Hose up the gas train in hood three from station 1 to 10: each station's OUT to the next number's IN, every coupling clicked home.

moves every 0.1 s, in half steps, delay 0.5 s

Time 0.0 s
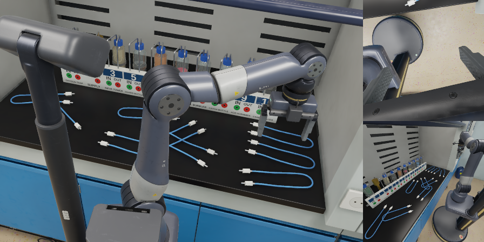C540 R579655426501600500600499492110e498609405

hold
B500503499
B500511497
B501523493
B502534490
B502544487
B502551485
B502557483
B503563481
B503566480
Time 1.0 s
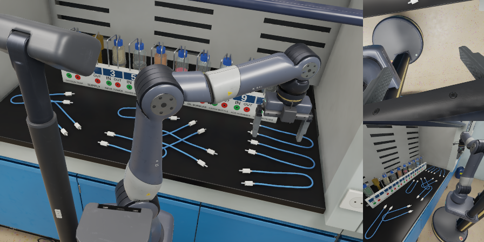C540 R573655425500600500600500491110e493609405

B503566480
B503565481
B503561482
B503554484
B502548485
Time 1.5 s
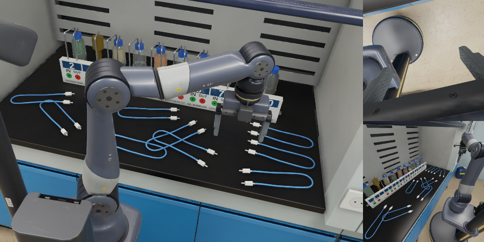C540 R545655424501600500599500485110e466609409

B501539488
B501527492
B501517495
hold
hold
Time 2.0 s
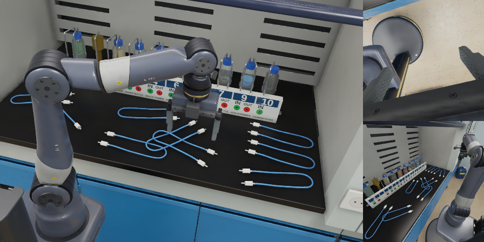C540 R514655424501600500598499478110e434609415

hold
hold
hold
R490504511500504500460
R476510525503506499460
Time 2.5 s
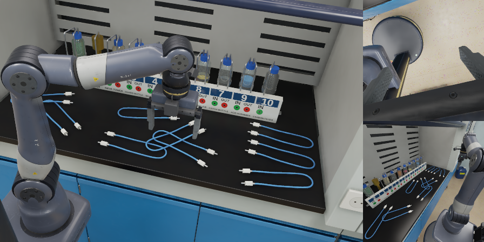C540 R504655425501600500597499476110e421609418

R458520545504512499460
R442528560504516499460
R430534575505520498460
R423536583505524498460
R419538588507524498462
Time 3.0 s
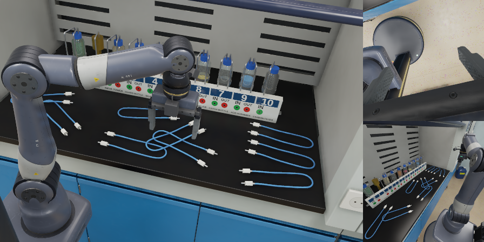C540 R503655427501600500597499474102e421608418

R419538588508524496500
R418540587508524496500
R419540588508524496500
R421538589508524496500
R422538587508524496500
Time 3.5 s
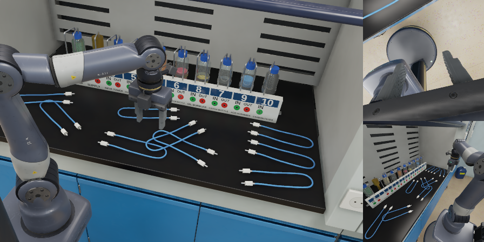C540 R486664445503600504590499457057e406608416

R422538587506524496500
R419540588506524496500
R422540587506524496500
R422538587506524496500
R421540589506524496500
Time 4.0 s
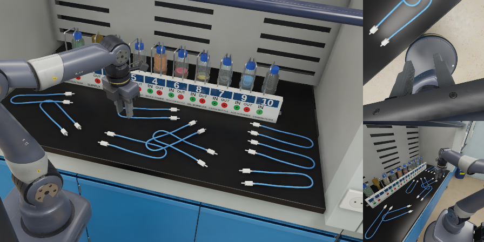C540 R464675469509599509578499438032e398609407

R425540585506522496500
R421540589506524496500
R424538587506524496500
R422540587506524496500
R423538585505522493500
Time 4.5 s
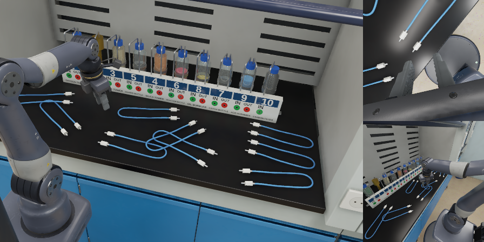C540 R443686493516598511562498422032e405608408

R422540587505524493500
R425540585504524495500
R423540585502524494500
R423540585503524492500
R423538583505522493500
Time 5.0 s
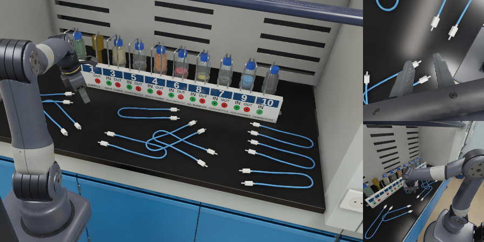C540 R421696516523597511543500410032e409609429

R426538582504522495500
R427538578502522494500
R434538572502520494500
R455538554501516496500
R478542532501510498500
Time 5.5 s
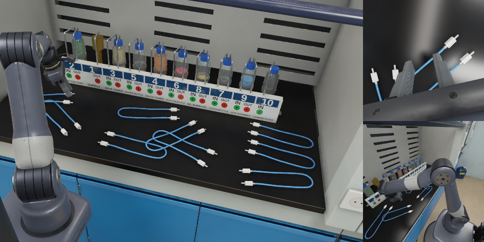C540 R400707540532595506521499402032e400618458

R495540515
R505532504
R507518498
hold
hold
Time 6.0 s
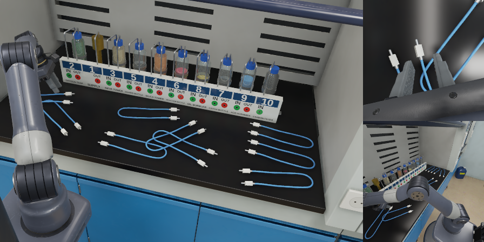C540 R383718558537593500502499400032e387637480

R501498498500502500500
hold
hold
hold
hold
R503496497
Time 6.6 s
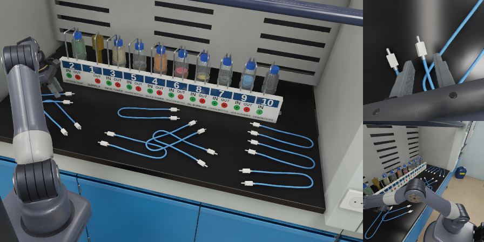C540 R383724560537593501502500400032e386642484

R504496495
hold
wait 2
R508512501
R514526503501498503500
R520538503
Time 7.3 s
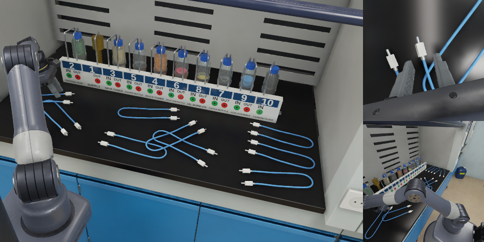C540 R383724559537593500501500400032e386642484

R520544503
R519542500499500502500
R515530499
R509514499
hold
hold
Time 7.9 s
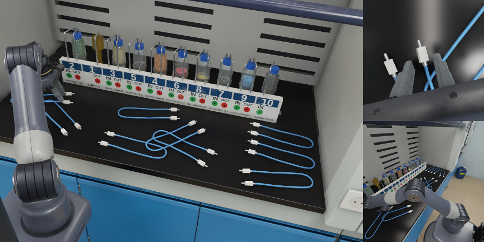C540 R386731560536593501502500400032e387643485

R501498496500500500468
hold
hold
hold
hold
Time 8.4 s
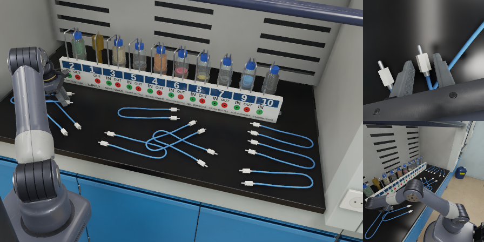C540 R389737561536593500502500400032e388645487

hold
R503482499
R503460499
R504430499
R508408501500498500500
R514400503500492500500
R519404507501482498500
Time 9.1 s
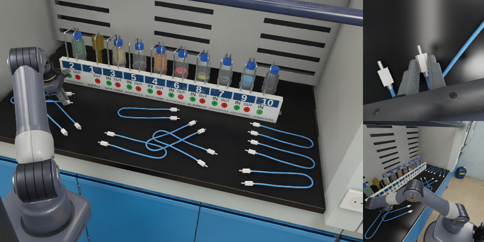C540 R389737561536593500502499400016e388645487

R528426510501464498500
R537444515501446498500
R543460518501436498500
R542472519501434496500
R540494519503434497500
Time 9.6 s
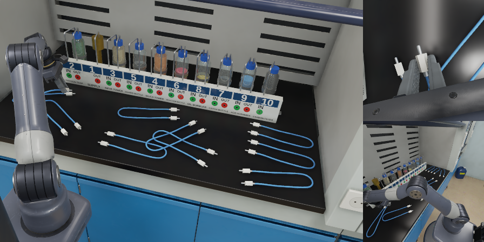C540 R390718561536593501505500400016e390639482

R541516517503432499500
R541538517503430499500
R540552519503432499500
R537560520503438499500
R534560525503448499500
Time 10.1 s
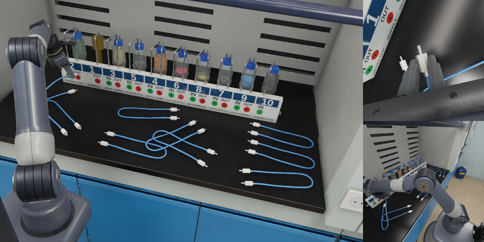C540 R400704566533592519551500414016e396630474

R525554532502466501500
R519550537500482500500
R511536534
R508528526
R505514515
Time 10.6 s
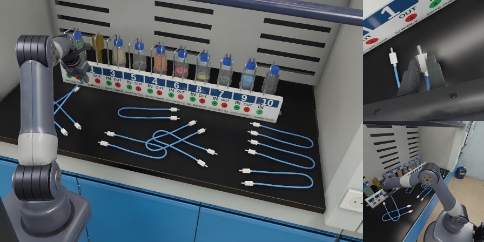C540 R410715572516591538592500461016e405627473

hold
hold
hold
R502498505502498501500
R506496513
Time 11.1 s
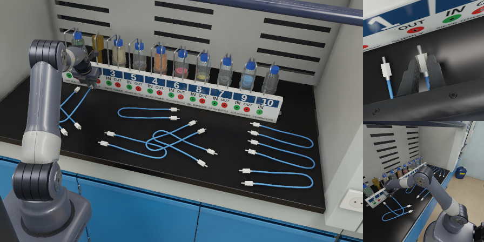C540 R415727581510591540597500477016e408636482

R507496515
R505498515
R505498515
R505498515
R505498515503500499500
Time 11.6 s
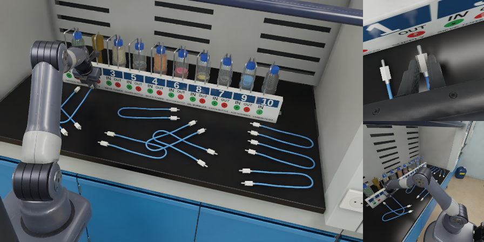C540 R415728583510591541597500477016e409637483

R505498515
R505498521
R506498525504500499500
R506498525
R507498532506500500500
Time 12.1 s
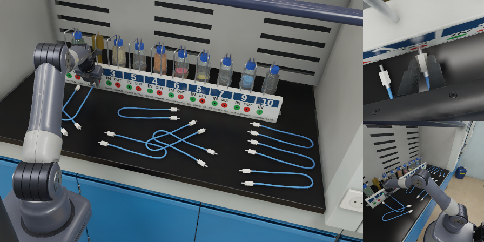C540 R416727587510591540597500477016e409640486

R510500538509500499500
R510500542
R509500535
hold
R506498524508498501500
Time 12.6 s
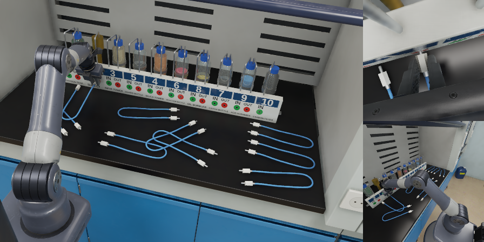C540 R417727589510592539597499477016e409642488

R502496513506498502500
R501496503504500501500
R499496496
R500496494
hold
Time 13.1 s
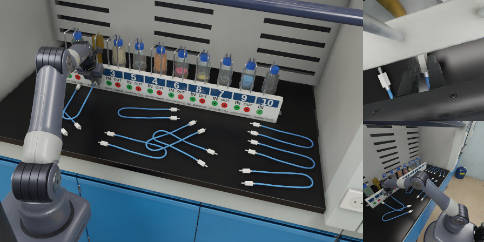C540 R417727590510592538597499477016e410644489

hold
R499496496501500498514
hold
R499498496
hold
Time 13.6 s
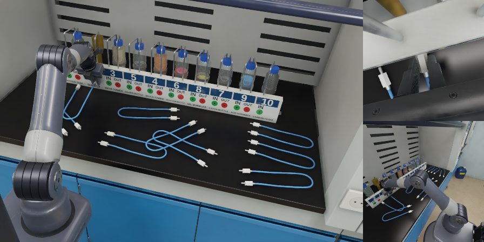C540 R417727590509592539597500477016e410642488

hold
hold
R501496498
R499482491
R493466483502498501503
R477454477502496501500
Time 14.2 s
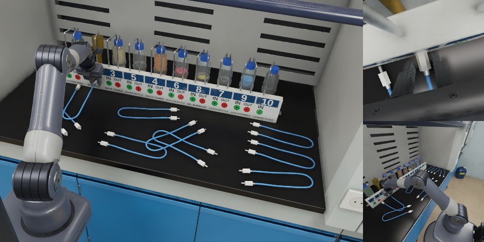C540 R417727589510591539597499477030e409642488

R456456475502494501500
R428470481503490499500
R409486486504488499500
R419506494504490499500
R445520499502492501500
R471532502
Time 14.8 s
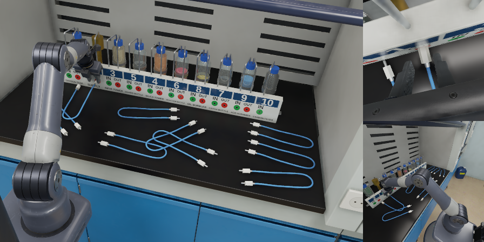C540 R415722586509591540598500478033e409638484

R492532505
R501520504
hold
hold
hold
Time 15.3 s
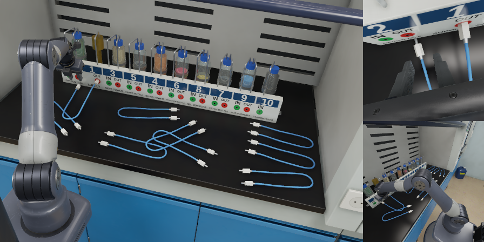C540 R395720584506590543599500487033e401635481

R503510503500498500500
R502524511498498499500
R503536516496498501500
R504540518
R505536517
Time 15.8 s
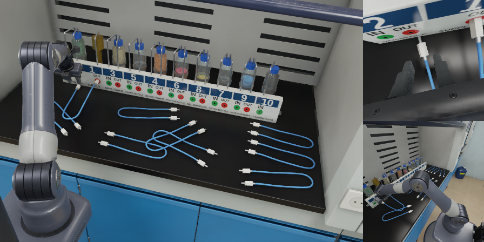C540 R394725585505590543599500487033e400638483

R502528511500500500500
R502514505
R502502501500500500500
hold
R501498496500500500467
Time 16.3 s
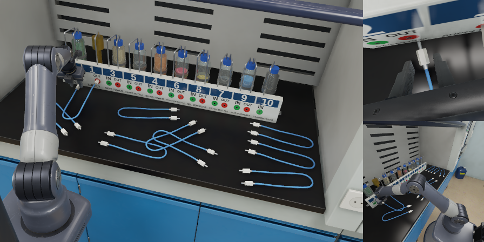C540 R394733590505591541599500489033e400644488

hold
R501498498
hold
hold
hold
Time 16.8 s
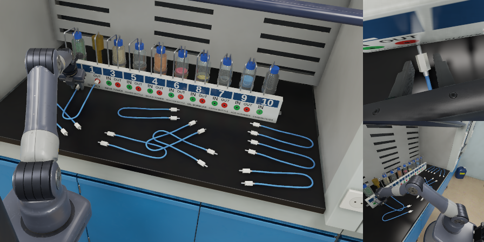C540 R394736591505591541599500489033e400647491

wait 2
R493486495500502500500
R481472493500504500500
R460458488502508501500
R444452484502512501500
R445464487500514500500
R457478495503512499500
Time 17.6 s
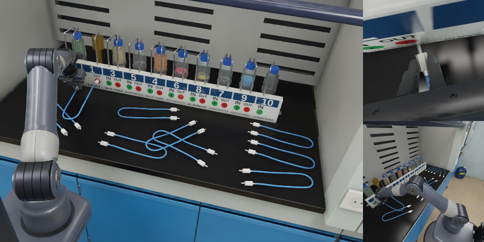C540 R394736591505591541599500489016e400647491

R476494508
R494502517500502500500
R502502513
hold
R503496497502500501500
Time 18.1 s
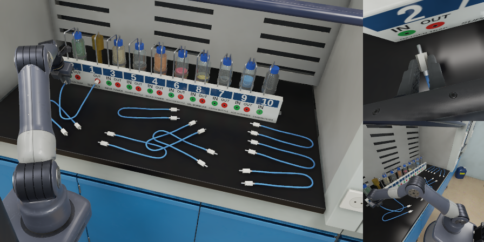C540 R382727588509591541598500479016e394643487

hold
hold
R504498508
R507498517
R507498517
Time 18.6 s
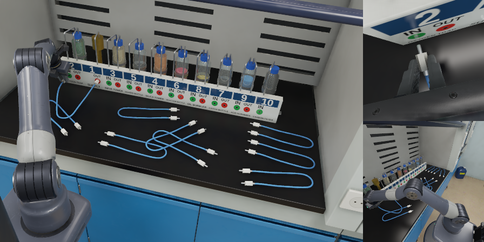C540 R380727591510591541597500477016e392647489

R505498515
R505496515
R505498515
R506498519
R506498519504500499500
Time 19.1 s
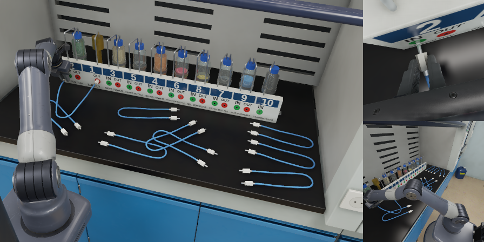C540 R381727594510591541597500477016e392648490

R506500524
R507500528
R509500529506500500500
R509500535
R509500535
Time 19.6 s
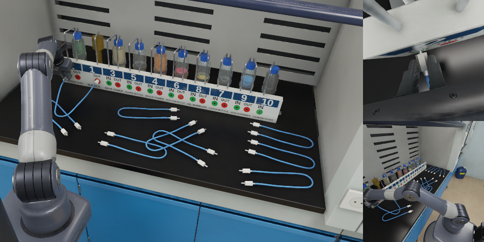C540 R382727597510591540597499477016e392653493

hold
R505498521508500501500
R503498510504500501500
R502498501
R501498492
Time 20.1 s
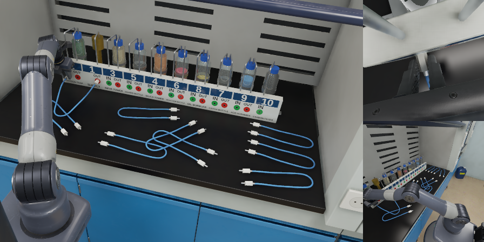C540 R382727598511592539597499477016e392656495

R501498492502500501500
R501496492
hold
hold
R500496494500500500514
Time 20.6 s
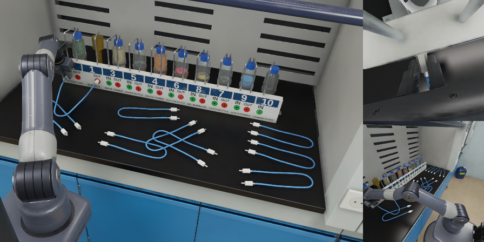C540 R382727598510591539597500477016e392655495

R500498494
R501496498
R503496499
R502484490
R499468480500502500500
R501456468500510500500
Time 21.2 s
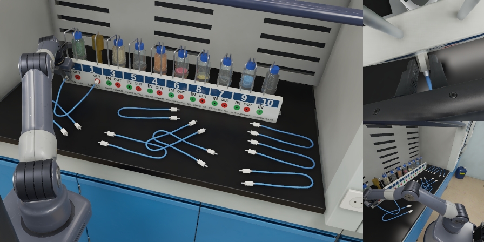C540 R382727598510591540597500477025e392653494

R507458458500522500503
R516472449500538500500
R524488440500552500500
R528496436500562500500
R531496431501566498500
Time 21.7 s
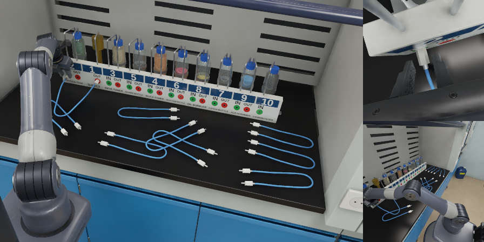C540 R382723595511591540597500475030e392650492

R532496429501568498500
R530496428501568498500
R529498425501570498500
R528496427500568500500
R528496427500568500500
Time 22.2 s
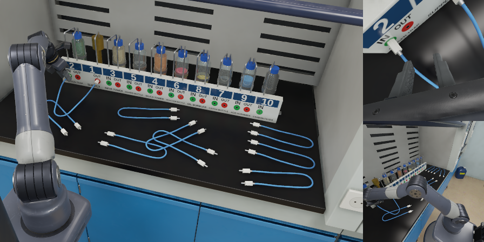C540 R387718580527591532576500435033e391640484

R526496427501570498500
R525498426501568498500
R525498426500568500500
R525496426500568500500
R522498427499568497500
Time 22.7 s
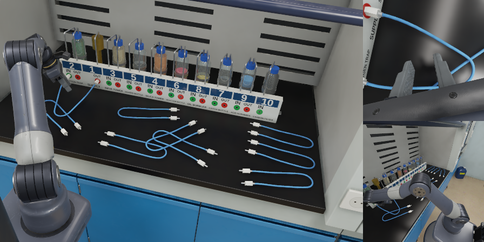C540 R394717561541591510523500403033e391635479

R521498429499566497500
R519500435498560499500
R517510447500548500500
R514522460500532500500
R511532474500518500500
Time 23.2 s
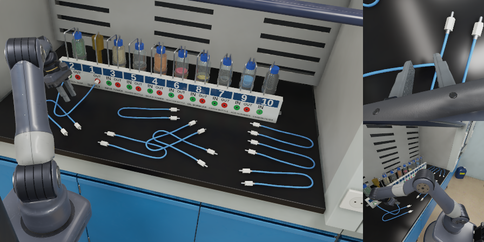C540 R401717541539590483460500409033e394631476

R508532484
R505520493
hold
hold
R501498498
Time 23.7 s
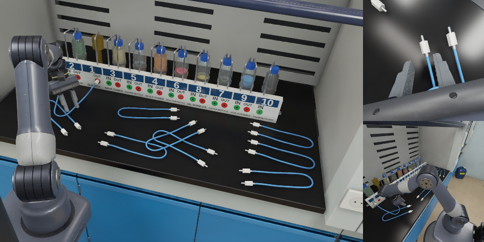C540 R405721527529590467424500435033e399628473

R501500496
R505512493501500503500
R509526488503498503500
R512538483503498503500
R515544482503498503500
R514540486
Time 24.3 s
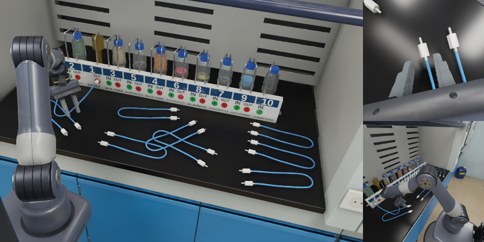C540 R406725526528590467423500436033e400629474

R510530489
R505516493502500501500
hold
R501498496
R501498496500500500467
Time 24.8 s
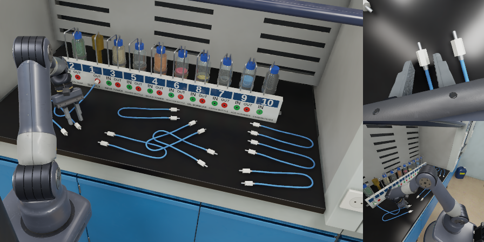C540 R408734523526591469424500435033e401629474

hold
hold
hold
hold
hold
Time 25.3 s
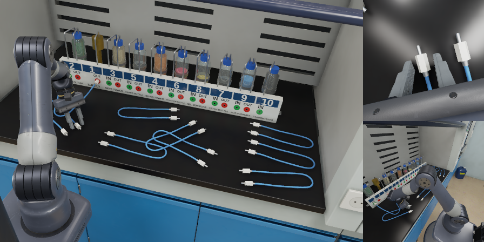C540 R409737522526592470424500435033e401630475

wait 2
R501482503
R500462506
R497436509500498500500
R495418513500496500500
R494418521500486500500
R491436531500472500500
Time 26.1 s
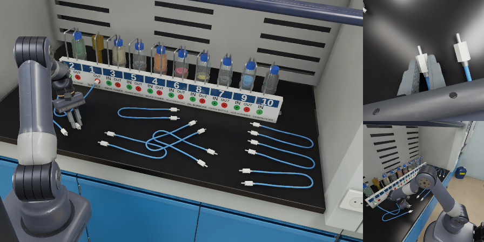C540 R409737522526592469424500435016e401629475

R488464545500454500500
R487488553498442499500
R486500557500434500500
R485502558500432500500
R483502558500432500500
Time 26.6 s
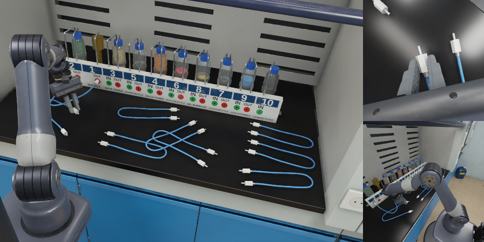C540 R408718526528592472430500429016e401625470

R483502560500430500500
R481502559502430501500
R482502557502432501500
R482502557502432501500
R479502558500432500500
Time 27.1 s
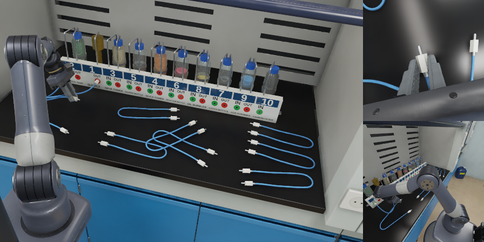C540 R404716542540591491480499402016e397627471

R477502558500432500500
R478502556502432501500
R477502558502430501500
R477502558500432500500
R480508556500438500500
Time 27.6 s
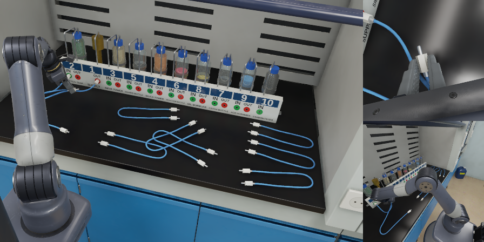C540 R398717558537591518544500410016e394629473

R485512554501446503500
R494526553501462503500
R501534549500480500500
R507534541
R507526528502498501500
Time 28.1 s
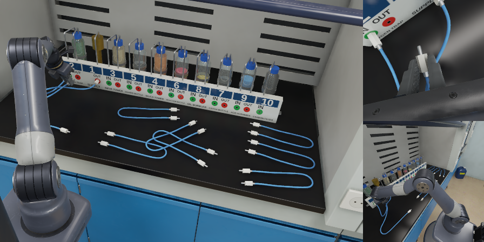C540 R392718574520591537588499453016e395631476

R506512513
R504502501
hold
hold
hold
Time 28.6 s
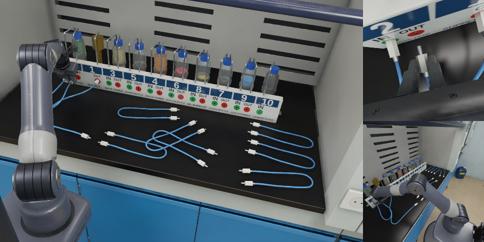C540 R391726588510591540597499476016e397641486

hold
R502498507500498500500
R505498517
R506498519
R507498515
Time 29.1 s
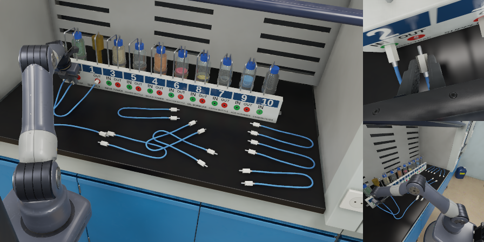C540 R391727589510591541597500477016e397643487

R506498513
R505498517503500499500
R506498519504500499500
R506500519
R508500524
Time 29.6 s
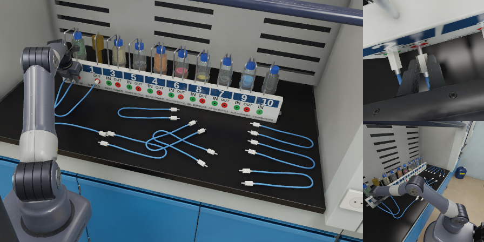C540 R392727593510591541597500478016e397646489

R508500531
R508500531506500500500
R509500535509500499500
hold
hold
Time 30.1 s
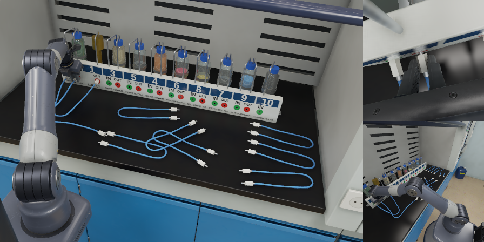C540 R393727595510591540597499477016e398649492

R506498524508498501500
R502498511504498501500
R501498503
R500498494
R500498494
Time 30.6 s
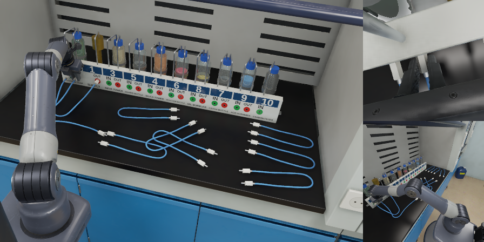C540 R393727596510592539597499477016e398652493

hold
hold
R500498494500500500514
R499498496
R501496498
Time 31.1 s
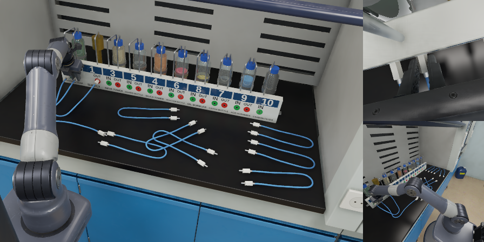C540 R393727596509591540597500477016e398649492

hold
hold
hold
R500490494
R500476487
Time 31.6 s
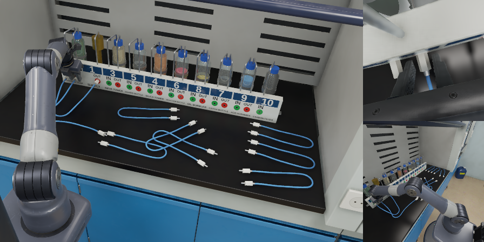C540 R392727595510591540597500477030e398649492

R503464475500504500503
R505456462500512500500
R518460445500528500500
R534476429500544500500
R544492420500556500500
R547496411500564500500
R548496407500566500500
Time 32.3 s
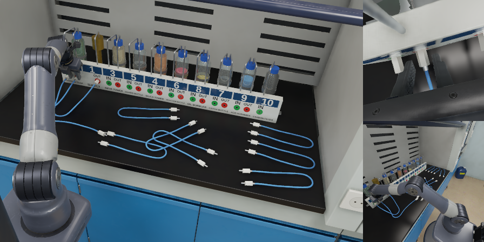C540 R393723593510591540597500476032e398645489

R549496405501566498500
R549498405501566498500
R549498405498566499500
R549498405498566499500
R547498406500568500500
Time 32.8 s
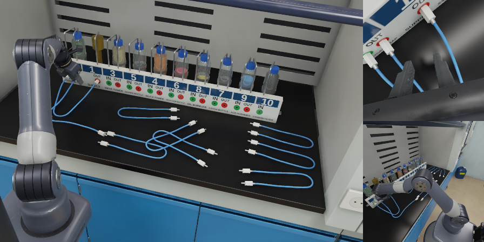C540 R401718574525591532579500438033e398632478

R545496404500568500500
R543496405498566499500
R543498405498564499500
R540498412500562500500
R536506424500552500500
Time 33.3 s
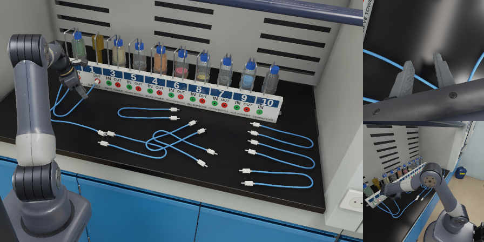C540 R414718549540591512528500404033e401624468

R527520444498538499500
R520530463498524499500
R516532480
R509526493
R503512497
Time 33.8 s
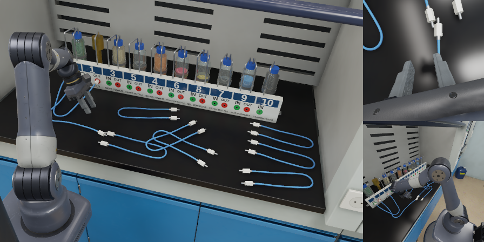C540 R425718523539591487467500406033e406619460

hold
hold
R503512499502498501500
R505528498503498503500
R511538493
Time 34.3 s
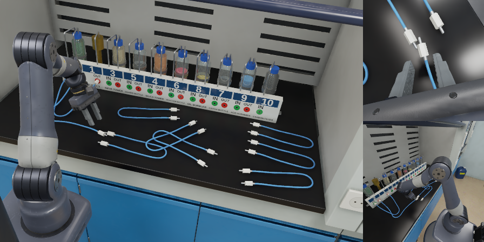C540 R430725515536591479450500414033e409619461

R516540491
R516538491
R512530491
R506518494
hold
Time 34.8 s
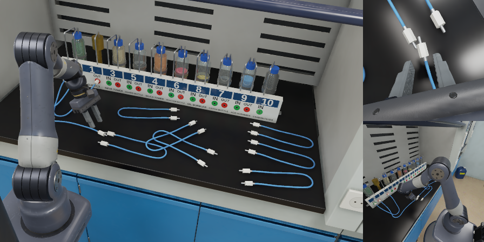C540 R431728515535591480450500413033e409620462

hold
R501498498500500500467
hold
hold
hold
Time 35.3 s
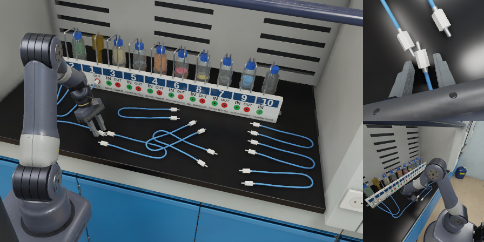C540 R434737513535592480451500413033e411622466

hold
hold
hold
hold
R500494511500492500500
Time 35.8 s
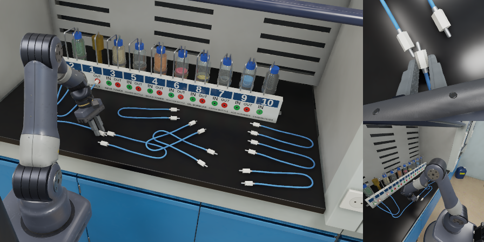C540 R434737513535592480450500413017e411623466

R500488523500482500500
R500482542500468500500
R498476559500456500500
R495472573500446500500
R495472579500438500500
R496480577500436500500
R495488573502438501500
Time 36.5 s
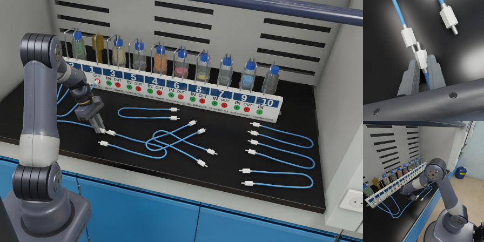C540 R434735516537591483459500409016e410623466

R494490570502436501500
R492492569500434500500
R493494568500436500500
R493494568502436501500
R493494568502436501500
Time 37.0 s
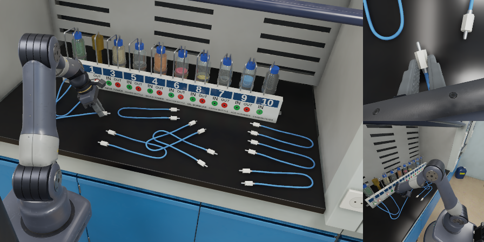C540 R433729537540591504512500401016e409623468

R491492567500434500500
R490492564500436500500
R490494562502440501500
R493494555502448501500
R497496544503460499500
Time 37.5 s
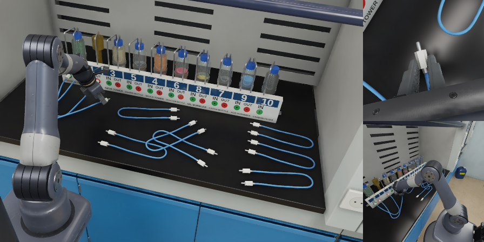C540 R431727556531591527567500425016e410626471

R500502534503478499500
R502506529500492500500
R503504516
hold
hold
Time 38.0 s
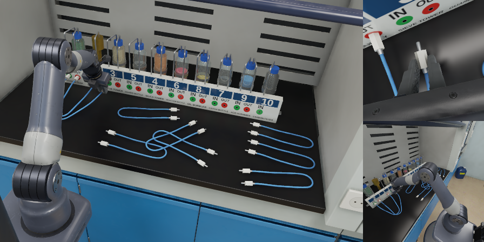C540 R428726573513591539595500470016e414630476

hold
R504500506500498500500
R508500513
R507500517
R505498517502500501500
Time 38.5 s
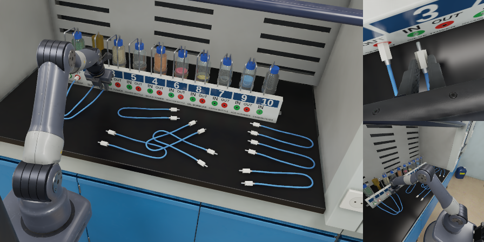C540 R429727578510591540597500476016e415634481

R505498515
R506498513503500499500
R507498517
R507498522
R507498522504500499500
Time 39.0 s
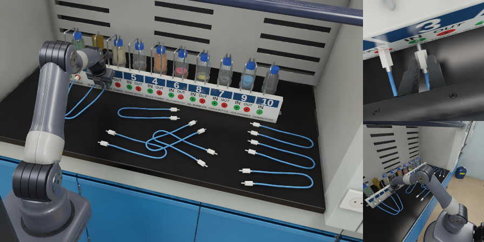C540 R430727582510591540597500477016e415636482

R509498529
R510500531
R510500531507500498500
R509500533
R508500531
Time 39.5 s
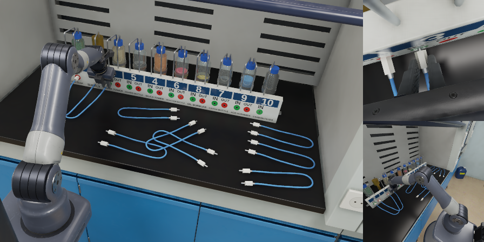C540 R430727584510591540597500477016e416639485

R507498517506498500500
R504498506504498501500
R501496496502500501500
R500496489
R500496487
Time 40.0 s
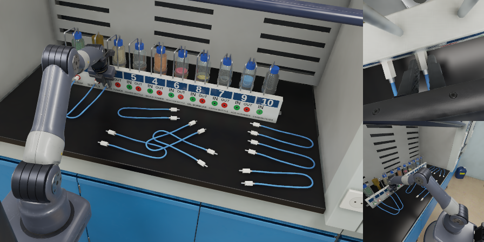C540 R431727586510592539597499477016e416641487

hold
R500496489
hold
R500496489498500499514
R499498491
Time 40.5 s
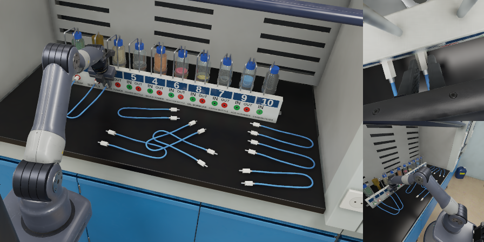C540 R431727586509591540597500477016e416640485

R500498494
R501500503
R501498503
R499484491
R498468476
R499456461502492501500
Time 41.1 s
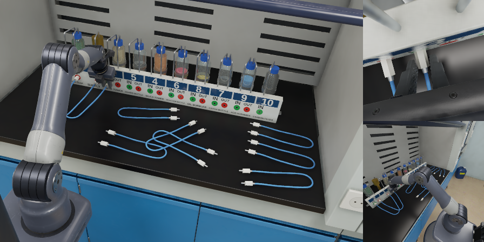C540 R430727585510591540597500478027e416639485

R503456446500482500503
R511470421499466502500
R519488401497450501500
R527494384498442499500
R525496377500438500500
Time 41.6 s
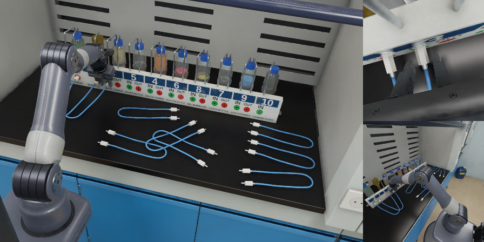C540 R430724583510591539597499478030e416637483

R525498377499436502500
R525498377497436501500
R526498375498436499500
R524498379498436499500
R526498375497436501500
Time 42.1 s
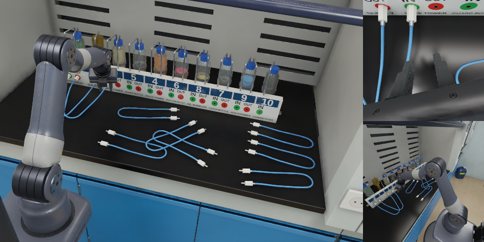C540 R434718561495592540599499513033e420623466

R527498378497438501500
R525498384498440499500
R524502392498444499500
R517514419498458499500
R506526449498474499500
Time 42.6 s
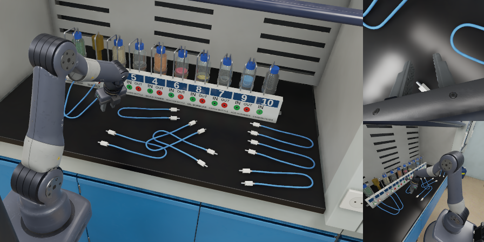C540 R440718527474592530575499567033e425615449

R498534476498486499500
R494532494
R496520499
hold
hold
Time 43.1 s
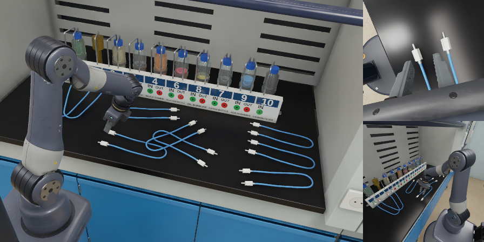C540 R446719499463592514533499594033e427612439

R500500500
R500502500
R496512501
R490526503499500502500
R485538505
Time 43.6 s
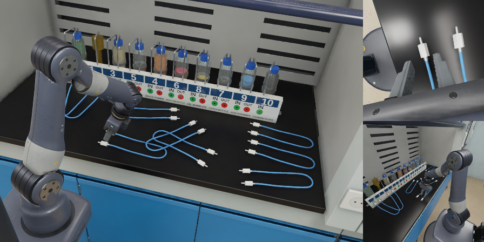C540 R446725496463592511527500596033e429614442

R483542505
R484538503502500501500
R487530502
R494516500
hold
hold
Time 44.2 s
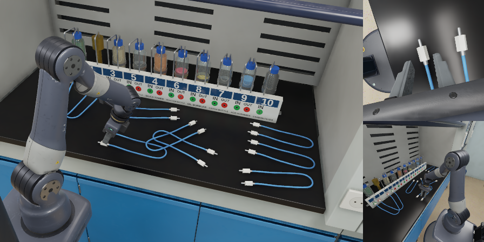C540 R444730496462592510527500596033e431615445

R500498500500500500467
hold
hold
hold
hold
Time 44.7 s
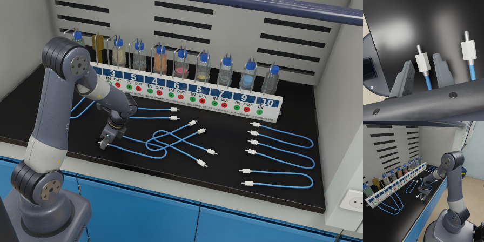C540 R441737497462592511527500596033e433617449

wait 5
R498500499
hold
hold
hold
R499484502
R500464506
R500436513
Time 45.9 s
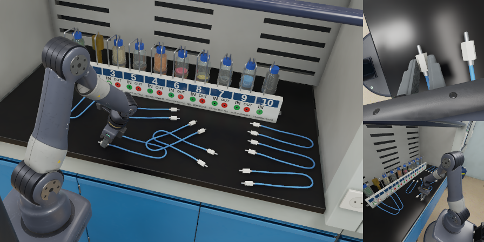C540 R441737497462592511527500596016e432617449

R498418518500504500500
R496420528500514500500
R497434537500528500500
R498464548499544502500
R498484559500558500500
R499496561500564500500
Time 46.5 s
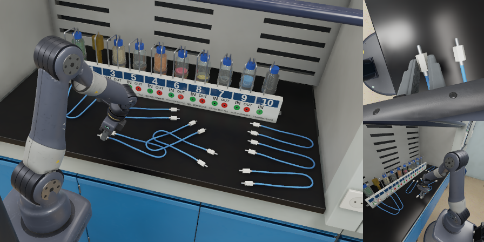C540 R441727499462592511528500596016e429615445

R499498561502566501500
R500500559503568499500
R500500559501568498500
R500500559500568500500
R502500565502568501500
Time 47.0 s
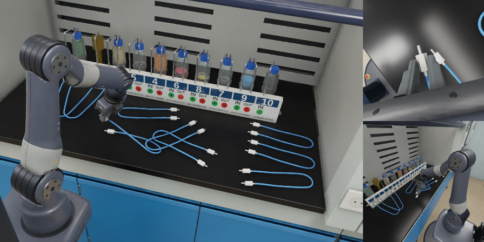C540 R440715512469592524562500579016e423612440

R500502583503564499500
R496506600503558499500
R491510618502546501500
R491510620502532501500
R495516609502524501500
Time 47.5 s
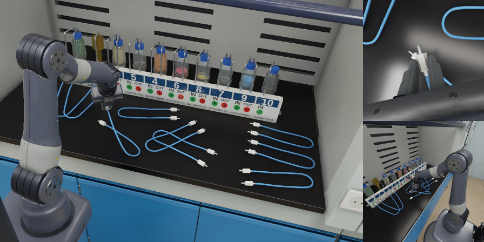C540 R440715529490592539597500526016e420612443

R499522591502518501500
R503530573500510500500
R507534558500504500500
R508532541
R508526526
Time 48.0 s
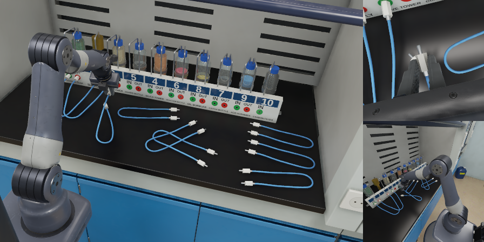C540 R438717559507591540599499484016e419620462

R504514512
hold
hold
hold
hold
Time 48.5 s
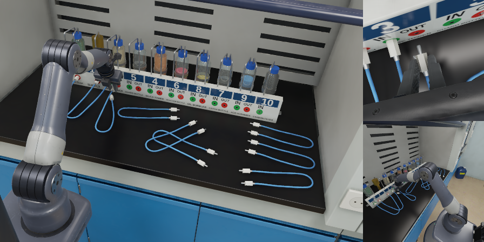C540 R439726576510591540597500477016e420633478

hold
R501496496
hold
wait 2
R504500508502502501500
R507500517503504499500
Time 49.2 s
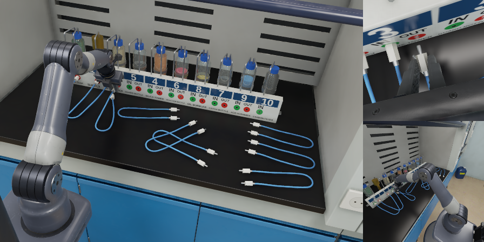C540 R440727577510591540597500477016e420635480

R506500519
R505498515
R505498515
R507498517504500499500
R506500519
R507500522
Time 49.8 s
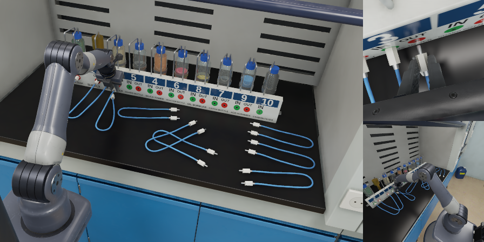C540 R440727579510591541597500476016e420636481

R508500526
R510500531
R511500536507500498500
R511500540510500497500
hold
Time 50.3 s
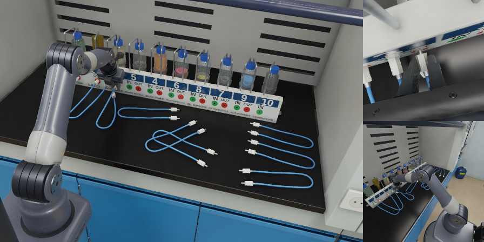C540 R441727582511591541597500475016e421638483

R509500533
R507500522507500498500
R505498510504500499500
R502498501
R500498494504500499500
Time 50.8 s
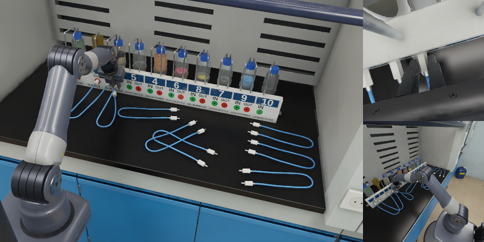C540 R441727584510592539597499476016e421641486

R501498492
hold
R501498492500502500500
hold
hold
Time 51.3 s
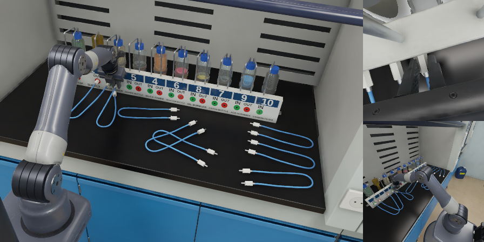C540 R442727584510592539597499476016e421640485

R500498494500500500514
R499498496
R500496500
R500496500
R499486491
R497472478499500502490
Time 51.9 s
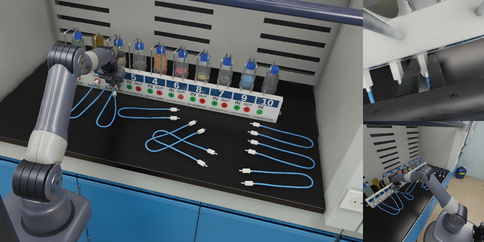C540 R442727584510591540597500476016e421639484

R497458461497500501500
R499456444496496501500
R501468420491492501500
R506484396486490503500
R508494384483488505500
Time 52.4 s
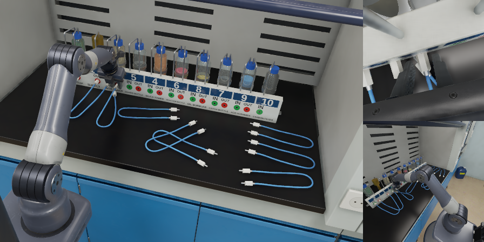C540 R441726583510591540597500476030e421639484

R510496378482486502500
R509496386484486503500
R507498405487488502500
R506512430489492500500
R503526461491496501500
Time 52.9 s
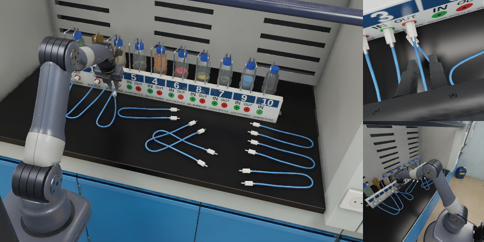C540 R441718565507594534598500481020e420627471

R503532486496498501500
R502530501
R501518503
hold
hold
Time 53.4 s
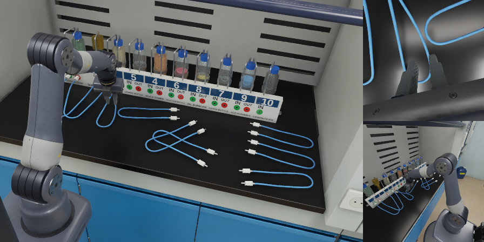C540 R443718538502597523600500492020e421618456

hold
R502514501
R502530505
R504542508
R504544508
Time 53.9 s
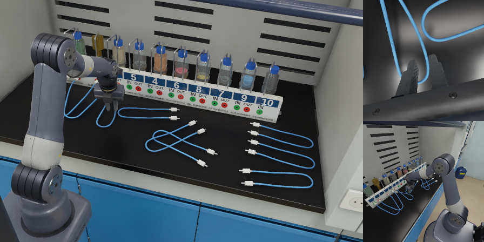C540 R443724537502598521600500493020e422619459

R502540507
R501532504
R499516502
R500504500
hold
R501498498500500500495
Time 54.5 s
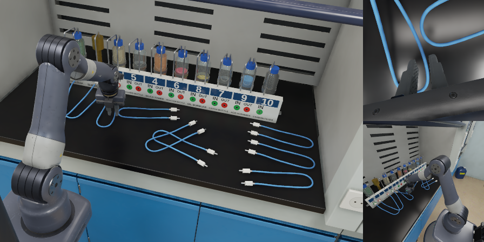C540 R444733539502598521600500493020e423622464

hold
R501498498500500500495
hold
R501498498500500500497
hold
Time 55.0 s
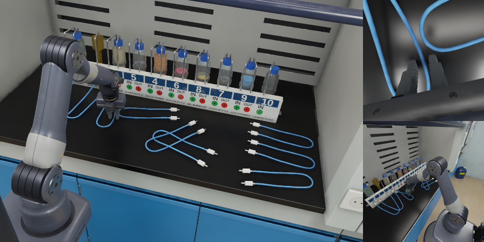C540 R444737540502598521600500493020e424625467

R501500498500500500497
hold
hold
hold
R510492495
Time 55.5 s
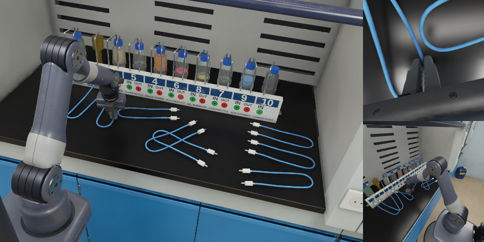C540 R444737540502598521600500493006e424624467

R525484490500500500505
R547482483
R561488477
R571498475
R568506476
R552512480
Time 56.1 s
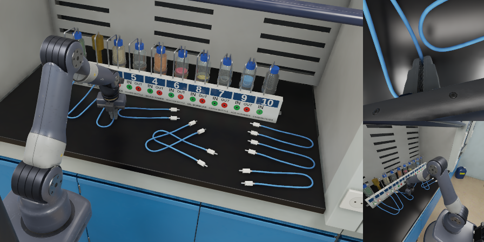C540 R445737539502598521600500493005e424624467

R533512486
R515508493
hold
hold
hold
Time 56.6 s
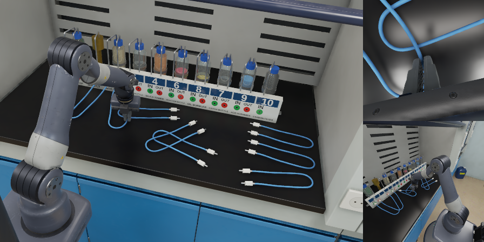C540 R461735534502598521600500493005e431624463

R499500497500500500513
hold
hold
hold
hold
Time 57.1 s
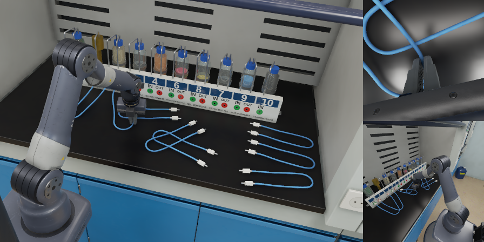C540 R465737532502598521600500493005e434625464

R501498498
R501492498
R499484496
R501470492
R500454489
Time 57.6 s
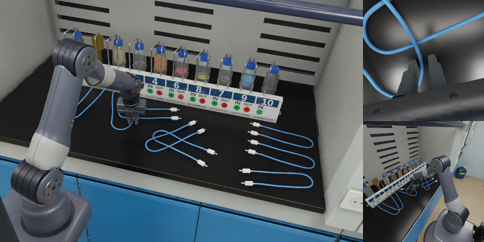C540 R465737532502598521600500493018e434625464

R500450489
R500460489
R500474494
R499488496
hold
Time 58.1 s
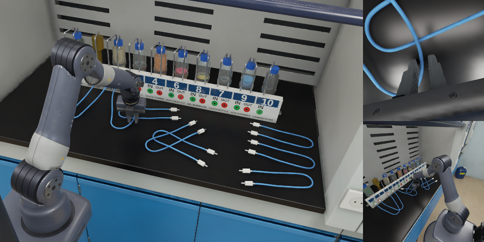C540 R465734531502598521600500493018e433624462

hold
hold
hold
hold
R500500500
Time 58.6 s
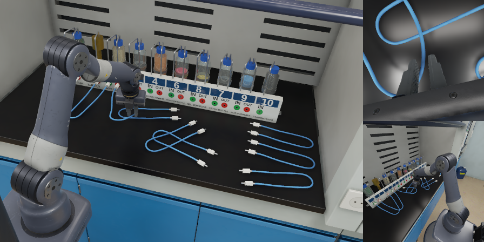C540 R465725530502598521600499493018e430620457

hold
hold
hold
hold
hold
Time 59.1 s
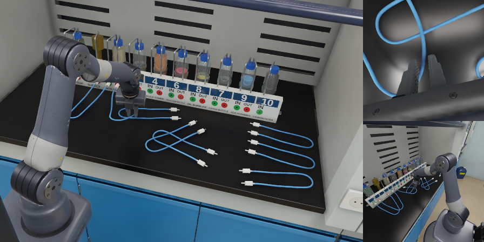C540 R465725530502598521600500493018e430620457

hold
hold
hold
hold
hold
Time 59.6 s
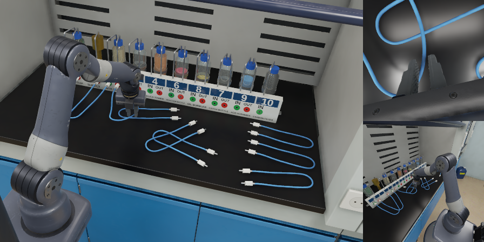C540 R465725530502598521600500493018e431620457

hold
hold
R499482497
R500464500500498500514
R500458513500496500500
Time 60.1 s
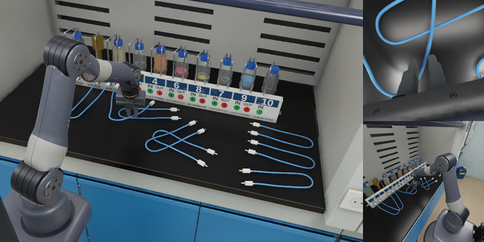C540 R465725530502598521600500493018e431620457

R503462533502492501500
R503478567502482501500
R504494595502476501500
R504504612502474501500
R504506614502472501500
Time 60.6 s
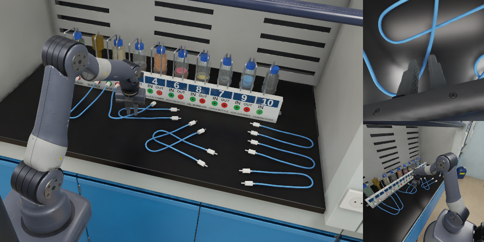C540 R465721530502598521600500493020e430619455

R501518596504476501500
R501528568504484501500
R499532538
R498532518
R499518504
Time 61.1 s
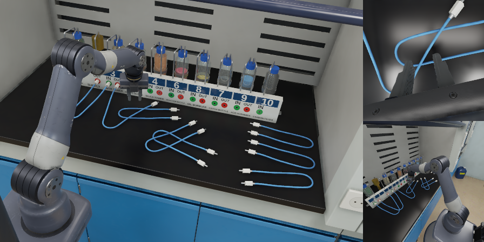C540 R466716550498598522599500510032e433627467

R500506500
R501498498
hold
hold
hold
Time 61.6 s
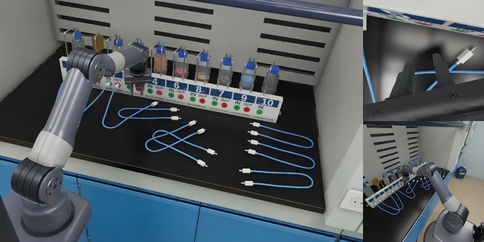C540 R466724567494597522597500523032e437640480

R500484494
R503468491
R507458488502508501500
R510460489503518499500
R515474488504532499500
R520490490508546501500
R525500490509556499500
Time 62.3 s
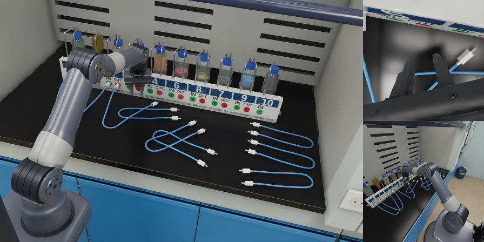C540 R466723566494597523597500523032e437640480

R529502491510562497500
R529504491510562497500
R529502489510564495500
R526500488510560495500
R523504489508552495500
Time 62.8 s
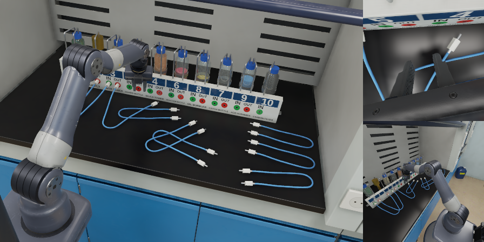C540 R470716564502596528600500494032e436635475

R522516493506542496500
R518528498503528497500
R514532503501514496500
R508530503
R504516501
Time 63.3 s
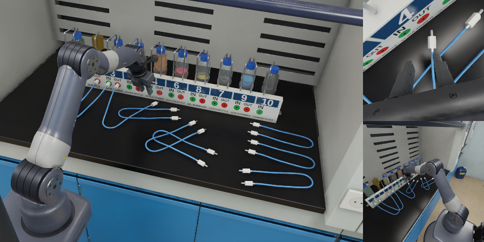C540 R478717562522593530580500440032e433632473

hold
R501498498
hold
R501500498500500500495
R504510501499502502500
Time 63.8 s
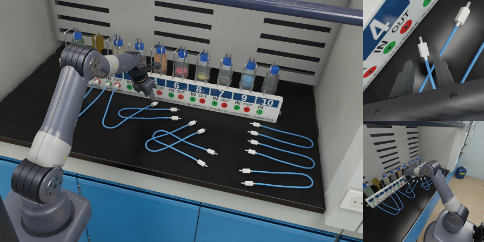C540 R482725562530592527568499427032e434635476

R507524505
R510536508499502502500
R514540509499502502500
R514536509
R509528505
R504514501
hold
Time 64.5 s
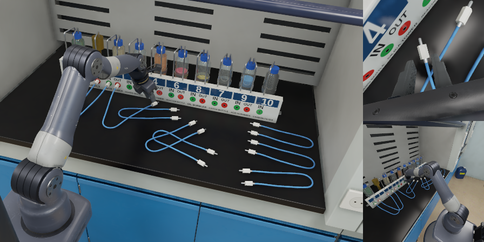C540 R483728563529592526568500427027e435637478

R501498498
R500498500500500500473
hold
hold
hold
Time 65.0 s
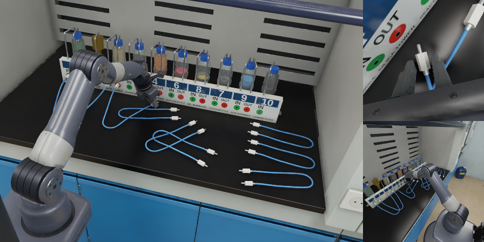C540 R485736565528592526567500426027e438643482

hold
hold
R495486496500492500500
R491474497500482500500
R485464495501468498500
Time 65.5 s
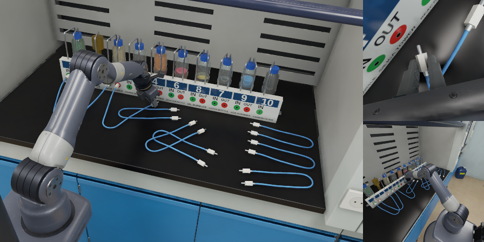C540 R485736565528592526567500426016e438643482

R479462494503456499500
R475470493502450501500
R474478495503446499500
R479486499504454499500
R486492503502468501500
R495498513502480501500
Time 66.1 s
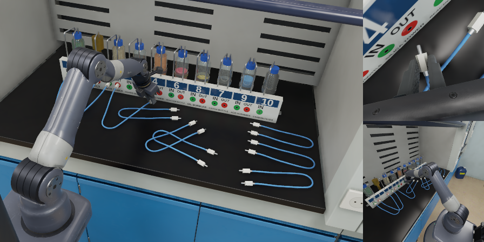C540 R483731565524592531579499439016e437639479

R501504520
R503504514500498500500
hold
hold
hold
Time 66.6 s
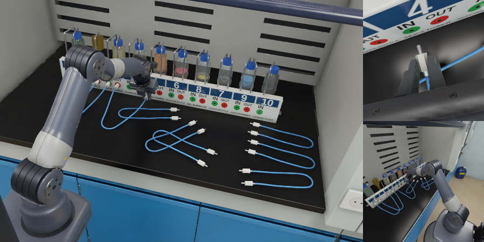C540 R478727565510591540597500474016e437635475

hold
R502496507
R503494516
R504496518
R503498516
R503498514503498499500
R503498516
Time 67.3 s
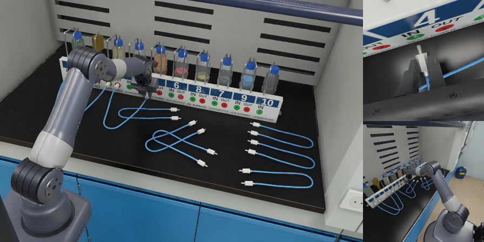C540 R478728568510591540597500477016e438637477

R506498519
R505498521
R506498525504500499500
R508500531507500498500
R509500533
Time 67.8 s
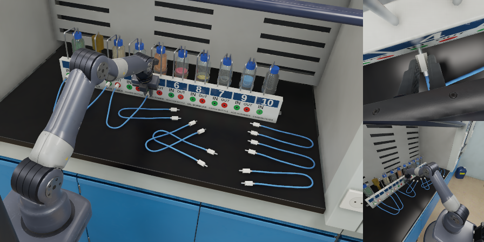C540 R479727572510591540597500477016e439640479

R509500535508500496500
R508500537
R509500535
R506498524507500498500
R502496511504500499500
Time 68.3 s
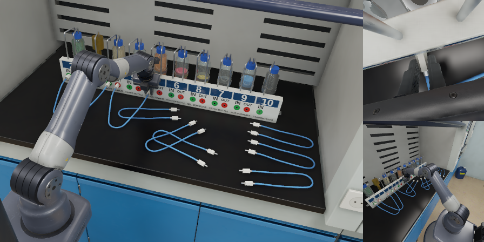C540 R479727574509592539597500477016e440643481

R499496502
R498496493
R498496493503500499500
hold
hold
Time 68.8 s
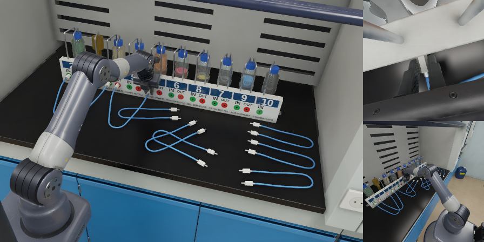C540 R479727575509592537597500477016e440644482

R498498495500500500514
R499498496
hold
R501496498
R498486493
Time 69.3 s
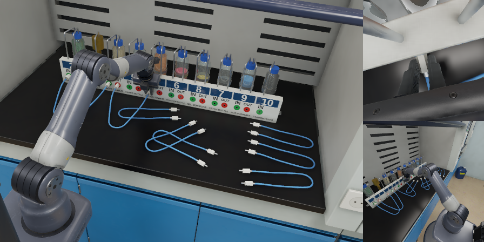C540 R479727575509592539597500477016e439642481

R497470484
R501458473500508500500
R508456467500518500503
R519470464501534498500
R531488462501548498500
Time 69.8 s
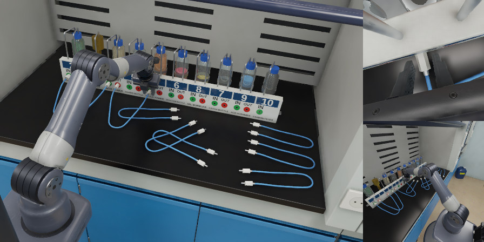C540 R479727574509592539597500477030e439642481

R536496458502558501500
R540496453502562501500
R539496450501564498500
R539496450499564497500
R539498450501564498500
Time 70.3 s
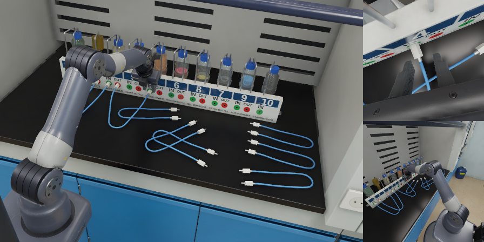C540 R481718567515592537593500463033e437635475

R539498450501564498500
R535498451501562498500
R531500456501556498500
R527512465500544500500
R525526477500530500500
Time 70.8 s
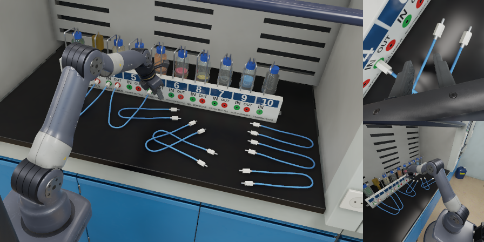C540 R492718555534591523557500418033e436632472

R517532487500514500500
R511532493
R503518497
hold
hold
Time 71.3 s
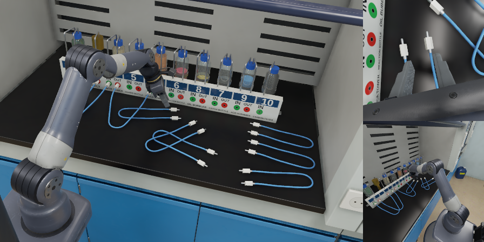C540 R501719543542591503508500400033e439634473

R501498498
R501500498
R507510498
R512524496
R518536496499502502500
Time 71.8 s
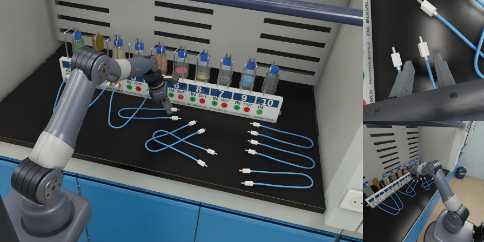C540 R504725542542591501502500400033e441637475

R520542497
R518536498
R511528498
R507514498
hold
hold
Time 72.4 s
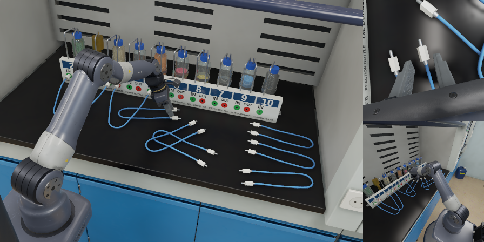C540 R506730542541591500501500400033e443640476

R499498497500500500467
hold
hold
hold
hold
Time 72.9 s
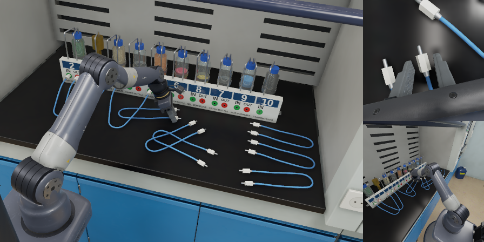C540 R509736542541591500501500400033e446643478

hold
hold
hold
R498482499
R496460499
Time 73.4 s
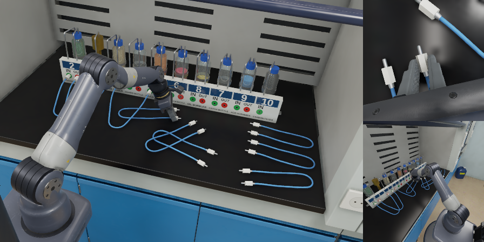C540 R509736542541591500501500400016e446643478

R494430500
R491404501
R490386503
R488380504500498500500
R476386506500488500500
R462396510500476500500
R443414518500458500500
R426426522500440500500
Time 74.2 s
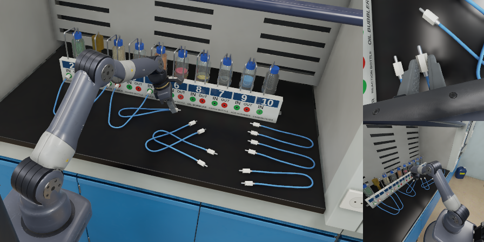C540 R508722542541591500501500400016e443638475

R415438524500432500500
R414452526502432501500
R413486528502436501500
R415526529499440502500
R418564534499446502500
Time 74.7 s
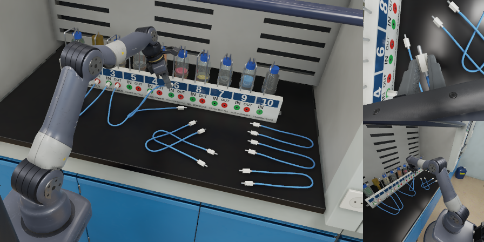C540 R500694545541591508519500402016e436628467

R421590535500450500500
R424600534502452501500
R426596533502454501500
R437590533500462500500
R451580535500470500500
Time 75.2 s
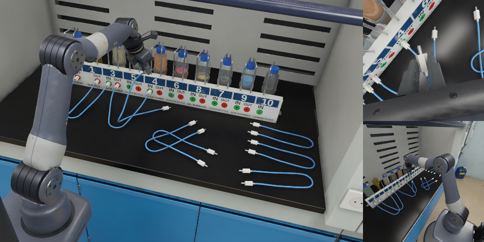C540 R476687553529591530572500431016e427620459

R473566539501480503500
R492552540501490503500
R503540533
R505528527
R503514514
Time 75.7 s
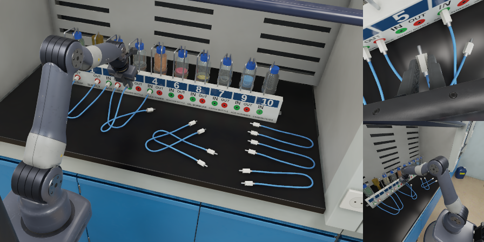C540 R456713563514591539595499467016e424625467

hold
hold
hold
R503496510501500498500
R506496519
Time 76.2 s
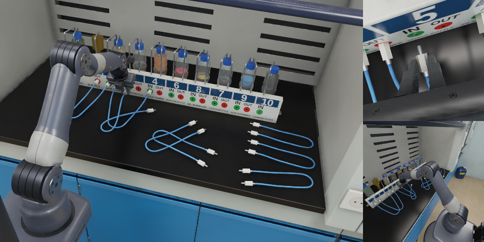C540 R453727573509591541597500477016e427634478

R504498518502500501500
R505498515
R505498515
R505498517503500499500
R505498521
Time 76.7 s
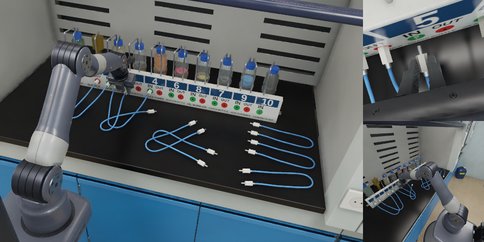C540 R454727575510591541597500477016e427635479

R506498524
R508498526
R509498533507500498500
R510500538510500497500
R510500542
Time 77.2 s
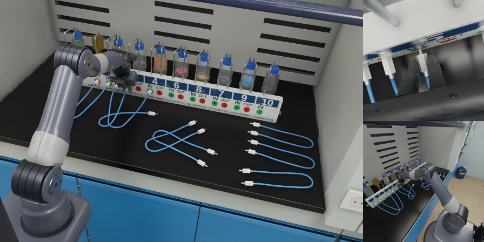C540 R455727578510591541597500477016e427638482

R509498535
hold
R507498522509500499500
R503496510504500499500
R502496501
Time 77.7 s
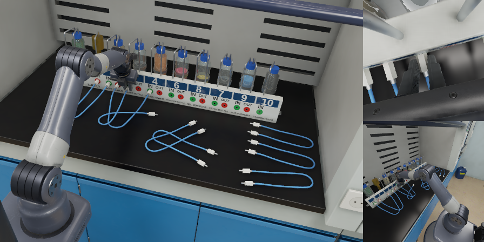C540 R455727580509591540597500477016e428641484

R498496493
R498496493
R498496493
hold
hold
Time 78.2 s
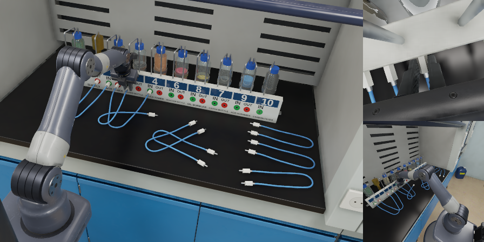C540 R455727581509592538597500477016e428641484

R500496494500498500514
R499496496
R501496498500500500500
R500496500
R499486491
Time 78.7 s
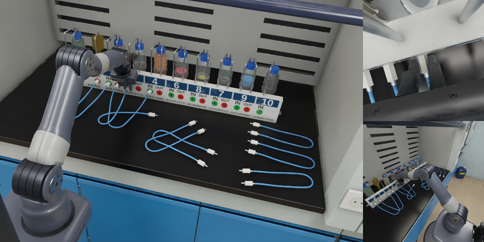C540 R455727581510591540597500477016e428639483

R499472480
R502458471500508500500
R508458465497518501500
R519470460496532501503
R532486454495546502500
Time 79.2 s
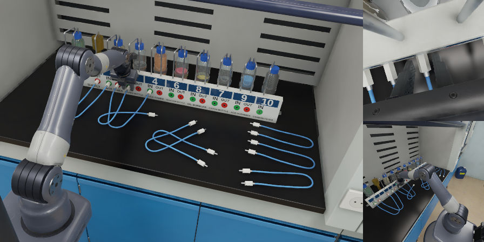C540 R455727580510591540597500477030e428640483

R539494450495554502500
R545496446492560504500
R546496444494564504500
R544498444494564504500
R541498445495564507500
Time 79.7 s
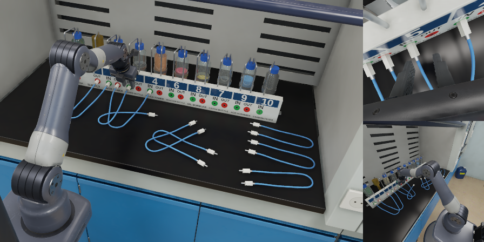C540 R458718572516592536591500460033e426632476

R543496445495562507500
R540496448495558507500
R533500455498552506500
R527514465499540504500
R523528477499526504500
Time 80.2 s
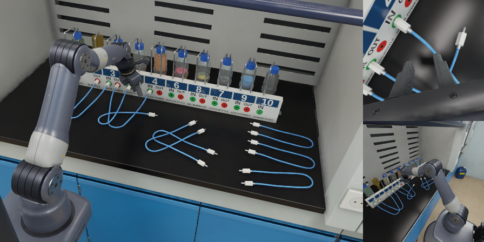C540 R469717557527595518555500416033e427630473

R517534487499514502500
R510528495
R505516498
hold
hold
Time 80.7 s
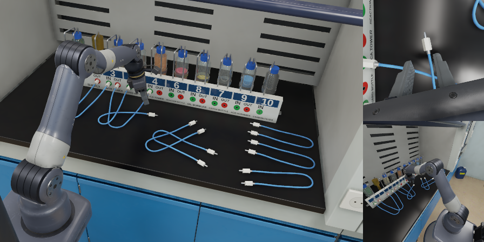C540 R479719546527596503511500401033e432631472

hold
hold
R501512498
R505528498501500503500
R508540496
R510544497499500504500
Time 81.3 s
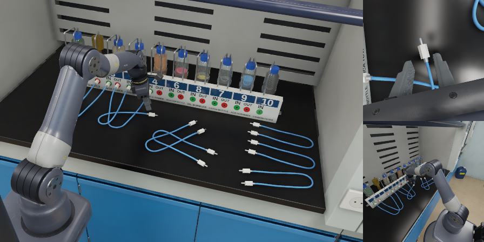C540 R481724545526596501507500400033e434633474

R509538499499500502500
R506530500
R503516499
hold
hold
R499498497500500500467
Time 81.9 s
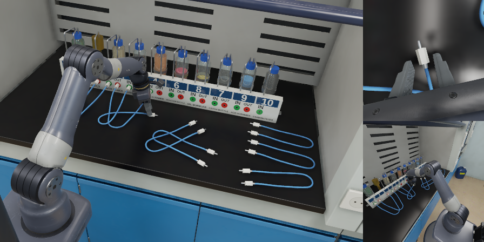C540 R483732545524597501507499400033e436636477

hold
hold
hold
hold
hold
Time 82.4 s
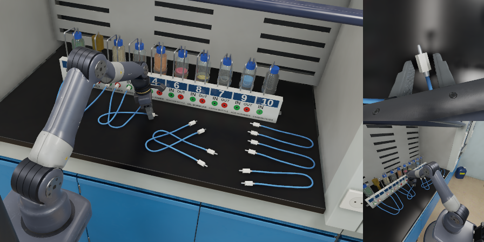C540 R484737545524597501507500400033e438638478

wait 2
R501492503502494501500
R502486507502484501500
R504480512500470500500
R508476518501458498500
R509474522501448496500
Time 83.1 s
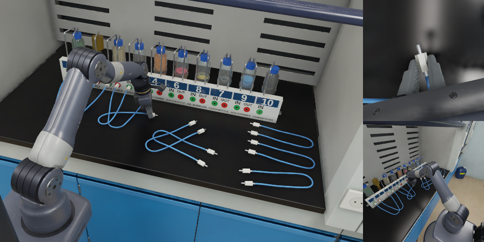C540 R484737545524597501507499400016e438638478

R508476524504442495500
R510482525505440493500
R508488524507440492500
R508488526510438491500
R506488525512438491500
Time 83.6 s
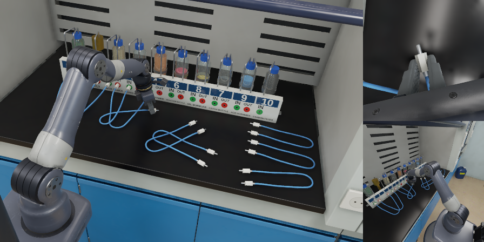C540 R485733549524597508533500406016e438637477

R504490523511442493500
R503490520510446495500
R503492520508456496500
R503496520507468498500
R503502522504480499500
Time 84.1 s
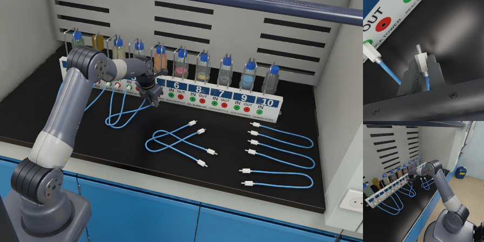C540 R487729556521594527579500438016e439635474

R504506523
R503504514501498498500
hold
hold
hold
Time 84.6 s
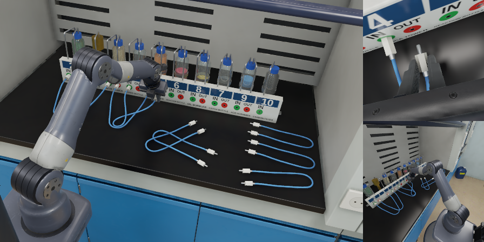C540 R488727563510591541597500475016e442636474

hold
R502498507
R503498514500498500500
R503500516
R503500516
R503498516
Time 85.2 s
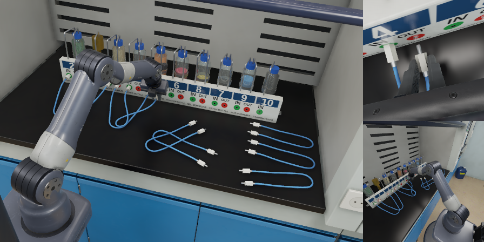C540 R489728565510590541597500477016e443639476

R505496517
R504498518504500499500
R504500523
R506498525
R508500531
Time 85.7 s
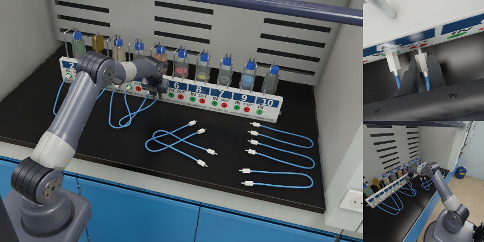C540 R489728569510591541597499478016e444642478

R508500537507500498500
R509500539
hold
R507500532
R505498521507500498500
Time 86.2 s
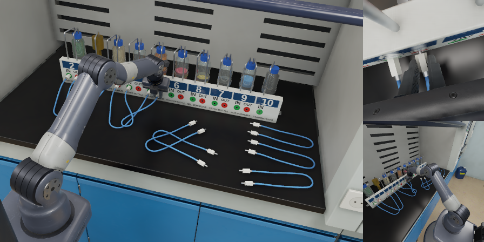C540 R490728571509591540597500478016e445644480

R502498511503500499500
R500498500
R498498493
R498498493
hold
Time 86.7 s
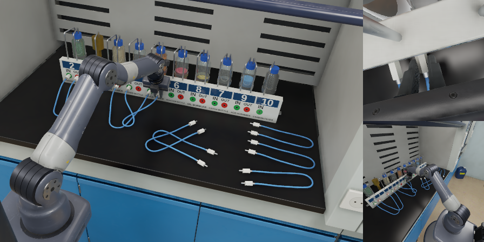C540 R490728572509592539597500477016e445647481

hold
R498498495500498500514
hold
R501496498
R503496499
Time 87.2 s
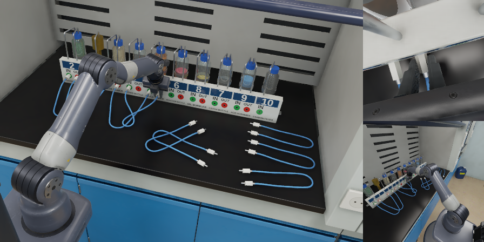C540 R490728572510591540597500477016e445645480

R499484491
R496468482502502501500
R506456466500508500500
R520456452500514500503
R543468435500528500500
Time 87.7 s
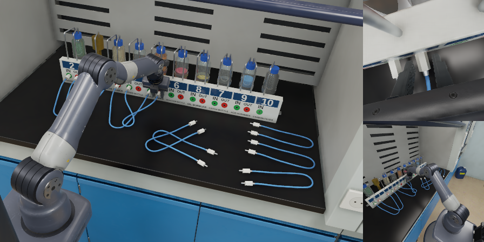C540 R490728571510591540597500478030e445644480

R566482417497542501500
R583492407497550501500
R587494402498552499500
R583496405498550499500
R576498413500546500500
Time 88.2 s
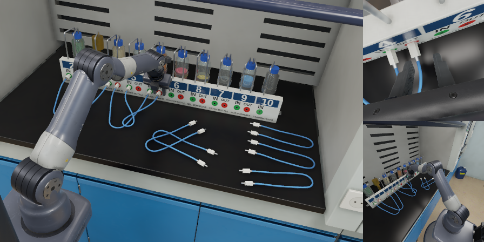C540 R493719563513591539595500470033e443637474

R559510436500534500500
R543522458498524499500
R525532484498512499500
R513532498
R504520501
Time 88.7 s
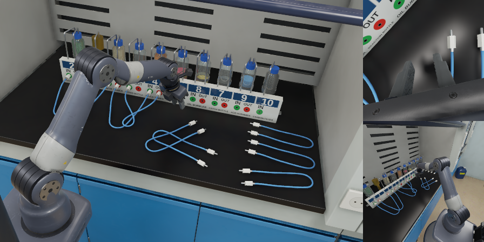C540 R515717538528592529572500431033e447631463

R500504500500500500500
hold
hold
R504512501500502500500
R509526505501502498500
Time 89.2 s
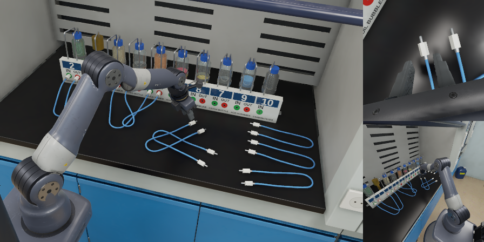C540 R524724531532592524561500420033e452633462

R512538509503502499500
R514542509503502499500
R514540507
R511528506
R505514504
hold
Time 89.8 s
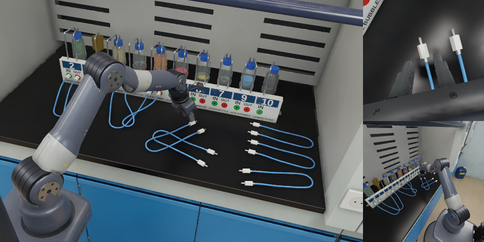C540 R525727532532592523560499420033e454636464

hold
R499498497500500500467
hold
hold
hold
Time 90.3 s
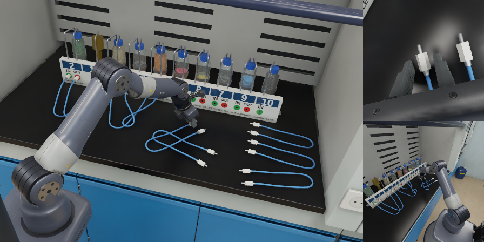C540 R528736534533591524559500419033e457641468

hold
hold
hold
hold
hold
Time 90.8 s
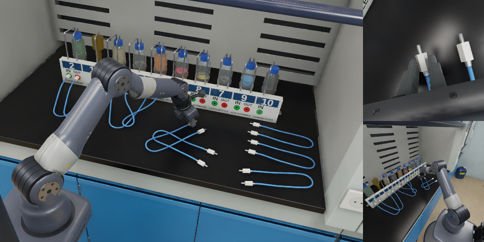C540 R528736534533591524559500419017e457641468

hold
R498496499
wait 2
R499498497
hold
R499496497
R496484499
R493468502
R488442504
R483424507
R468424512500494500500
R451436518500488500500
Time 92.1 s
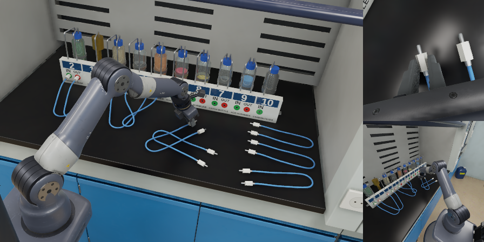C540 R528736534533591524559500419016e457641467

R427460527500480500500
R405482538500470500500
R393496542500466500500
R388502545500464500500
R388504545502464501500
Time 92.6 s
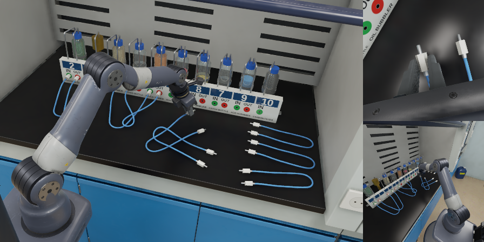C540 R523721536532591525560500420016e452635465

R384504545502462501500
R388504545500462500500
R391506543499464502500
R408512543499470502500
R431518543502476501500
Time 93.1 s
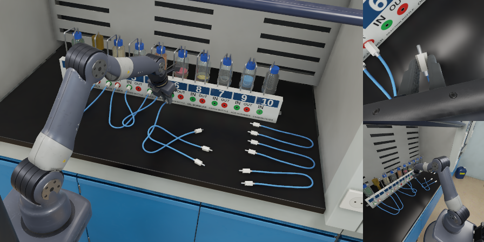C540 R498716547526591532579499439016e440628464

R462528546502484501500
R484534545500492500500
R498532535
R504522525
R504510512502500501500
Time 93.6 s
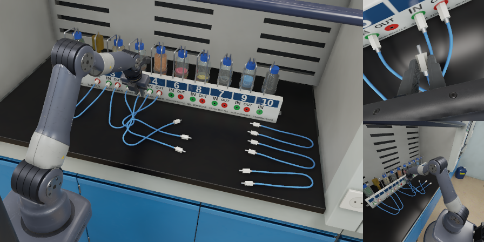C540 R469718560513591539595499469016e431627468

hold
hold
R501498496
hold
R503500503
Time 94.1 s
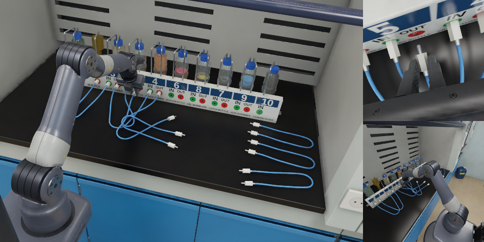C540 R464726570510591540597499476016e431635477

R506500513
R508500518
R507500517502500501500
R505498515503500499500
R505498515503500499500
R506500519
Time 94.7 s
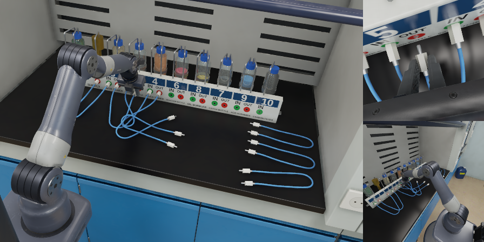C540 R464727571510591540597500476016e431635478

R507500522
R508500524505500498500
R509500529
R511500534
R513500541
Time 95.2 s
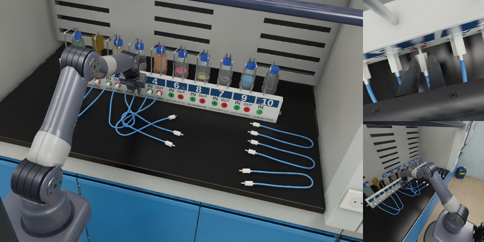C540 R465727575510591540597500477016e432639480

R511500536
hold
R509500529
R507498517507500498500
R504498506504500499500
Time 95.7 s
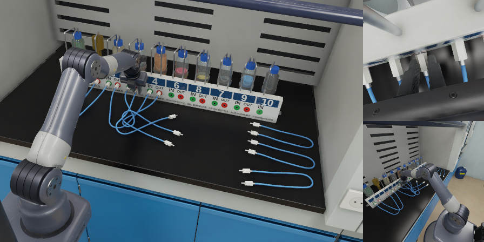C540 R466727578509591539597500477016e433641483

R501498496
R501498492
hold
hold
R500498494501500498514
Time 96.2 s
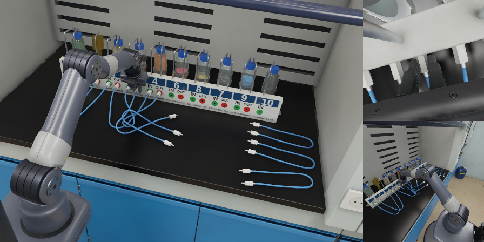C540 R466727578509592538597500477016e433642483

R501498496
hold
R499496497
R497486490
R500470483500502500500
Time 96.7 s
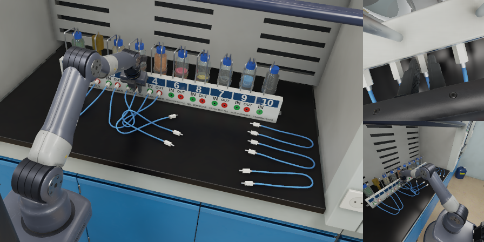C540 R466727578509591539597500477016e433640482

R509458469499508502500
R525456456497516501500
R551470440496532501503
R575484427496548501500
R589492417495556502500
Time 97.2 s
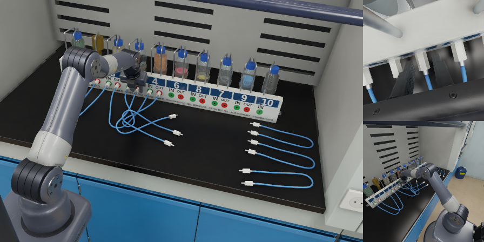C540 R466726577510591539597500477030e433639481

R595494413495560502500
R592494416495558502500
R583498424497552503500
R565510443497540503500
R547524464497526501500
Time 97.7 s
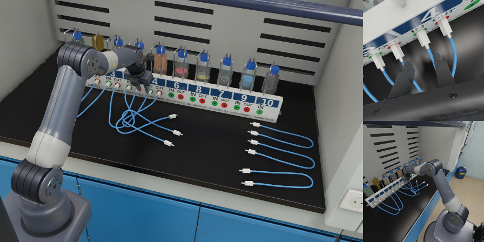C540 R476718564518592534589500455033e434632473

R526532486499514502500
R514530497
R504518499
hold
hold
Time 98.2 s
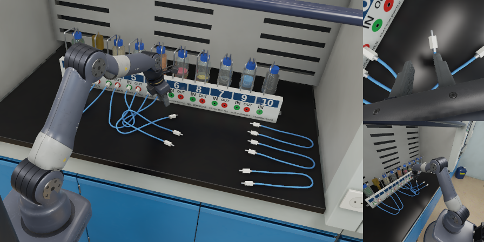C540 R499718543528594519557500418033e441630467

hold
R504510501500502500500
R508526503
R511540506500504500500
R511544506
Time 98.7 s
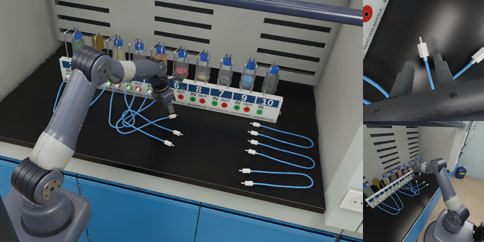C540 R503724542528594517552500414033e444633469

R511538504500502500500
R509530503
R504514501
hold
hold
R501498498500500500467
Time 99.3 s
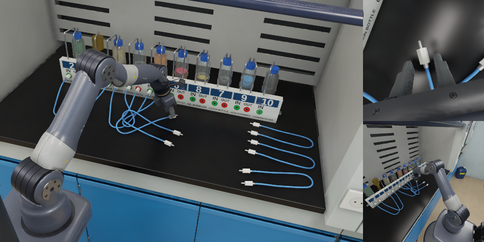C540 R505732543528595516550500413033e446637472

hold
hold
hold
hold
hold
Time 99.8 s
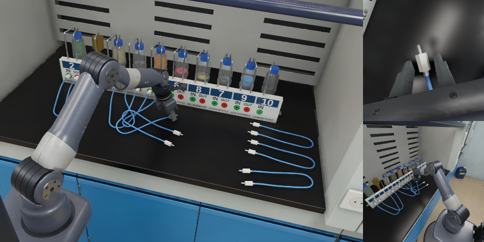C540 R506736544528595516549500413033e448640474

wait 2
R497490503500492500500
R494480511500484500500
R493470521500470500500
R490466526501458498500
R489468530505448498500
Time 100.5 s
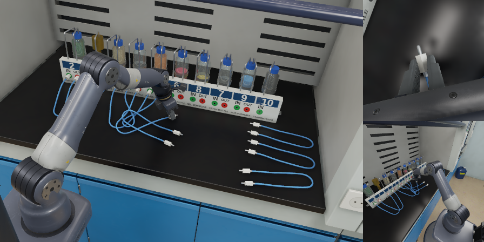C540 R507736544528595516549500413014e448640474

R486476533508442496500
R488482534508440496500
R489486530506444496500
R490492526505456498500
R493494525505466498500
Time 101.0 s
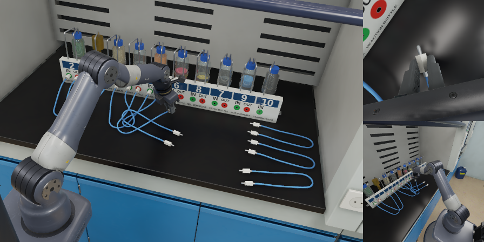C540 R505730549524594523570499429014e447639473

R499500525504480499500
R502504524502492501500
R502504513
hold
R501498498
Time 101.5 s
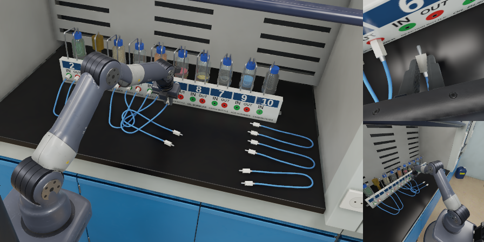C540 R502727558512592537595500470014e449640473

hold
R500498500
R502498507
R503498514
R505498517
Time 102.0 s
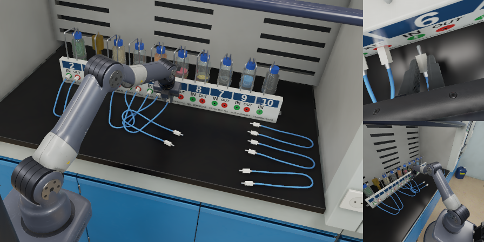C540 R502727562510592539597500476014e450643475

R503498516
R503498514503498499500
R505498517
R506498519
R505498521
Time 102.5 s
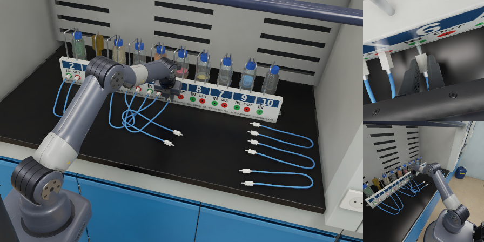C540 R503727564510592539597500476014e451645477

R506498525505502498500
R508498531
R509498533
R509500535508500496500
hold
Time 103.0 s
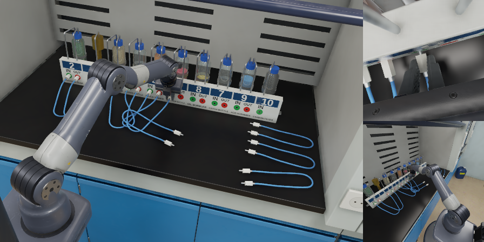C540 R504727567509592539597500477014e452649479

R509498533
R506498524506500496500
R504496512503500497500
R501496503501500498500
R499496496
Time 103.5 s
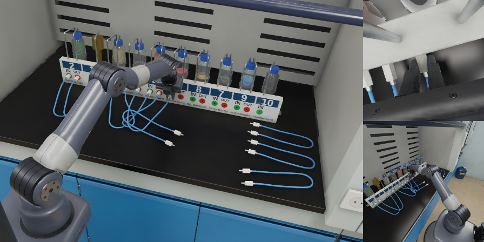C540 R504727568509592538597501476014e453652481

R498496495
hold
hold
hold
R499496496502500501516
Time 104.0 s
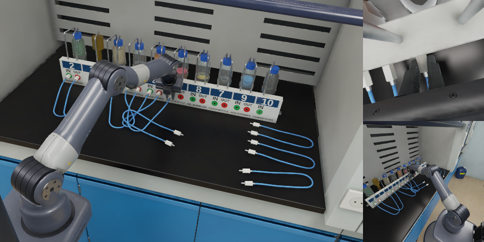C540 R504727568509592537597500476014e452650480

hold
R499498496
hold
R500500500
hold
hold
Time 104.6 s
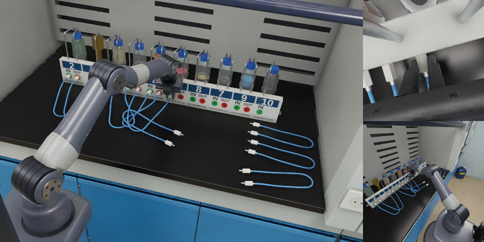C540 R504727568509592538597500476019e452649480

R498486493
R497470486500500500503
R496456475500508500500
R498456465500518500500
R500466460501532498500
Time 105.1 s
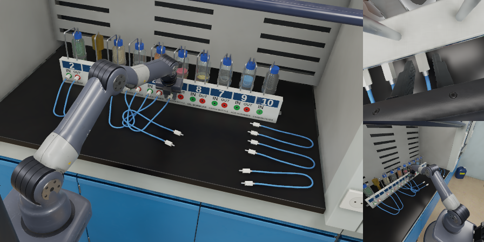C540 R504727568509592538597500476030e452649479

R503484456501546498500
R504494453500558500500
R506496449500564500500
R506496447501566498500
R505496444501566498500
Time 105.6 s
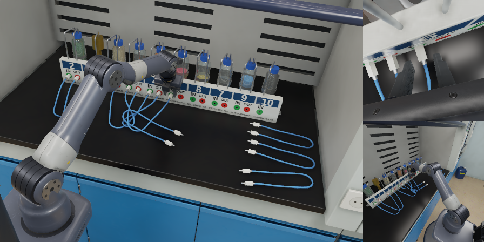C540 R503720563512592538595500470033e450642475

R505498444500566500500
R504498446500566500500
R503498446501566498500
R501496443501566498500
R501496443500566500500
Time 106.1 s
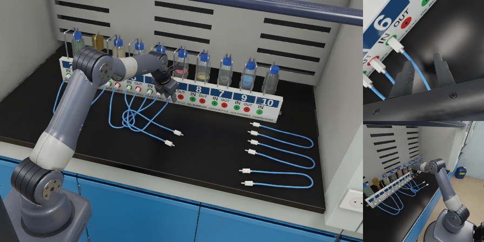C540 R505718551530592527567500426033e444634470

R501498445498564499500
R500498447499562497500
R501498451501558498500
R503510461500544500500
R505524470500530500500
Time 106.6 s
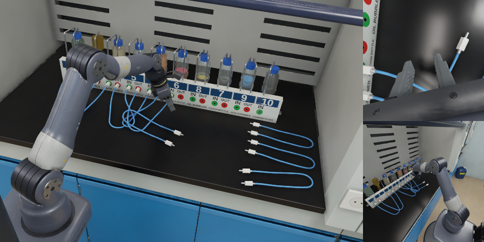C540 R506717536541591505511500401033e440630468

R507532481500516500500
R506532489
R504520495
R501504496
hold
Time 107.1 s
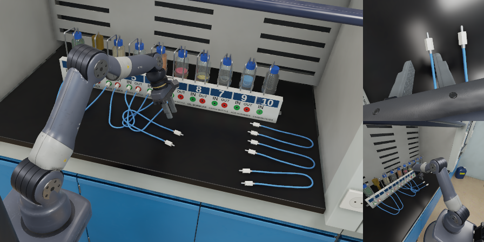C540 R506718523538591483459500409033e442631468

hold
R505512498
R511528493
R515540488
R515544488
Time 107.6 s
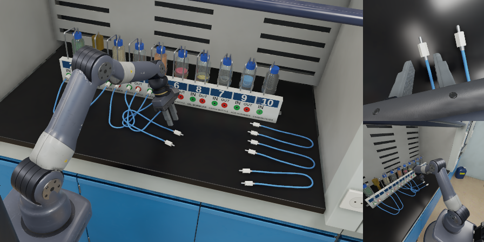C540 R508724520536591480452500412033e444633469

R514538490502500501500
R512528491
R506514494
R501504498
hold
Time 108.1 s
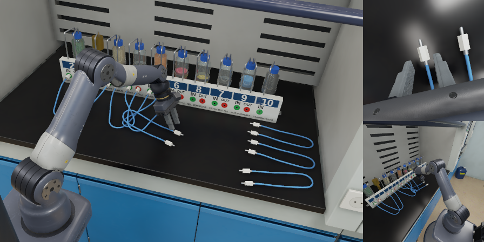C540 R510730519536591480452500412033e446636470

R498498499500500500467
hold
hold
R501498498
hold
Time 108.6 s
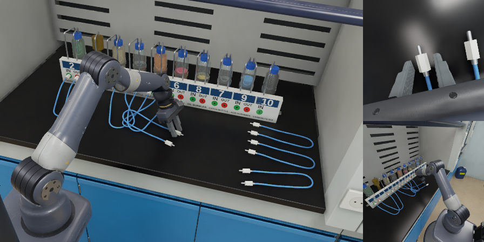C540 R512737518536591481452500412033e449638471

hold
hold
hold
R501494504500492500500
R502490513500482500500
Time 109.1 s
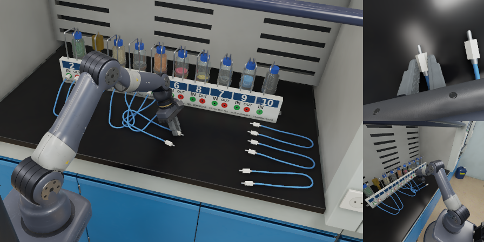C540 R512737518536591481452500412016e449638471

R501482526500470500500
R502474537500456500500
R501470545500444500500
R502472547500440500500
R502478547500436500500
R501486545502436501500
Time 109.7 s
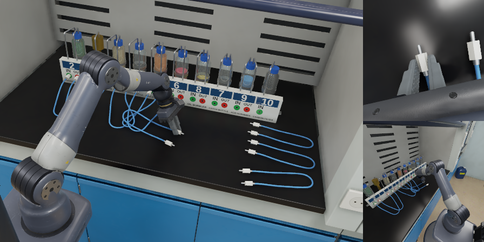C540 R513736519537591483458500409016e448638471

R500490540502436501500
R500492542500436500500
R500492542500436500500
R498494540500436500500
R497492539502436501500
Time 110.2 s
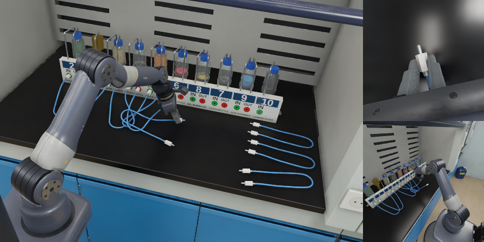C540 R513729531541591503508499400016e446635470

R496492541502436501500
R497494539501438498500
R496494535501440498500
R497496531502450501500
R499496527502462501500
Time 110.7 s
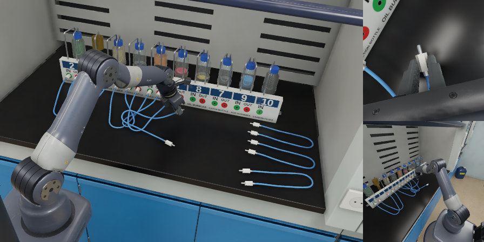C540 R513727543532591526563499422016e448636469

R501502528500478500500
R503504527500492500500
R503504516
hold
hold
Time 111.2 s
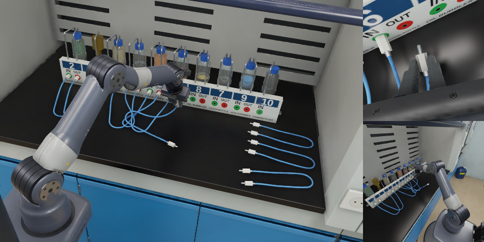C540 R512726554514591540594500467016e454641471

R500498506500498500500
R503498516
R504500518
R503498516503500499500
R503498514
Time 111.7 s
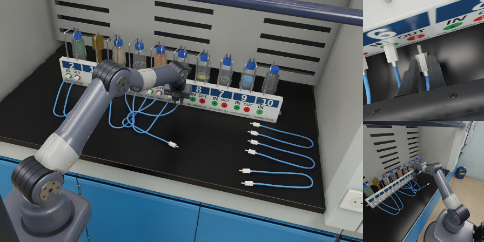C540 R513727559510591541597500477016e456646474

R503498514
R504498518503500499500
R505498521
R506498525505500498500
R508500531
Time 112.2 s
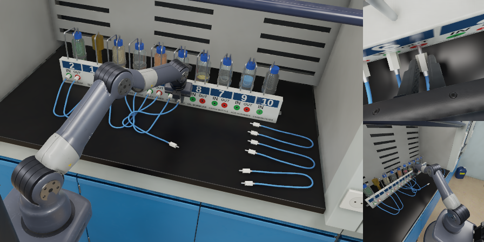C540 R514727563510591541597500478016e457650476

R509500535
R509500533
R509500535510500497500
R509500533510500497500
R507498522508500496500
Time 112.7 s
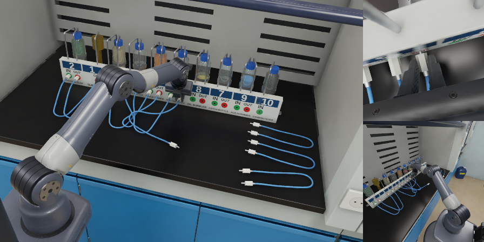C540 R514727565509591540598500478016e458653478

R504498512503500497500
R502496501
R498496495
R498496493
hold
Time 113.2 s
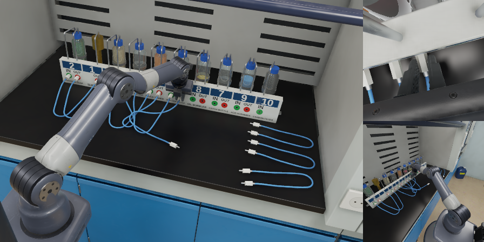C540 R514727566508592539597501477016e458656480

hold
R498496495500498500514
R499496496
hold
hold
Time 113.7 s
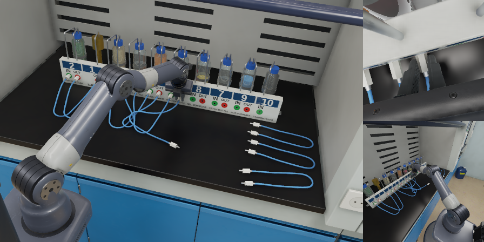C540 R514727566510591540597499477016e457653478

R498492495
R496480488
R495468483
R496462482
R497466484
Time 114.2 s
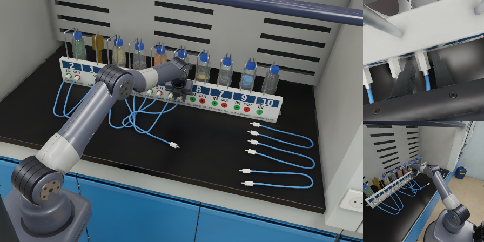C540 R514727565509591540598500478030e457653478

R498474489
hold
R497494497
hold
R499498497
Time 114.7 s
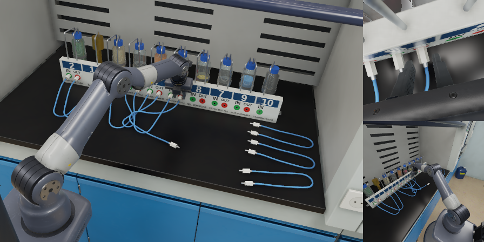C540 R514721562509591540598500478030e456648475

B500499500
B500495500
B500486500
B500476500
B500466500
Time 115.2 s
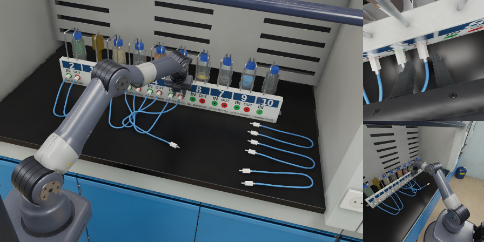C540 R513718561509591540598500478030e455646474

B501457500
B501449500
B501443500
B501438500
B501435500
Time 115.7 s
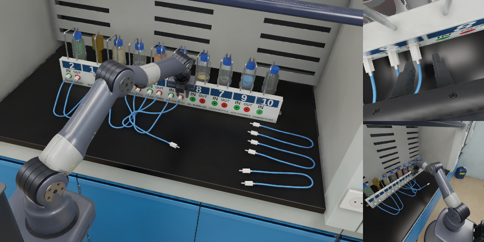C540 R518718560510591540598499478030e461646473

B501433500
B500431500
B500433500
B501438500
B501441500
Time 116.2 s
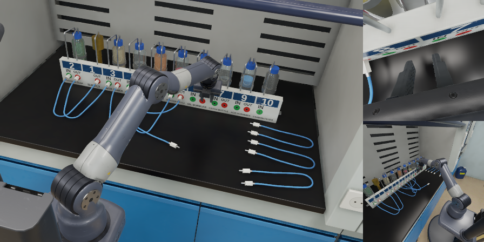C540 R547718553510591540598499478030e489646466

B501447500
B501452500
B500461500
B500470500
B500480500
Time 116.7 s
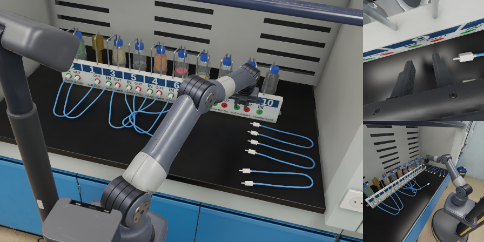C540 R582718545509591540598500478030e524646458

B500490500
hold
hold
hold
hold
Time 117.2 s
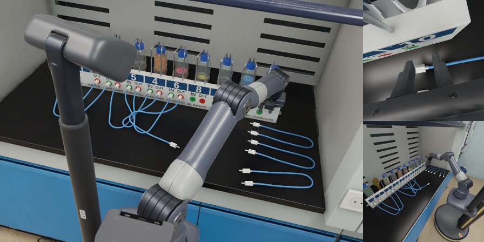C540 R606718539509591540598500478030e547646453

R497498497500502500503
R486498493500508500500
R468496488500516500500
R442496479500528500500
R419498471500540500500
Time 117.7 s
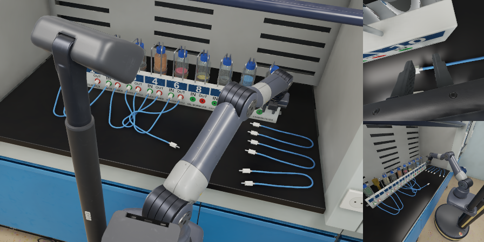C540 R608718539509591540598500478030e550646452

R402498465500550500500
R390498462500558500500
R383496460500560500500
R388498457500558500500
R386498457499560502500
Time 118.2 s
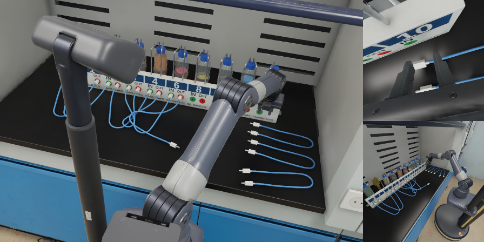C540 R601718537514591538594500466033e544639450

R384498456499562502500
R384498456500562500500
R385498459500560500500
R385498459499560502500
R384498456499560502500
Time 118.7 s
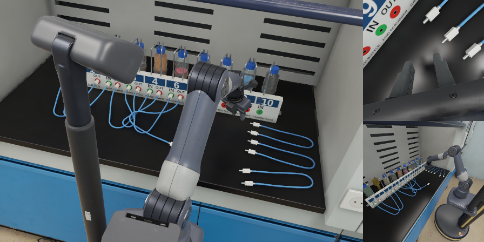C540 R572718527531591527565500424033e524625443

R382500455499560502500
R381500457499562502500
R389500460499558502500
R400502464499550502500
R425514471501540503500
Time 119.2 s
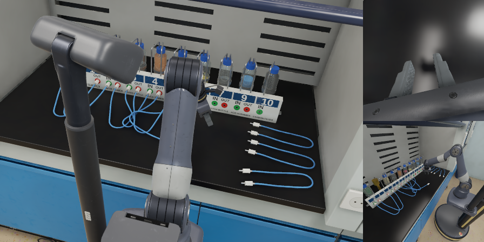C540 R540718516541591506514500401033e508620440

R457528478501526503500
R484534486499514502500
R500532494
R506520496
R503506497
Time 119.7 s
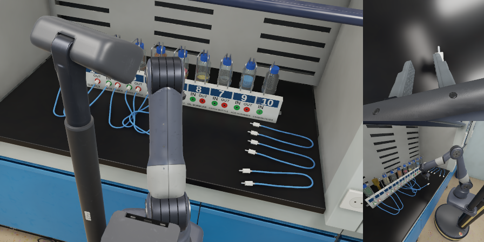C540 R509718505538591485462501407033e496621442

hold
hold
hold
hold
R503498499
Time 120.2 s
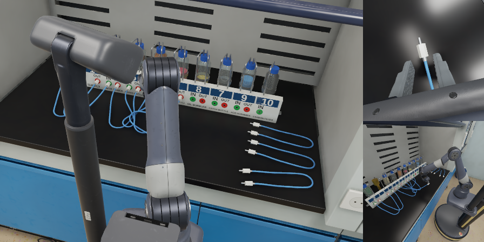C540 R504725502535592481451500413033e494624445

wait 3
R506512496
R513526494499502502500
R515538493
R516542491502502501500
R516538491
R513528492
hold
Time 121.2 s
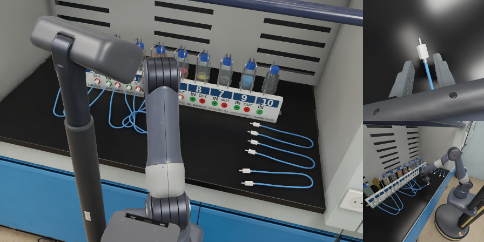C540 R504727501535592481451500413033e494624445

R501504496
hold
R501498498500500500467
hold
hold
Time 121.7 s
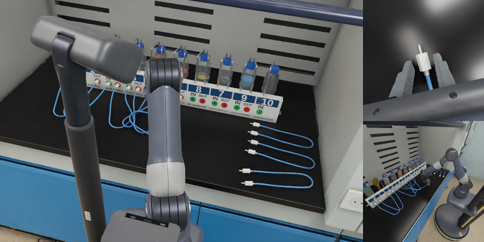C540 R508737500534592480450500414033e496626449

hold
hold
hold
hold
hold
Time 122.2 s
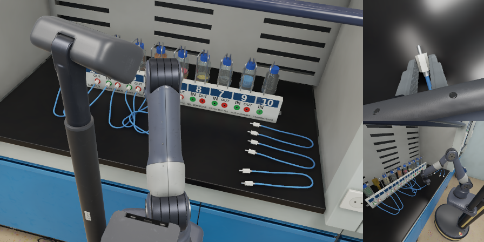C540 R508737500534592480450500414017e496627449

R509496505500492500500
R519490518500482500500
R535482532500468500500
R546476544500456500500
R555472554500446500500
R557472559500438500500
R558478557500434500500
R552486555503434499500
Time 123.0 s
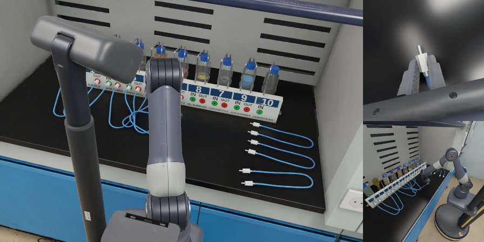C540 R511736503536592484458500409016e496626449

R547492551503436499500
R547492551500436500500
R547492551500434500500
R546494549501434498500
R546494550503434499500
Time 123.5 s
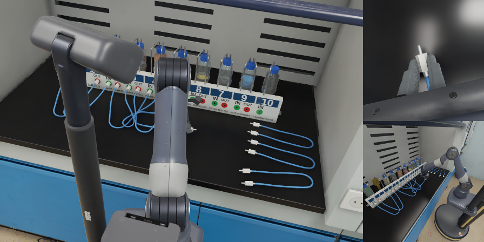C540 R525729518539592504512500401016e502625448

R544492550502436501500
R542492547500436500500
R539494544501440498500
R535496538503448499500
R528498534502460501500
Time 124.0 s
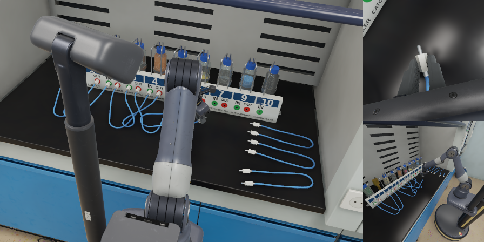C540 R538728532531591527567500425016e509625448

R519500530500476500500
R511504527501488498500
R505504517501496498500
hold
hold
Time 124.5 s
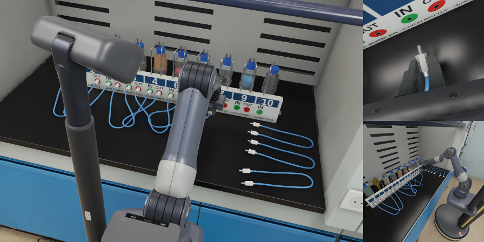C540 R549727544512591540595500469016e519630451

hold
hold
R501498504
R502498511
R503498514
R506498513
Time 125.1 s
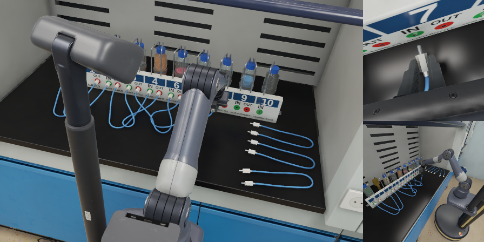C540 R551727549510591541597500477016e522634455

R505498515
R505498515
R505498515503498499500
R505498515
R506498519
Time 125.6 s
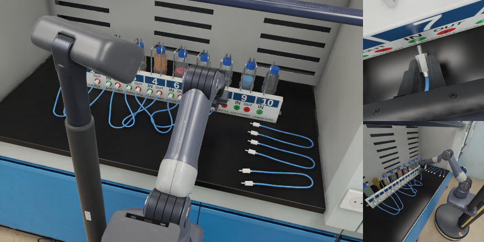C540 R551727552510591540597500477016e522635457

R506498524
R508500526504500499500
R510500531507500498500
R511500536
R511500540510500497500
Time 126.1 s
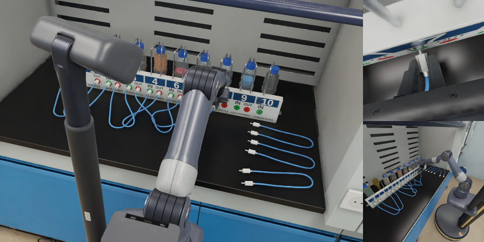C540 R552727555509591540597500478016e523638459

hold
R509500533
R506498524507500498500
R504498512504500499500
R502498501
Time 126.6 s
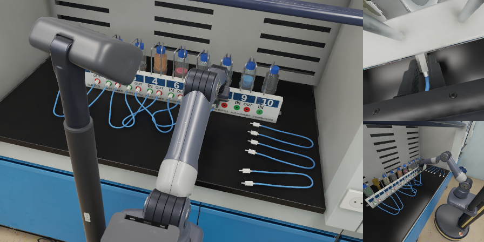C540 R552727557509592539597500477016e524641461

R500498494
R500498494502500501500
hold
hold
R500498494500498500514
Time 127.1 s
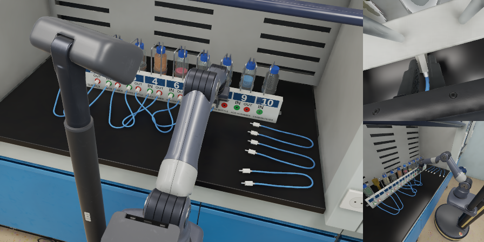C540 R552727557509592538597500477016e524641461

hold
R499496497
hold
hold
hold
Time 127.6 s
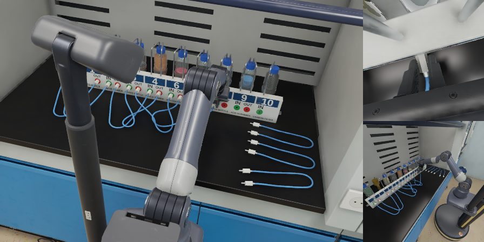C540 R552727557509591539597500477016e524640460

R501496498
R499484491
R499470480500500500503
R502458465500492500500
R508458448500482500500
R520472420500466500500
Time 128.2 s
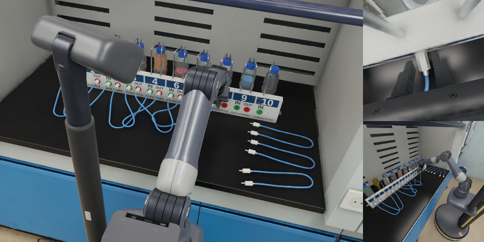C540 R552727557509592539598500478030e523639460

R530488398499450502500
R536496388499442502500
R536498381500436500500
R536498381498436499500
R537498379498436499500
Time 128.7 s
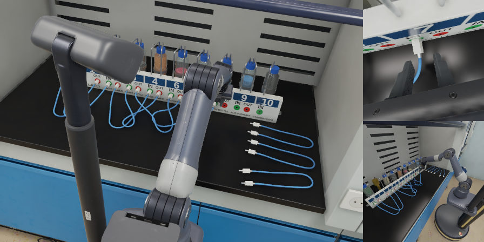C540 R553719547505591540599500488033e523632453

R538500378500436500500
R538500378500436500500
R540500376498436499500
R540498376498436499500
R540500376498436499500
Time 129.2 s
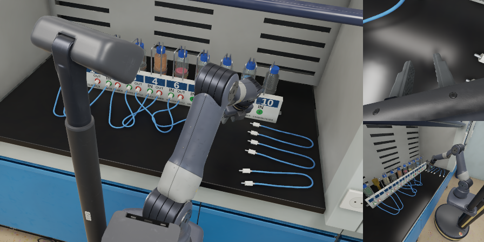C540 R563718517483592536591500542033e530623436

R540500376498436499500
R540500383498440499500
R538502390496444499500
R525514418496456499500
R513526445498470499500
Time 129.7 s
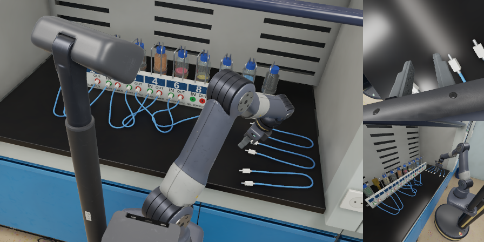C540 R574718483466592522551499586033e538620425

R502534471
R495534490498496499500
R494520498498498499500
hold
hold
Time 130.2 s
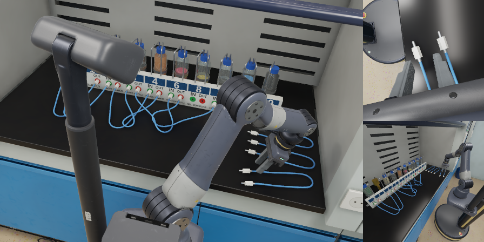C540 R582720456461592503506499600033e543621419

hold
hold
R498500499
hold
hold
hold
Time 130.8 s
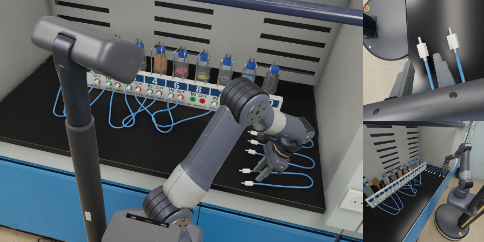C540 R582725454461592501501500600033e546622419

R494512500
R487526500
R482536498499500502500
R480540497
R483538500
R487530500502500501500
R492514499
R496504499
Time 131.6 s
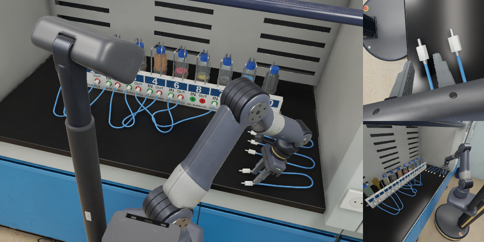C540 R580729454461592501501500600033e546623420

hold
R500498500500500500467
hold
hold
hold
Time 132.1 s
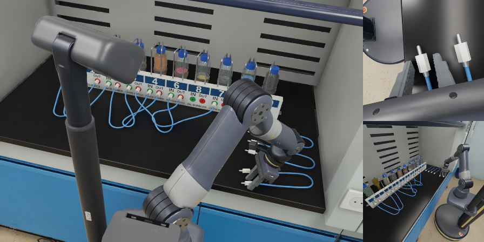C540 R576737454460592501501499600033e548625422

hold
hold
hold
hold
R497486501
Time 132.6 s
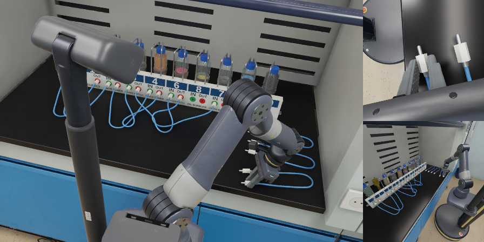C540 R577737454460592501501499600016e548625422

R495468507
R491442514
R486422521500502500500
R480420531500510500500
R474432542500520500500
R465454555499538502500
R459478566499552502500
R455492571500560500500
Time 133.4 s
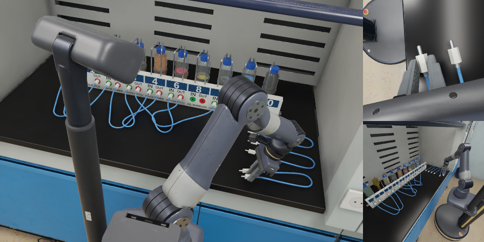C540 R575728456460592501502499600016e545622421

R454496575500566500500
R456498575502566501500
R458500574502564501500
R459500572500564500500
R456498574501566498500
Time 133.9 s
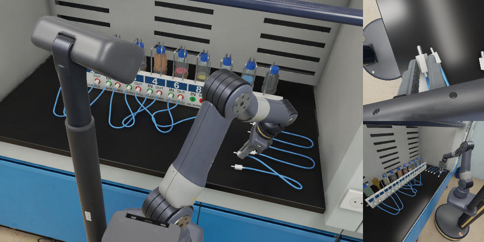C540 R566715471462592513534500594016e534617419

R454498579503566499500
R452500587502562501500
R446504595500554500500
R444506603500544500500
R442508607502538501500
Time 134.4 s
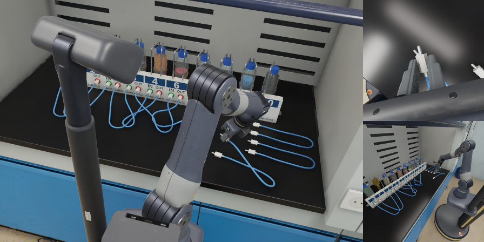C540 R555715492477591533582500557016e525614419

R445508606502536501500
R443508605502536501500
R444508603503534499500
R457514589503528499500
R471522579502522501500
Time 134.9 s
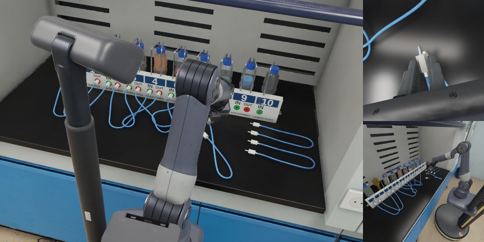C540 R540716517496591541599500510016e517615427

R488530562502512501500
R501534551500506500500
R505530538
R506524525
R504512512502500501500
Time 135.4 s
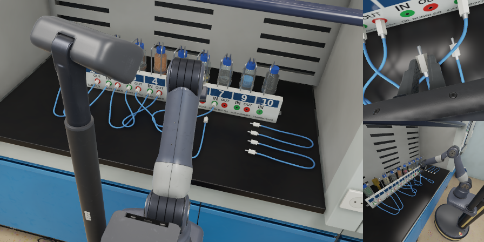C540 R526719545509591541598499481016e511624446

hold
hold
hold
hold
hold
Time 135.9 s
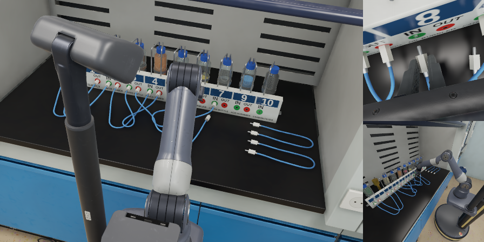C540 R526727557510591541597500477016e511634458

R501498496
R501496496
R501496496
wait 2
R504500508
R507500517500502500500
R507500517
R505498515503500499500
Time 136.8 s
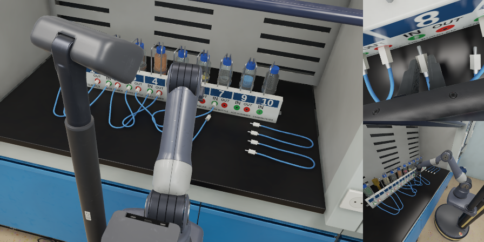C540 R526727556510591541597500477016e511635458

R505498515
R505498517
R506498519
R507500522504500499500
R508500524
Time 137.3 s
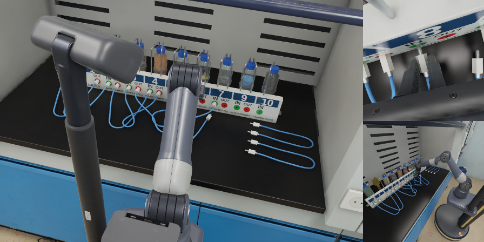C540 R527728560510591541597500476016e511637461

R508500531
R511500536507502498500
R511500536
hold
hold
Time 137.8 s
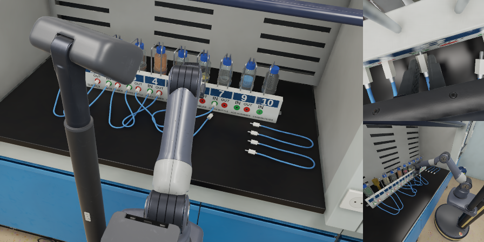C540 R528727562510591541597500476016e512639463

R507500522507500498500
R504498512504500499500
R502498501
R500498494
R501498492502500501500
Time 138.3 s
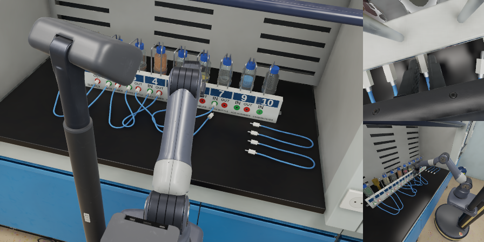C540 R528727563510592539597500476016e512641464

hold
R500498494
hold
R500498494500502500514
R500498494
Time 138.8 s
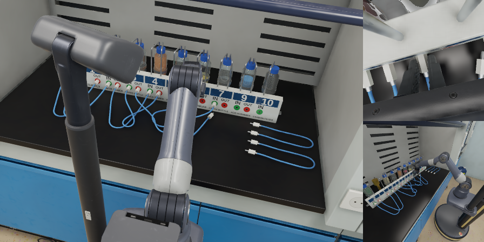C540 R528727563510591540597500476016e512640463

R499498496
R500498500
R500496500
R499484491
R499470478500500500490
R500458458497504501500
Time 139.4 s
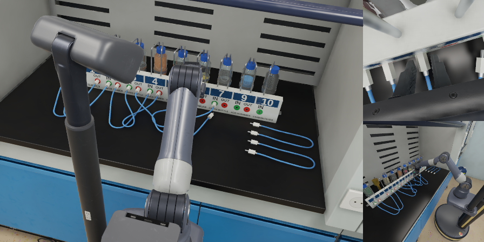C540 R528727563510591540597500475030e512639463

R502456437493510502500
R505466408486520503500
R512482385481530506500
R516492380480532508500
R514498390482530508500
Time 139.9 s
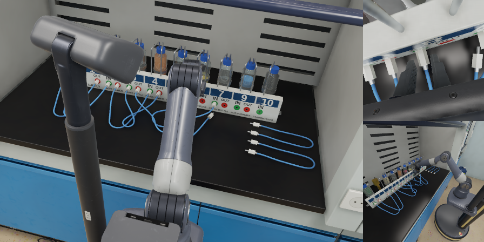C540 R528723560510591540597500475021e511637461

R511510417487524508500
R509522450492514505500
R511532476495508502500
R508532496
R504522501
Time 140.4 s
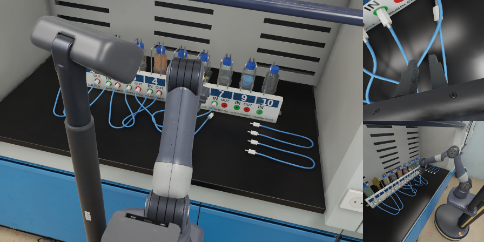C540 R530717533513596524589500454020e511624446

hold
hold
hold
R504514501
R508530503
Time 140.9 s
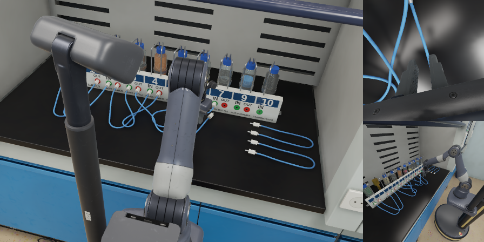C540 R532724525511598518584500445020e512622443

R510542502
R509544503
R507542505
R505530504
R502516501
hold
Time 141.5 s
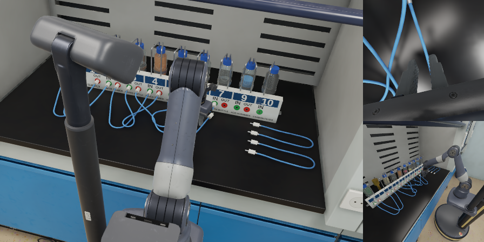C540 R533728525511598518584500445020e513624446

hold
R501498498500500500495
hold
R501498498500500500495
R501498498500500500495
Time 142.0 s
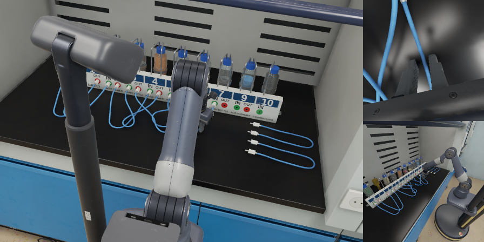C540 R534737526512598518584500445020e514628451

hold
R501500498500500500497
hold
R501500498500500500497
hold
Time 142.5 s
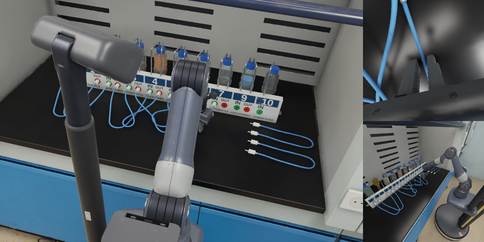C540 R534737526512598518584500445010e514628451

hold
R501500498500500500505
hold
hold
hold
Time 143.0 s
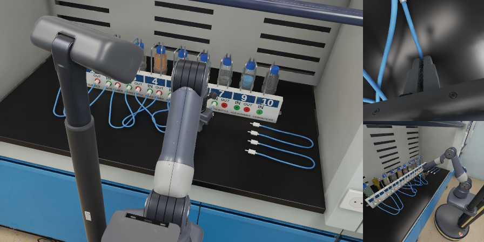C540 R534737526512598518584500445004e514628451

hold
R511492493
R524484485
R545484476
R561488467
R569496463
R566504464
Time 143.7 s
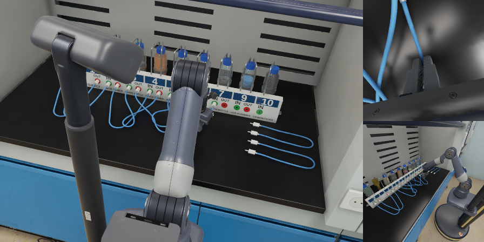C540 R535737526512598517584500445005e514628451

R552512474
R534514482
R516508491
hold
hold
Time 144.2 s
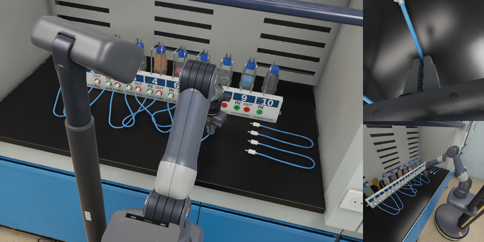C540 R549735519511598518584500445005e520626446

R499500497
hold
R499498497500500500513
hold
hold
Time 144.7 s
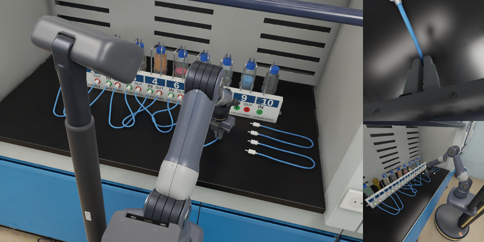C540 R555737516512598518584500445005e524626445

hold
hold
hold
R501492498
R499482496
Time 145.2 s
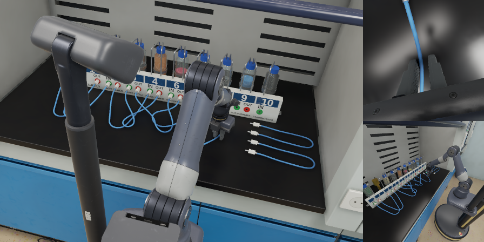C540 R555737516512598517584500445018e523626445

R496468492
R495452490
R495452490
R495462492
R496476494
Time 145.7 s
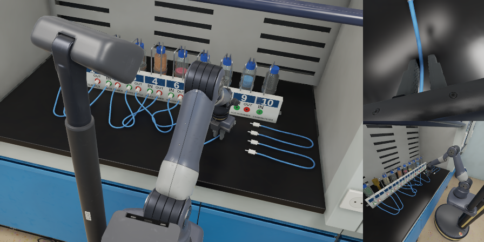C540 R555736516512598517584500445018e523626445

hold
hold
hold
hold
R501486498
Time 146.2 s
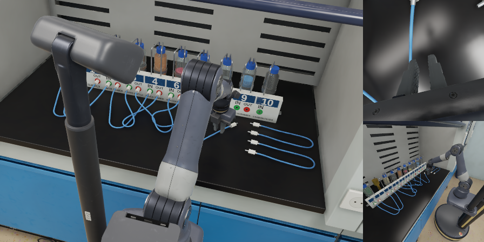C540 R554725514512598518584500445018e521621439

R501472498502500501514
R503462503503506499500
R510460512505512498500
R521474531509522493500
R534490548512532490500
R540502559516538486500
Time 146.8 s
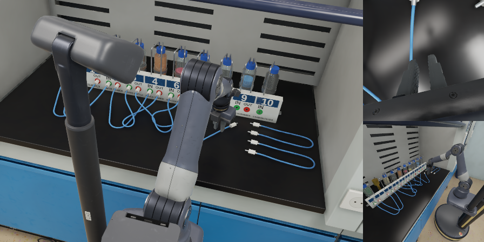C540 R554723513512598518584500445018e520621438

R544508561514538484500
R536520547511530487500
R527532531507520492500
R517534517504510495500
R510528508
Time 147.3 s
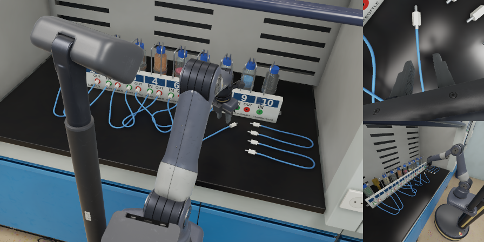C540 R559717522521595522571500430032e520621438

R504514499
hold
hold
hold
R504512501
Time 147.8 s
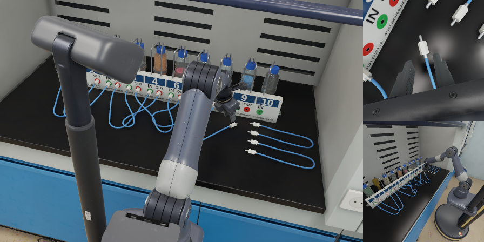C540 R567724532534591523555500417032e522628449

R511526506500502500500
R516536508
R518540509
R516536508
R511528506
R506516502
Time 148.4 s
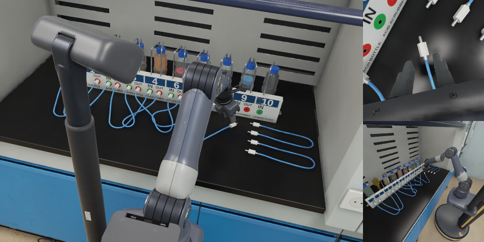C540 R568726532534591523555500417032e523630450

hold
hold
R499498497500500500468
hold
R501498498
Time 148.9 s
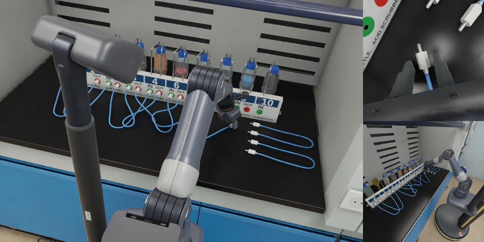C540 R572736535534591522555500416032e526636456

hold
hold
hold
hold
hold
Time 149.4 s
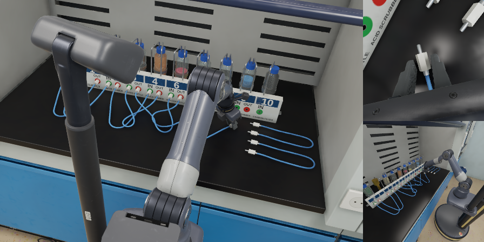C540 R572737535534591522555500416021e526636456

R495490502502494501500
R492480505502486501500
R483468511500472500500
R479464516500460500500
R474470520502452501500
R473478522502444501500
R471482521500444500500
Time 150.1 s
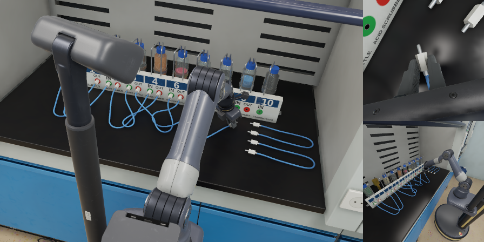C540 R571735535533591524557501418016e526636456

R474486518500448500500
R479490518502458501500
R488494517502470501500
R495502519500482500500
R503504522
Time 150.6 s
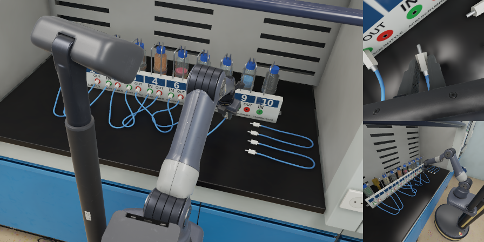C540 R565728541521591536586501449016e526632452

R503504514
hold
hold
hold
R502496507
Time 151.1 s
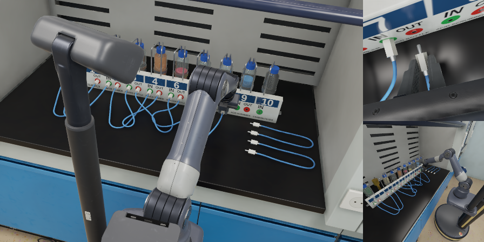C540 R561727546509591541597501476016e527634453

R503494516
R504496518
R505498517503498499500
R503498514
R503498516
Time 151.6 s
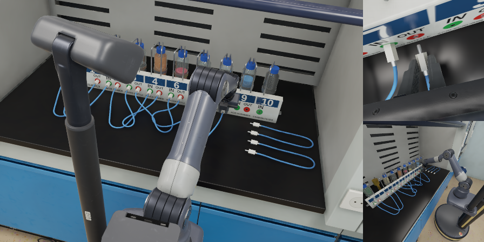C540 R562727548510591541597501476016e527635455

R505498521
R506498524504500499500
R508498526
R509498533507500498500
R510498538510500497500
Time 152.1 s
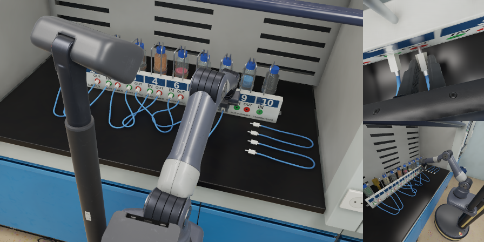C540 R562727552509591540597500477016e528638457

R510500542
R509500539
R509498533
R506498524508500496500
R502496511505500498500
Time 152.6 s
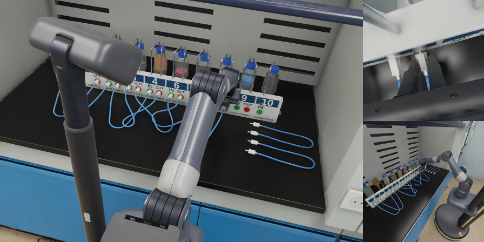C540 R563727553508592539597501477016e529641459

R499496502504500499500
R498496493
R498496493
R498496493503500499500
hold
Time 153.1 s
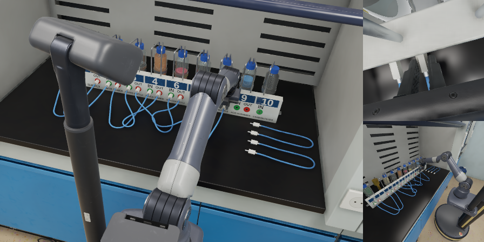C540 R563727555509592538597501477016e529642460

hold
R499496496500500500514
hold
R500498500
R500498500
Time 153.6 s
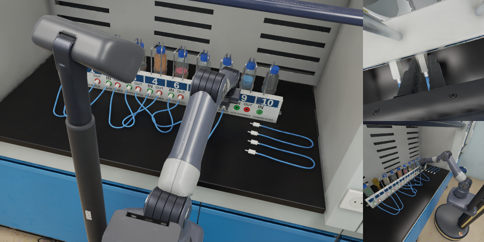C540 R563727555509591540597501476016e529640459

R498486493
R498472482
R501460473500492500500
R509456469500484500503
R525468466500470500500
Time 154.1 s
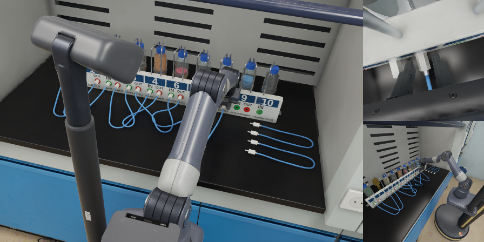C540 R563727554509591540597501476030e529640459

R538486465499456502500
R548496462499446502500
R554498458500440500500
R555498458500438500500
R556496456500434500500
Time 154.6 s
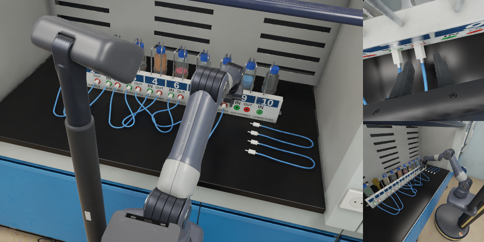C540 R564718549506591540599500485033e528635454

R556498456498436499500
R557498455498436499500
R555500454500436500500
R555500454501438498500
R551498459501444498500
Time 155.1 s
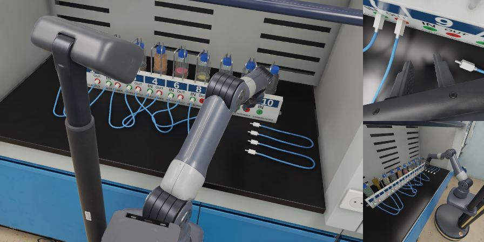C540 R578718538484592537593501538033e540637450

R546500461500448500500
R529514472500462500500
R512528483500476500500
R501532492500488500500
R494528498
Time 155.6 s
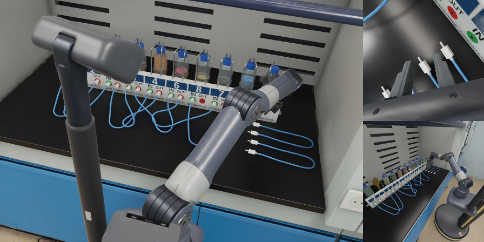C540 R593717526468592522556500583033e554650452

R494518500
hold
hold
hold
hold
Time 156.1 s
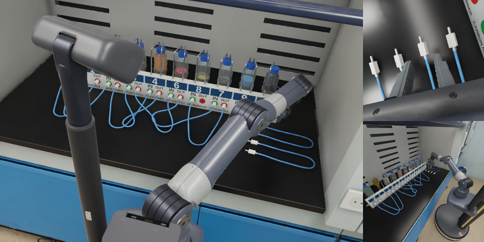C540 R599723521463592512532500595033e561662454

R498498499
hold
R496498499
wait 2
R500498500
R498500499
R494510500
R489524500
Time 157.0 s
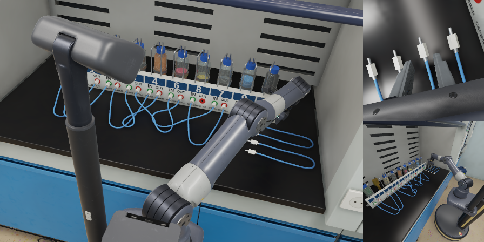C540 R598725521463592512533500595033e561662454

R486536503502498501500
R484540503
R484538503
R486528503
R491514501500500500500
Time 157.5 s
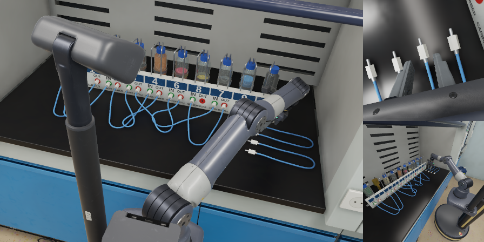C540 R597727522463592513533500595033e561662454

hold
hold
R499498497500500500467
hold
hold
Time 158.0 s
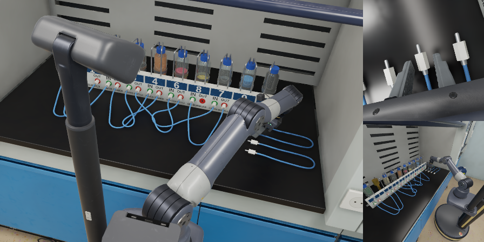C540 R594736523462592513532500595033e560662456

hold
hold
hold
hold
hold
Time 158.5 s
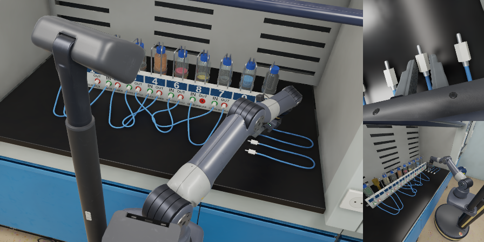C540 R594737523462592513532500595018e560662456

R498482499
R496464501
R491436501
R489412502
R484398503500502500500
R477398500499506502500
R455414494499516502500
R432430488500530500500
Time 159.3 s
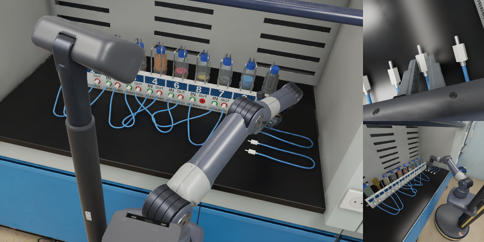C540 R593731523462592513532500595016e559661455

R407448481500542500500
R396464475500550500500
R391472473500554500500
R388474474500558500500
R395486490500560500500
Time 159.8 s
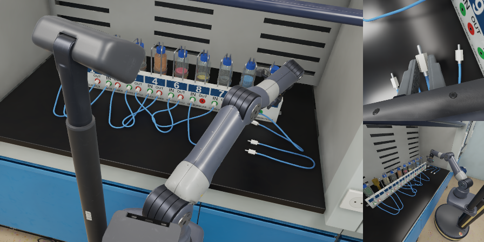C540 R585707523463592516540500592016e553649452

R407504509497562501500
R427530542499564502500
R448552568500566500500
R455568584500566500500
R460568588500566500500
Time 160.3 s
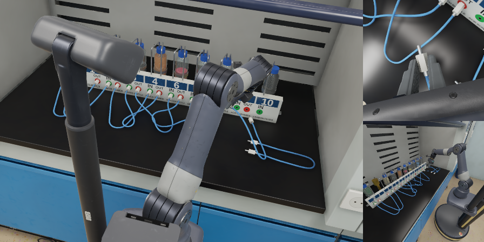C540 R557698518476591533579499561016e529621433

R470562578502554501500
R480556567503540499500
R494550557500524500500
R501544549500512500500
R505536538502506501500
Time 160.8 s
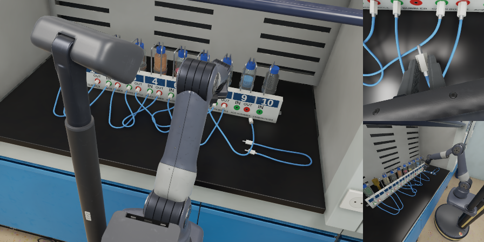C540 R539710534498592540600500505016e518619436

R508526526
R506514513
hold
hold
hold
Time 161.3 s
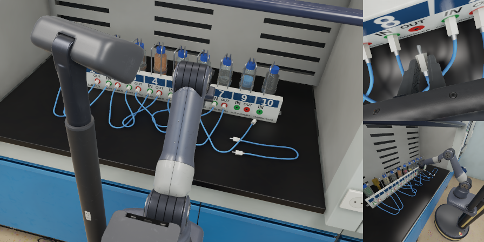C540 R536724551509592539597500478016e515631454

hold
hold
hold
R503498497
hold
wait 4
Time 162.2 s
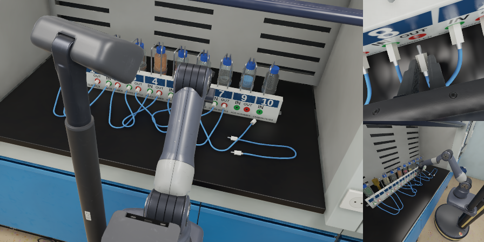C540 R537727554509591540597501477016e516634457

R504500508500502500500
R505500517
R506500519503502499500
R505498517
R503498514
R505500517503500499500
R507500522
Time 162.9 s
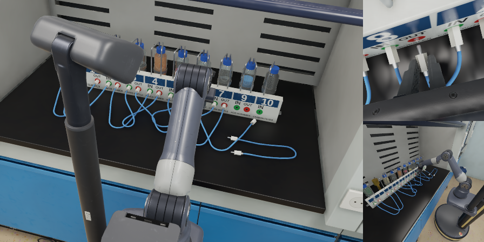C540 R538727555509591540597501476016e516635458

R508500524504500499500
R508500526
R509500533
R510502538
R510502542510500497500
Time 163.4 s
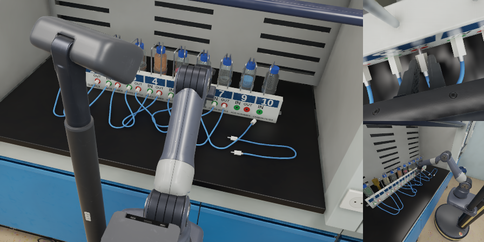C540 R538727559510591540597500476016e517638461

R511502536
hold
R506500524506500500500
R504500512504500499500
R502498501504500499500
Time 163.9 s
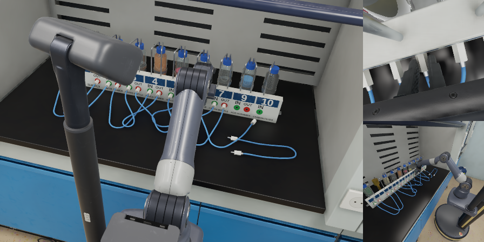C540 R539727560509592538597500476016e517641463

R500498494
R500498494
R500498494
hold
hold
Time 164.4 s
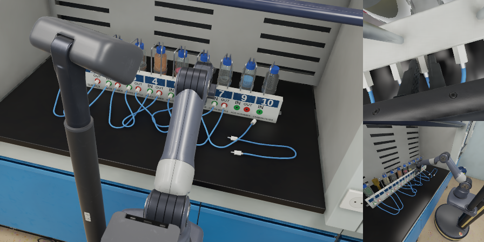C540 R539727561509592538597500476016e517641463

R500498494500500500514
R499498496
R501496498
hold
R501486492
R500470483500502500500
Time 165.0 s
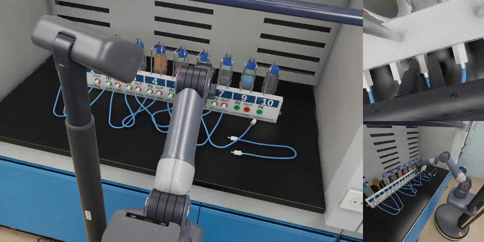C540 R539727561509591539597500476016e517639462

R510458474
R527458467500504500500
R558470463497510501503
R584486462497512501500
R605494461497514501500
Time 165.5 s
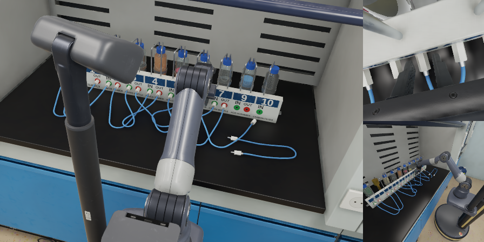C540 R539726560509592539597500476030e517639461

R614496456497516501500
R618496455497518501500
R616496457498518499500
R611496457498516499500
R596498463497514501500
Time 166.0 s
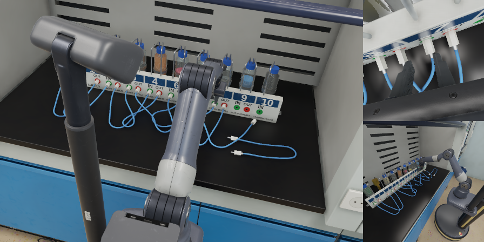C540 R550718552511592538595501470033e521633454

R575512474497512501500
R552526487498508499500
R527532497
R512530502
R503518503
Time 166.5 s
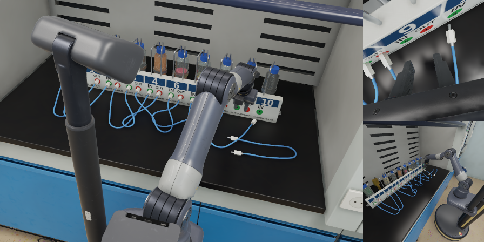C540 R581717540516593534590501456033e534634451

hold
hold
hold
hold
hold
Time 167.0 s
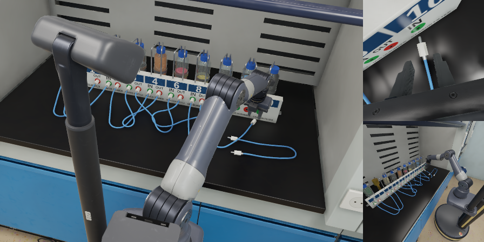C540 R594724537517593531587500450033e540640453

R498498499
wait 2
R499498497
hold
R499500497
R501510503500502500500
R504524506499504502500
R505538510
R507542511500502500500
R507536511500502500500
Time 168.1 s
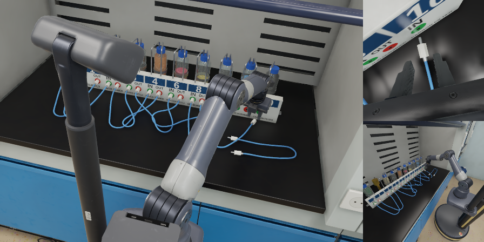C540 R594725538518593531587500450033e540640453

R504528508
R501514503
hold
R501498498
R501498498500500500467
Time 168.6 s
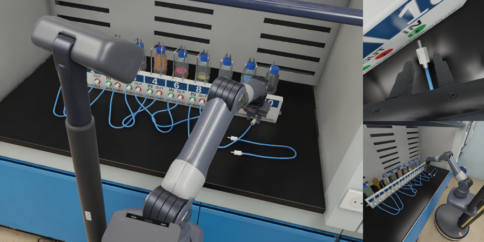C540 R595732540518594530586501448033e542645457

hold
hold
hold
hold
hold
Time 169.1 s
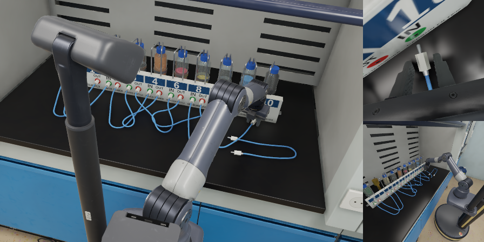C540 R596736541518594530585501448033e543648458

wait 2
R497484497
R495464492
R490440488501498498500
R480428484501496498500
R457434482503484499500
R436452483505474498500
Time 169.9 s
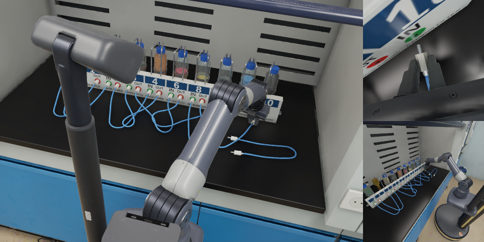C540 R596736541517594530585501448016e543648458

R423478489507468498500
R422502497509464499500
R443524516507472498500
R474534531503484499500
R492536533
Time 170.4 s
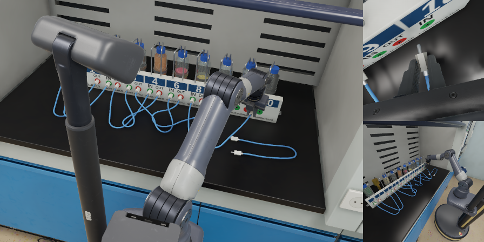C540 R589721538516593533590500455016e539638452

R501526526502498501500
R503512514
hold
hold
hold
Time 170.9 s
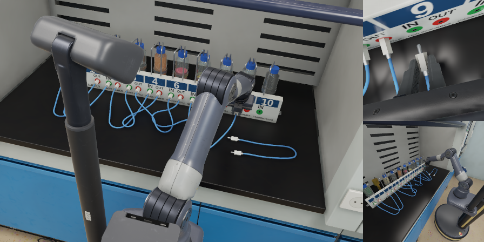C540 R574725542509591540597500477016e533634450

R504498506
R506498513
R505498515
R503500514
R505498517
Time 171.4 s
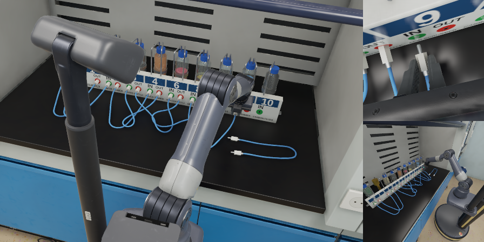C540 R575727545509591541597501478016e534637454

R505498517503500499500
R506498519
R506498519
R508500524
R508500531507502498500
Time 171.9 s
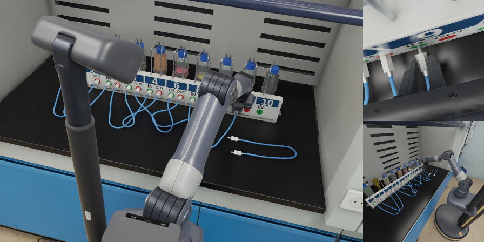C540 R576727548509591541597501478016e535640456

R509500533
R509500533
R511500536
R509500533
R507500522508500496500
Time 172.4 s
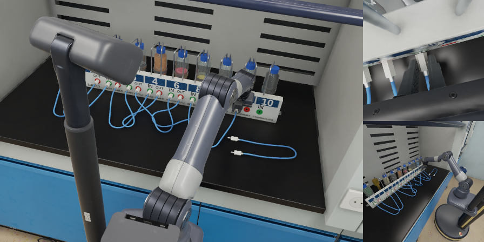C540 R577727551508591540598501478016e536643458

R505498510503500497500
R502498501
R500498494
R500498494
R500498494
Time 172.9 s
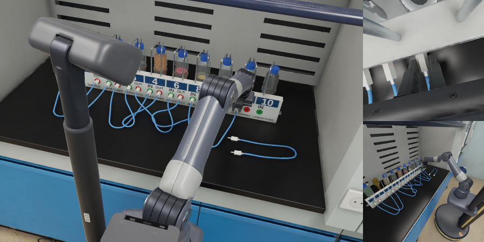C540 R577727551508592539597501477016e536644459

hold
hold
R500498494500498500514
R499498496
R499496497500500500500
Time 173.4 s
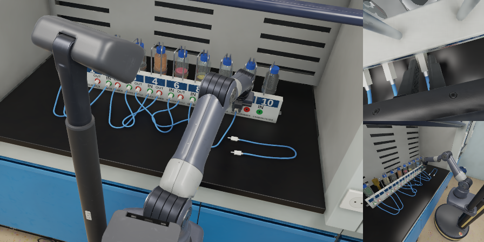C540 R577727551509591540597500477016e535642458

R498494499
R499484491
R499470480500498500500
R497458467500490500500
R497458456500478500500
R499472444500462500503
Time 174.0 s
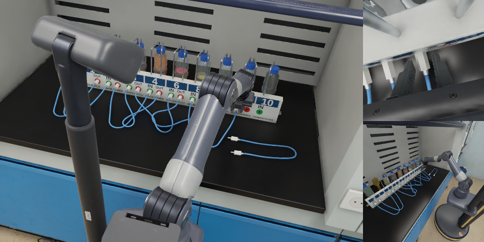C540 R577727551509591540597501477030e535642458

R500488436499446502500
R502496430499438502500
R504496425500432500500
R503498422500430500500
R502498424500432500500
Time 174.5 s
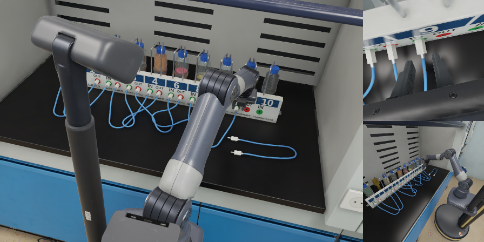C540 R576719543504591541599500490030e534636452

R504496423500432500500
R503498422498432499500
R503498420498432499500
R505498421500432500500
R507498422500434500500
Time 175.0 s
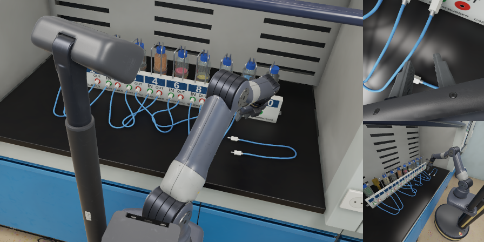C540 R577718523480591536588500548033e540631443

R504500429500440500500
R500512447500454500500
R496524463500468500500
R492534480500484500500
R491532495
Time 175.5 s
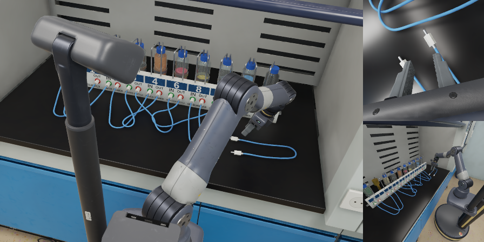C540 R578718502464592517541500591033e545630438

R492520499498498499500
hold
hold
hold
R496512501
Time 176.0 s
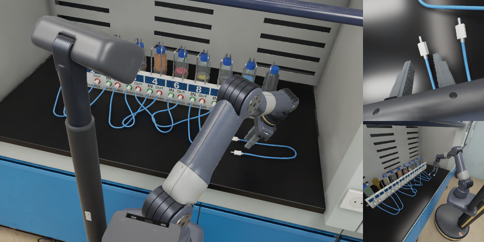C540 R577723492460592505511500599033e547631437

R489526500
R483538500
R480542501502502501500
R482538502
R487528500
R492516497
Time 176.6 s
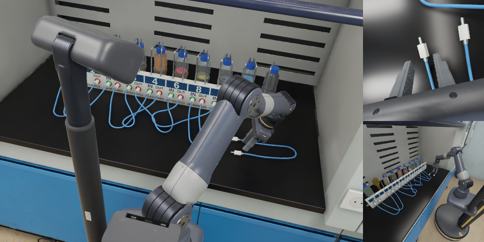C540 R576727492461592504511500599033e547632438

hold
hold
R500498500500500500467
hold
hold
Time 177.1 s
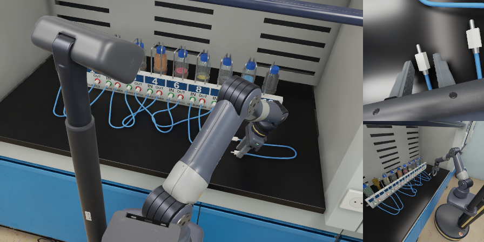C540 R572737492460592505512500599033e547634440

R499498497
hold
hold
hold
hold
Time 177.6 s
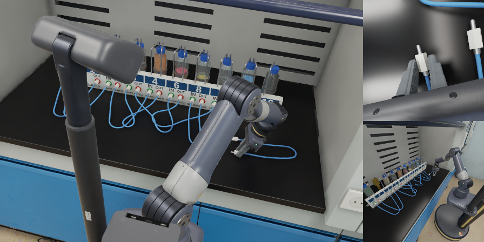C540 R572737493460592505512500599017e548634441

R500482500
R501462503
R502434505
R505416508500504500500
R521418507500514500500
R538436505499528502500
R561462503499546502500
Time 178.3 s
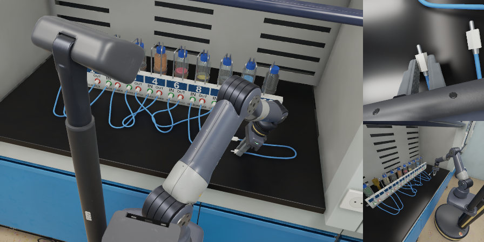C540 R572734493460592505512500599016e547634440

R576484502500558500500
R587496500500566500500
R591498501500568500500
R592500499500568500500
R587500500501566498500
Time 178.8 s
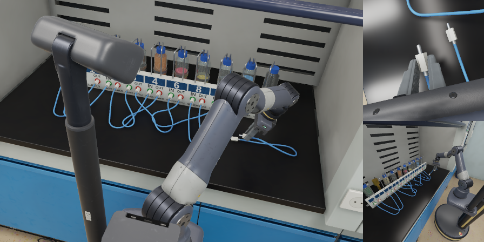C540 R578716495461591511527500596016e545629435

R577500504501564498500
R557500514500560500500
R516502533500552500500
R478504556501546498500
R443504575501542498500
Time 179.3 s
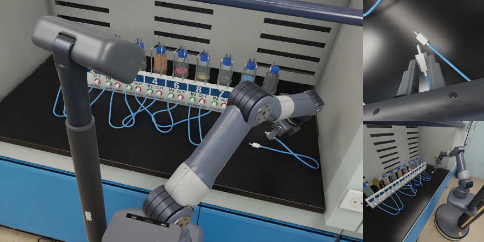C540 R603715495474591531578501563016e553632431

R422506587500540500500
R415506593500538500500
R418508592501536498500
R426514586500534500500
R445518576502528501500
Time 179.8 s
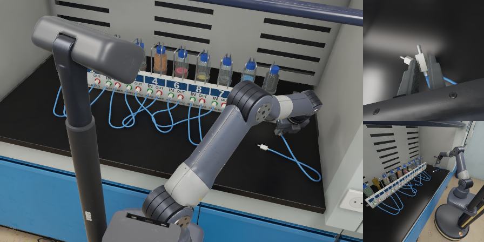C540 R609716504493591541599501516016e552632432

R468528565502518501500
R487534555500510500500
R500532540
R504526529
R503514514
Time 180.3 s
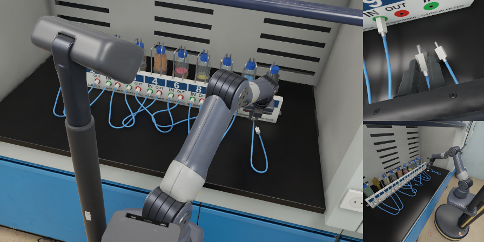C540 R588719529507591541598500482016e539630442

hold
hold
hold
R502498507
R504498518503502499500
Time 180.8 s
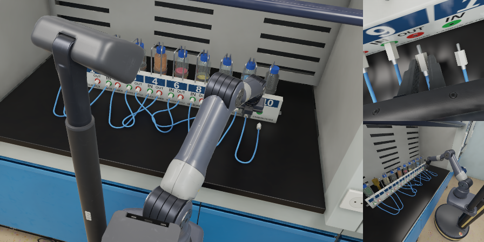C540 R586727542509591540597501476016e539639452

R503500520
R503500514
R505498515
R505498517
R506498519504500499500
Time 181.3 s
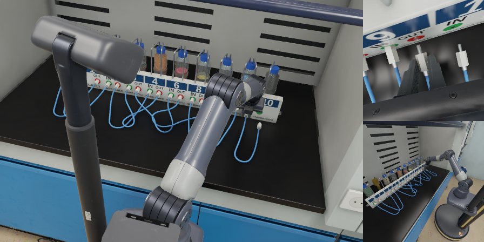C540 R586727543510591541597501476016e540640453

R508498520
R508500526
R510500531506502496500
R511500536508502496500
R511500536
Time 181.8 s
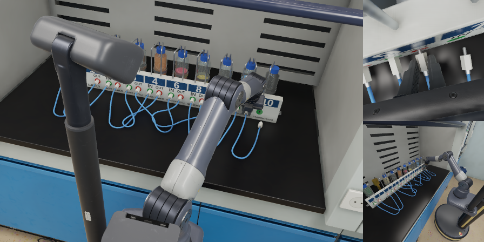C540 R587727547510591540597501475016e540643456

hold
R509500533
R509498522508502496500
R504498512503502497500
R503498503
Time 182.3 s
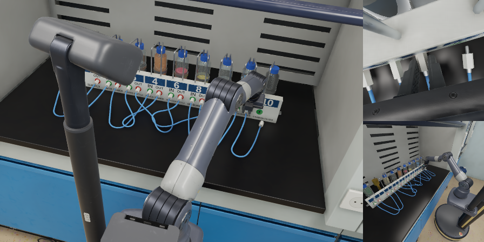C540 R587727548509591540597501476016e541646458

R500498494
R500498494
hold
hold
R499498496500502500514
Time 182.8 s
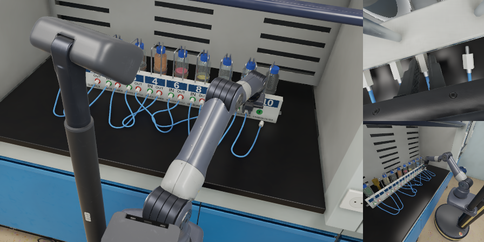C540 R587727549509592539597501476016e541646458

hold
hold
hold
R500498500
hold
R499490496
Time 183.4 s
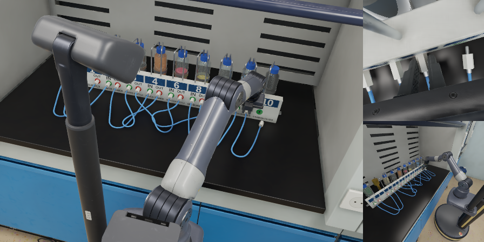C540 R587727548510591540597500475019e541645457

R496476488
R503464475500500500503
R515456463500504500500
R534462453502508501500
R554476445502514501500
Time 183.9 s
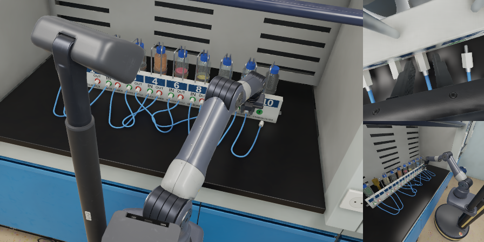C540 R588727548510591540597500474030e540645457

R561496450502514501503
R548516466501510498500
R530528481501506498500
R515534495500504500500
R506526502
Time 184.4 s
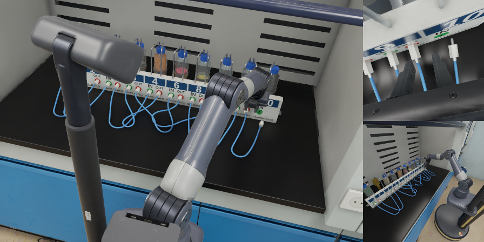C540 R591719541511591540596500472030e540638451

hold
hold
R498498499
hold
hold
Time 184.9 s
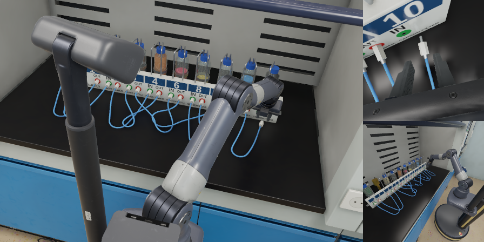C540 R602723533515591540593501463033e545639448

R501510504500502500500
R503524510
R505538517500502500500
R507540517498504499500
R505536515
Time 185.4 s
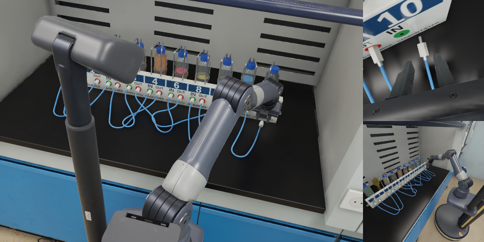C540 R602725534515591539593501463033e545640449

R505528510500500500500
R502514505
hold
hold
R501498498500500500467
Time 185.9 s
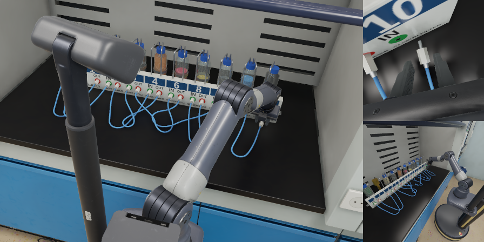C540 R603732537516591538592500461033e547645453

hold
hold
hold
hold
hold
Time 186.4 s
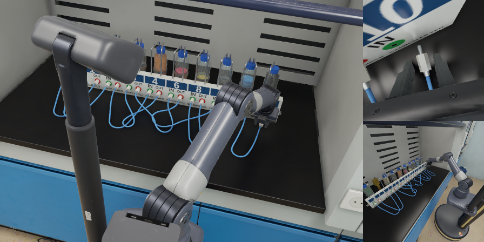C540 R604736539516591538592500461033e548648455

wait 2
R495486496
R492474493500496500500
R486462486502490501500
R481458482502484501500
R481464489500482500500
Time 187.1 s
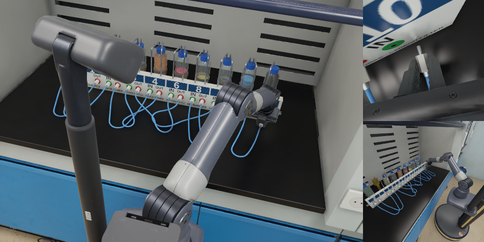C540 R604736539516591538592500461016e548649455

R484478496500484500500
R491492507502490501500
R499500515
R500502511500498500500
hold
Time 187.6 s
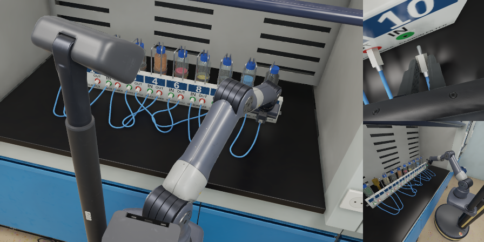C540 R601728536512591540595501469016e546643452

hold
R501498498
hold
R502498507
R503498516
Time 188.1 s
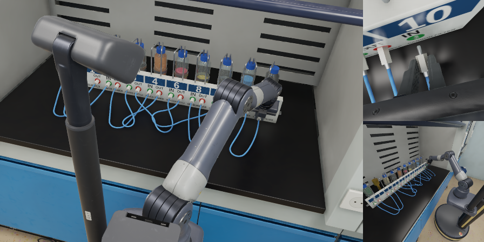C540 R600727539509591541597501476016e546643452

R504500518
R505498517
R503496516
R504498518
R506500519503500497500
R505500521
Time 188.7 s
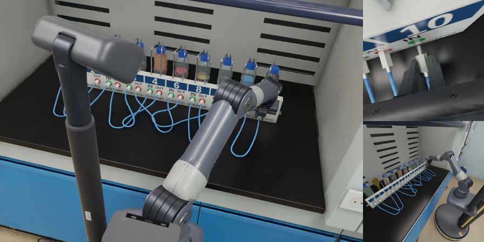C540 R600727541509591541597501476016e547645453

R508500526505502498500
R508500531
R509500533
R511500536508500496500
hold
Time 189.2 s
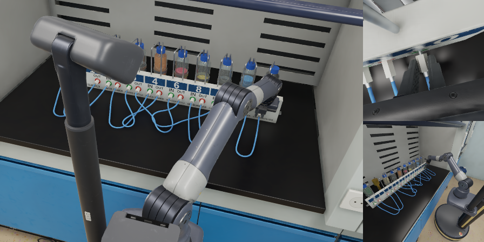C540 R601727544509591540597501476016e548649456

hold
R506500524508502496500
R504498512503502497500
R501498503
R499498496
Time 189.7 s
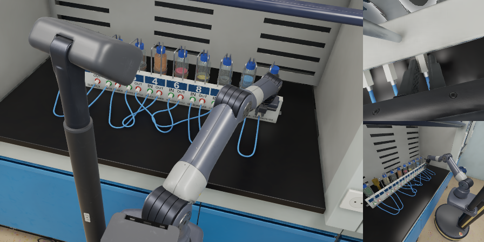C540 R601727545508592539597501476016e549652458

R500498494
hold
R499498496
hold
R499498496500500500514
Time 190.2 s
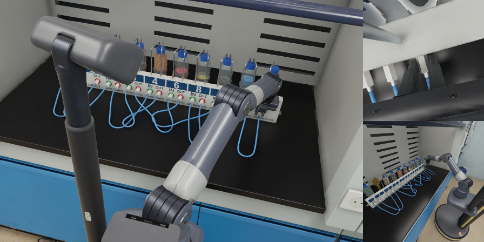C540 R601727546509592539597501476016e548651457

hold
R499498496
R498498499
hold
hold
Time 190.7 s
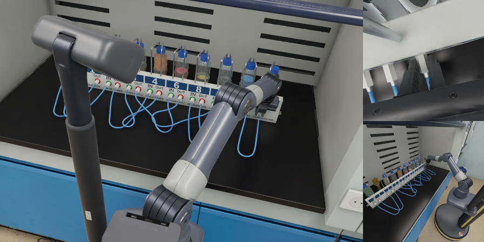C540 R601727545509591540597500476016e548650457

R499496497
R498484493
R496470482500500500530
R492450463
R487434447
R483428424
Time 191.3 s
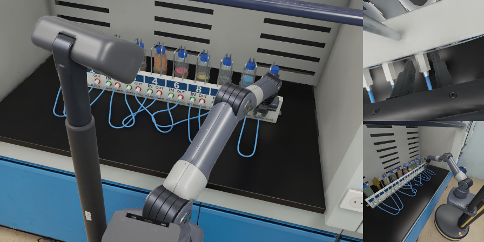C540 R601727545509591539597500476030e548650457

R480434408
R478436401
R477438400
R478440407
R482450419
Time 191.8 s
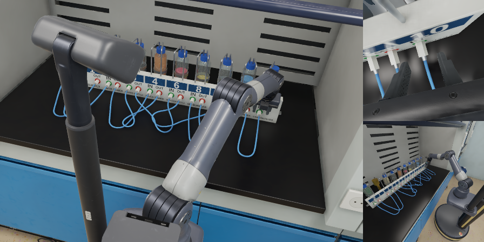C540 R599717538510591540597500476050e545640450

R487464442
R492476463
R496488482
hold
hold
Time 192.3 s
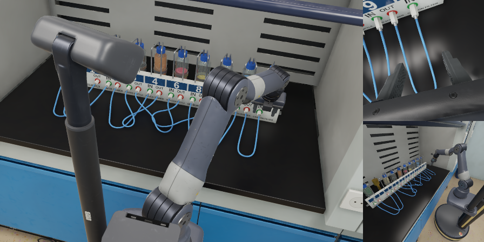C540 R594700512510591540597500476060e534621429

hold
hold
hold
hold
hold
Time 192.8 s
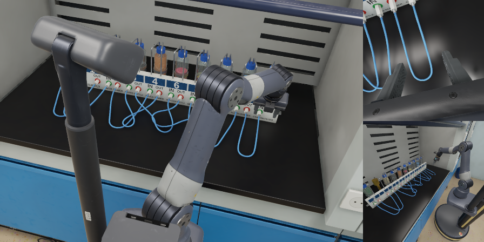C540 R592694503510591540597500476060e530616422

hold
hold
hold
hold
hold
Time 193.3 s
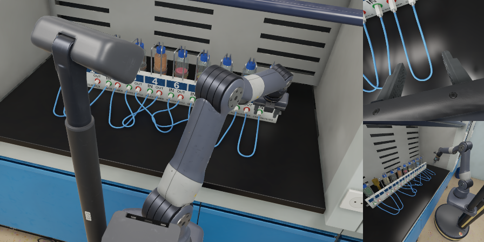C540 R592695503509591539597500476060e530617422

hold
hold
hold
hold
hold
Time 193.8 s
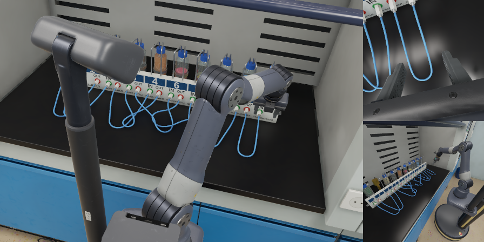C540 R592695503509591539597500476060e530617422

done
